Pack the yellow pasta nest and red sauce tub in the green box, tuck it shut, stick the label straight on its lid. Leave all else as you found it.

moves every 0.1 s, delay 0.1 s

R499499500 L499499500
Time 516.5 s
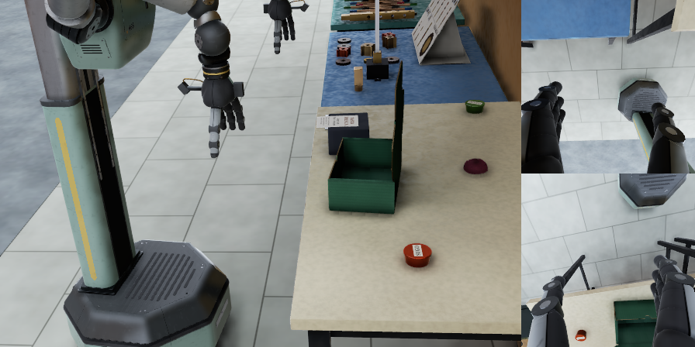C527 R466659609500600499523501597126t500425645i523574647m500574647r477574647e398552602 L505665812500600500477500403126t500576645i523426647m500426647r477426647e451545836

R499497500 L499497500
R499491500e502492501 L499491500e502492499
R499483500e502484500 L499483500e502484499
R499476500e502478501 L499476501e501479499
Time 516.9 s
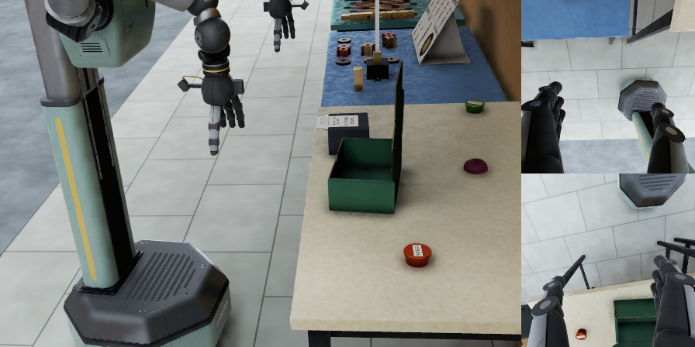C527 R466657609500600499523501597126t500425645i523574647m500574647r477574647e398551602 L505662812500600500477500403126t500576645i523426647m500426647r477426647e450544836

R498474501e501478502 L498474501e500478499
R499475501e501478501 L499475500e500478498
R499479500e503480501 L499479500e502480498
R499481500e503480501 L499481500e503481499
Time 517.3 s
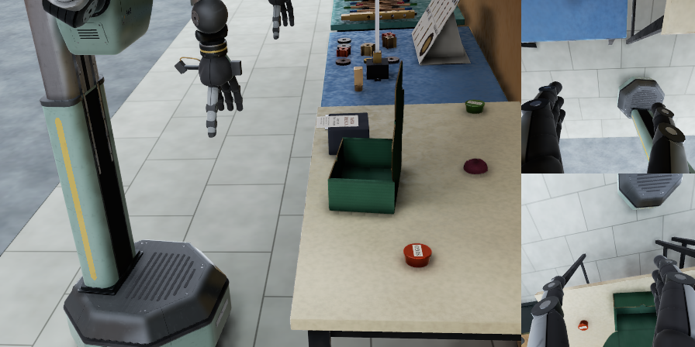C527 R466646609500600499523501597126t500425645i523574647m500574647r477574647e398541602 L505652812500600500477500403126t500576645i523426647m500426647r477426647e450534836

R499480500e503480501 L499480500e502481499
R499480500e502481500 L499480500e502481499
R499481500e503481500 L499481500e503481499
R498486500e505483499 L499486500e506484499
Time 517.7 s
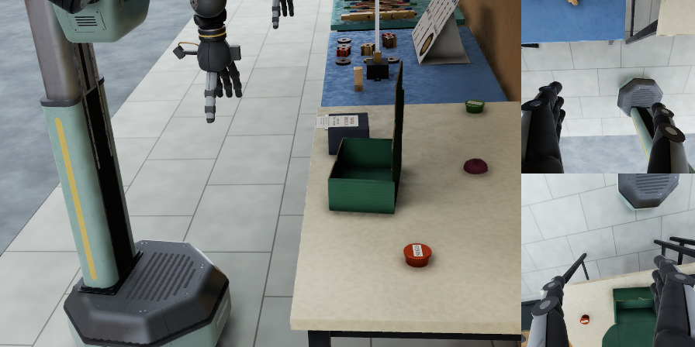C527 R466638609500600499523501597126t500425645i523574647m500574647r477574647e398532602 L505643812500600500477500403126t500576645i523426647m500426647r477426647e450525836

R499493500
hold
L499499501
hold
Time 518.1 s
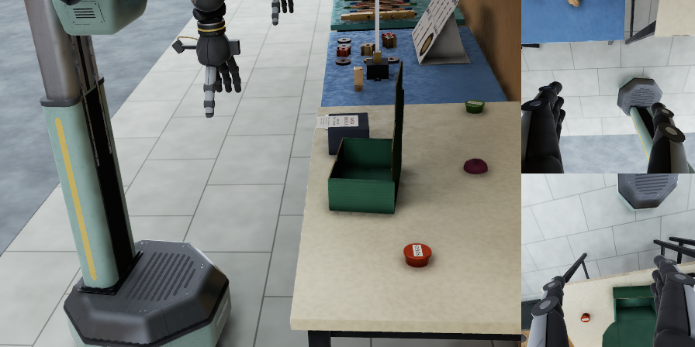C527 R466635609500600499523501597126t500425645i523574647m500574647r477574647e399528602 L505641812500600500477500403126t500576645i523426647m500426647r477426647e451521836

hold
R496498495503498494500t500501500i500499500m500499500r500499500 L495496503496494498500t500498500i500502500m500502500r500502500e490508517
R494497490506495487500t500505500i500495500m500495500r500495500 L493494505492487497500t500495500i500505500m500505500r500505500e477518536
R491499490509493480500t500508500i500492500m500492500r500492500 L489493507487481496500t500492500i500508500m500508500r500508500
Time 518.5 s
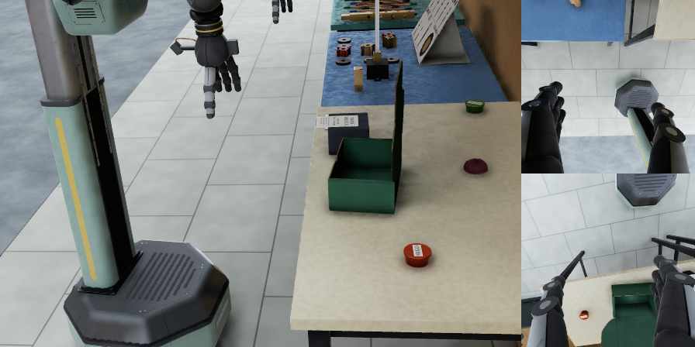C527 R466635608503600501522499598126t500425645i523573647m500573647r477573647e395529600 L505641812500600498480498402126t500575645i523427647m500427647r477427647e448522839

R493502493511492477500t500510500i500490500m500490500r500490500 L485493507484477496500t500490500i500510500m500510500r500510500
R499507502511492479500t500510499i500490499m500490499r500490499 L485497503484477498500t500490500i500510500m500510500r500510500
R505510509510493483500t500508499i500490499m500490499r500490499 L488503500484479500500t500491500i500511500m500511500r500511500
R512513514510494485500t500507500i500490500m500490500r500490500e478546492 L491508499484479501500t500493500i500511500m500511500r500511500
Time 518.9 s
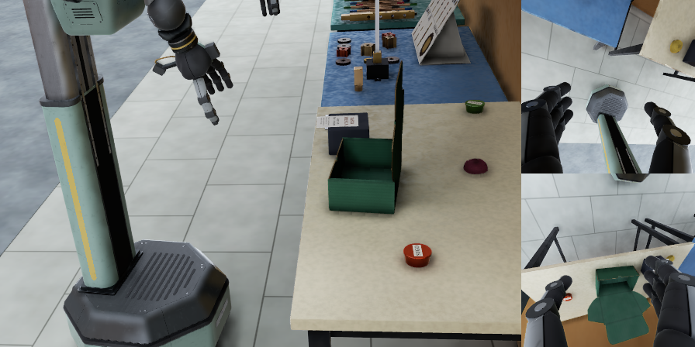C527 R464636606532593517508479598108t500435645i523562647m500562647r477562647e368549589 L499638814509597477511476403109t500565645i523438647m500438647r477438647e431534858

R520517521512494484500t500506500i500495500m500495500r500495500e487539495 L490514494482476503500t500494500i500510500m500510500r500510500
R523517522512494485500t500507500i500494500m500494500r500494500e496555496 L488518490481475504500t500494500i500504500m500504500r500504500
R519513511509495490500t500508500i500495500m500495500r500495500e502582500 L490519488486480504500t500493500i500503500m500503500r500503500e488510506
R512508502505496496500t500501500i500497500m500497500r500497500e511583506 L495517489493485504500t500501500i500502500m500502500r500502500e500511505
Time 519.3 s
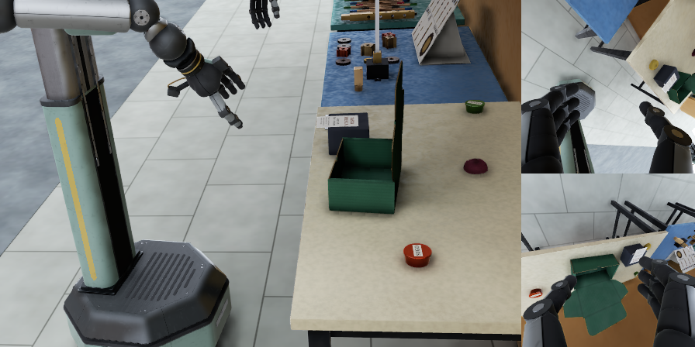C527 R473644614551578537491462592090t500444645i523552646m500552646r477552646e362571586 L495646811518587455547452426089t500556646i523449647m500449647r477449647e420544867

R512505502503495499500t500512500i500491500m500491500r500491500e519558508 L498516488496487504500t500489501i500509500m500509500r500509500
R510507501503496500500t500499499i500499500m500499500r500499500e518527505 L499516489497488504500t500500499i500501500m500501500r500501500
R510506501503496500500t500502499e517512502 L498517490497488504500t500497499
R512506507500494501500 L500517488499486506500t500499499
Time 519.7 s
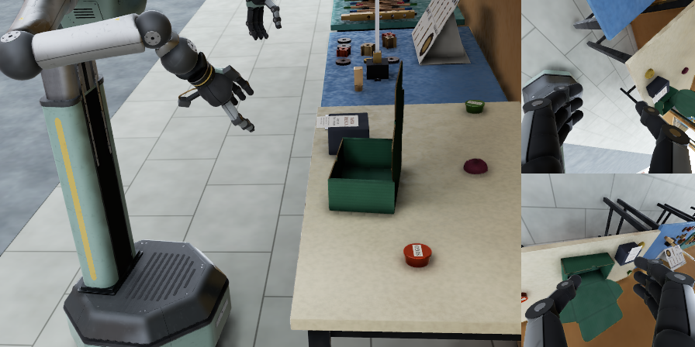C527 R479647614550574545484457589080t500449645i523547647m500547647r477547647e368596588 L494653805522586453563451440080t500552646i523454647m500454647r477454647e421550868

R516510516497491504500t500501500 L501518485502484510500
R519512522496489505500 L503518483504483511500
R518511525493487506500 L504515485505483511500
R514511528489485508500e553498510 L501511488505483511500
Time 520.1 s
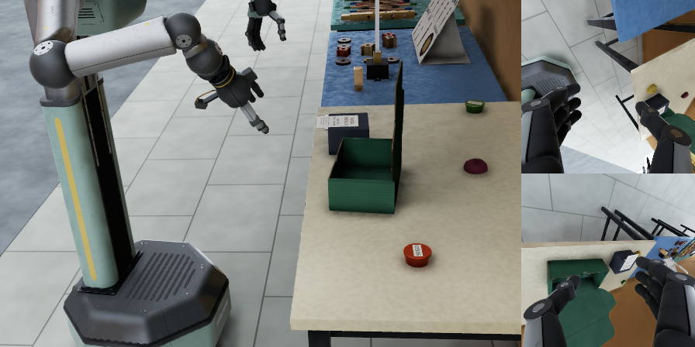C527 R486652622538578549473459587082t500449645i523548647m500548647r477548647e384603590 L495661798519590461582464457082t500551645i523451647m500451647r477452647e427564870

R511509527487485508500e549480506 L499508490505482511500
R507506520486487508500e543470505 L498508490506479512500
R504505514485489507500e538468506 L498507491507476512500e529545481
R503504509485491505500e533471507 L498505494507478510500e528526482
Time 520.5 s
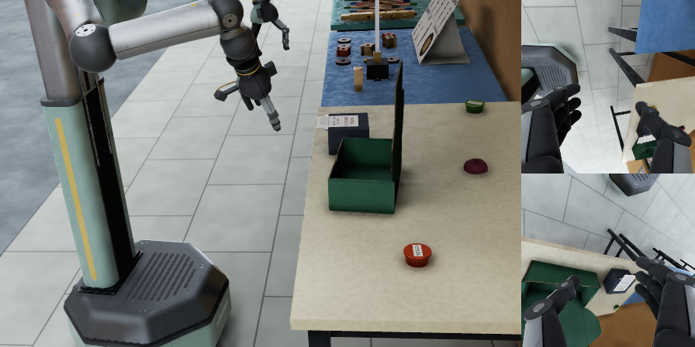C527 R490656632518590539459471587082t500449645i523549647m500549647r477549647e404597593 L495666794512596474597483482082t500551645i523451647m500451647r477451647e435588866

R502503506486492505500e529474508 L498504497506481509500e524512485
R502502505487492505500e529473511 L497503499506482508500e523499488
R502501505484491505500e532469515 L498501504507481506500e522486491
R502500504482491505500e534467519 L498500509507480505500e519479493
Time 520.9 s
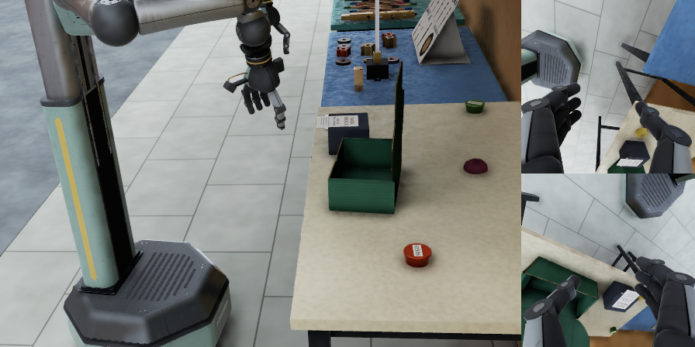C527 R492658634507598521450486585082t500449645i523549647m500549647r477549647e417585596 L495668793506599486599496510082t500551645i523451647m500451647r477451647e445593860

R502499502485492504500e528473518 L498499511507480505500e517480493
R501499501489494503500e521480516 L498499509507482504500e517481492
R499500500494497502500 L498499507506486503500e514484493
R498500499 L499499505504490502500e510491494
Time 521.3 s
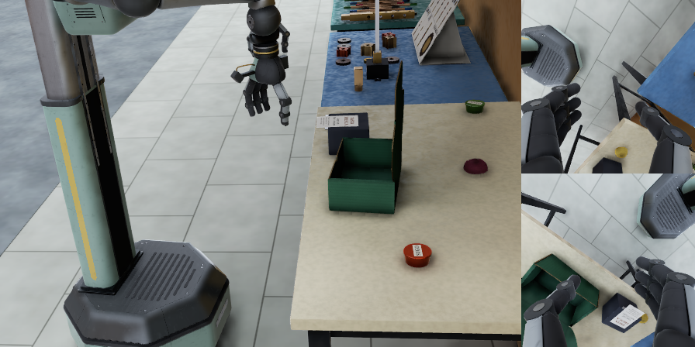C527 R493658635500600501441499581082t500449645i523549647m500549647r477549647e428573603 L494668798501600498592500538082t500551645i523451647m500451647r477451647e452584857

L498499502502495501500e506496496
L498499500
hold
hold
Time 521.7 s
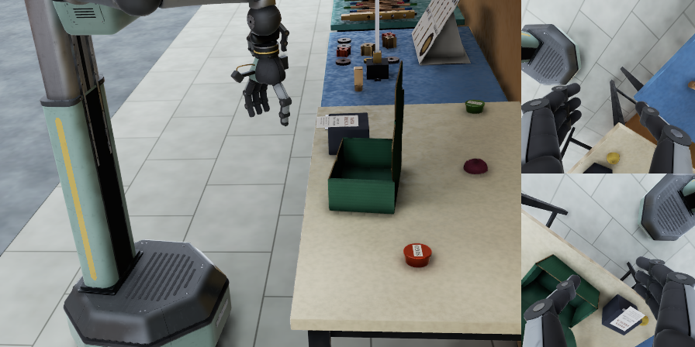C527 R493658634500600500441500581082t500449645i523549647m500549647r477549647e429572604 L494668799500600500590500544082t500551645i523451647m500451647r477451647e454581856

hold
hold
R498499500 L498499499
hold
R498499499 L498499499
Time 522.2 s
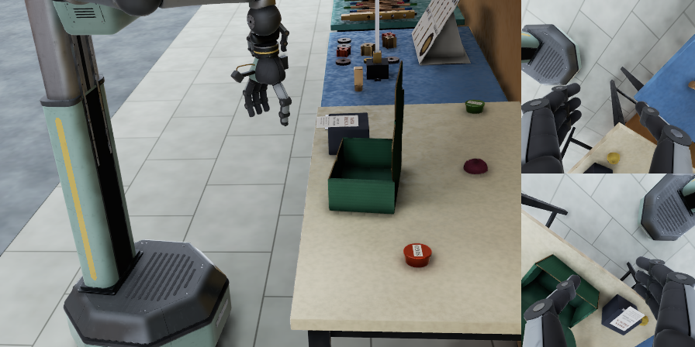C527 R493658635500600500441499581082t500449645i523549647m500549647r477549647e429572604 L494668799500600500590500544082t500551645i523451647m500451647r477451647e454581856

hold
hold
hold
B502498500
B507493500
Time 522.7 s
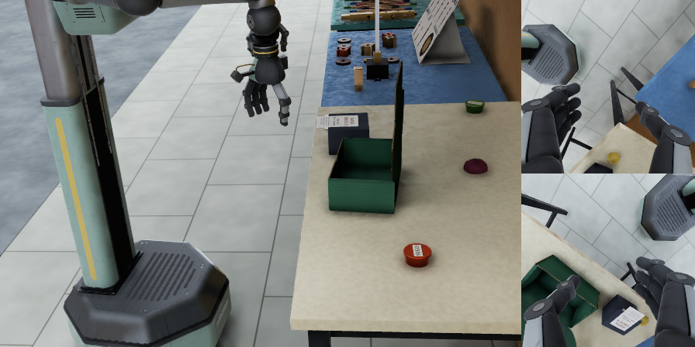C527 R493658634500600500441499581082t500449645i523549647m500549647r477549647e429572604 L494668799500600500590500544082t500551645i523451647m500451647r477451647e454581856

B515487499
B523480499
R501502496500500500500 B530474499
B535469499
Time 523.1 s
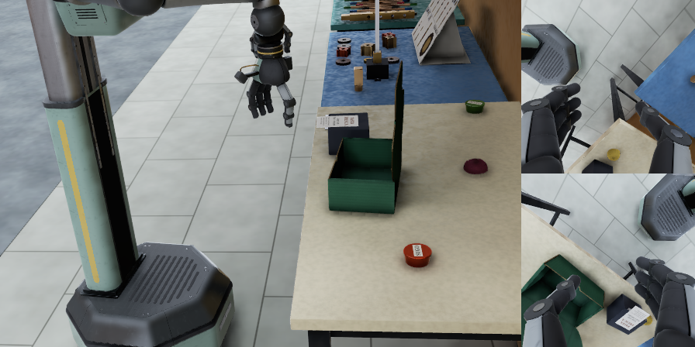C527 R497658628500600500441500581082t500449645i523549647m500549647r477549646e434572597 L498668793500600500590500544082t500551645i523451647m500451647r477451647e460581849

B540465498
B544461498
B548457498
B549456499
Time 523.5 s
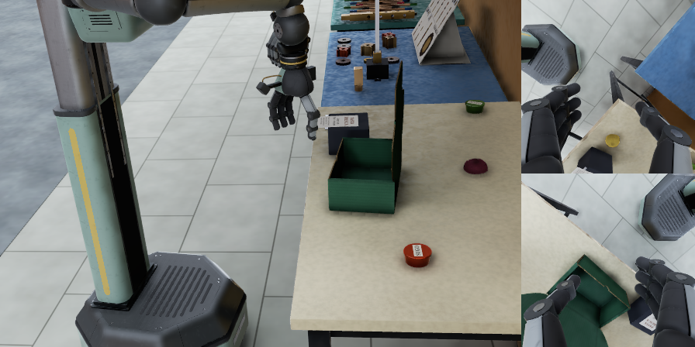C527 R510658609500600500441500581082t500449645i523549647m500549647r477549647e446572578 L512668773500600500590500544082t500551645i523451647m500451647r477451647e473581830

B551456498
B550456498
B549456498
B546459499
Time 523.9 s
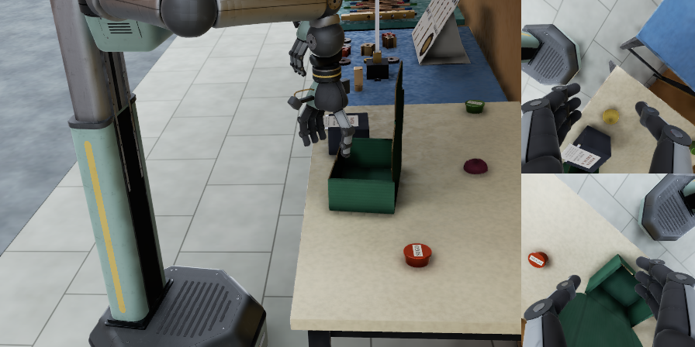C527 R526658583500600500442500581082t500449645i523549647m500549647r477549647e462572553 L529668747500600500590500543082t500551645i523451647m500451647r477451647e490581805

B544462498
B539466498
B532472499
B527476499
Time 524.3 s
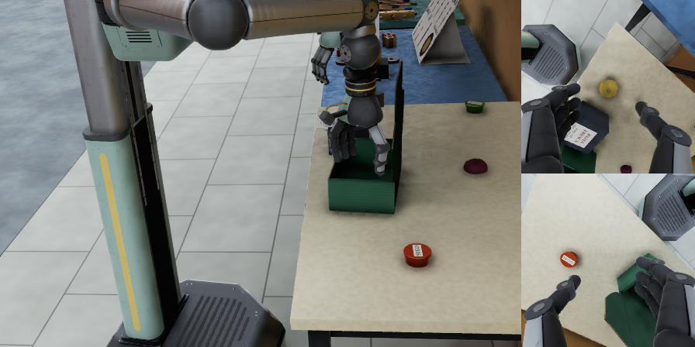C527 R538658563500600500442500581082t500449645i523549647m500549647r477549647e475572532 L542668728500600501590500543082t500551645i523451647m500451647r477451647e505581784

B520482499
B512489500
R498498502 B505496500
hold
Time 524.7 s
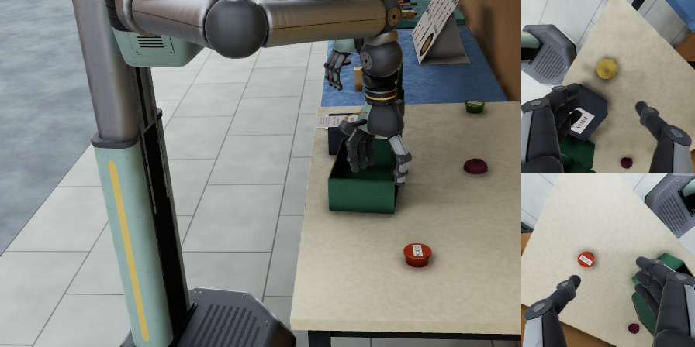C527 R546658550500600500442500582082t500449645i523549647m500549647r477549647e482572521 L551668715500600501591500543082t500551645i523451647m500451647r477451647e512581774

hold
hold
hold
hold
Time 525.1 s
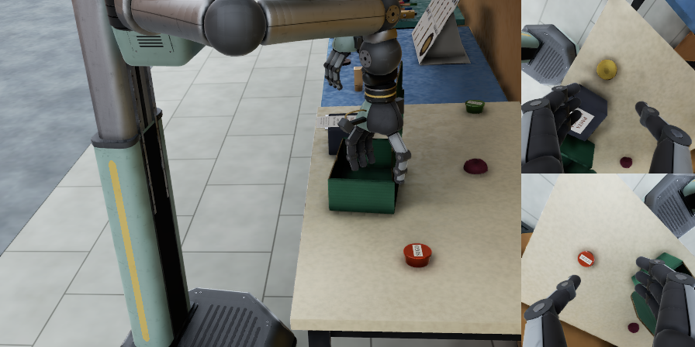C527 R546658551500600500442500582082t500449645i523549647m500549647r477549647e482572522 L550668716500600500591500542082t500551645i523451647m500451647r477451647e512581774

hold
hold
hold
hold
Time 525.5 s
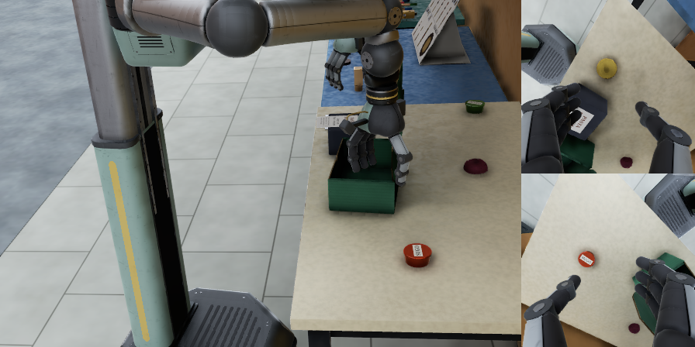C527 R547658551500600500442500582082t500449645i523549647m500549647r477549647e482572522 L551668715500600500591500542082t500551645i523451647m500451647r477451647e513581773

R504508497t500502500i500499500m500499500r500499500e505499504 L497512503e501500499
R510518493t500504500i500498500m500498500r500498500e510498507 L495526506e499501501
R515527491t500502500i500499500m500499500r500499500e514497511 L493538508
R519532489e518499515 L492544510
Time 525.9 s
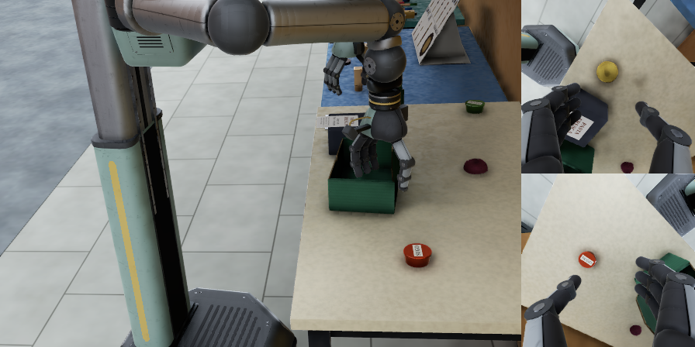C527 R548662550500600500442500582080t500450645i523548646m500548646r477548646e484572523 L550674717500600500591500543082t500551645i523451647m500451647r477451647e512581774

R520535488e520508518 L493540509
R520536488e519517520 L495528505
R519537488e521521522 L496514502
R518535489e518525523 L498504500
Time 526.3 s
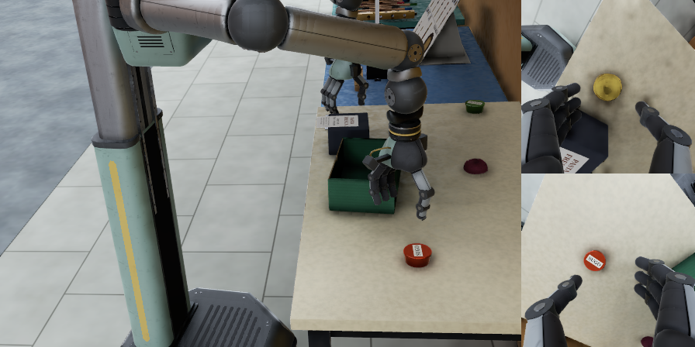C527 R557677545499600500442500582078t500451645i523548646m500548646r477548646e492575530 L548690720500600500591500542082t500551645i523451647m500451647r477451647e511586774

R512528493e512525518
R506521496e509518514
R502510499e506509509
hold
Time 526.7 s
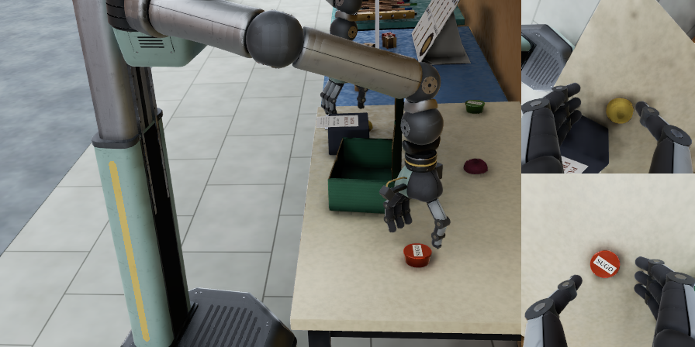C527 R563691541499600500442499582078t500451645i523548646m500548646r477548646e498584538 L547692720500600500591500542082t500551645i523451647m500451647r477451647e511586774

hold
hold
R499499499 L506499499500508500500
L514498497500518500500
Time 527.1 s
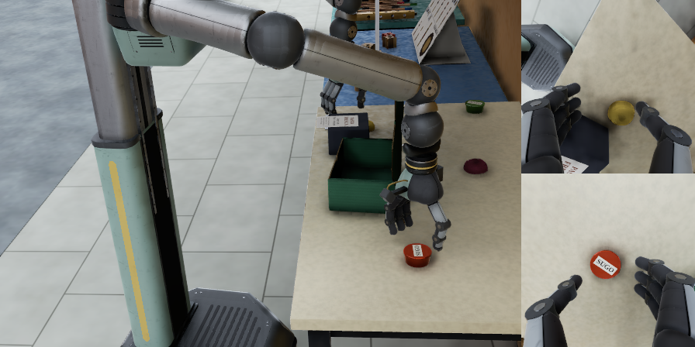C527 R564691541500600500442500582078t500451645i523548646m500548646r477548646e498584538 L547692720500600500591500542082t500551645i523451647m500451647r477451647e511586774

L518499493500525500500
L519501488500529500500
L517503485500525500500
L515504484500518500500
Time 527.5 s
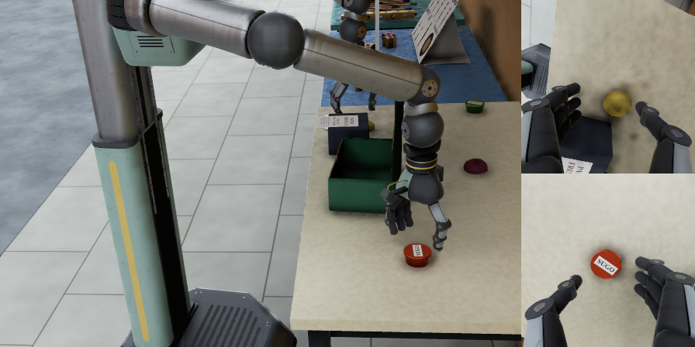C527 R564691541500600500442500582078t500451645i523548646m500548646r477548646e498584538 L555692717500600500600500509082t500551645i523451647m500451647r477451647e516587770

L508502489500510500500
L502500496
hold
hold
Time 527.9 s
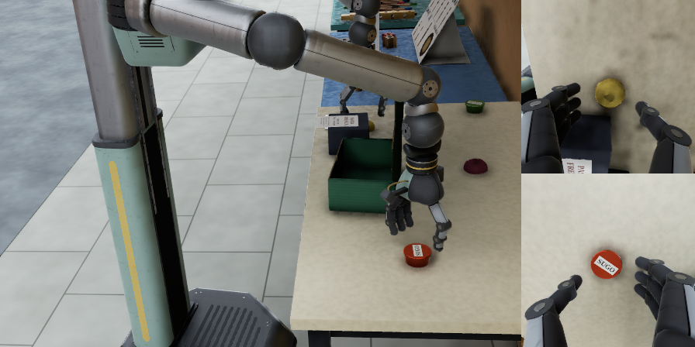C527 R564691541500600500442500582078t500451645i523548646m500548646r477548646e498584538 L559693713500600500600500491082t500551645i523451647m500451647r477451647e520589765

R497511499i500498500m500498500r500498500 L499510499t500497500i500501500m500501500r500501500
R497522497t500504500i500495500m500495500r500495500 L500520498t500494500i500504500m500504500r500504500
R497526497i500495500m500495500r500495500 L500523498
R497523498i500495500m500495500r500495500 L500520498i500505500m500505500r500504500
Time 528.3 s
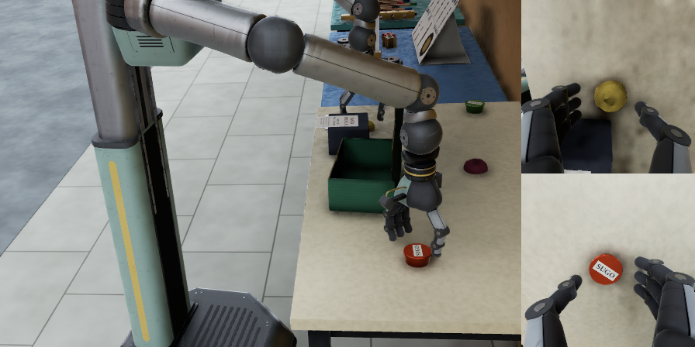C527 R563696540500600500442500582076t500452645i523546646m500546646r477546646e498587539 L559698713500600500600500492078t500548645i523452647m500452647r477452647e521591764

R497513498t500503500i500495500m500495500r500495500 L499511499i500505500m500505500r500505500
Ri500495500m500495500r500495500 Li500505500m500505500r500505500
Rt500504500i500495500m500495500r500495500 Lt500498500
Rt500505500i500495500m500495500r500495500 Lt500496500i500505500m500505500r500505500
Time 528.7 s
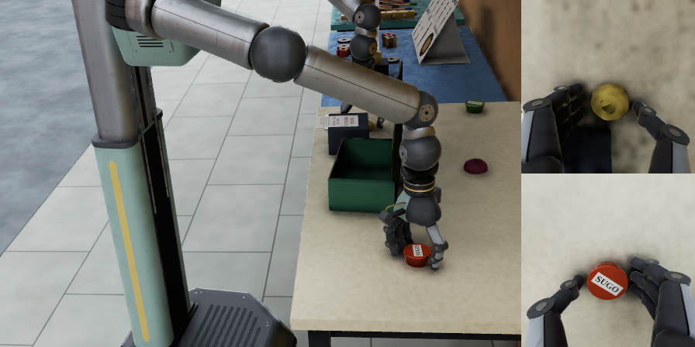C527 R562702539500600500442500582067t500455645i523540646m500540646r477540646e499591541 L559702713499600500600501491073t500546645i523456646m500456646r477456646e522593762

Rt500505500i500495500m500495500r500495500 Li500505500m500505500r500505500
Rt500505500i500495500m500495500r500495500 Lt500495500
Rt500505500i500495500m500495500r500495500 Li500505500m500505500r500505500
Rt500505500i500495500m500495500r500495500 Lt500495500i500505500m500505500r500505500
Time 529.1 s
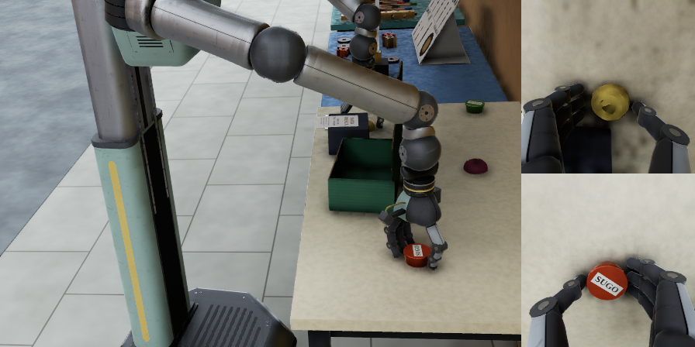C527 R562702540500600500442500582056t500460645i523534647m500534647r477534647e499592541 L559702712499600500600501492071t500545645i523457646m500457646r477457646e522593762

Rt500505500i500495500m500495500r500495500 Lt500495500i500505500m500505500r500505500
Rt500505500i500495500m500495500r500495500 Lt500495500r500505501
Rt500501500i500495500m500501500r500495500 Lt500495500i500505501m500505501r500505501
Ri500495500m500501500r500495500 Lt500495500i500505501m500505501
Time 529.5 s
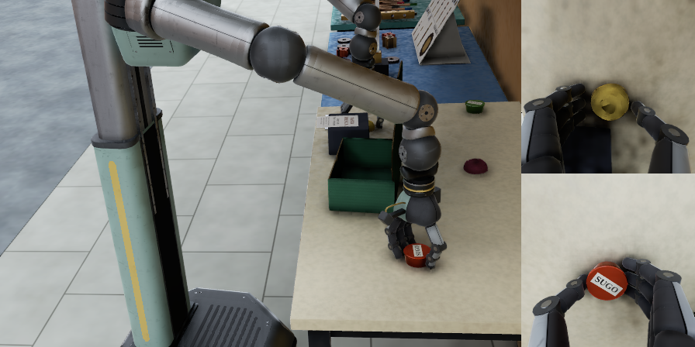C527 R562702540500600500442500582048t500465645i523529647m500530647r477529647e499592541 L559702712499600500600501492067t500544645i523459646m500459646r477459646e522593762

R499499501t500499500i500495500r500495500 Lt500495500i500505500m500505500r500505500
Ri500495500r500495500 Lt500495500i500505500m500505500r500505500
Ri500495500r500495500 Lt500495500
Ri500495500r500495500 Lt500495500i500505500m500505500r500505500
Ri500495500r500495500 Lt500495500
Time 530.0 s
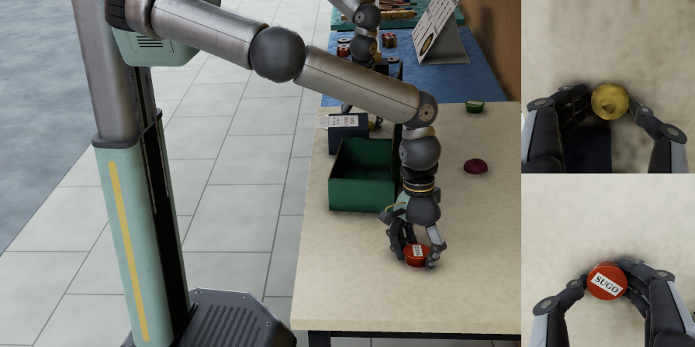C527 R562702540500600500442500582050t500464645i523522647m500532647r477522647e499592541 L559702712499600500600501492062t500541645i523461646m500461646r477460646e522593762

Rt500502500i500499500m500499500r500499500 Lt500495500i500505500m500505500r500505500
Rt500507499i500499499m500497499r500499499 Lt500495500i500505500m500505500r500505500
Rt500511498i500498499m500495499r500498499 Lt500495500
Rt500511498i500496499m500495499r500496499 Lt500495500i500505500m500505500r500505500
Rt500510498i500494498m500494499r500494498 Lt500495500r500505500
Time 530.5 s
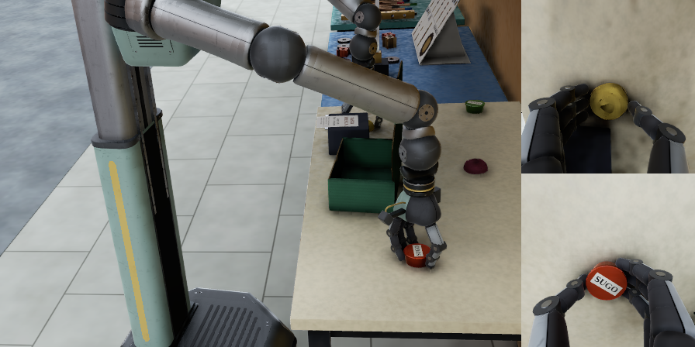C527 R562702540500600500442500582047t500465645i523520647m500530646r477520647e499592541 L560702712499600500600501492057t500539645i523464646m500464646r477463646e522593762

Ri500493498 Lt500495500i500505500m500505500
Lt500499500r500505500
Rt500510498 Li500505500m500500501
Lr500505500
Li500505500
Lr500505500
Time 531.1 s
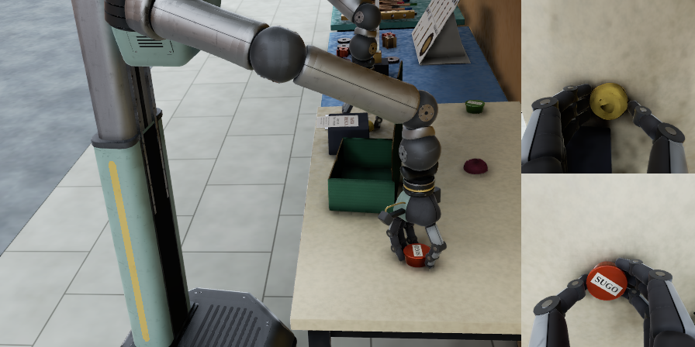C527 R562702540500600500442500582046t500466645i523520646m500529646r477519646e499592541 L560702712499600500600501492056t500538645i523468646m500465646r477467646e522593762

Li500505500r500505500
hold
Li500505500r500505500
Lr500505500
L499504501i500505500
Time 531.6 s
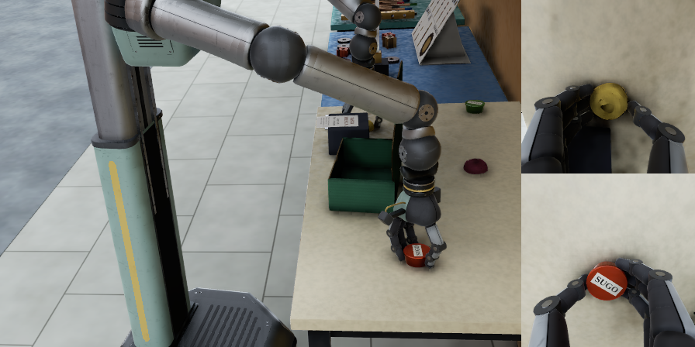C527 R562702540500600500442500582046t500466645i523520646m500529646r477519646e499592541 L560702712499600500600501492056t500538645i523471646m500465647r477471646e522593762

L499502501i500500501r500505500
L499500501r500505500
hold
Lr500505500
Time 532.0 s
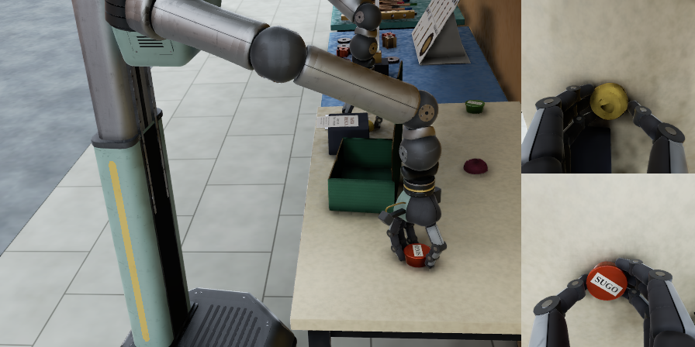C527 R563702540500600500442500582046t500466645i523520646m500529646r477519646e499592541 L560702712499600500600501492056t500538645i523471647m500464647r477477646e522593762

Lt500496499i500503499m500502499r500501499
Lt500492499i500505499m500505499r500502499
Lt500489498i500506499m500506499r500503499
hold
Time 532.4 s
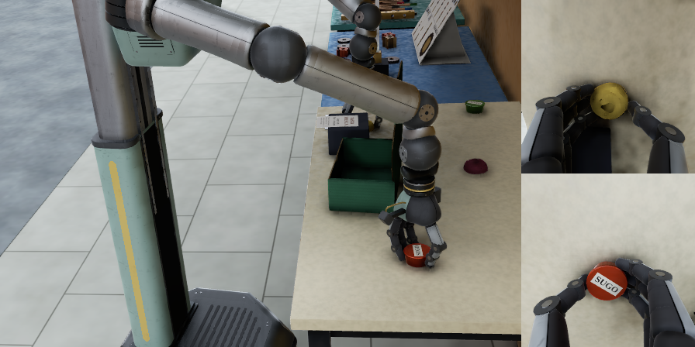C527 R562702540500600500442500582046t500466645i523520646m500529646r477519646e499591541 L559702712499600500600501492054t500537645i523471647m500465646r477478646e522593763

R499492501 L499493501t500490498i500507499m500506499r500505499
R499480501 L500481501
R494470504 L499466500r500505499
R483466512 L495455501
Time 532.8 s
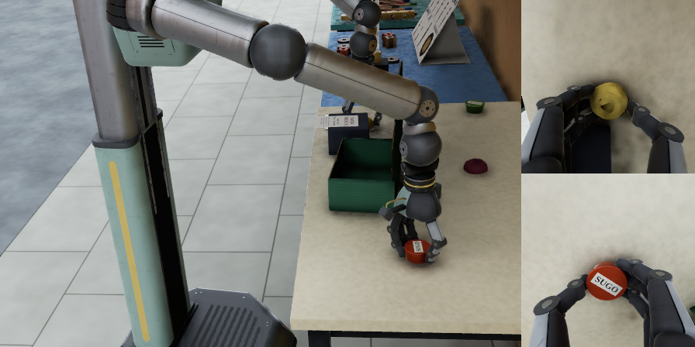C527 R563699540500600500442500582046t500466645i523520646m500529646r477519646e498589539 L560698712500600500600500492052t500536645i523472647m500466646r477479646e521591764

R474467521 L492451495500495500500
R470471529 L490454481500486500500e507481497
R469478534 L490463467500479500500e520478483
R471483537 L492474456500477500500e528477473
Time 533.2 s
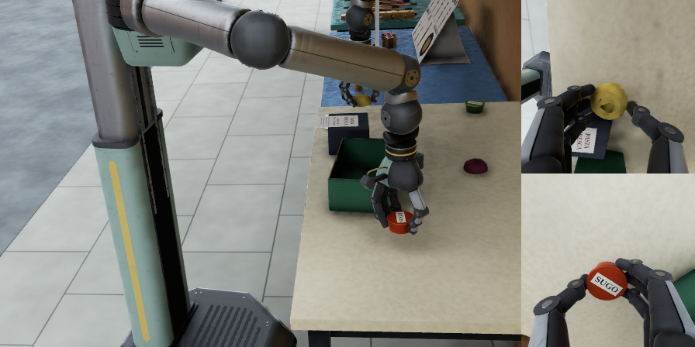C527 R554685549501600500442501582046t500466645i523520646m500529646r477519646e490581529 L557679709500600499600500502052t500536645i523472647m500466646r477479646e520584767

R474485540 L493483450500478500500e532477465
R476487543e505495504 L493488448500481501500e532479457
R480489546e511495511 L492490448500485501500e529481454
R485491549e517491518 L492493448500489500500e527482452
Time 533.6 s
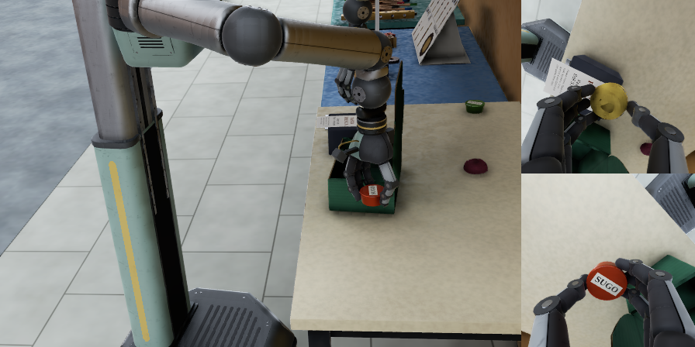C527 R543678566500600500442501582046t500466645i523520646m500529646r477519646e489578527 L554671689500600500594500533052t500536645i523472647m500466646r477479646e532574753

R491493549e523491525 L493495455499494500500e520488456
R497495549e525497531 L494496465499497500500e513494468
R504498550e526503534 L495497478
R511500549e527503539 L497498491
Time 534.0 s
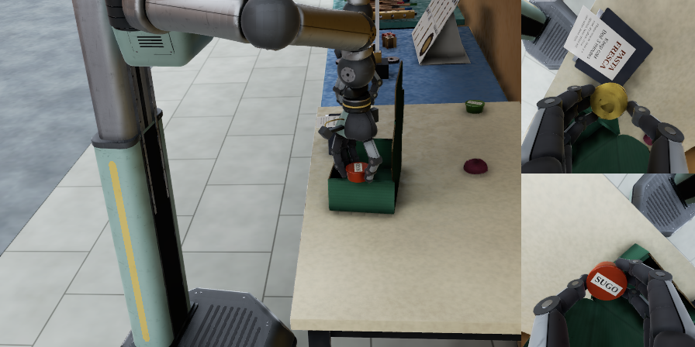C527 R540676588500600500442500582046t500466645i523520646m500529646r477519646e497575536 L551668669500600500590500543052t500536645i523472647m500466646r477479646e541568735

R513500542500499500500e523505537 L499499499
R512500532e515504529
R508500519
R503499507
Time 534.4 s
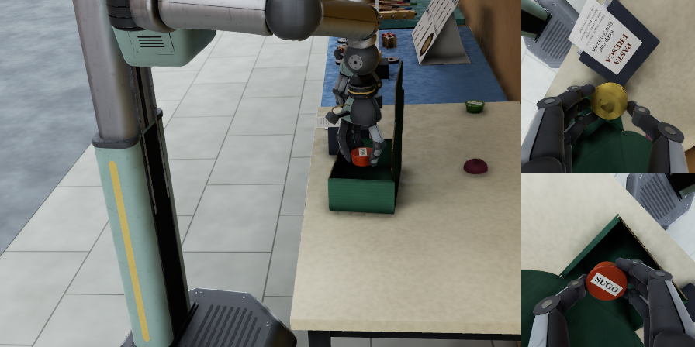C527 R545676606500600500442500581046t500466645i523520646m500529646r477519646e507576551 L551668667500600500590500544052t500536645i523472647m500466646r477479646e542568732

hold
R499499499
hold
R500505500
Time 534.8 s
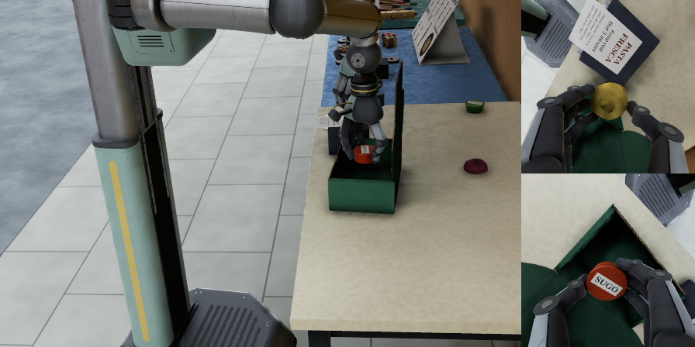C527 R546676608500600500442500581046t500466645i523520646m500529646r477519646e508576553 L551668667500600500590500544052t500536645i523472647m500466646r477479646e542568733

R501514501
R501524502
R500534501
R499535500
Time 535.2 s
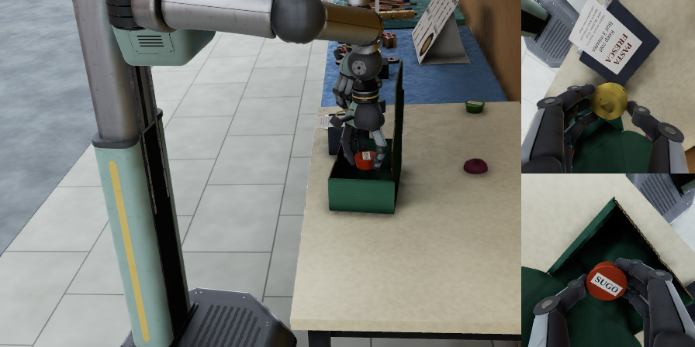C527 R547680609500600500442500581046t500466645i523520646m500529646r477519646e508580555 L551668667500600500590500544052t500536645i523472647m500466646r477479646e542568733

R499529500
R499522499
R499515500
R499512500
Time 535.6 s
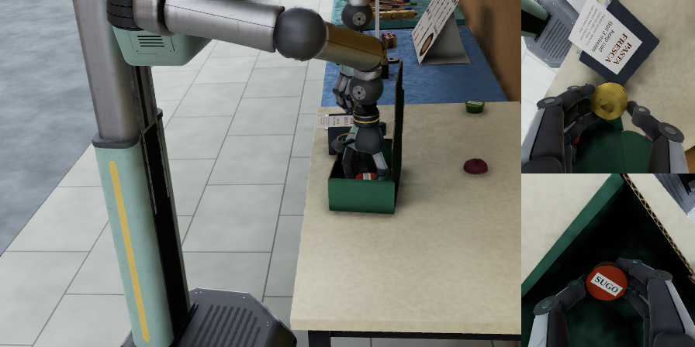C527 R547695609500600500442500581046t500466645i523520646m500529646r477519646e509588558 L551668667500600500590500544052t500536645i523472647m500466646r477479646e542568733

R498511500
R499508500
hold
R499500499
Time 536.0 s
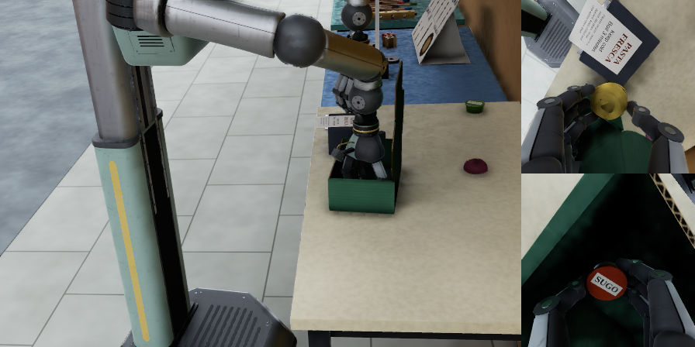C527 R547701609500600500442500581046t500466645i523520646m500529646r477519646e508592559 L551668667500600500590500544052t500536645i523472647m500466646r477479646e542568733

hold
hold
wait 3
R498499499
hold
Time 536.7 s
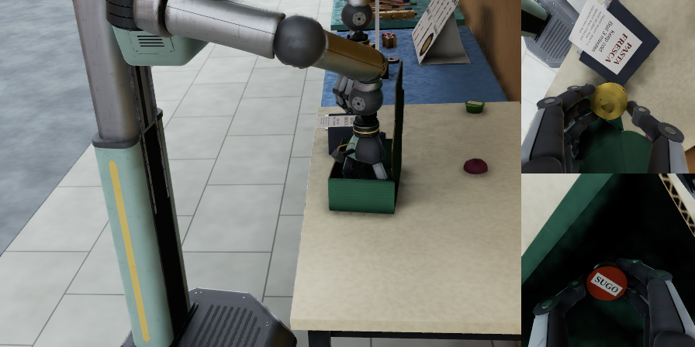C527 R547701609500600500442500581046t500466645i523520646m500529646r477519646e508592559 L551668667500600500590500544052t500536645i523472647m500466646r477479646e542568733

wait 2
R499500500t500505499i500497499m500497499r500498499
Rt500499500i500499500m500499500r500499500
Ri500501500m500501500r500501500
Rm500501500
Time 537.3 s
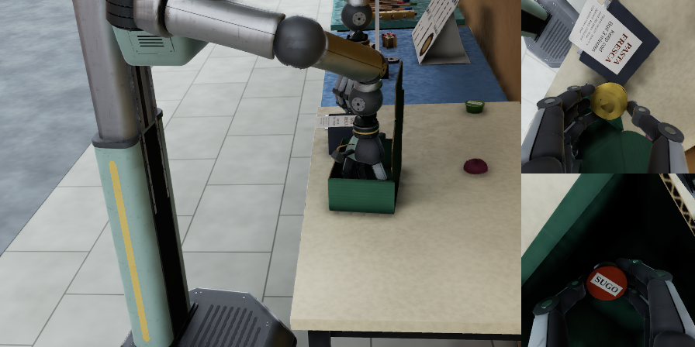C527 R547702609500600500442500581047t500465645i523520647m500530646r477520646e508592559 L551668667500600500590500544052t500536645i523472647m500466646r477479646e542568733

Rt500499500i500502500m500502500r500502500
hold
Rt500495500i500506500m500505500r500506500
Rt500491500i500512500m500508500r500512500
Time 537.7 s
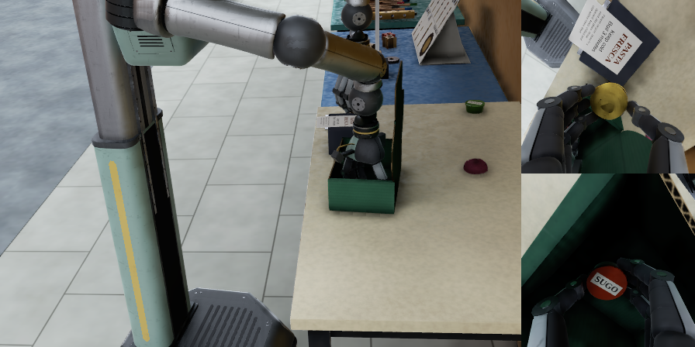C527 R547702609500600500442500581050t500463645i523522647m500532646r477522646e508592559 L551668667500600500590500544052t500536645i523472647m500466646r477479646e542568733

Rt500489500i500518500m500511500r500518500
Rt500493500i500515500m500507500r500515500
Rt500497500
Rt500501500
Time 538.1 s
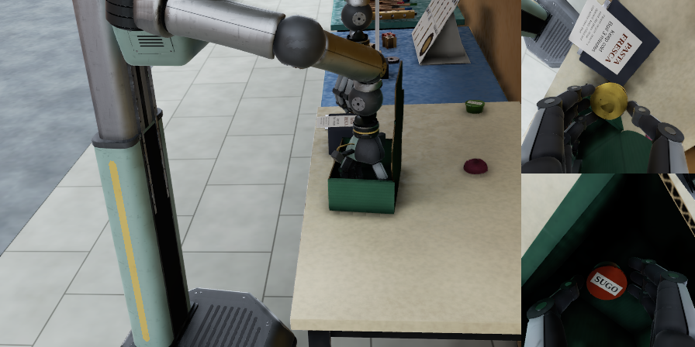C527 R547702609500600500442500581069t500454645i523539647m500541646r477538647e508592559 L551668667500600500590500544052t500536645i523472647m500466646r477479646e542568733

Rt500502500
Rt500503500
R499497499t500502500i500498500m500498500r500498500 Lm500505500r500506499
R499487499t500504500i500495500m500495500r500495500
R499474500t500507500i500491500m500491500r500491500 L499499497
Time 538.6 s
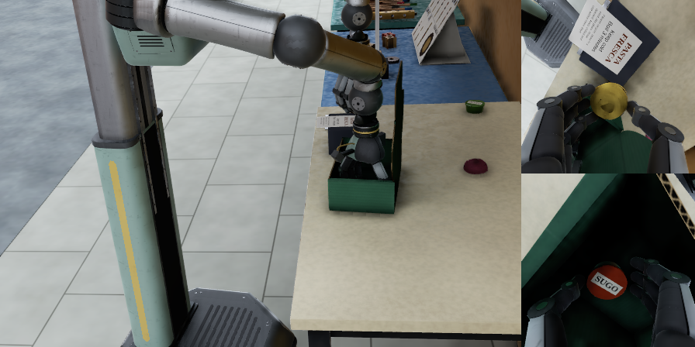C527 R547701608500600500442500581067t500456645i523540647m500541646r477540647e508592559 L551668667500600500590500544052t500536645i523472647m500466647r477479646e542568733

R499461500t500510500i500489500m500489500r500489500e502476494 L500500485
R497452499t500512500i500488500m500488500r500489500e500470490 L501503472
R493450493t500512500i500495500m500495500r500495500e497469486 L503506459
R488451487501499500500t500505500i500495500m500495500r500495500 L503509449
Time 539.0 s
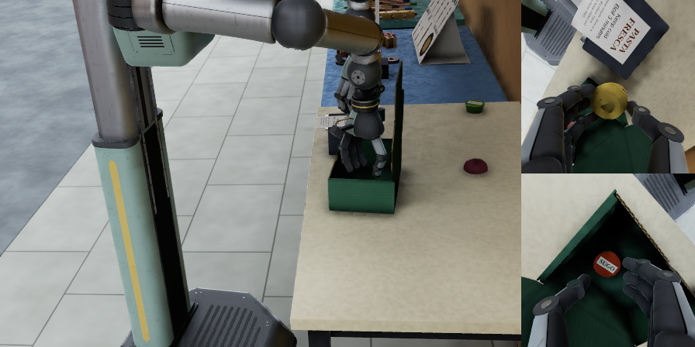C527 R547683608501600500442501581045t500466645i523528647m500529647r477528647e508582555 L552669659500600500590500544052t500536645i523473647m500466647r477479647e544569727

R485454480502494499500t500505500m500497500e486462473 L502512445
R483457475504488498500m500498500e479462467 L499516449
R487458473505482497500t500502500r500499500 L498525464
R494459471506478496500t500502500i500499500m500499500r500499500 L498536480
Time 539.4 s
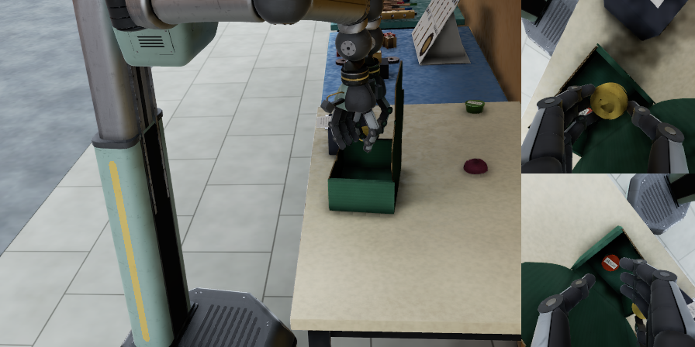C527 R542665601503600503434499575037t500472645i523525647m500526646r477525647e502566543 L553675639500600500590500543052t500536645i523473647m500466647r477479647e547573704

R505461470507476496500r500501500 L499542493
R516465469508475496500r500501500 L500540499
R527476470507477496500r500501500 L499530502
R534487471506479496500r500499500 L499521502
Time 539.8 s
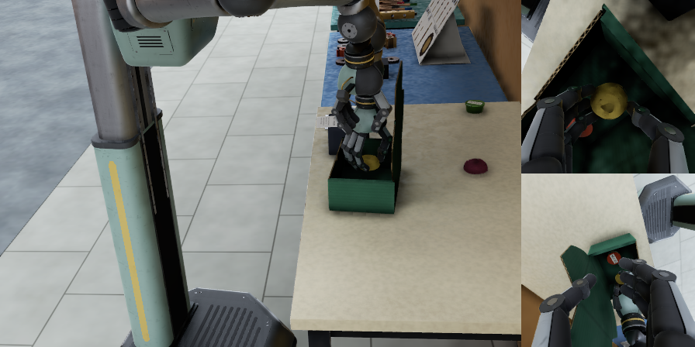C527 R545647586506598517410498544034t500473645i523525647m500525646r477526647e488558528 L553693633500600500590500543052t500536645i523473647m500466647r477479647e545584696

R531497478504485497500r500499500 L499516501
R523503485502491498500i500501500e508499508 L499514501
R512504493501495499500e507500507 L499507501
hold
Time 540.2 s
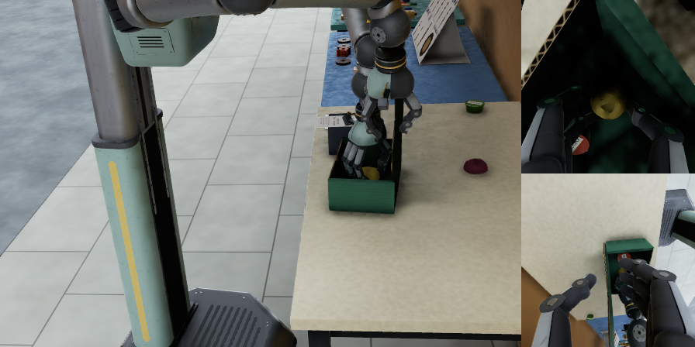C527 R557647577506597524403499525034t500473645i523525647m500525646r477525647e487557528 L553701633500600500590500543052t500536645i523473647m500466647r477479647e544590694

hold
hold
hold
hold
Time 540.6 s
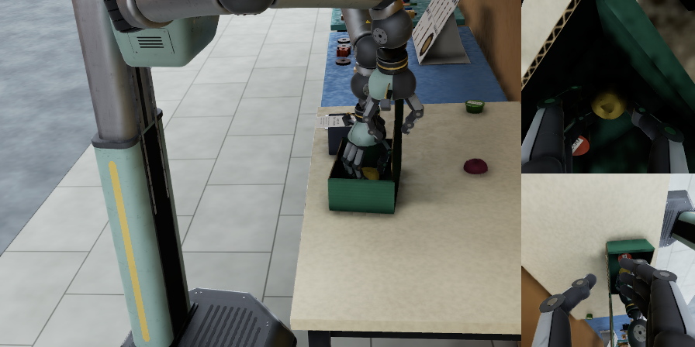C527 R557647576506597524403500525034t500473645i523525647m500525646r477525647e488557528 L553701633501600500590499543052t500536645i523473647m500466647r477479647e544590695

R500499502 L500499502
R500499503 L500499502
hold
hold
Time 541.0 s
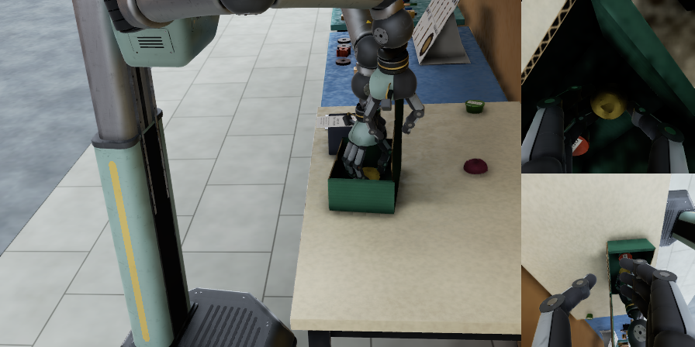C527 R557647577506597524403500525034t500473645i523525647m500525646r477525647e488557528 L553701633501600500590499543052t500536645i523473647m500466647r477479647e544590695

hold
L499500501t500495500i500503500m500503500r500503499
L499501501t500501500i500501500m500501500r500501500
Li500499500m500499500r500499500
hold
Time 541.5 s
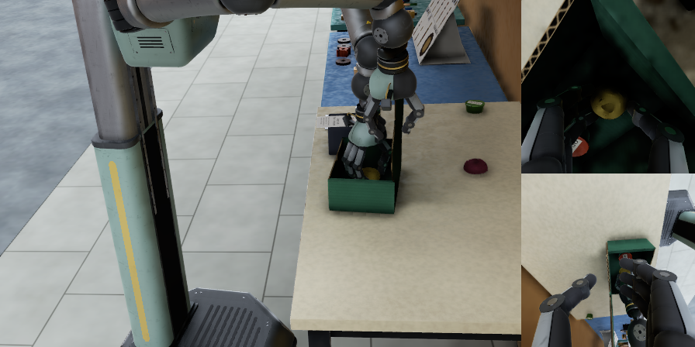C527 R557647577506597524403500525034t500473645i523525647m500525646r477525647e488557528 L553701633500600500590500543054t500537645i523472647m500466647r477479647e544590695

Lt500500499i500498500m500498500r500498500
Lt500501500i500498500m500498500r500498500
Lt500504500i500494500m500494500r500494500
Lt500509500i500486500m500489500r500488500
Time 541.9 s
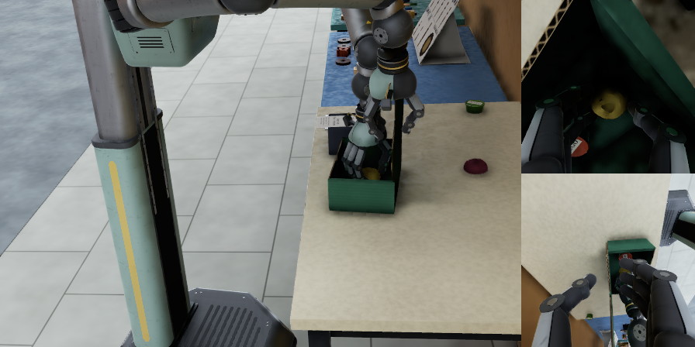C527 R557647577506597524403500525034t500473645i523525647m500525646r477525647e488557528 L553701633500600500590500543056t500539645i523471647m500465647r477477647e544590695

Lt500509500i500482499m500486499r500484500
Lt500506500i500483499m500488499r500485500
Lt500502500i500491499m500496499
Lt500499500i500501500m500503500r500492499
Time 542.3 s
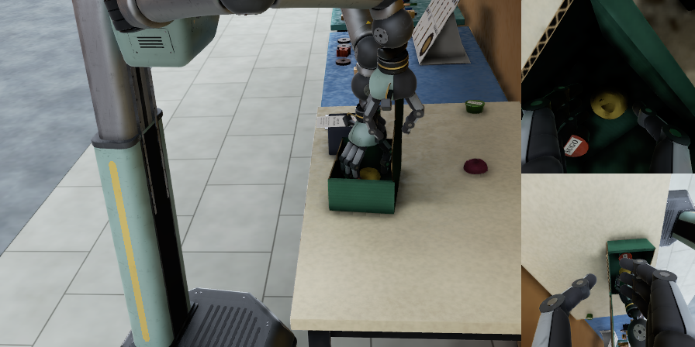C527 R557647577506597524403500525034t500473645i523525647m500525646r477525647e488557528 L553701633500600500590500543078t500546645i523453646m500451646r477462647e544590695

Lt500498500i500505500m500505500
Li500505501m500505501r500497500
L499497501t500498500i500502500m500502500r500502500
L499486501t500495500i500504500m500504500r500507500e502489499
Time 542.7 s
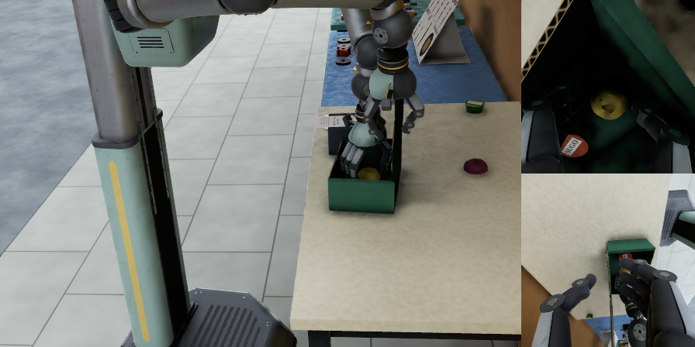C527 R557647577506597524403500525034t500473645i523525647m500525646r477525647e488557528 L553701633500600500590500543072t500545645i523456646m500456646r477456646e544590695

L500473501t500492500i500507500m500507500r500510500
R498499501 L500460501t500490500i500510500m500510500r500511500
L499452503t500488500i500511500m500511500r500512500
L498450510t500488500i500511500m500511500r500510500
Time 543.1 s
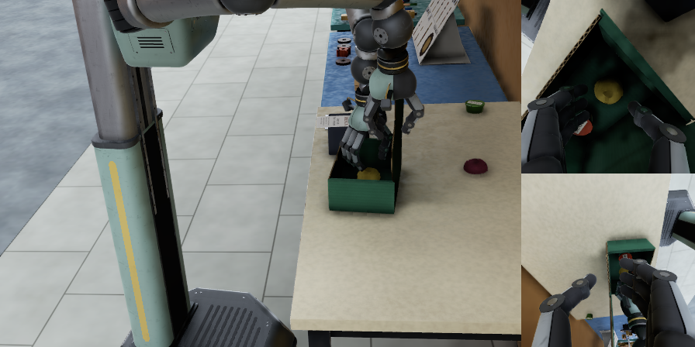C527 R557647577506597524403500525034t500473645i523525647m500525646r477525647e488557528 L553688633501600500590499543056t500537645i523464646m500463646r477466646e546583697

L496453519500501501500t500495500i500505500m500510500r500505500
L497456526499503500500t500495500i500505500m500505500r500504500e499465528
L499458530498506500500t500499500i500500501m500499500r500501500e496459532
L504458532496513500500t500495499i500502500m500500499r500502500e492463540
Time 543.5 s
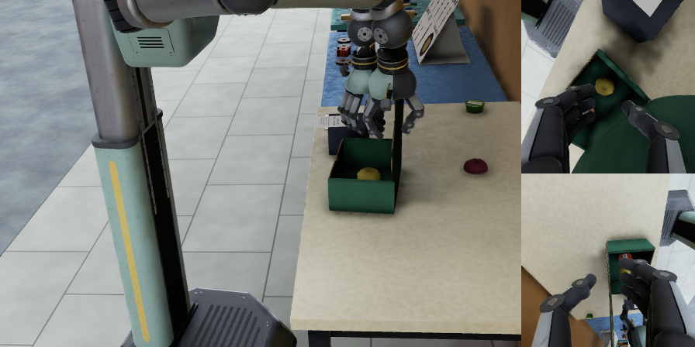C527 R557647577506597524403500525034t500473645i523525647m500525646r477525647e488557528 L552668642501600499591500541039t500530645i523472646m500473646r477474646e546570707

L509460531494520500500t500499500m500501500r500501500e489475547
L518462527492524499500t500499500m500501500
L527468521491527499500t500496499i500503499m500502500r500502499
L537477514491528499500t500499500i500502500m500502500r500500501
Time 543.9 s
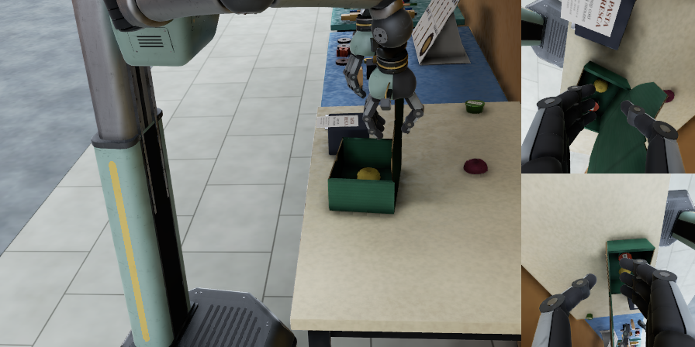C527 R557647577506597524403500525034t500473645i523525647m500525646r477525647e488557528 L558651654500599488599502511037t500528645i523473646m500473646r477475646e542557727

L543486508491526499500t500497499i500501500m500501500r500501500
L538496503494519500500t500501501r500499501
L528501502497511500500
L513501500498505499500
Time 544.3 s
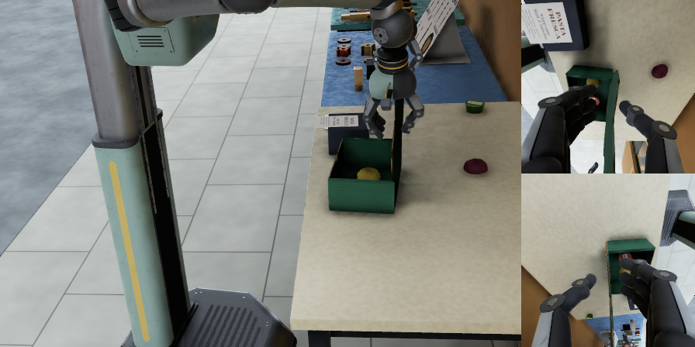C527 R557647577506597524403500525034t500473645i523525647m500525646r477525647e488557528 L575646657494597477597501477034t500526645i523474646m500474646r477475647e540555733

L502500500
hold
hold
hold
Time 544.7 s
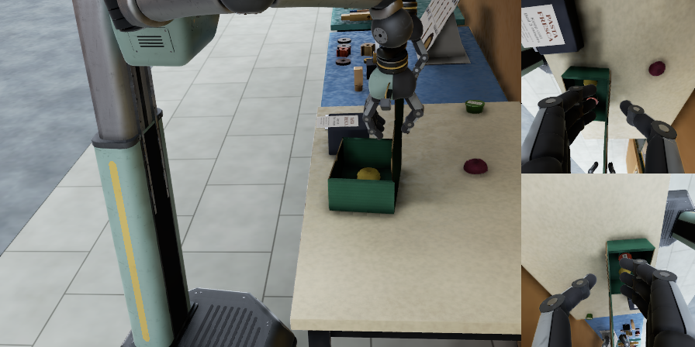C527 R557647577506597524403500525034t500473645i523525647m500525646r477525647e488557528 L577646657494597476597500475035t500527645i523474646m500474646r477475647e540556732

hold
L499500499
hold
hold
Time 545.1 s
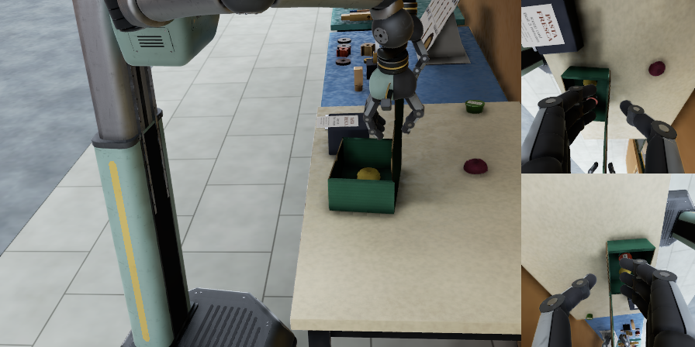C527 R557647577506597524403500525034t500473645i523525647m500525646r477525647e488557528 L577646656494597476597500475035t500527645i523474646m500474646r477475647e540556732

hold
R499508503t500504500i500496500m500497500r500497500 L499507497t500496500i500503501m500502501r500504500
R500517505t500505500i500494500m500495500r500495500 L498516493t500494500i500504501m500504501r500506500
R500522505t500505500r500495500 L498521492i500505500m500504500r500506499
R500522505t500505500i500494500m500495500r500495500 L498522494t500494500i500506500m500506500r500506500
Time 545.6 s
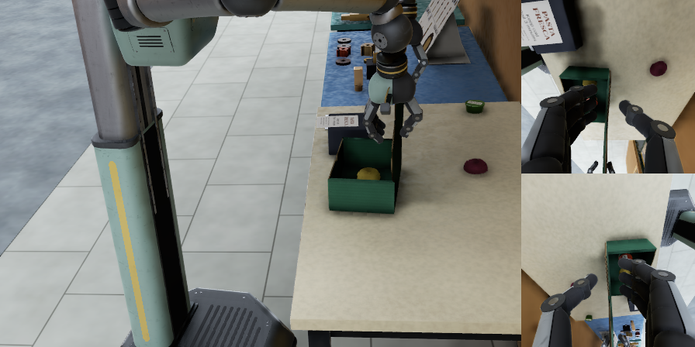C527 R557651578506597524403500525029t500476645i523523647m500523646r477523647e489559529 L577650655494597476597500475031t500525645i523476647m500476647r477478647e541558731

R500520506t500505500i500494500m500495500r500495500 L498520496t500494500i500506500m500506500r500506500
R500516505t500505500i500494500m500495500r500495500 L497517496t500494500i500506500m500505500r500505500
R499508503t500505500i500494500m500495500r500495500 L497508498t500494500i500506500m500506500r500506500
Rt500505500i500494500m500495500r500495500 L498502500t500494500i500506500m500506500r500506500
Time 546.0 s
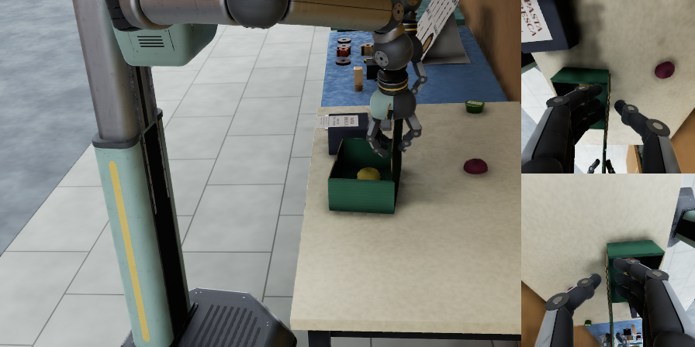C527 R558660580506597524403500525018t500481645i523516647m500517646r477517647e491564530 L576659652494597476597500475018t500518645i523483647m500482647r477484647e543563728

Rt500505500i500494500m500495500r500495500 Lt500494500i500506500m500506500r500506500
R499499500t500505500i500494500m500495500r500495500 Lt500494500i500506500m500506500r500506500
Rt500505500i500494500m500495500r500495500 Lt500494500i500506500m500506500r500506500
R499499500500501500500t500505500i500495500m500495500r500495500 L499499500500499500500t500494500i500506500m500506500r500505500
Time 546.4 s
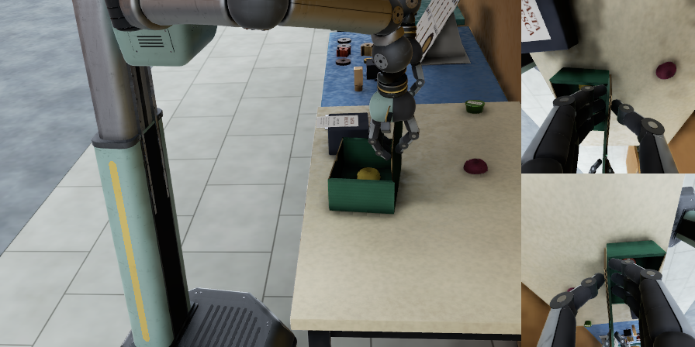C527 R558660581506597524403500525007t500487645i523509647m500511647r477511647e491565530 L576660652494597476597500475005t500512645i523490647m500489647r477491647e543563728

R497499501500505500500t500505500i500498499m500495500r500495500 L497499500500495500500t500498499i500502499m500501499r500502499
R495500501500510500500t500501500i500498499m500499500r500499500 L495499501500490500500t500495497i500503498m500502499r500504498
R493500502500515500500t500505497i500496498m500499499r500498498 L493499501500485500500t500491495i500504497m500503498r500506497
R492499503500518500500t500509495i500494497m500497498r500496497 L492499501500482500500t500488494i500505498m500505498r500507497
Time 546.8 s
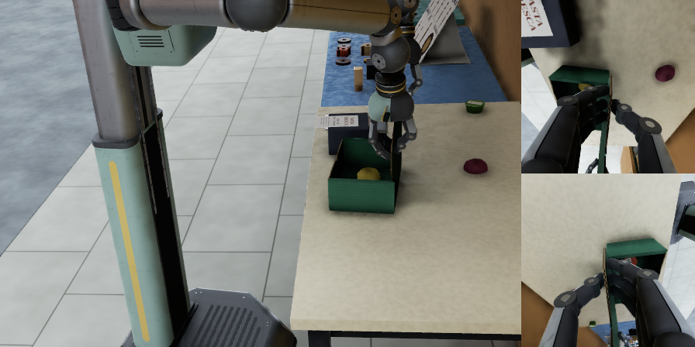C527 R557660581507597523405500530000t500489646i523506647m500507647r477508647e490565529 L576660652495597476598500480001t500510646i523492647m500492647r477493648e542564729

R492499504500518501500t500511494r500494497 L492498500500482501500
R493499504501518502500m500496498 L492498500500481503500r500508496
R494499505503519503500i500496499r500493498 L493499499499481504500r500509496
R494500505504518504500t500510496 L493499499499482505500i500503499
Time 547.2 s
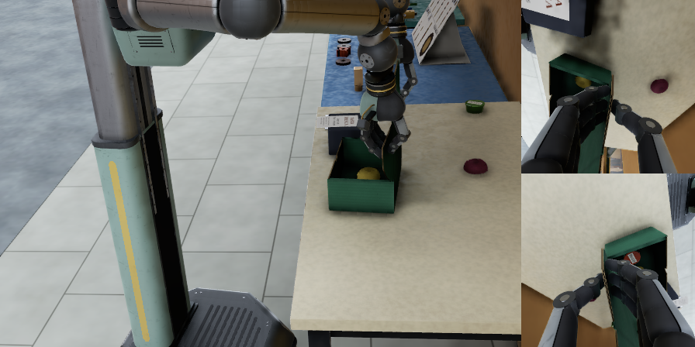C527 R554660582512597521418498557000t500490644i523504646m500507646r477508646e488567526 L572659653500597476599502510000t500509645i523494646m500493646r477492647e542566733

R494499505505517505500e499503499 L493499498498483506500
R494499506505518505500 L493499497497482507500
R494499507506518505500 L493498497497482507500
R495499507506517504500 L492499497496483507500
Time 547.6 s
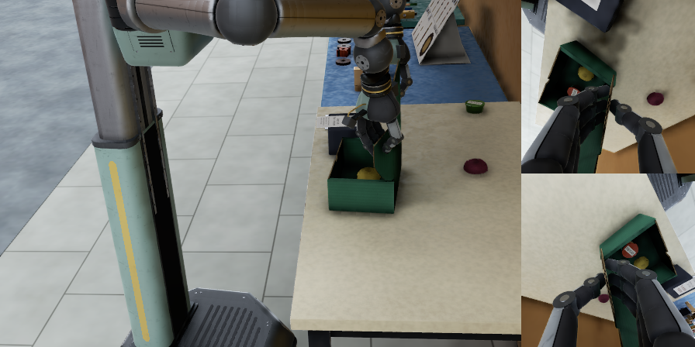C527 R552661584512596524437489577000t500490645i523504646m500506646r477508647e486569525 L570660652499596473592511536000t500509645i523494646m500493646r477492647e541569735

R496499506507517504500 L493498496495483506500
R496500507507517503500 L493499496495482506500e497506508
R496500508507517502500 L494499495495482506500
R496499508508517502500 L494498495494483505500
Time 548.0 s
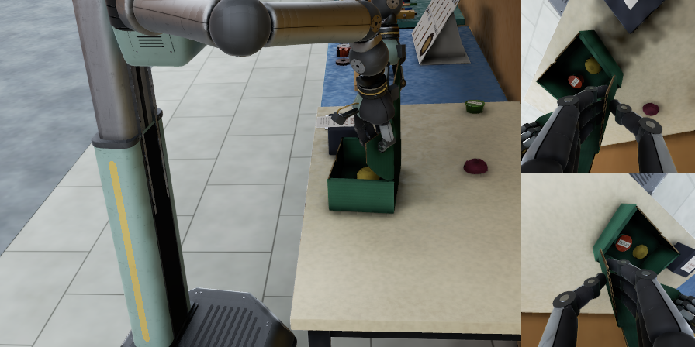C527 R551661586514594530460478589000t500490645i523505647m500506646r477507647e483573522 L567660651497594467578523558000t500509645i523494647m500493646r477493647e540572739

R496499508508517502500 L494498495493483505500
R497500508508518501500e492508494 L494499495493482505500
R498500508508517500500 L495498494493482504500
R498500508508517500500 L495499495493482503500
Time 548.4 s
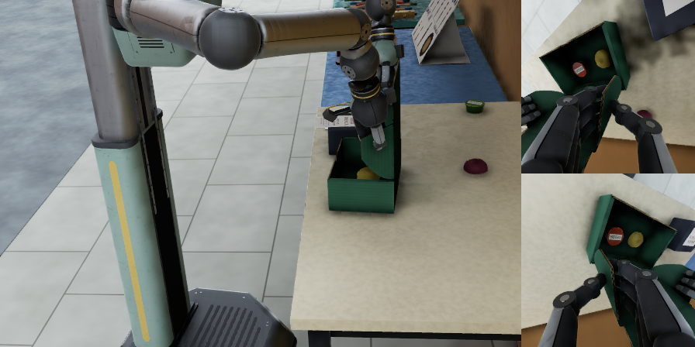C527 R550661589520591535485467593000t500490645i523506647m500507646r477506647e479577519 L565660648500591459558534574000t500509645i523493647m500492647r477493647e537575744

R497500509508517498500i500493497m500497499r500496498 L495500495492483501500i500506497
R496501510508517496500 L494500495492483500500
R494502510507516494500 L492500495492484498500
R493503510505516492500 L491501495492484495500
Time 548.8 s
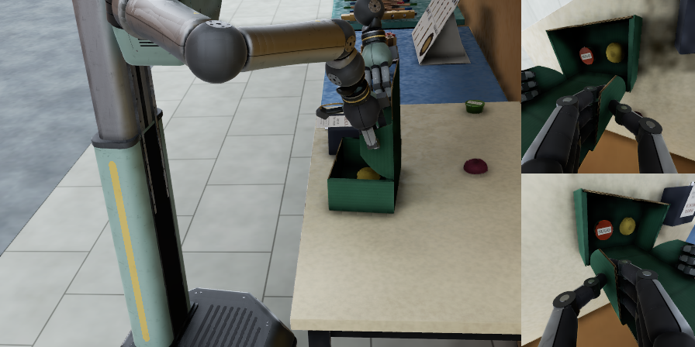C527 R550661592533586538509457590000t500490645i523506648m500507646r477507647e472581515 L563660646510586451536543583000t500509645i523492647m500492647r477493647e533580750

R491506510502514489500 L489504496493486491500
R488508511500511486500 L486506498493489487500
R486510510499506484500e482518495 L484507500493493484500e486518514
R484512509498503482500e478522495 L483510502494496482500
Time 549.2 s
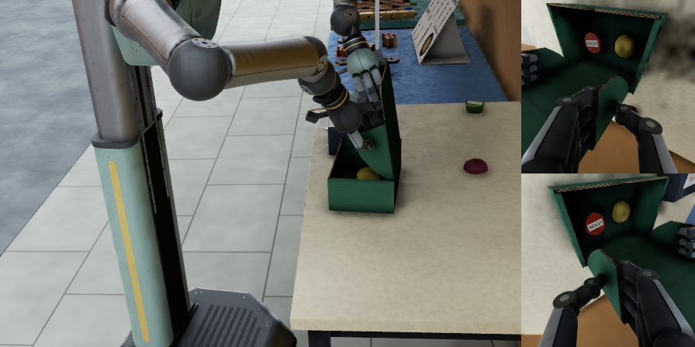C527 R547663595554578531521452585000t500490644i523507648m500508646r477507646e465588513 L560662645530579446524549584000t500509644i523491647m500492647r477494647e529586756

R484513508497501481500i500490496e475527496 L484511502495499482500
R484514507496500481500e472535500 L484512502495500482500t500490496i500509496r500506497e476534513
R485514507496499481500e471543505 L485514503495501482500e472542510
R487515505496499481500e473547510 L486515503495501482500e472546504
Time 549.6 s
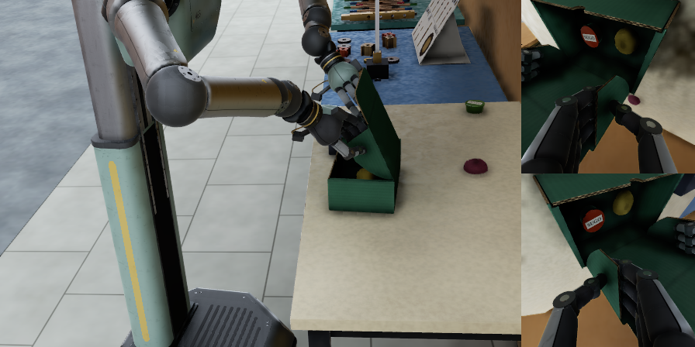C527 R543667597571565526513451586000t500490644i523508648m500508646r477506646e454599511 L554666645549565442531549582000t500509644i523491648m500492647r477494647e520597762

R488517504496499481500e480546515 L488517503496500482500e476545496
R489518504495500480500 L489518503496500481500
R491518503494500480500 L490519502495501480500
R492519503494500480500 L492520502495500480500
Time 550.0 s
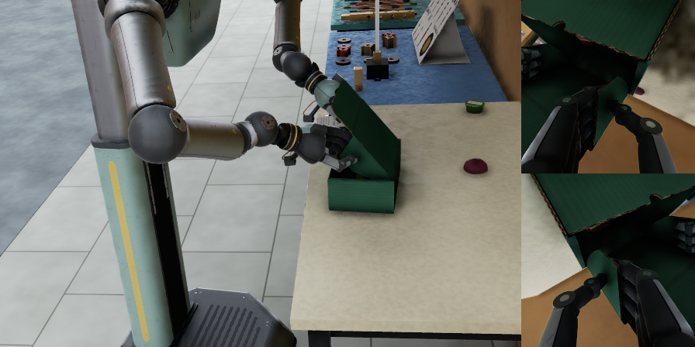C527 R537674598588543522499456590000t500490644i523507648m500508647r477506646e445617517 L549673647566543438545544578000t500509644i523491647m500492647r477493647e510616762

R494517503495500483500 L493518501497500483500
R496513502496500487500 L495513500498500486500
R497507502497500492500 L496508500499501492500r500509496
hold
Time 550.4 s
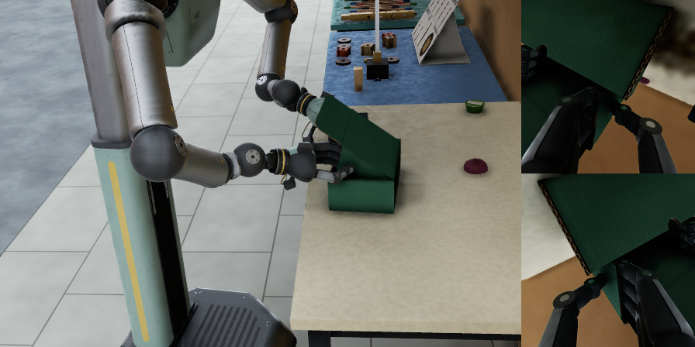C527 R534680598595523520490464593000t500490644i523507648m500508647r477507646e443628524 L547679648574523437554536576000t500508644i523492647m500492647r477492647e504628756

L498501499500501499500
R500499503500499499500
L498500499500500500500
hold
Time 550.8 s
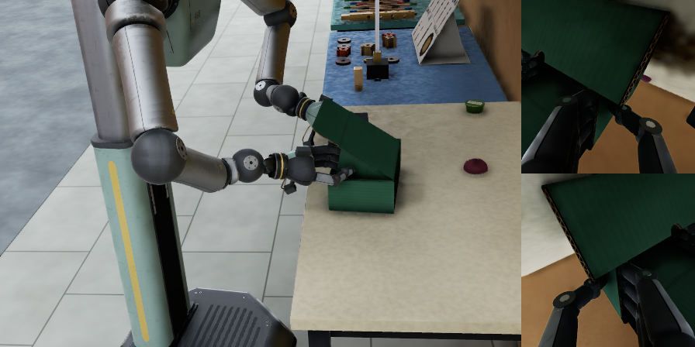C527 R534681598596521519489465593000t500490644i523507648m500508647r477507647e443630525 L547680648574520436556535575000t500508644i523492647m500492647r477492647e504629756

Rt500508497i500492496r500496498 Lt500493497i500507497r500508497
R500499502t500503499i500496498m500498499r500498499 Lt500497499i500503499m500502499r500503499
R500498502t500499500i500501500m500501500r500501500 L499499499t500501500i500499500m500499500r500499500
hold
Rt500499500i500501500m500501500r500501500 Lt500501500i500499500m500499500r500499500
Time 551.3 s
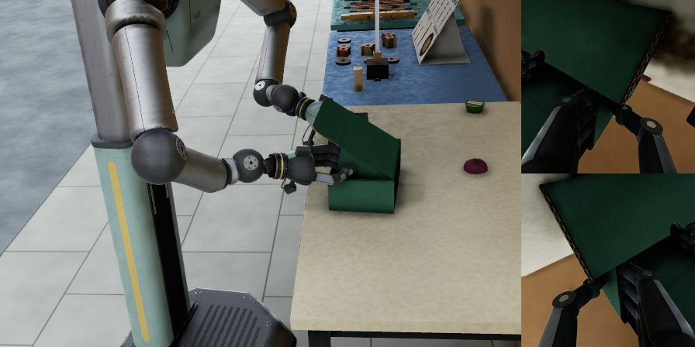C527 R534681599596520519489464593002t500489645i523508648m500508647r477508647e443630525 L547680648574520436555535576001t500510644i523491648m500491647r477491647e503629756

Ri500501500m500501500r500501500 Lt500501500i500499500m500499500r500499500
Rt500498500i500502500m500503500r500503500 Lt500502500i500498500m500498500r500498500
Rt500494500i500506500m500506500r500507500 Lt500506500i500494500m500494500r500493500
Rt500489500i500511499m500509500r500510500 L499499500t500511500i500491500m500491500r500489499
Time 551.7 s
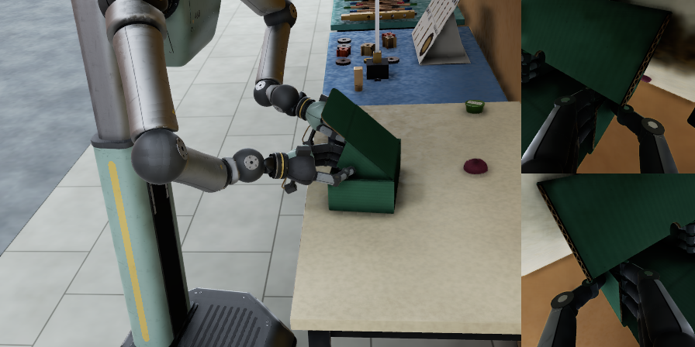C527 R534681599596520520488465593006t500487645i523509648m500510647r477510647e443630525 L547680647574520436555535576005t500512645i523489647m500489647r477489648e504629756

R491496503t500485500i500513499m500511500r500511500 L491496502t500513499i500491499m500492499r500491499
R481492504t500482499i500513499m500512500r500511500 L481491505t500512499i500494499r500495499
R480489499496496506500t500480498i500512499m500512500r500511500 L482488511506504504500m500497500
R485486491493492512500t500483498i500511499m500512500r500512500 L490486516513509509500t500503500i500499500
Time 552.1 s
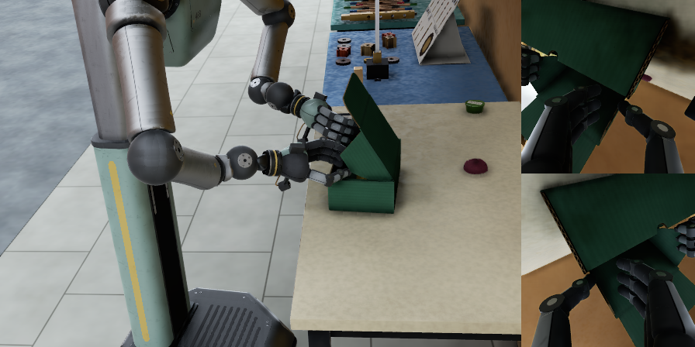C527 R530679600595522521488465593034t500471645i523523647m500523647r477523647e441630525 L542678649573522436556535575026t500525644i523480647m500481646r477480646e502629757

R490485485491489516500t500490500i500511500m500512500r500512500 L499484519517512511500t500497501
R492486483490487519500t500494501i500512500m500512500r500512500 L502484520518513512500t500495501
R493486483490488519500t500494501i500512500m500512500r500512500 L502485520518513512500
R493487483490489517500t500492501i500512500m500512500r500512500 L501485520517512511500
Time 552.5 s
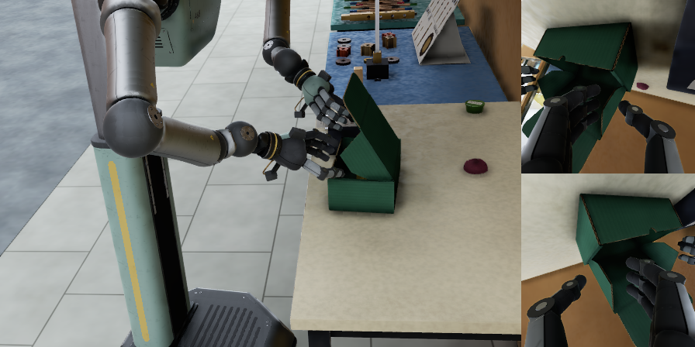C527 R525673594583547530480474594062t500458644i523537647m500537647r477537647e436609511 L541672657557549434563526573026t500524645i523480647m500480647r477480646e504607771

R493488484490489517500t500490501i500512500m500511500r500512500 L502486520517511511500
R494488484491489517500t500488500i500512500m500511500r500512500 L505489517516510510500
R496488483491489517500t500488500i500512500m500512500r500512500 L511491516515510509500
R500485483490488516500t500487500i500511500m500512500r500511500e519476498 L518495512513510508500e519485492
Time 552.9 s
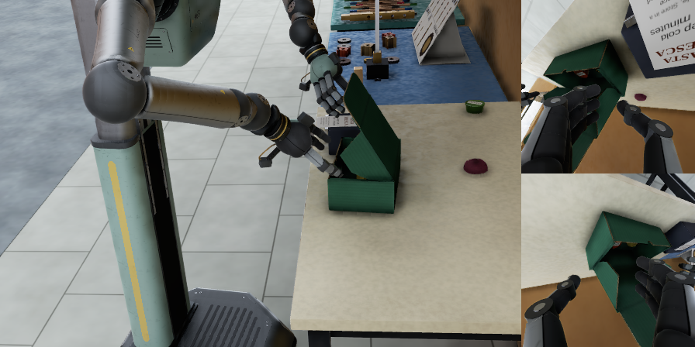C527 R523669588566567534472480594082t500449645i523549647m500549647r477549647e433591505 L542668663540569440570520568025t500522645i523480647m500480647r477480646e504589778

R510472481491487513500t500488500i500511500m500512500r500511500e524476499 L534501503508511504500e525491484
R520460482492486510500t500489500i500510500m500510500r500510500e528475501 L548507493503512500500
R524454491491483509500m500506499r500506499 L553507488501513498500
R525453502490480509500t500497499 L552505485500515497500
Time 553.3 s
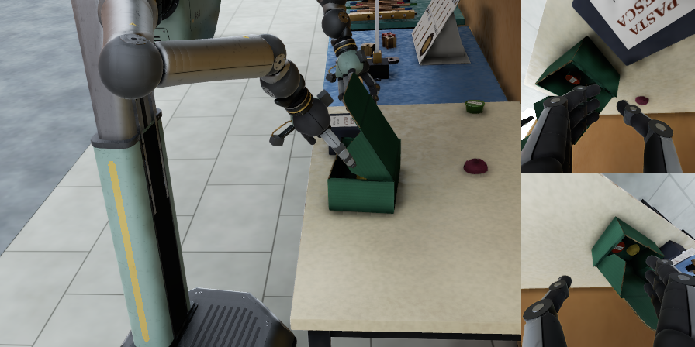C527 R527655580543583535455486588113t500433645i523564647m500565647r477564647e441581505 L558669664524578443581516556024t500522645i523480647m500480647r477480646e513585772

R524455513489478510500 L550505481499518496500
R522460524489477511500 L546507476500520496500
R520467534489476511500e573460541 L541510470500521496500e537504451
R518474542489475511500e571449554 L535514463500522495500e537504443
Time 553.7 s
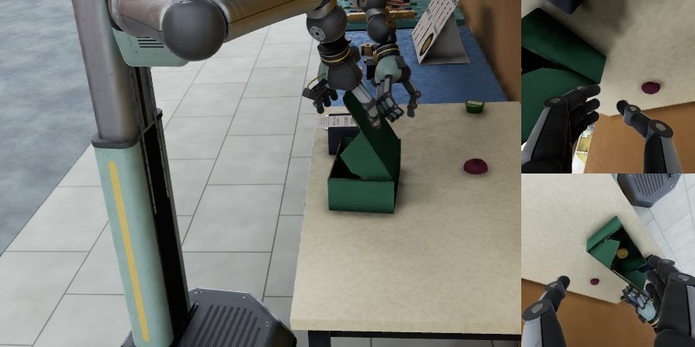C527 R537638587517593532430489570116t500432645i523566647m500566646r477566646e466570512 L580672654511577437595511530024t500522645i523480647m500480647r477480646e527588758

R516485547489477510500e562447564 L525519459500521495500
R513492552490479509500e555452574 L516522455499521495500
R510500552491481508500e546467576 L505526456500519496500
R506507552492482507500e539482576 L496529457500517496500
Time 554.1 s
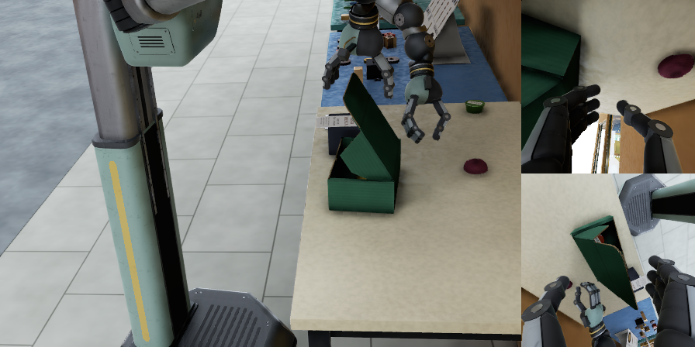C527 R543633604496598521413486548116t500432644i523566647m500566646r477566646e494548538 L589679638497576435600506502024t500522645i523480647m500480647r477480646e540591732

R502513551493484506500e531490576 L488530459500515497500
R500515547494487505500e523497569 L485526467500512497500
R498514537496491504500e516506551 L485517480500507498500
R496511525498495502500e510508532 L487509492
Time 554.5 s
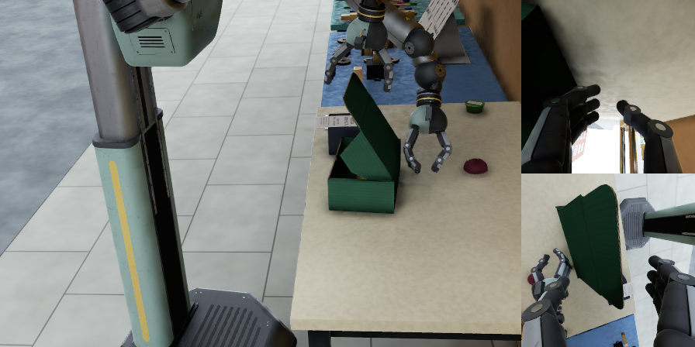C527 R546638628481598507406480527116t500432644i523566647m500566646r477566646e508542570 L585693620484576437597501477024t500522645i523480647m500480647r477480646e543597709

R496506512e504504515 L489504498500501499500
L491502500
R499499498501500500500
hold
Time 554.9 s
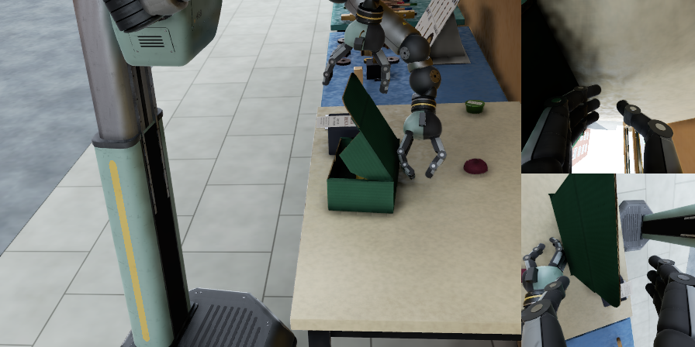C527 R545641633480598505405480524116t500432644i523566647m500566646r477566646e510543578 L582695620484577438597500475024t500522645i523481647m500480647r477480646e543599708

L497499499500499500500
R498499500 Li500499500
L497499500
hold
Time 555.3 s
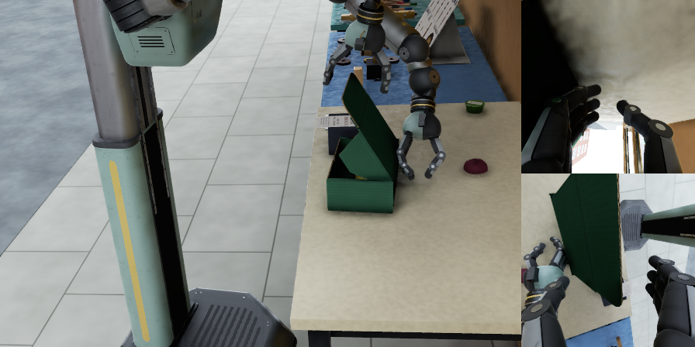C527 R545641633480598505405479524116t500432644i523566647m500566646r477566646e510543578 L582695619484577438597500475024t500522645i523481646m500480647r477480646e543599709

Li500498500
R498499498
R498499497
hold
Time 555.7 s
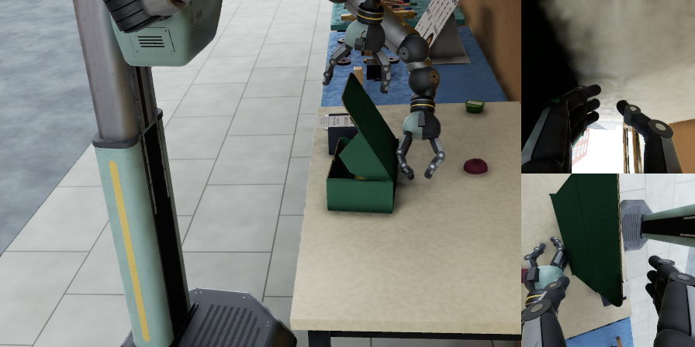C527 R545641632480598505405479524116t500432644i523566647m500566646r477566646e510543577 L581695619484577438597500476024t500522645i523480646m500480647r477480646e543599709

hold
R498499500
hold
R503503499500500503500 L498500500
R511509496502499510500 L496501501500499500500
R516514496503499514500 Li500498501
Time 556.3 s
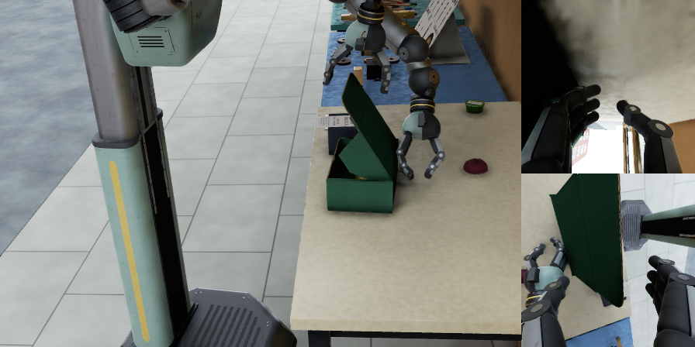C527 R545641632479598505405479524116t500432644i523566647m500566646r477566646e510544578 L581695619484577438597500476024t500522645i523480646m500480647r477480646e543599709

R517515496503500514500 L497501501
R511513499503500510500
R501510501 Li500499500
R493511500
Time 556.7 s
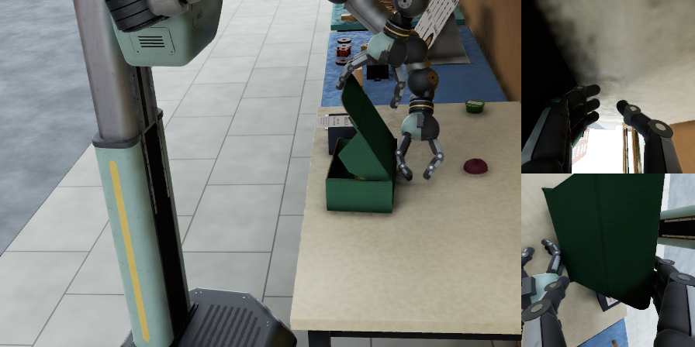C527 R552647631459591510412458521116t500432644i523566647m500566646r477566646e514553594 L581696620484576438597501476024t500522645i523479647m500480647r477480646e542600710

R491512499i500498500
R491513499499500498500m500499501r500499501 Li500499500
R491514500499500496500i500497500 Lr500500501
R490515500498500494500t500500501i500496501m500497502
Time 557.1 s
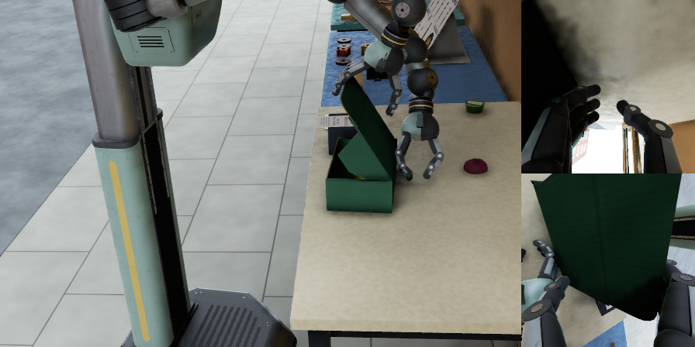C527 R549652632459591510412458521118t500432644i523569646m500568646r477568646e515556592 L581696620484576437597500476024t500522645i523480647m500480647r477480646e542600710

R490517500498500492500m500495502r500495502 Lm500499500
R492519500498500489500i500494502m500493502r500493502
R493520499497501486500i500493503m500491503r500492503 Li500498500
R494521499496501482500i500492503m500491503r500491503 Lm500497500
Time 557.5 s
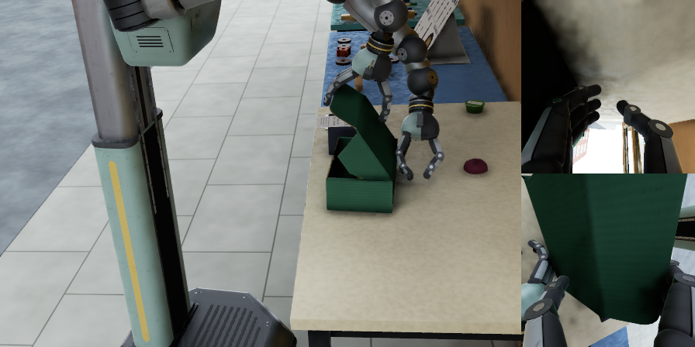C527 R545658633469595507408468521121t500432645i523570645m500571645r477571645e515557583 L581696620484576437597500476023t500522645i523481647m500482647r477481647e542600709

R496522499495500479500m500492503r500492503
R501523498495500476500i500496501m500496501r500496501 Li500497499m500496500r500499499
R506524497495500474500t500506501
R509520497496500475500t500510503i500496501m500496501r500496501
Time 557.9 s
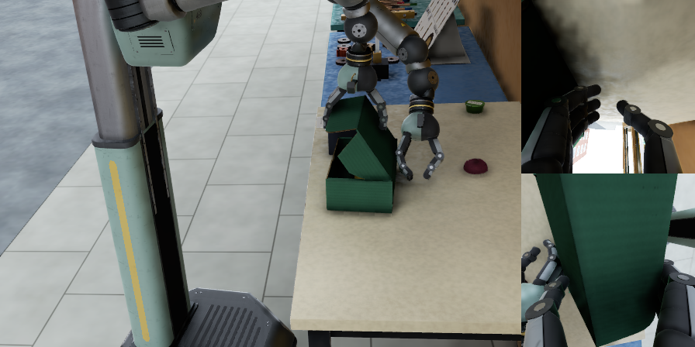C527 R544668633497600500403497523115t500432645i523564647m500565647r477565647e514559577 L581696620484576438597501476024t500522645i523481646m500481646r477480647e542600709

R509513498497500480500t500500499i500503499m500502499r500502499
R506507498498500487500t500497499m500503499 Li500497501
Ri500505499r500503499
Rm500502499r500502499
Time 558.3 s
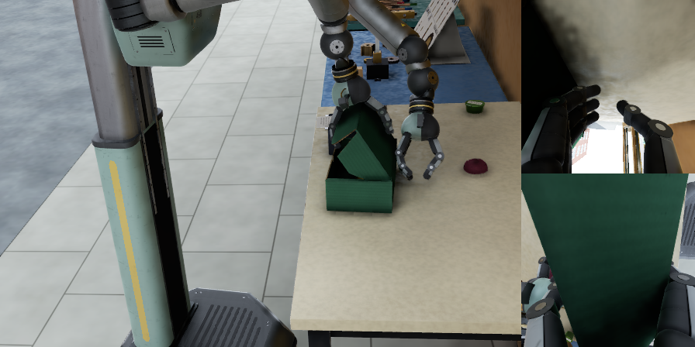C527 R549674631526596494406527522112t500435646i523565647m500565647r477565647e515561578 L581696620484576437597500476025t500522645i523480646m500479646r477480646e542600709

Rr500501500
hold
R497495500t500504499m500499500r500499500
R494488501500500502500t500508500i500499501m500499501r500498501 Li500499501m500499501
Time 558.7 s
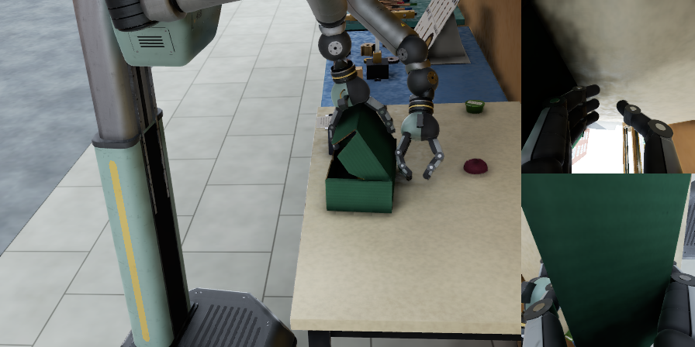C527 R549674631527596494406527522116t500433645i523568646m500567646r477568646e515561578 L581696620484576437597500476025t500522645i523479646m500479646r477480646e542600710

R491482501500500503500t500510500
R490479502501500504500t500508500i500499500
R489478502501500504500t500506500 Li500501500m500501500
R489478501501500504500t500504500i500501500e496485496
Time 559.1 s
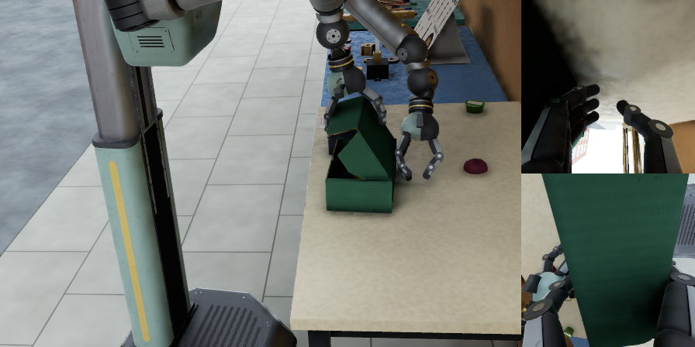C527 R545666632522597495405523522106t500443645i523567647m500567647r477566647e514557577 L581696620484576437597500476026t500522645i523479647m500479647r477480646e542600710

R489480501501501504500t500504500i500501500 Lr500500501
R489479502501500505500
R490478502501500504500t500503500r500501500 Lm500500499
R493478501500500503500t500503500 Li500500499m500500499
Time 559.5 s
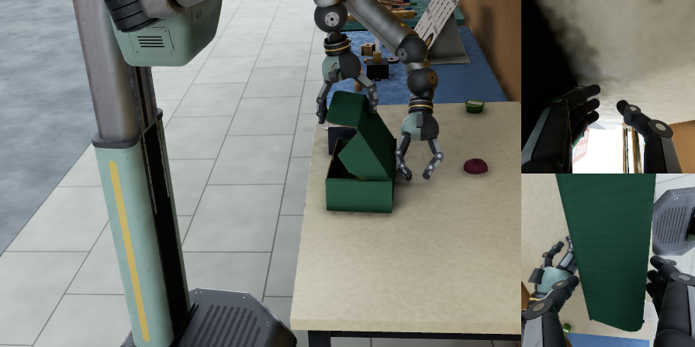C527 R541658633516599496404516523102t500447645i523568647m500566647r477566647e512551575 L581696620484576438597501476025t500522645i523480647m500480647r477480647e542600710

R495478500500500502500
R497477500t500502500
R500478499t500502500
R503480499
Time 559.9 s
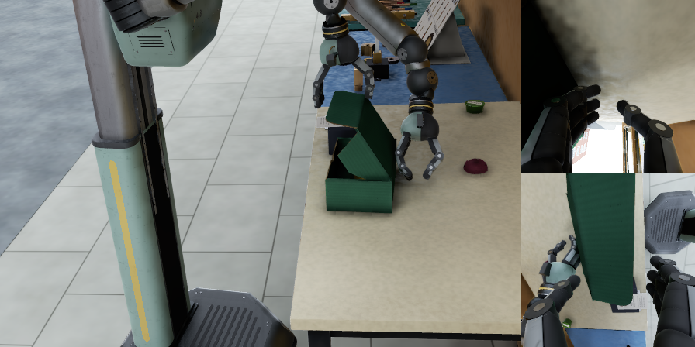C527 R540648634514599497404514523100t500449645i523568647m500566647r477567647e510545574 L581696620484576437597500476024t500522645i523480646m500480646r477480647e542600710

R504484498
R505489498
R504494498t500492500i500498500m500499500r500499500
Rt500503502i500492502m500493502r500493502 Li500499501m500499501
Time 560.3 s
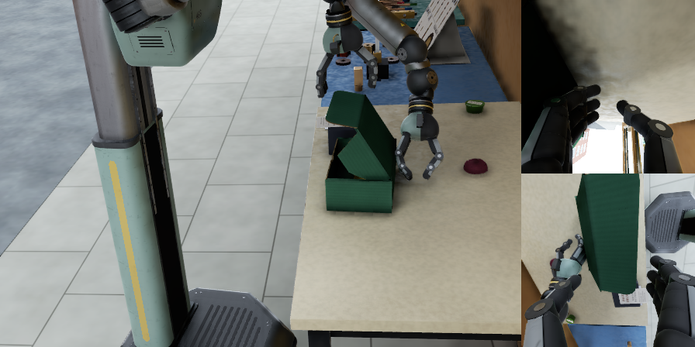C527 R542642633514599497404514523099t500450645i523568647m500566647r477567647e508541573 L581696620484576437597500476024t500522645i523480646m500480646r477480647e542600710

Rt500493500i500497500m500497500r500498500
Rt500499499i500496499m500495499r500496499
Rt500501499i500495499m500494499r500494499
Rt500504499i500492499m500492499r500491499
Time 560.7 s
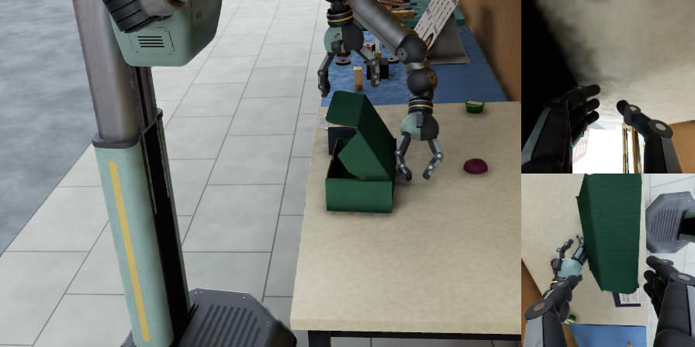C527 R543642633514599497404514523098t500446646i523563647m500561647r477563647e508541573 L580696620484576438597500476025t500522645i523479647m500479647r477480647e542600710

Rt500504500i500490500m500490500r500490500 Li500501500
Rt500504500i500489500m500489500r500489500
Rt500504500i500488500m500489500r500489500
Rt500504500i500488500m500490500r500489500
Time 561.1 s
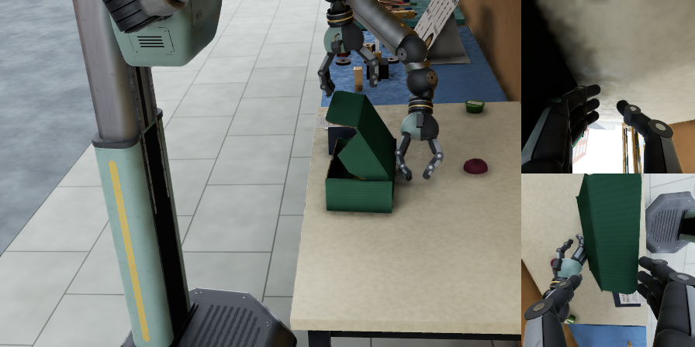C527 R542642633514599497404514523081t500450645i523551646m500549647r477549647e508541573 L581696620484576437597500476025t500522645i523480647m500479647r477480647e542600710

Rt500505500i500495500m500495500r500495500 L498499501500499500500
Rt500506500i500495500m500496500r500495500 L497499501500498500500
Rt500504500i500495500m500495500r500495500 L497499501
Rt500517498i500488499m500488499r500488499
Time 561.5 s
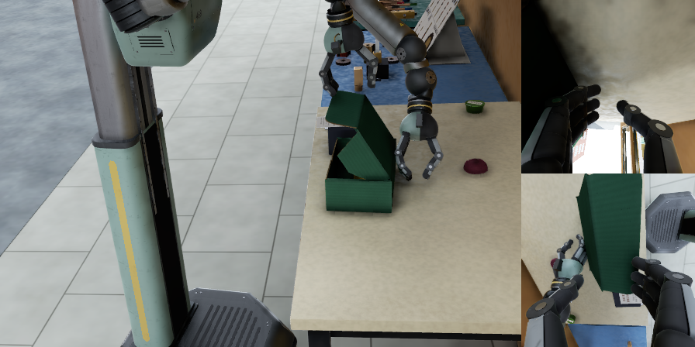C527 R543642633514599497404514523069t500455645i523542646m500541646r477541647e508541573 L580696620485576437598501478024t500522645i523480647m500480647r477480647e542600711

Rt500499500i500499500m500499500r500499500 Li500499499m500500499
Rt500499500m500503500r500503500
Rt500499501i500502501m500503501r500503501
Rt500499500i500502500m500503500r500503500
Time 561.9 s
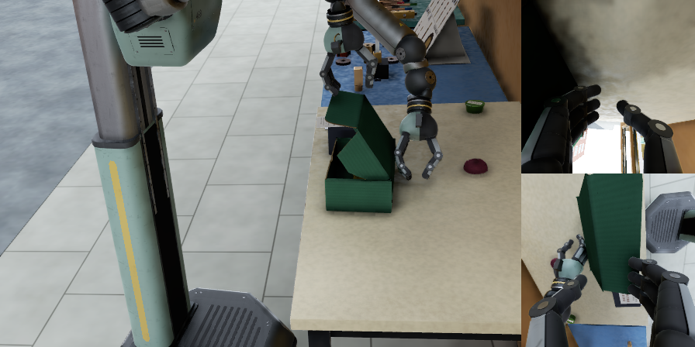C527 R543642633514599497404514523062t500458645i523538646m500538646r477538646e508541573 L580696620485576437598501478024t500522645i523481646m500480646r477480647e542600711

hold
Rr500501500
Ri500501500 Li500499501
Lm500499501
Li500499501
R500504500
R502513499500499500500
R500518499
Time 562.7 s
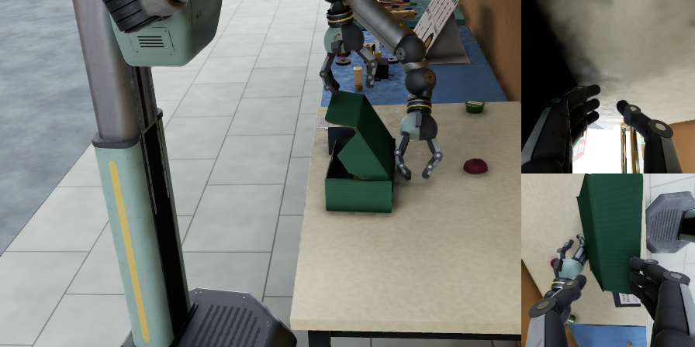C527 R543643633514599497404514523064t500458645i523540646m500540646r477540647e508542573 L580696620485576437598501478025t500522645i523480647m500480647r477480647e542600711

R495518500e504509503
R491518501500500499500
R489517501500500498500
R490518501
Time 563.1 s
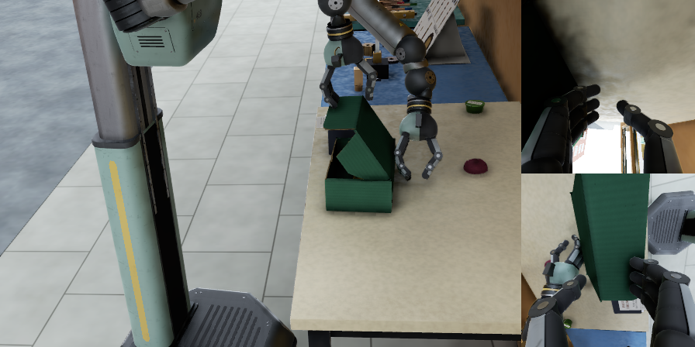C527 R542651633514599497404514522064t500458645i523540646m500540646r477540647e510546574 L580696620485576437598501478025t500522645i523480647m500480647r477480647e542600711

R491519501500500499500
R494519500500500498500 Li500500499
R496519500 Lm500500499
R499518500499500498500
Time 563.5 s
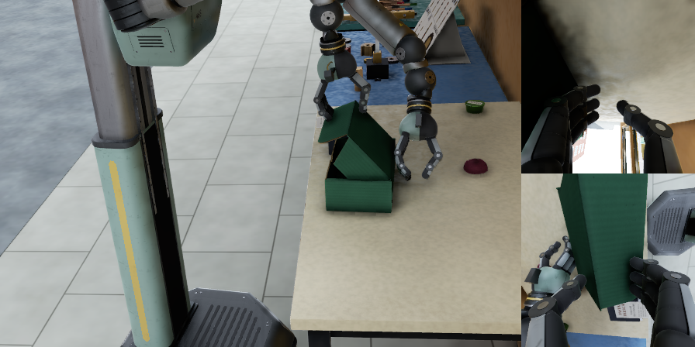C527 R538659634516599497404516522064t500458645i523540646m500540646r477540647e512551575 L580696620485576437598501478025t500522645i523480647m500480647r477480647e542600711

R502518499499500497500
R507517498499500496500
R511515497499500496500 Lm500500501
R510512497500500498500 Lm500499501
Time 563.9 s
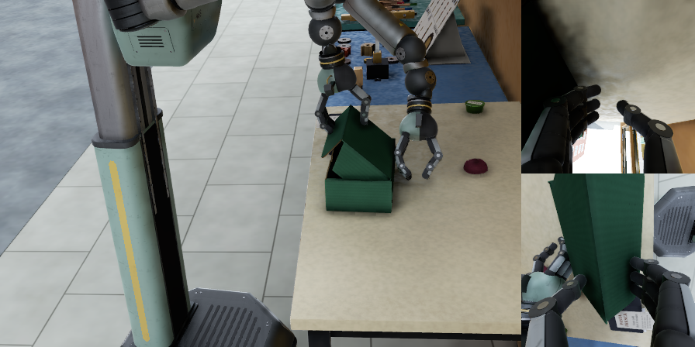C527 R540667634519598496404520522065t500458645i523540646m500541646r477541647e514556577 L580696620485576437598500478024t500522645i523481646m500480646r477480647e542600711

R507511498501500502500 Li500499501
R503511498501500503500
R501510499m500498501
R498510499499500498500t500501500r500498500e501504504
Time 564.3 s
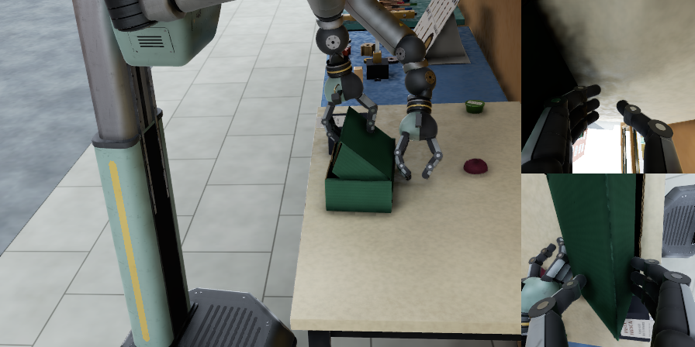C527 R543672633518598496404519522065t500458645i523541646m500541646r477541647e514560577 L580696620485576437598500478025t500522645i523480646m500480647r477480647e542600711

R495511500499500494500
R493510500498500492500t500504500i500498500m500498500
R492509500498500492500t500507500i500497500m500497499r500497500
R493507500499500494500
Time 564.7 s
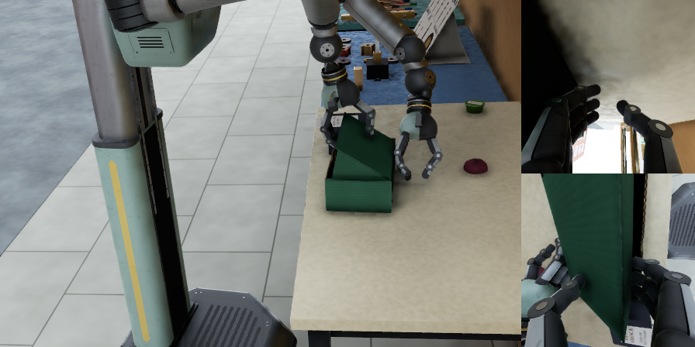C527 R542676633525597494406526521067t500457645i523541646m500541647r477541647e515562580 L580696620485576437598501478024t500522645i523480647m500480647r477480647e542600711

R495503500500500497500
Rm500498500
hold
hold
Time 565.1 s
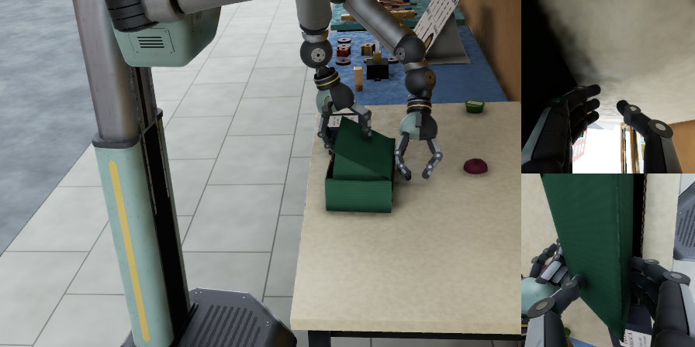C527 R541678633532595493408532521067t500456645i523540647m500541647r477541647e515563581 L580696620485576437598501478025t500522645i523480647m500480647r477480647e542600711

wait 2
L498498499
hold
L499498500
L499499500
hold
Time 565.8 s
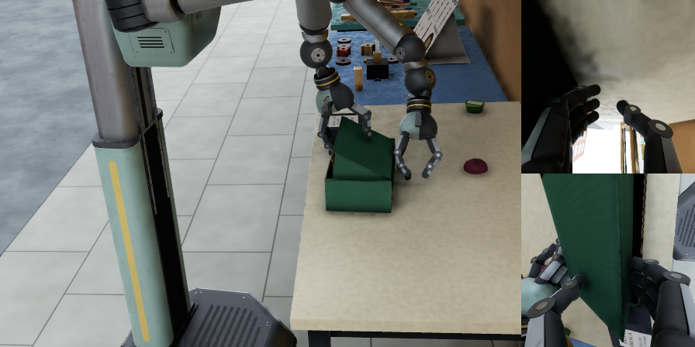C527 R541678633532595493408532521067t500456645i523540647m500541647r477541647e515563581 L580695620486576437598500478025t500522645i523480647m500480647r477480647e542600712

R497501500500500501500t500506500i500499500r500498500
R497500499500500505500t500502500m500499500r500499500
R496498499501500509500t500499500i500501500m500501500r500501500 L500497500
R496497500503500512500 L505490504501500499500
R496497500504499515500i500501500m500501500r500501500 L511481509502499498500
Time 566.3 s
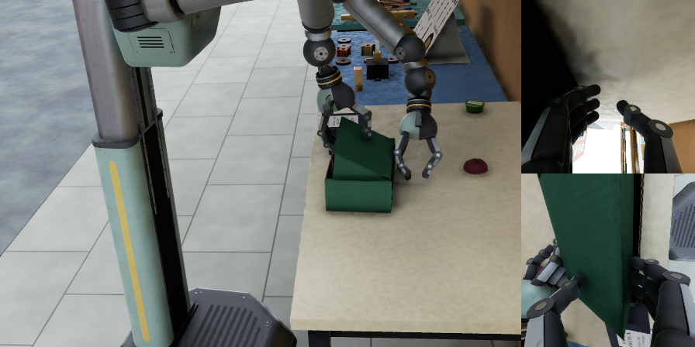C527 R541677634526596494406527521069t500454645i523541647m500541647r477541647e515563580 L580695620485576437598500478025t500522645i523480647m500480647r477480647e542600712

R496499500504499516500t500501500i500501500m500501500 L511470517504498496500
R494502500503500516500t500502500 L508463526508498494500
R493506501503500514500t500503500 L498464534511498492500
R493509501502500511500t500504501 L487469539513498490500
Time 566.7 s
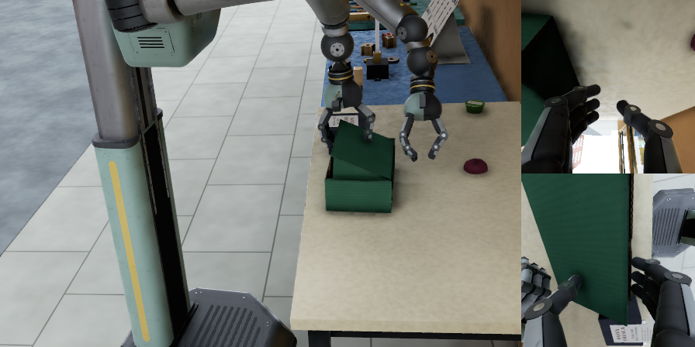C527 R539677634506600499402506521074t500451644i523542647m500543647r477542647e515564577 L585684628492581442598496480025t500522645i523480647m500480647r477480647e544590719

R494510500501500507500t500505501 L479476542515498489500
R495508500t500506501 L477481543515498489500e493472528
R495507500t500507501 L477485544515497488500
R495508500e501505504 L477488545516497488500
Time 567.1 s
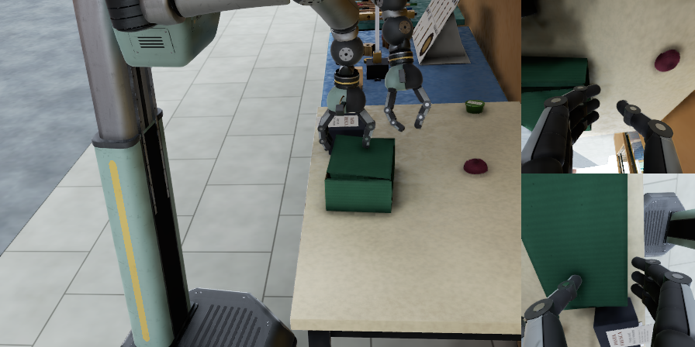C527 R538680634497600500402497522074t500451645i523543647m500543647r477542647e515567577 L578673647508591460597484482025t500522645i523480647m500480647r477480647e541577735

Rt500507500 L478490546515497489500
R497501500t500506500 L479490547515497490500
R497491499t500506500 L478488544513498491500
R499480497 L476486541510499492500
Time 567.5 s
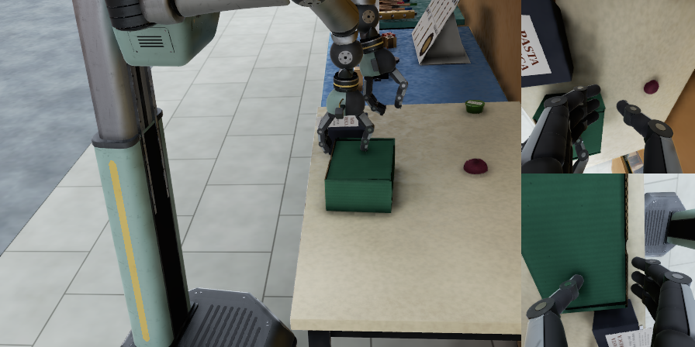C527 R538682634497600500402496522071t500454645i523543647m500543647r477542647e515568578 L569669668525595482594471482025t500522645i523480647m500480647r477480647e536569746

R507476490500500500500t500501500i500501500r500501500 L477486533507499495500
R514480484500500498500t500498500 L482489522504499498500
R519487480500500497500t500497500 L490494510
R521493477500500496500
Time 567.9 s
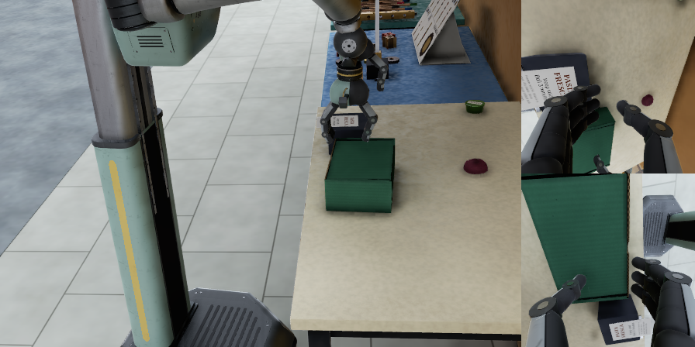C527 R541673630497600500402497521068t500458645i523543647m500543647r477543647e514562574 L560663683534594492592465480025t500522645i523480647m500480647r477480647e530566755

R522495476499500496500
R522495477499500496500
R522494478499500496500
R521494478499500496500e497494493
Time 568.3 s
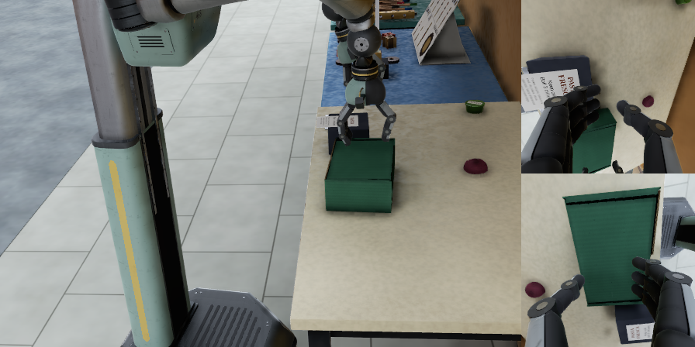C527 R551671620502600500402502521070t500456645i523543647m500543647r477543647e513560569 L560663683533594492592466480025t500522645i523480647m500480647r477480647e530566755

R521494478499500496500e498495496
R521495478499500496500e498497495
R522495476500500496500
R521494477500500496500
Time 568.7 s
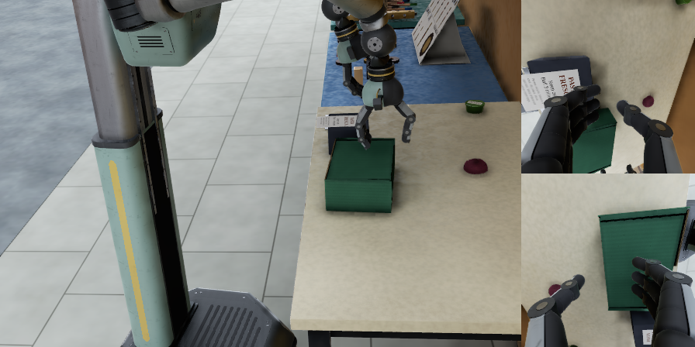C527 R561669611508600498403508521070t500455645i523543647m500543647r477543647e511557566 L559663684533594492592466480025t500522645i523480647m500480647r477480647e530566755

R519495479499500496500
R516496483499500497500
R509497490
R502498497500500499500
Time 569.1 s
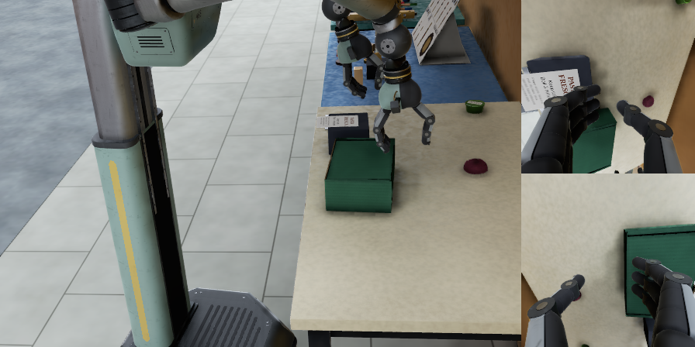C527 R570667601513599497403513521070t500455645i523543647m500543647r477543647e510557563 L559663683533594492592466480025t500522645i523480647m500480647r477480647e530566755

hold
hold
hold
B499500501
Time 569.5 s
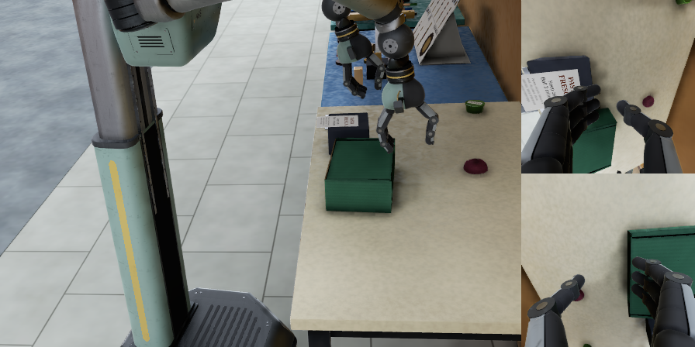C527 R571667601514599497403514521070t500455645i523543647m500543647r477543647e510557563 L559663683533594492592466480025t500522645i523480647m500480647r477480647e530566755

B492504507
B480511517
B466518528
B456523536
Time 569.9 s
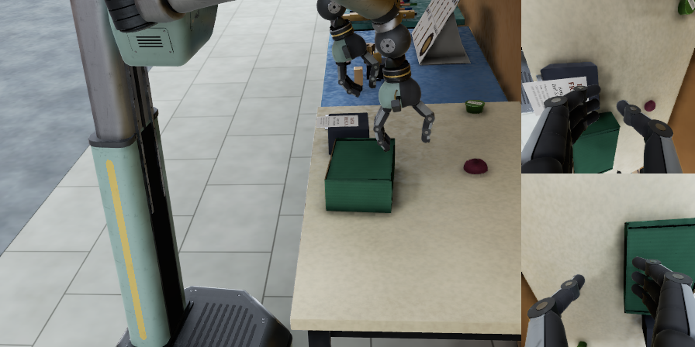C527 R568668609513599498403513518070t500455645i523543647m500543647r477543647e509557568 L554664691533594494593466483025t500522645i523480647m500480647r477480647e524566761

B451525540
B453524539
B462520532
B474514523
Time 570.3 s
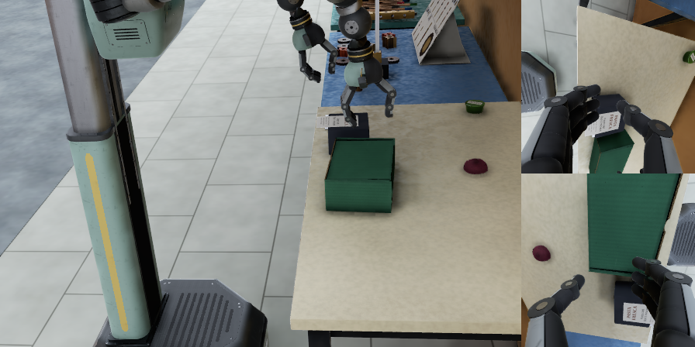C527 R553666643514599499401515506070t500455645i523543647m500543647r477543647e501556592 L529663723535594497594465494025t500522645i523480647m500480647r477480647e494566786

B488506511
hold
hold
hold
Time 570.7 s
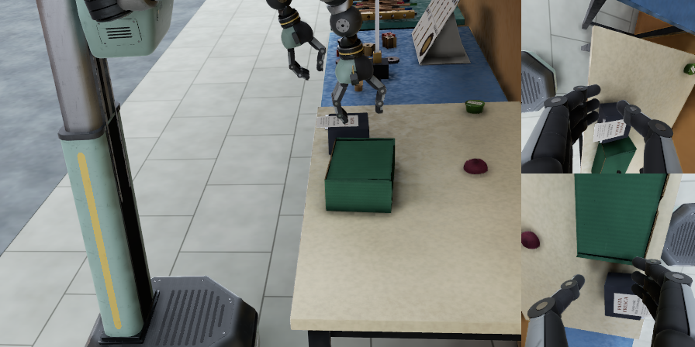C527 R551667649514599499401514503070t500455645i523543647m500543647r477543647e498557601 L525663728534594499594466497025t500522645i523480647m500480647r477480647e483566793

hold
L495498503
hold
hold
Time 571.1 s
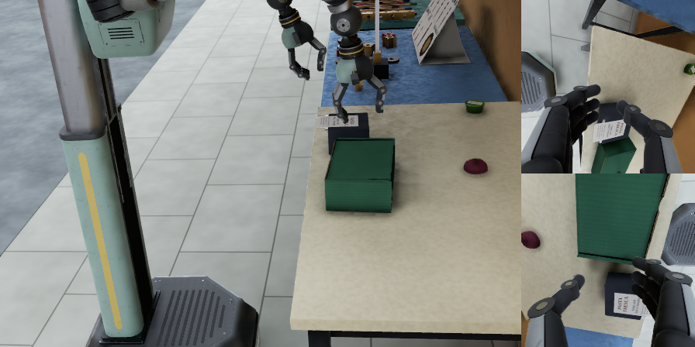C527 R550666650514599499401514503070t500455645i523543647m500543647r477543647e498557601 L524663729534594498594466497025t500522645i523480647m500480647r477480647e482566794

hold
hold
L498502493500493504500
L497505488500485509500
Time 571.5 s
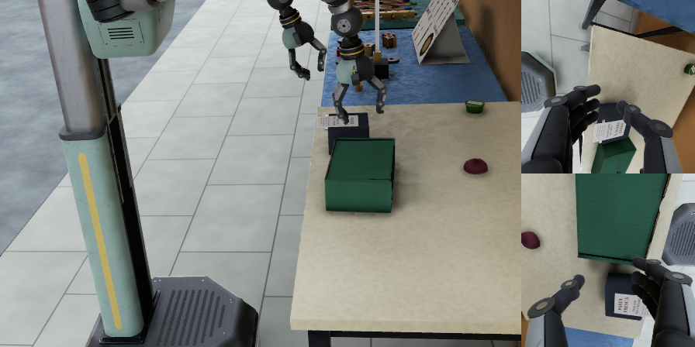C527 R550667649514599499401514503070t500455645i523543647m500543647r477543647e498557601 L525664728533594499594467498025t500522645i523480647m500480647r477480647e482566794

L498507484499479513500
L498508482498474516500
L498508483497472517500
L498508485495472516500
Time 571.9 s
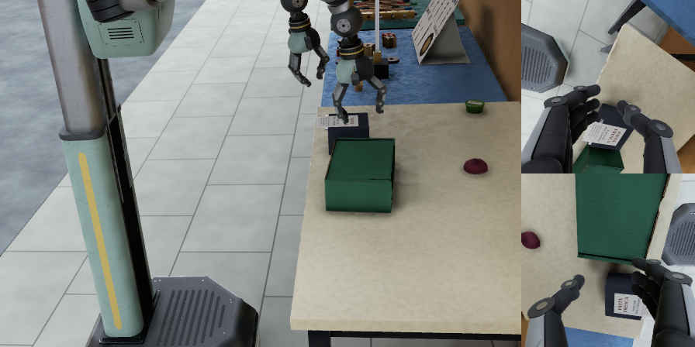C527 R550667649514599499401514503070t500455645i523543647m500543647r477543647e498557601 L524667723516599505595483526025t500522645i523480647m500480647r477480647e493566782

L498508487493472515500
L497507488492472515500e504512494
L498507488490472514500e500512501
L499506488489473512500
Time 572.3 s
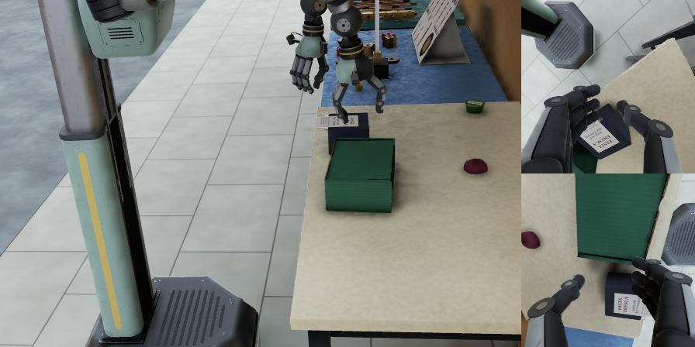C527 R550667649514599499401514503070t500455645i523543647m500543647r477543647e498557601 L523671716489599495573512568025t500522645i523480647m500480647r477480647e496571777

L497507490487473511500
L497506490486472509500
L497507491485472508500
L496507491484473506500
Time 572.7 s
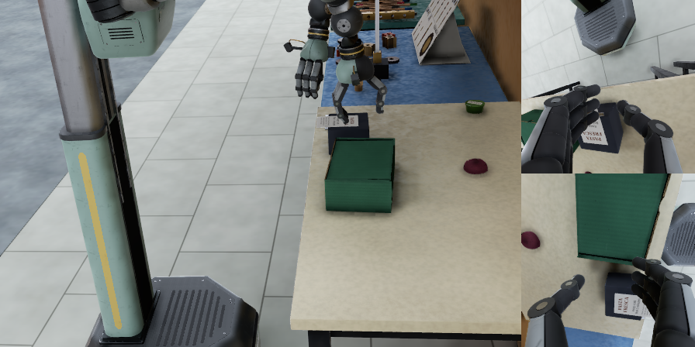C527 R550667649514599499401514503070t500455645i523543647m500543647r477543647e498557601 L522674711481593469535536586025t500522645i523480647m500480647r477480647e492578784

L496507490484472505500
L496506489483472503500
L495507489483472501500e465518526
L495507489483472499500e463517524
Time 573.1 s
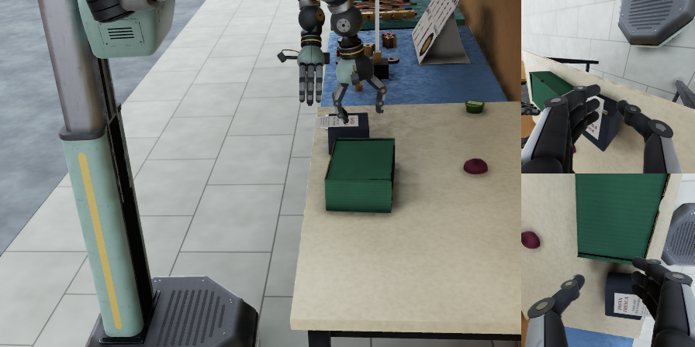C527 R550667649514599499401514503070t500455645i523543647m500543647r477543647e498557601 L521677706494581441496558581025t500522645i523480647m500480647r477480647e479588796

L495507488482472497500e464517520
L494507488483472495500e468516515
L493508487484472494500
L494508485484472492500
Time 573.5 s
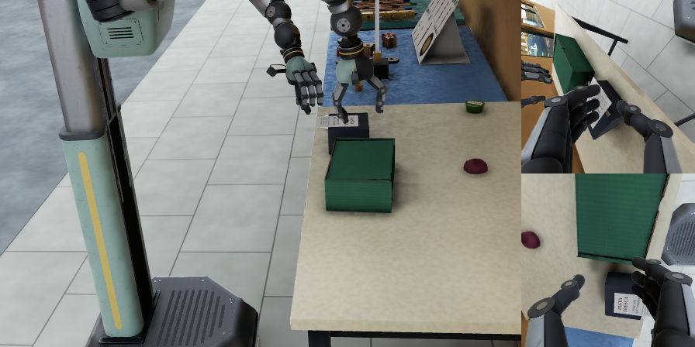C527 R550667649514599499401514503070t500455645i523543647m500543647r477543647e498557601 L520680701525564427470577556025t500522645i523480647m500480647r477480647e464594805

L494508484485471490500
L493509484486471490500
L492510482487471489500
L493511482490472488500
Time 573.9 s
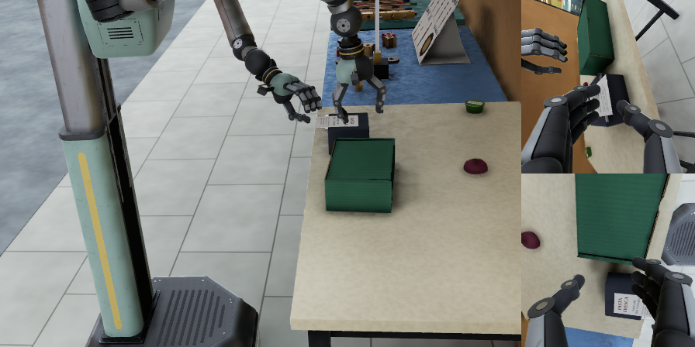C527 R550667649514599499401514503070t500455645i523543647m500543647r477543647e498557601 L519684694562541433464590523025t500522645i523480647m500480647r477480647e456609804

L493510484493477489500
L494509486495482491500
L496504492498490495500e496527476
L497501496
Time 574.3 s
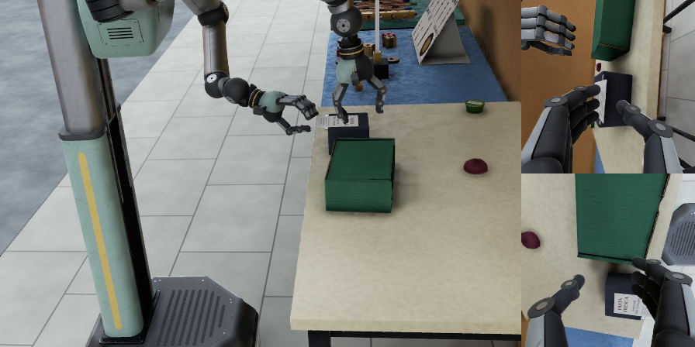C527 R550667649514599499401514503070t500455645i523543647m500543647r477543647e498557601 L517687689584525452473596503025t500522645i523480647m500480647r477480647e451633789

L499500498500499499500
hold
L499499499
L500499499
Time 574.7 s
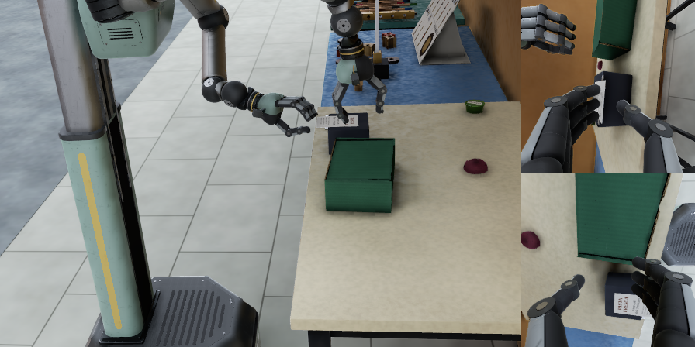C527 R550667649514599499401514503070t500455645i523543647m500543647r477543647e498557601 L517687689585524453474597502025t500522645i523480647m500480647r477480647e451635786

L505499498
L511499497
L513499497
L512499497
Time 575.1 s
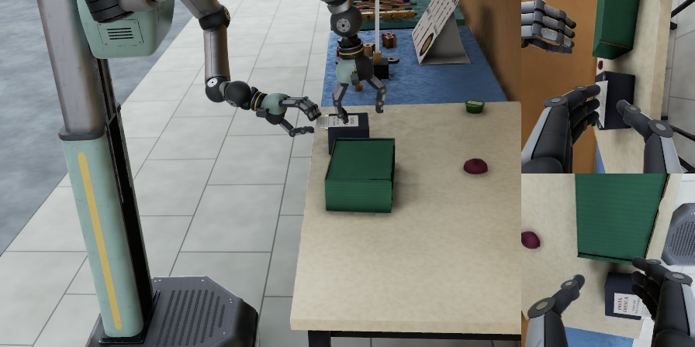C527 R550667649514599499401514503070t500455645i523543647m500543647r477543647e498557601 L521687688585524453474597503025t500522645i523480647m500480647r477480647e452635786

L510500498
L509499498
L506499499
hold
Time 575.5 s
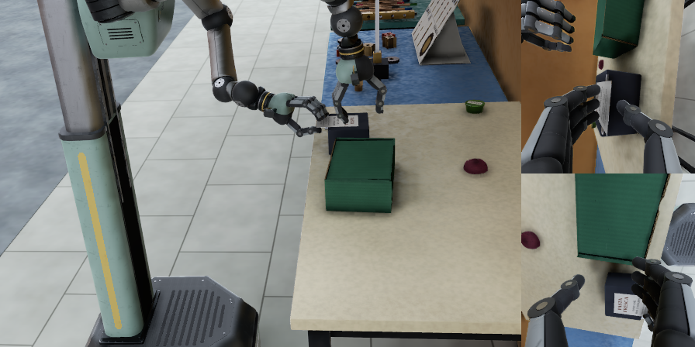C527 R550667649514599499401514503070t500455645i523543647m500543647r477543647e498557601 L525687687585524453474597503025t500522645i523480647m500480647r477480647e454635785

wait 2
Lt500494499m500506498
hold
L499499499t500494499
Lt500494499m500504499
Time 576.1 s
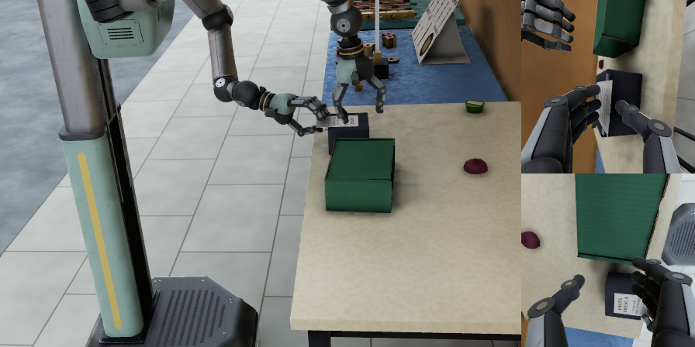C527 R550667649514599499401514503070t500455645i523543647m500543647r477543647e498557601 L526687688585524453474597503018t500519645i523480647m500484646r477480647e454635785

Lt500494499m500504499
Lt500494499m500504499
Lt500494499m500504499
Lt500494499m500504500
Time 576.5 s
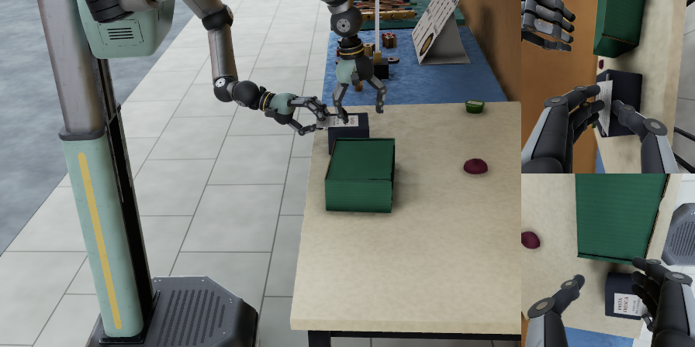C527 R550667649514599499401514503070t500455645i523543647m500543647r477543647e498557601 L526687687585524453474597503008t500513644i523480647m500487645r477480647e454635785

Lt500494499m500504500
Lt500494498m500504499
Lt500494499m500505498
hold
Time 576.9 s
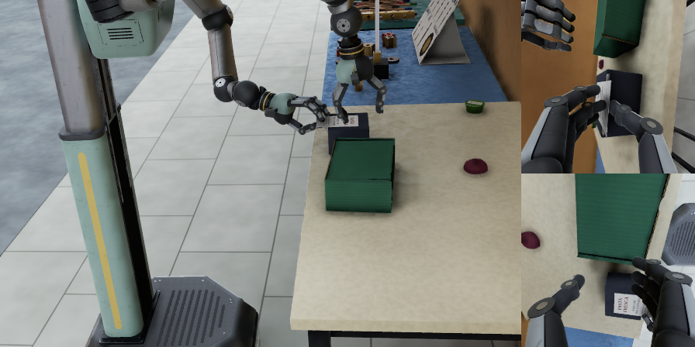C527 R550667649514599499401514503070t500455645i523543647m500543647r477543647e498557601 L526687687585524453474597503000t500507643i523480647m500490645r477480647e454635785

R500499498 L499498499t500495499
R503499489500501500500 L498494499t500494499
R508499478500502500500 L497489499t500493498
R513499467500503500500 L495484499t500493497
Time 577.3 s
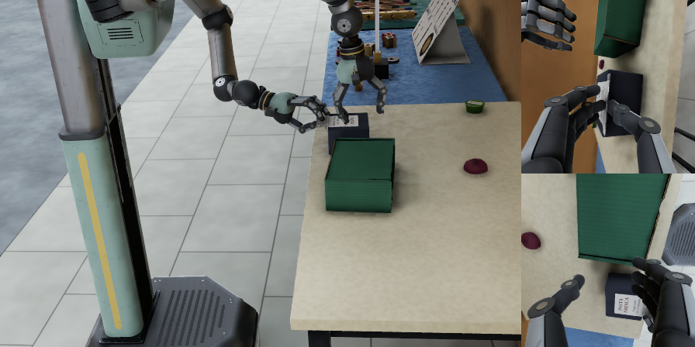C527 R551667648514599499401514504070t500455645i523543647m500543647r477543647e498557600 L525686688585524453474597503000t500505643i523480647m500490645r477480647e454635785

R516499460500504500500 L494479499t500493496e503491507
R518499455500505500500e497511477 L495473500t500495497e504488509
R519499455500505499500 L497467500e503488510
R518500456500505499500 L496462499e502488511
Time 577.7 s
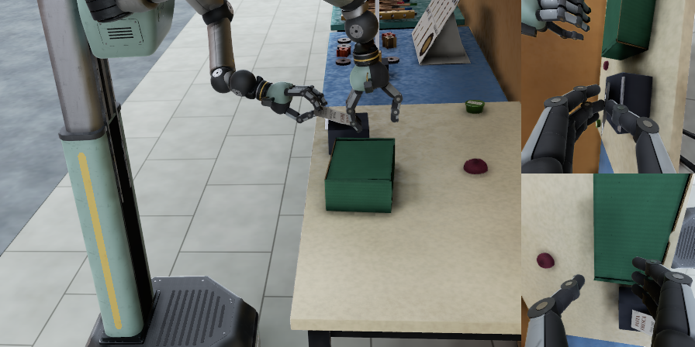C527 R558667631514599498401514510070t500455645i523543647m500543647r477543647e496559592 L524678688585524453474597503000t500503643i523480647m500489645r477480647e455631788

R519499457500506500500e497512486 L495460495500501500500e504490507
R518499457500505500500 L502473477e512503491
R516499459500504500500 L510488458500502501500e520517471
R514499466500503499500 L513495448500503502500e524520462
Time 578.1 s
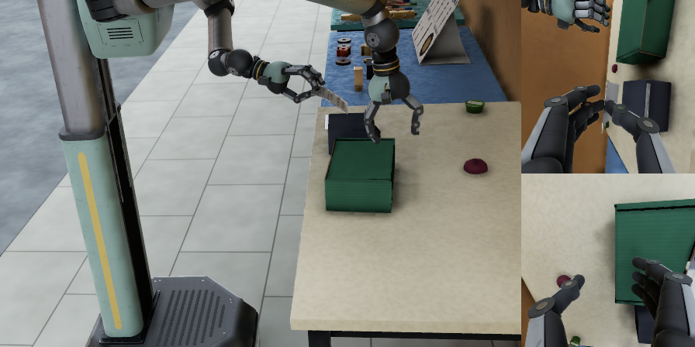C527 R566667612513599498402514517070t500455645i523543647m500543647r477543647e495563585 L523663684585524453474596503000t500504643i523480647m500489645r477480647e457629789

R510500476500502499500e500509498 L514496447500503502500e525517460
R504499488e501508500 L513497447500503502500e524514459
L513496449501503502500e523511459
R498498501 L513496450501503503500e521507459
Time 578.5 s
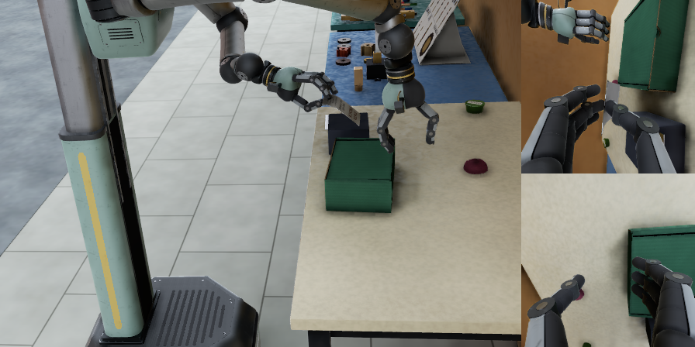C527 R571667601514599497403514521070t500455645i523543647m500543647r477543647e494566583 L530662660582527449471596504000t500504643i523480647m500489645r477480647e467637772

L513497448500503503500e520505458
L513497448500503502500e518503457
L512497452500503502500e515502459
R499499500 L510496461500502502500e511500466
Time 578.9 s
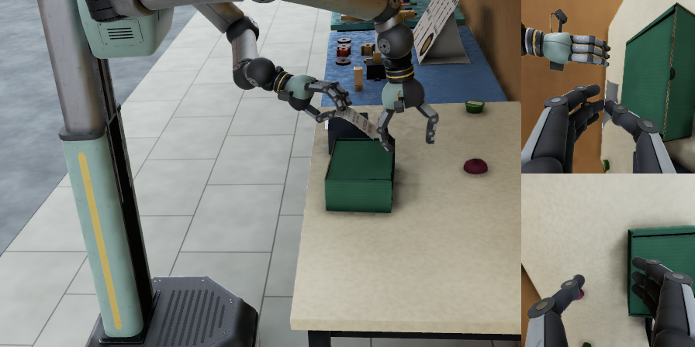C527 R570667601514599497403514521070t500455645i523543647m500543647r477543647e494565583 L536661637579530446468595506000t500504643i523480647m500489645r477480647e475640753

L506498471e507500474
L503498486
L500498496
hold
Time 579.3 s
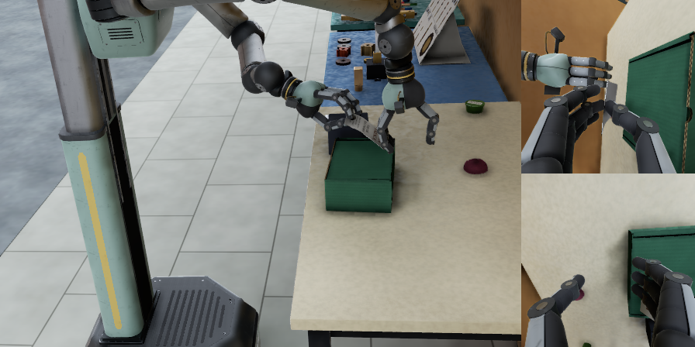C527 R571667600514599497403514521070t500455645i523543647m500543647r477543647e494565583 L539660624577532445466594507000t500504643i523480647m500489645r477480647e478640741

hold
hold
hold
R498499502 L499500502
R498499503
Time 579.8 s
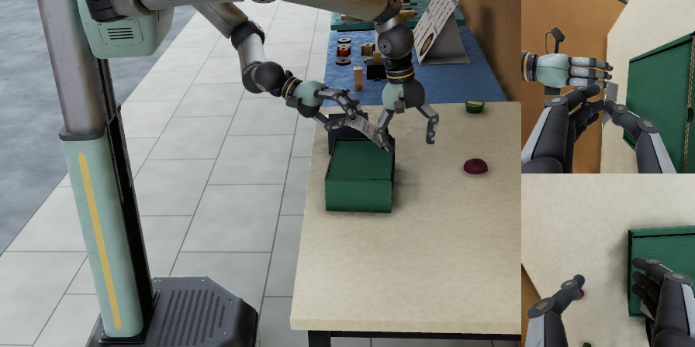C527 R571667601514599497403514521070t500455645i523543647m500543647r477543647e494565583 L539660624577532445466594507000t500504643i523480647m500489645r477480647e478640741

L499499502
hold
hold
L500507501500500501500
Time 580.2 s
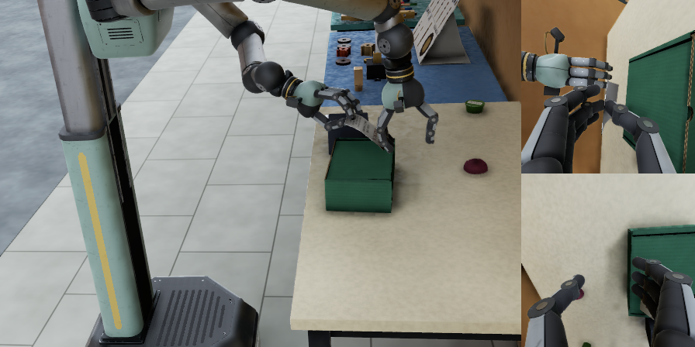C527 R570667601514599497403514521070t500455645i523543647m500543647r477543647e494565583 L539660624577532445466594507000t500504643i523480647m500489645r477480647e478640742

R498500502 L501515502501500503500
R496504511 L499518502501500504500
R494508520 L497518502501500504500
R492512528 L494518503501500505500
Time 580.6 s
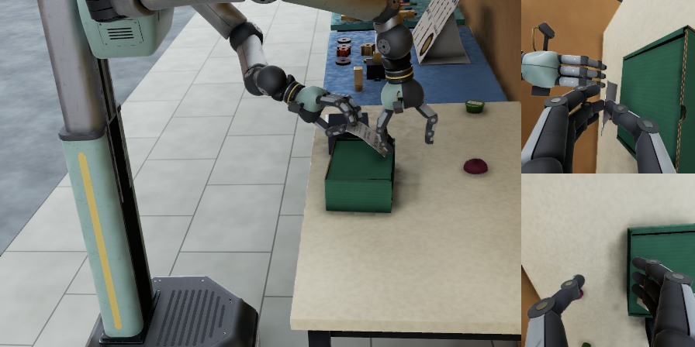C527 R570667602514599497403514521070t500455645i523543647m500543647r477543647e494566583 L540665624576534445464593508000t500504643i523480647m500489645r477480647e477641742

R490514531 L492517502501500505500e497502501
R490514526 L492517502501500505500
R492513517500501500500 L493515502501500504500
R493513510 L495509502500500503500
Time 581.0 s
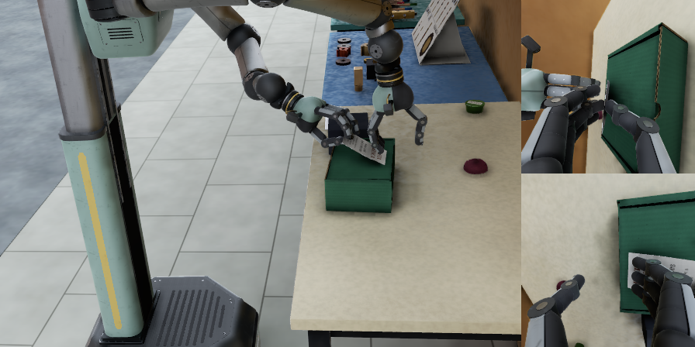C527 R567674615514599497403514521070t500455645i523543647m500543647r477543647e496569587 L537674625573542446456589510000t500504643i523480647m500489645r477480647e475642742

R494512504
R496506501 L499499500
hold
R499499500
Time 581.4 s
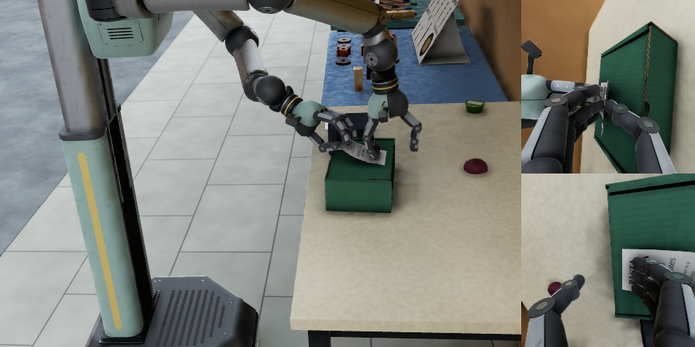C527 R565679617514599497403514521070t500455645i523543647m500543647r477543647e497572588 L536677625572544446454588510000t500504643i523480647m500489645r477480647e474643743

hold
R499500500
R502503499
R505506498500499500500
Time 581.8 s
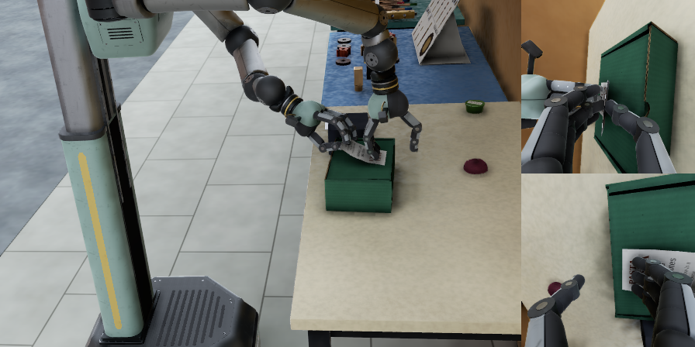C527 R565679617514599497403514521070t500455645i523543647m500543647r477543647e497572588 L536677625572544446454588510000t500504643i523480647m500489645r477480647e474643743

R505508499
R503508499
hold
R501506499r500498500
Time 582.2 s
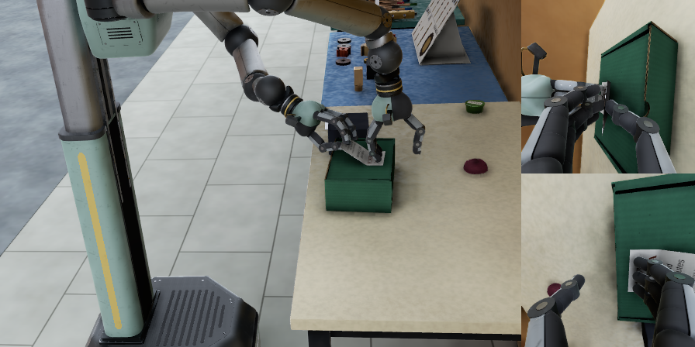C527 R567680617512599498403513520071t500455645i523545646m500544646r477545646e497574591 L536677626572544446454588510000t500504643i523480647m500490645r477480647e474643742

Ri500497501
Rr500497501
hold
Ri500496501m500498501r500496501
Rm500497501 Lt500499499m500505498
Ri500495501r500495501 Lt500500499m500502500
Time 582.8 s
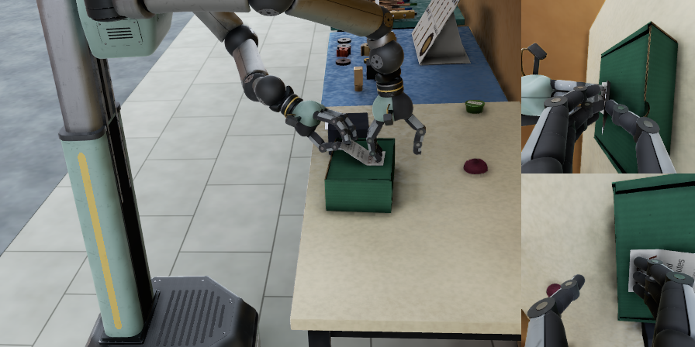C527 R567680616512599498403512521072t500455645i523545646m500545646r477545647e498574592 L536677625572544446454588510000t500504643i523480647m500489645r477480647e474643742

Rr500495500 Lt500501500m500499500
Rm500497500 Li500499500r500499500
Ri500495500 Li500498500m500498500r500498500
Rr500499500 L500499500t500501500m500498500
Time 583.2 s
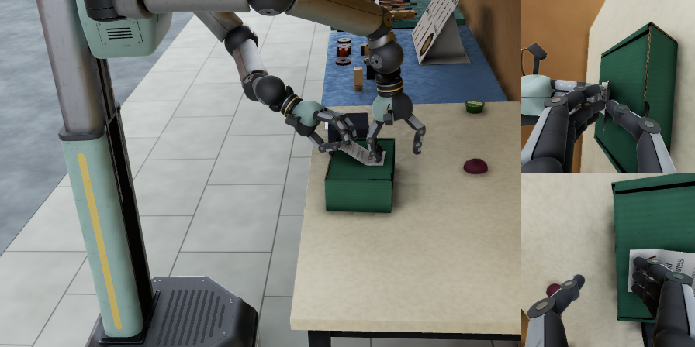C527 R567680617512599498403512521071t500455645i523545647m500544647r477542647e498574592 L536677626572543446454588510000t500505643i523480647m500489645r477480647e474643742

Rr500502500 Lt500503500i500496500m500496500r500496500
Ri500494501 L499499500501500502500t500511501i500494500m500492501r500494500
Rr500503500 L498499500501500505500t500517501i500495500r500496500
Rm500496501 L498499501501500507500t500518501i500498500r500499500
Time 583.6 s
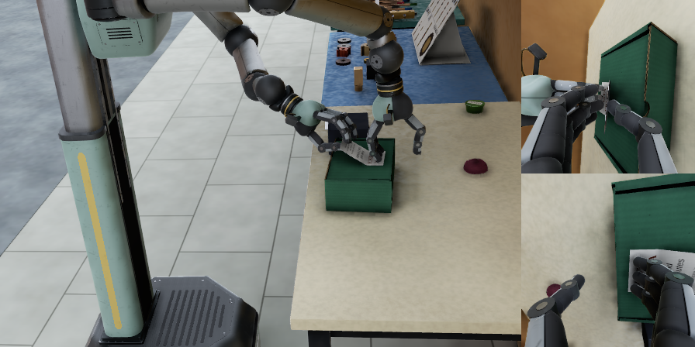C527 R567680617512599497403512521071t500455645i523545646m500544646r477541647e498574592 L536677626571545446453588510006t500509644i523476647m500485645r477476647e474643742

Rr500503500 L498500500502500509500t500516500i500501500
Rr500503500 L497499500502500510500t500511499i500503499r500502499
Ri500493500 L496499501502501511500t500506499r500503499e496503497
Rm500495500 L494499501502501511500i500503500r500503500
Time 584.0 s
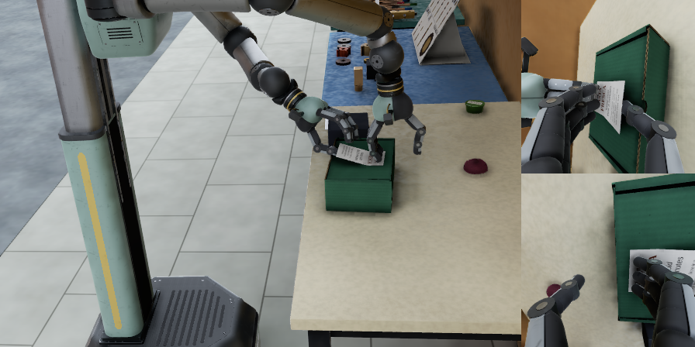C527 R567680616511599497403512521072t500455645i523545647m500545647r477543646e498574592 L536677626566554448442581512029t500527645i523475647m500480646r477475647e472644742

Rr500500501 L493499501502500510500t500500499i500503500r500503500
Rr500499501 L492499501502500508500t500499500i500503500r500503500
R499505500m500493501 L493499501502501506500t500498500i500503500r500503500
Ri500499501 Lt500495501
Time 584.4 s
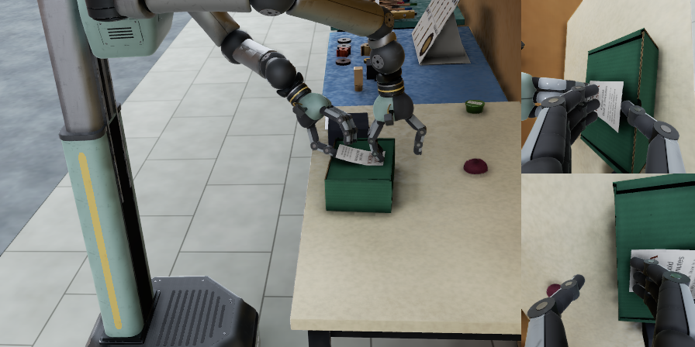C527 R567681616511599498403512521072t500455645i523540646m500545646r477545646e498574592 L535677626558564449433573514030t500528644i523477647m500480646r477478647e470646739

Ri500502501 Lt500494500
R501506500i500504500 Lt500495500
R500507500i500505500
Ri500505500r500499500
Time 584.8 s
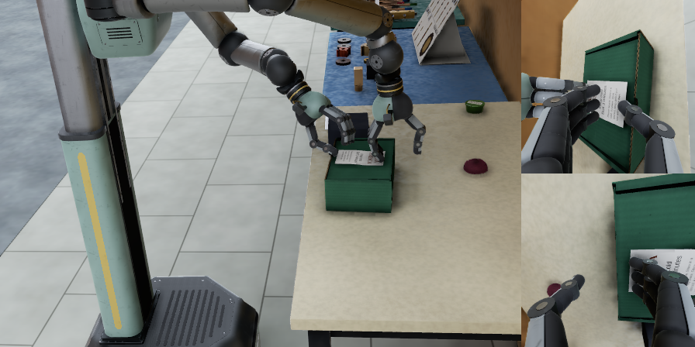C527 R567680616512599498403512521069t500455645i523539647m500542647r477544647e497574592 L534677626555566450430570515025t500523645i523480647m500480646r477480647e469647738

R499506500i500505500r500498500
Ri500506500m500497500
hold
Ri500506500m500498500 L500500500
Ri500506500
Rm500498501
Rr500497501
Ri500506501 L494499501
Rm500499501 L484498503
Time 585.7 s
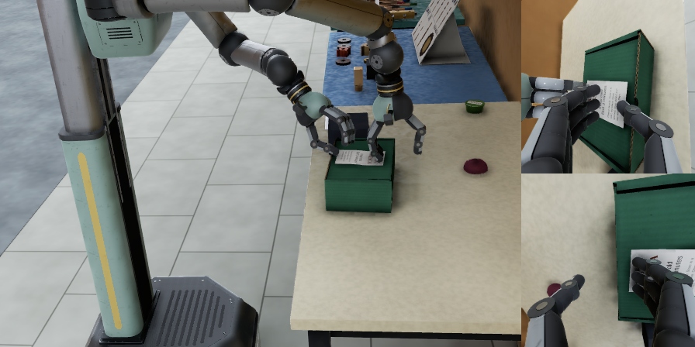C527 R567680616512599498403512520070t500455645i523544646m500542646r477545646e497574592 L534677626555566450430570515024t500522645i523480646m500480646r477480647e469647738

L474501503
R499507500i500504500r500496500 L467505501
Ri500503500 L466511498e499500509
Rm500499500 L470519497e502499506
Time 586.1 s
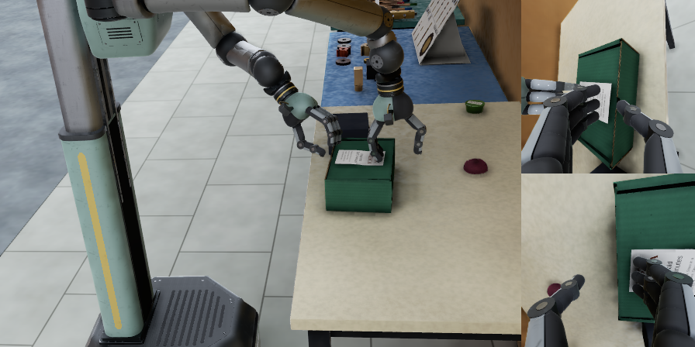C527 R567680616512599498403512520070t500455645i523545647m500543647r477545647e497574592 L524678627555566449430570515024t500522645i523480647m500480646r477480647e466648742

L479525496e501499502
L493528497e500500498
Rm500500501 L504524498e499501496
Ri500503501 L509514498500500501500e500501495
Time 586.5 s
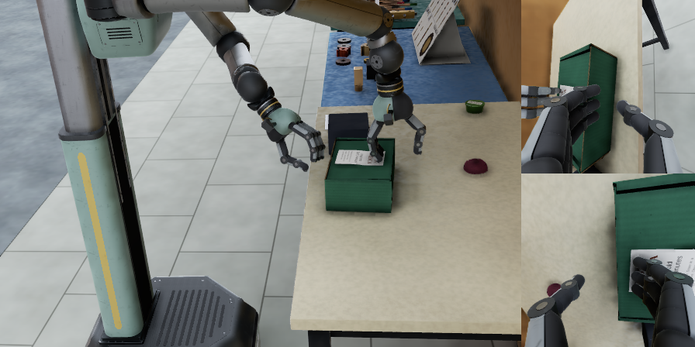C527 R567680616512599498403512520069t500455645i523544646m500542646r477543646e498574592 L515687626555566450430570515024t500522645i523480647m500480646r477480647e467647743

L508506499
Rm500501501 L504501499
Ri500502501
L500499500
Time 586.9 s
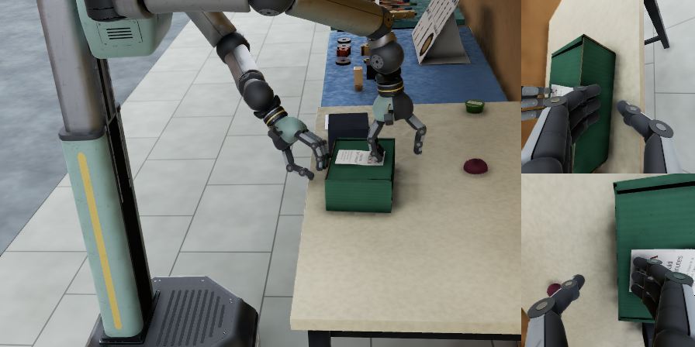C527 R567680616512599497403512520070t500455645i523545646m500543647r477542647e498574592 L518692625555567450429569515024t500522645i523480647m500480646r477480647e467648742

hold
R496506500r500500501
R491506501i500501501
R486505502m500502500r500501500
R482505503m500504500r500503500
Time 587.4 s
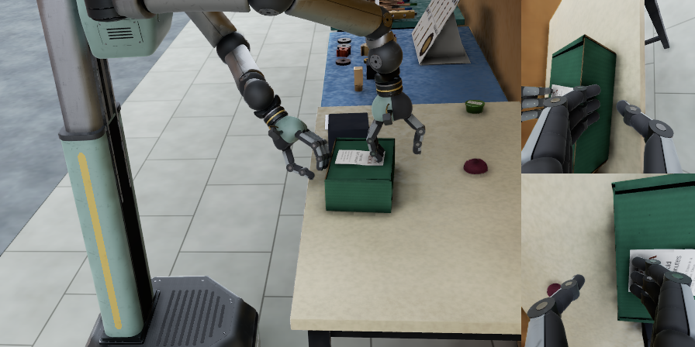C527 R566680617513599497403513521067t500455645i523542647m500540647r477540647e497574591 L519692625555567450429569515024t500522645i523480646m500480646r477480647e467648742

R480505504i500506500m500505500r500505500
R480505504m500505500r500505500 Lr500499500
R480505504i500508500m500506500r500505500
R480505503r500505500
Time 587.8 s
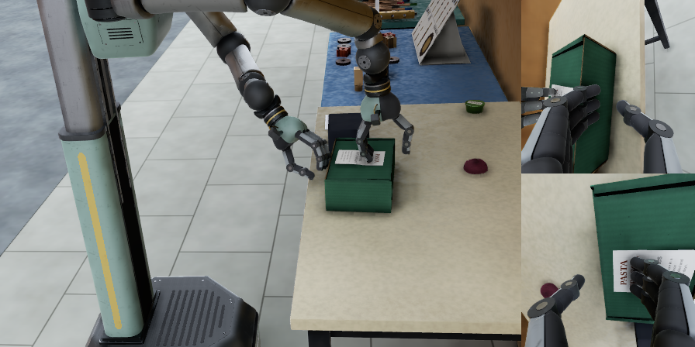C527 R560680618513599497403514521068t500455645i523541647m500541647r477541647e496572585 L519692625555567450429569515024t500522645i523480646m500480646r477481647e467648742

R479505503i500508500r500506500
R479506503m500507500r500506500
R480505504i500508500r500506500
R480504504 Lr500498500
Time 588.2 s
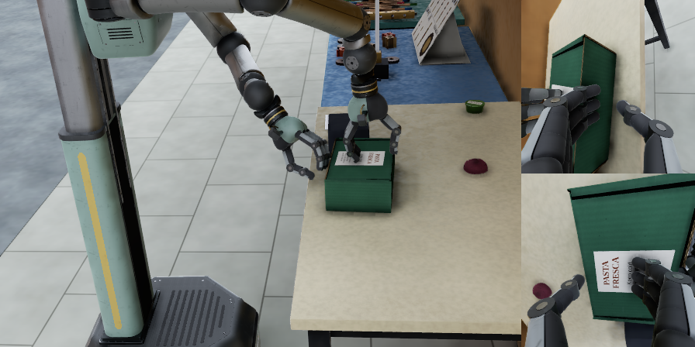C527 R553681620513599497403514521070t500455645i523543646m500543646r477543646e494572581 L519692625555567450429569515024t500522645i523480646m500480646r477481646e467648742

R481504503
R481504503i500505501
R485504502m500503501r500503501
Rr500502501 Lr500498501
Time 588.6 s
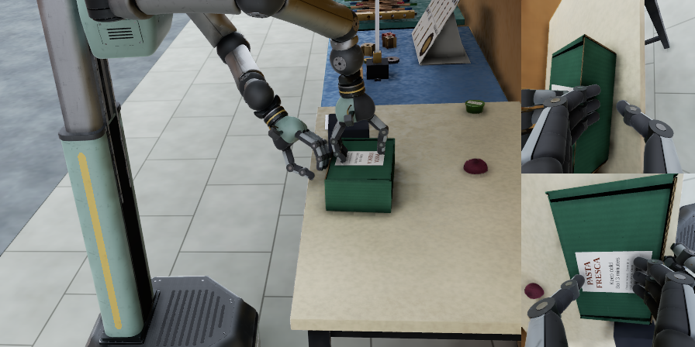C527 R546681621513599497403514521072t500455645i523545646m500545646r477545646e492571577 L519692625555567450429569515024t500522645i523480646m500480646r477481646e467648742

R496504501i500505501
Lr500498501
Ri500504500m500502500r500501500
R497498501t500495500i500509500m500506500r500506500 L497495505t500504500i500496500m500496500r500493500
R497488500t500492500i500513500m500511500r500510500 L492486514t500508500i500492500m500492500r500489500
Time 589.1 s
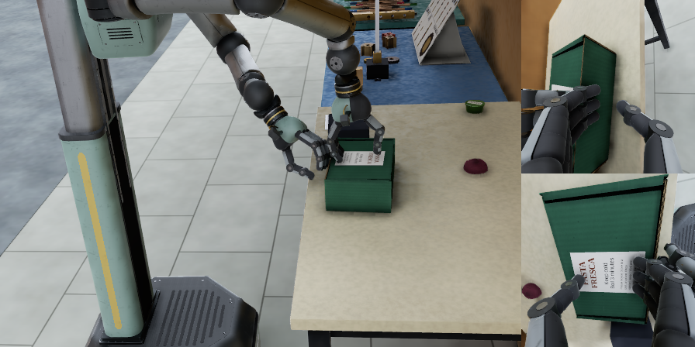C527 R544681621513599497403513520072t500455645i523545647m500545647r477545647e492571577 L518692625555567450429569515024t500522645i523480646m500480646r477480647e467648742

R498476494t500489499i500514499m500512499r500511499e496483494 L492478527t500511500i500490500m500489501r500489500
R497470483t500488499i500508499r500509499e491480485 L499473539500500499500t500512500i500489500m500488501r500490500
R495472473t500491500i500502500m500504500r500505500e486484477 L505471545t500510500i500491500m500490500r500493500
R496475464500501499500e483486474 L507470547m500494500
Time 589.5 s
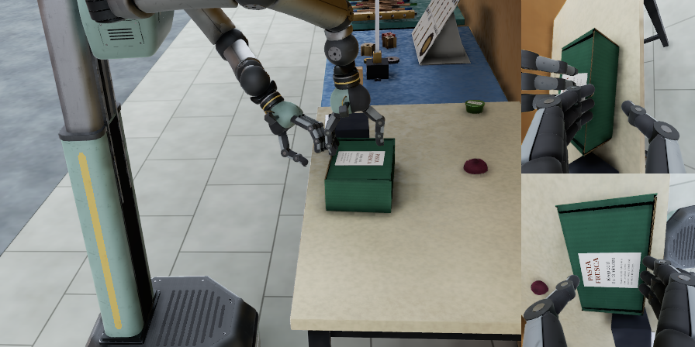C527 R543673618514599497403514520093t500446645i523559646m500557646r477556646e489565573 L517684636555567450430569515044t500531645i523470647m500470647r477468647e465647753

R496478459 L506474542
R495479460i500499500 L505479532i500498500
R495483466 L503487520
R497487474 L501495509e502496505
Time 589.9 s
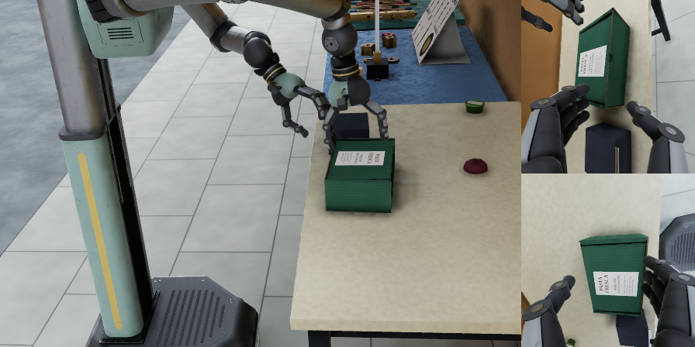C527 R541663601515599497403515521100t500440645i523558647m500558647r477559647e480559560 L520672653555567449430569515055t500537645i523465647m500464647r477464647e460644767

R498491484 Le504498501
R499496494
L499500501
hold
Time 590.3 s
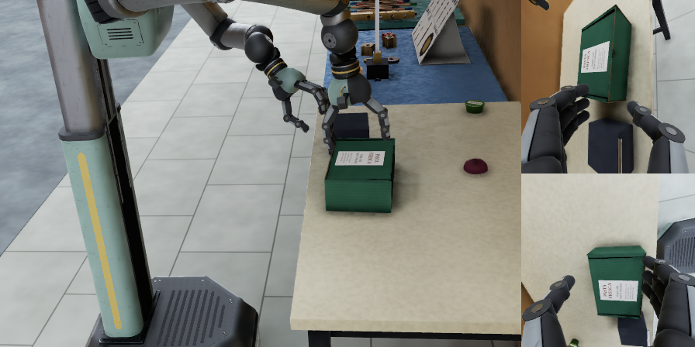C527 R541659593514599497403515521101t500440645i523558647m500558647r477558647e476558555 L520671655555567450430569515055t500537645i523464647m500464647r477464647e460643768

hold
R499499501500500499500
hold
L498499500
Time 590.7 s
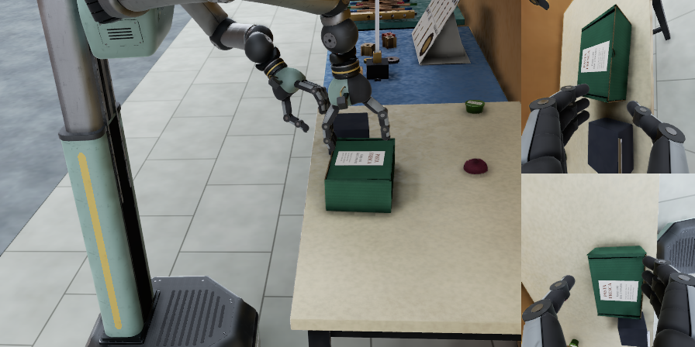C527 R541659593515599497403515521101t500440645i523558647m500558647r477558647e476558555 L520671656555567450429569515055t500537645i523464647m500464647r477464647e460643768

hold
hold
hold
hold
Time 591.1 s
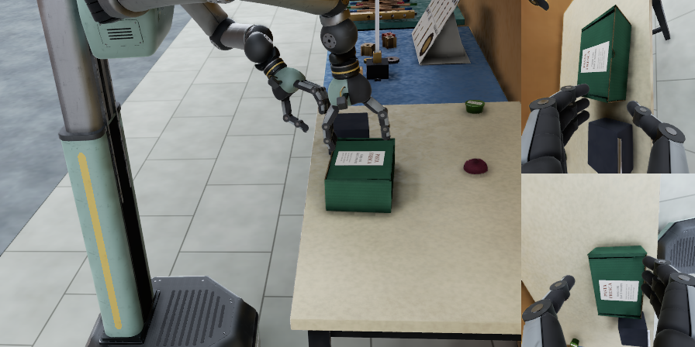C527 R541659593515599497404516521101t500440645i523558647m500558647r477558647e476558555 L520671655555567450429569515055t500537645i523464647m500464647r477464647e460643768

hold
hold
hold
hold
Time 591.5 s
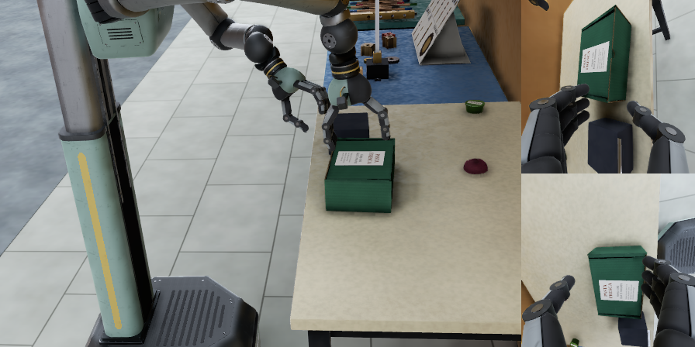C527 R541659593515599497404515521101t500440645i523558647m500558647r477558647e476558555 L520671655555567450429569515055t500537645i523464647m500464647r477464647e460643768

done
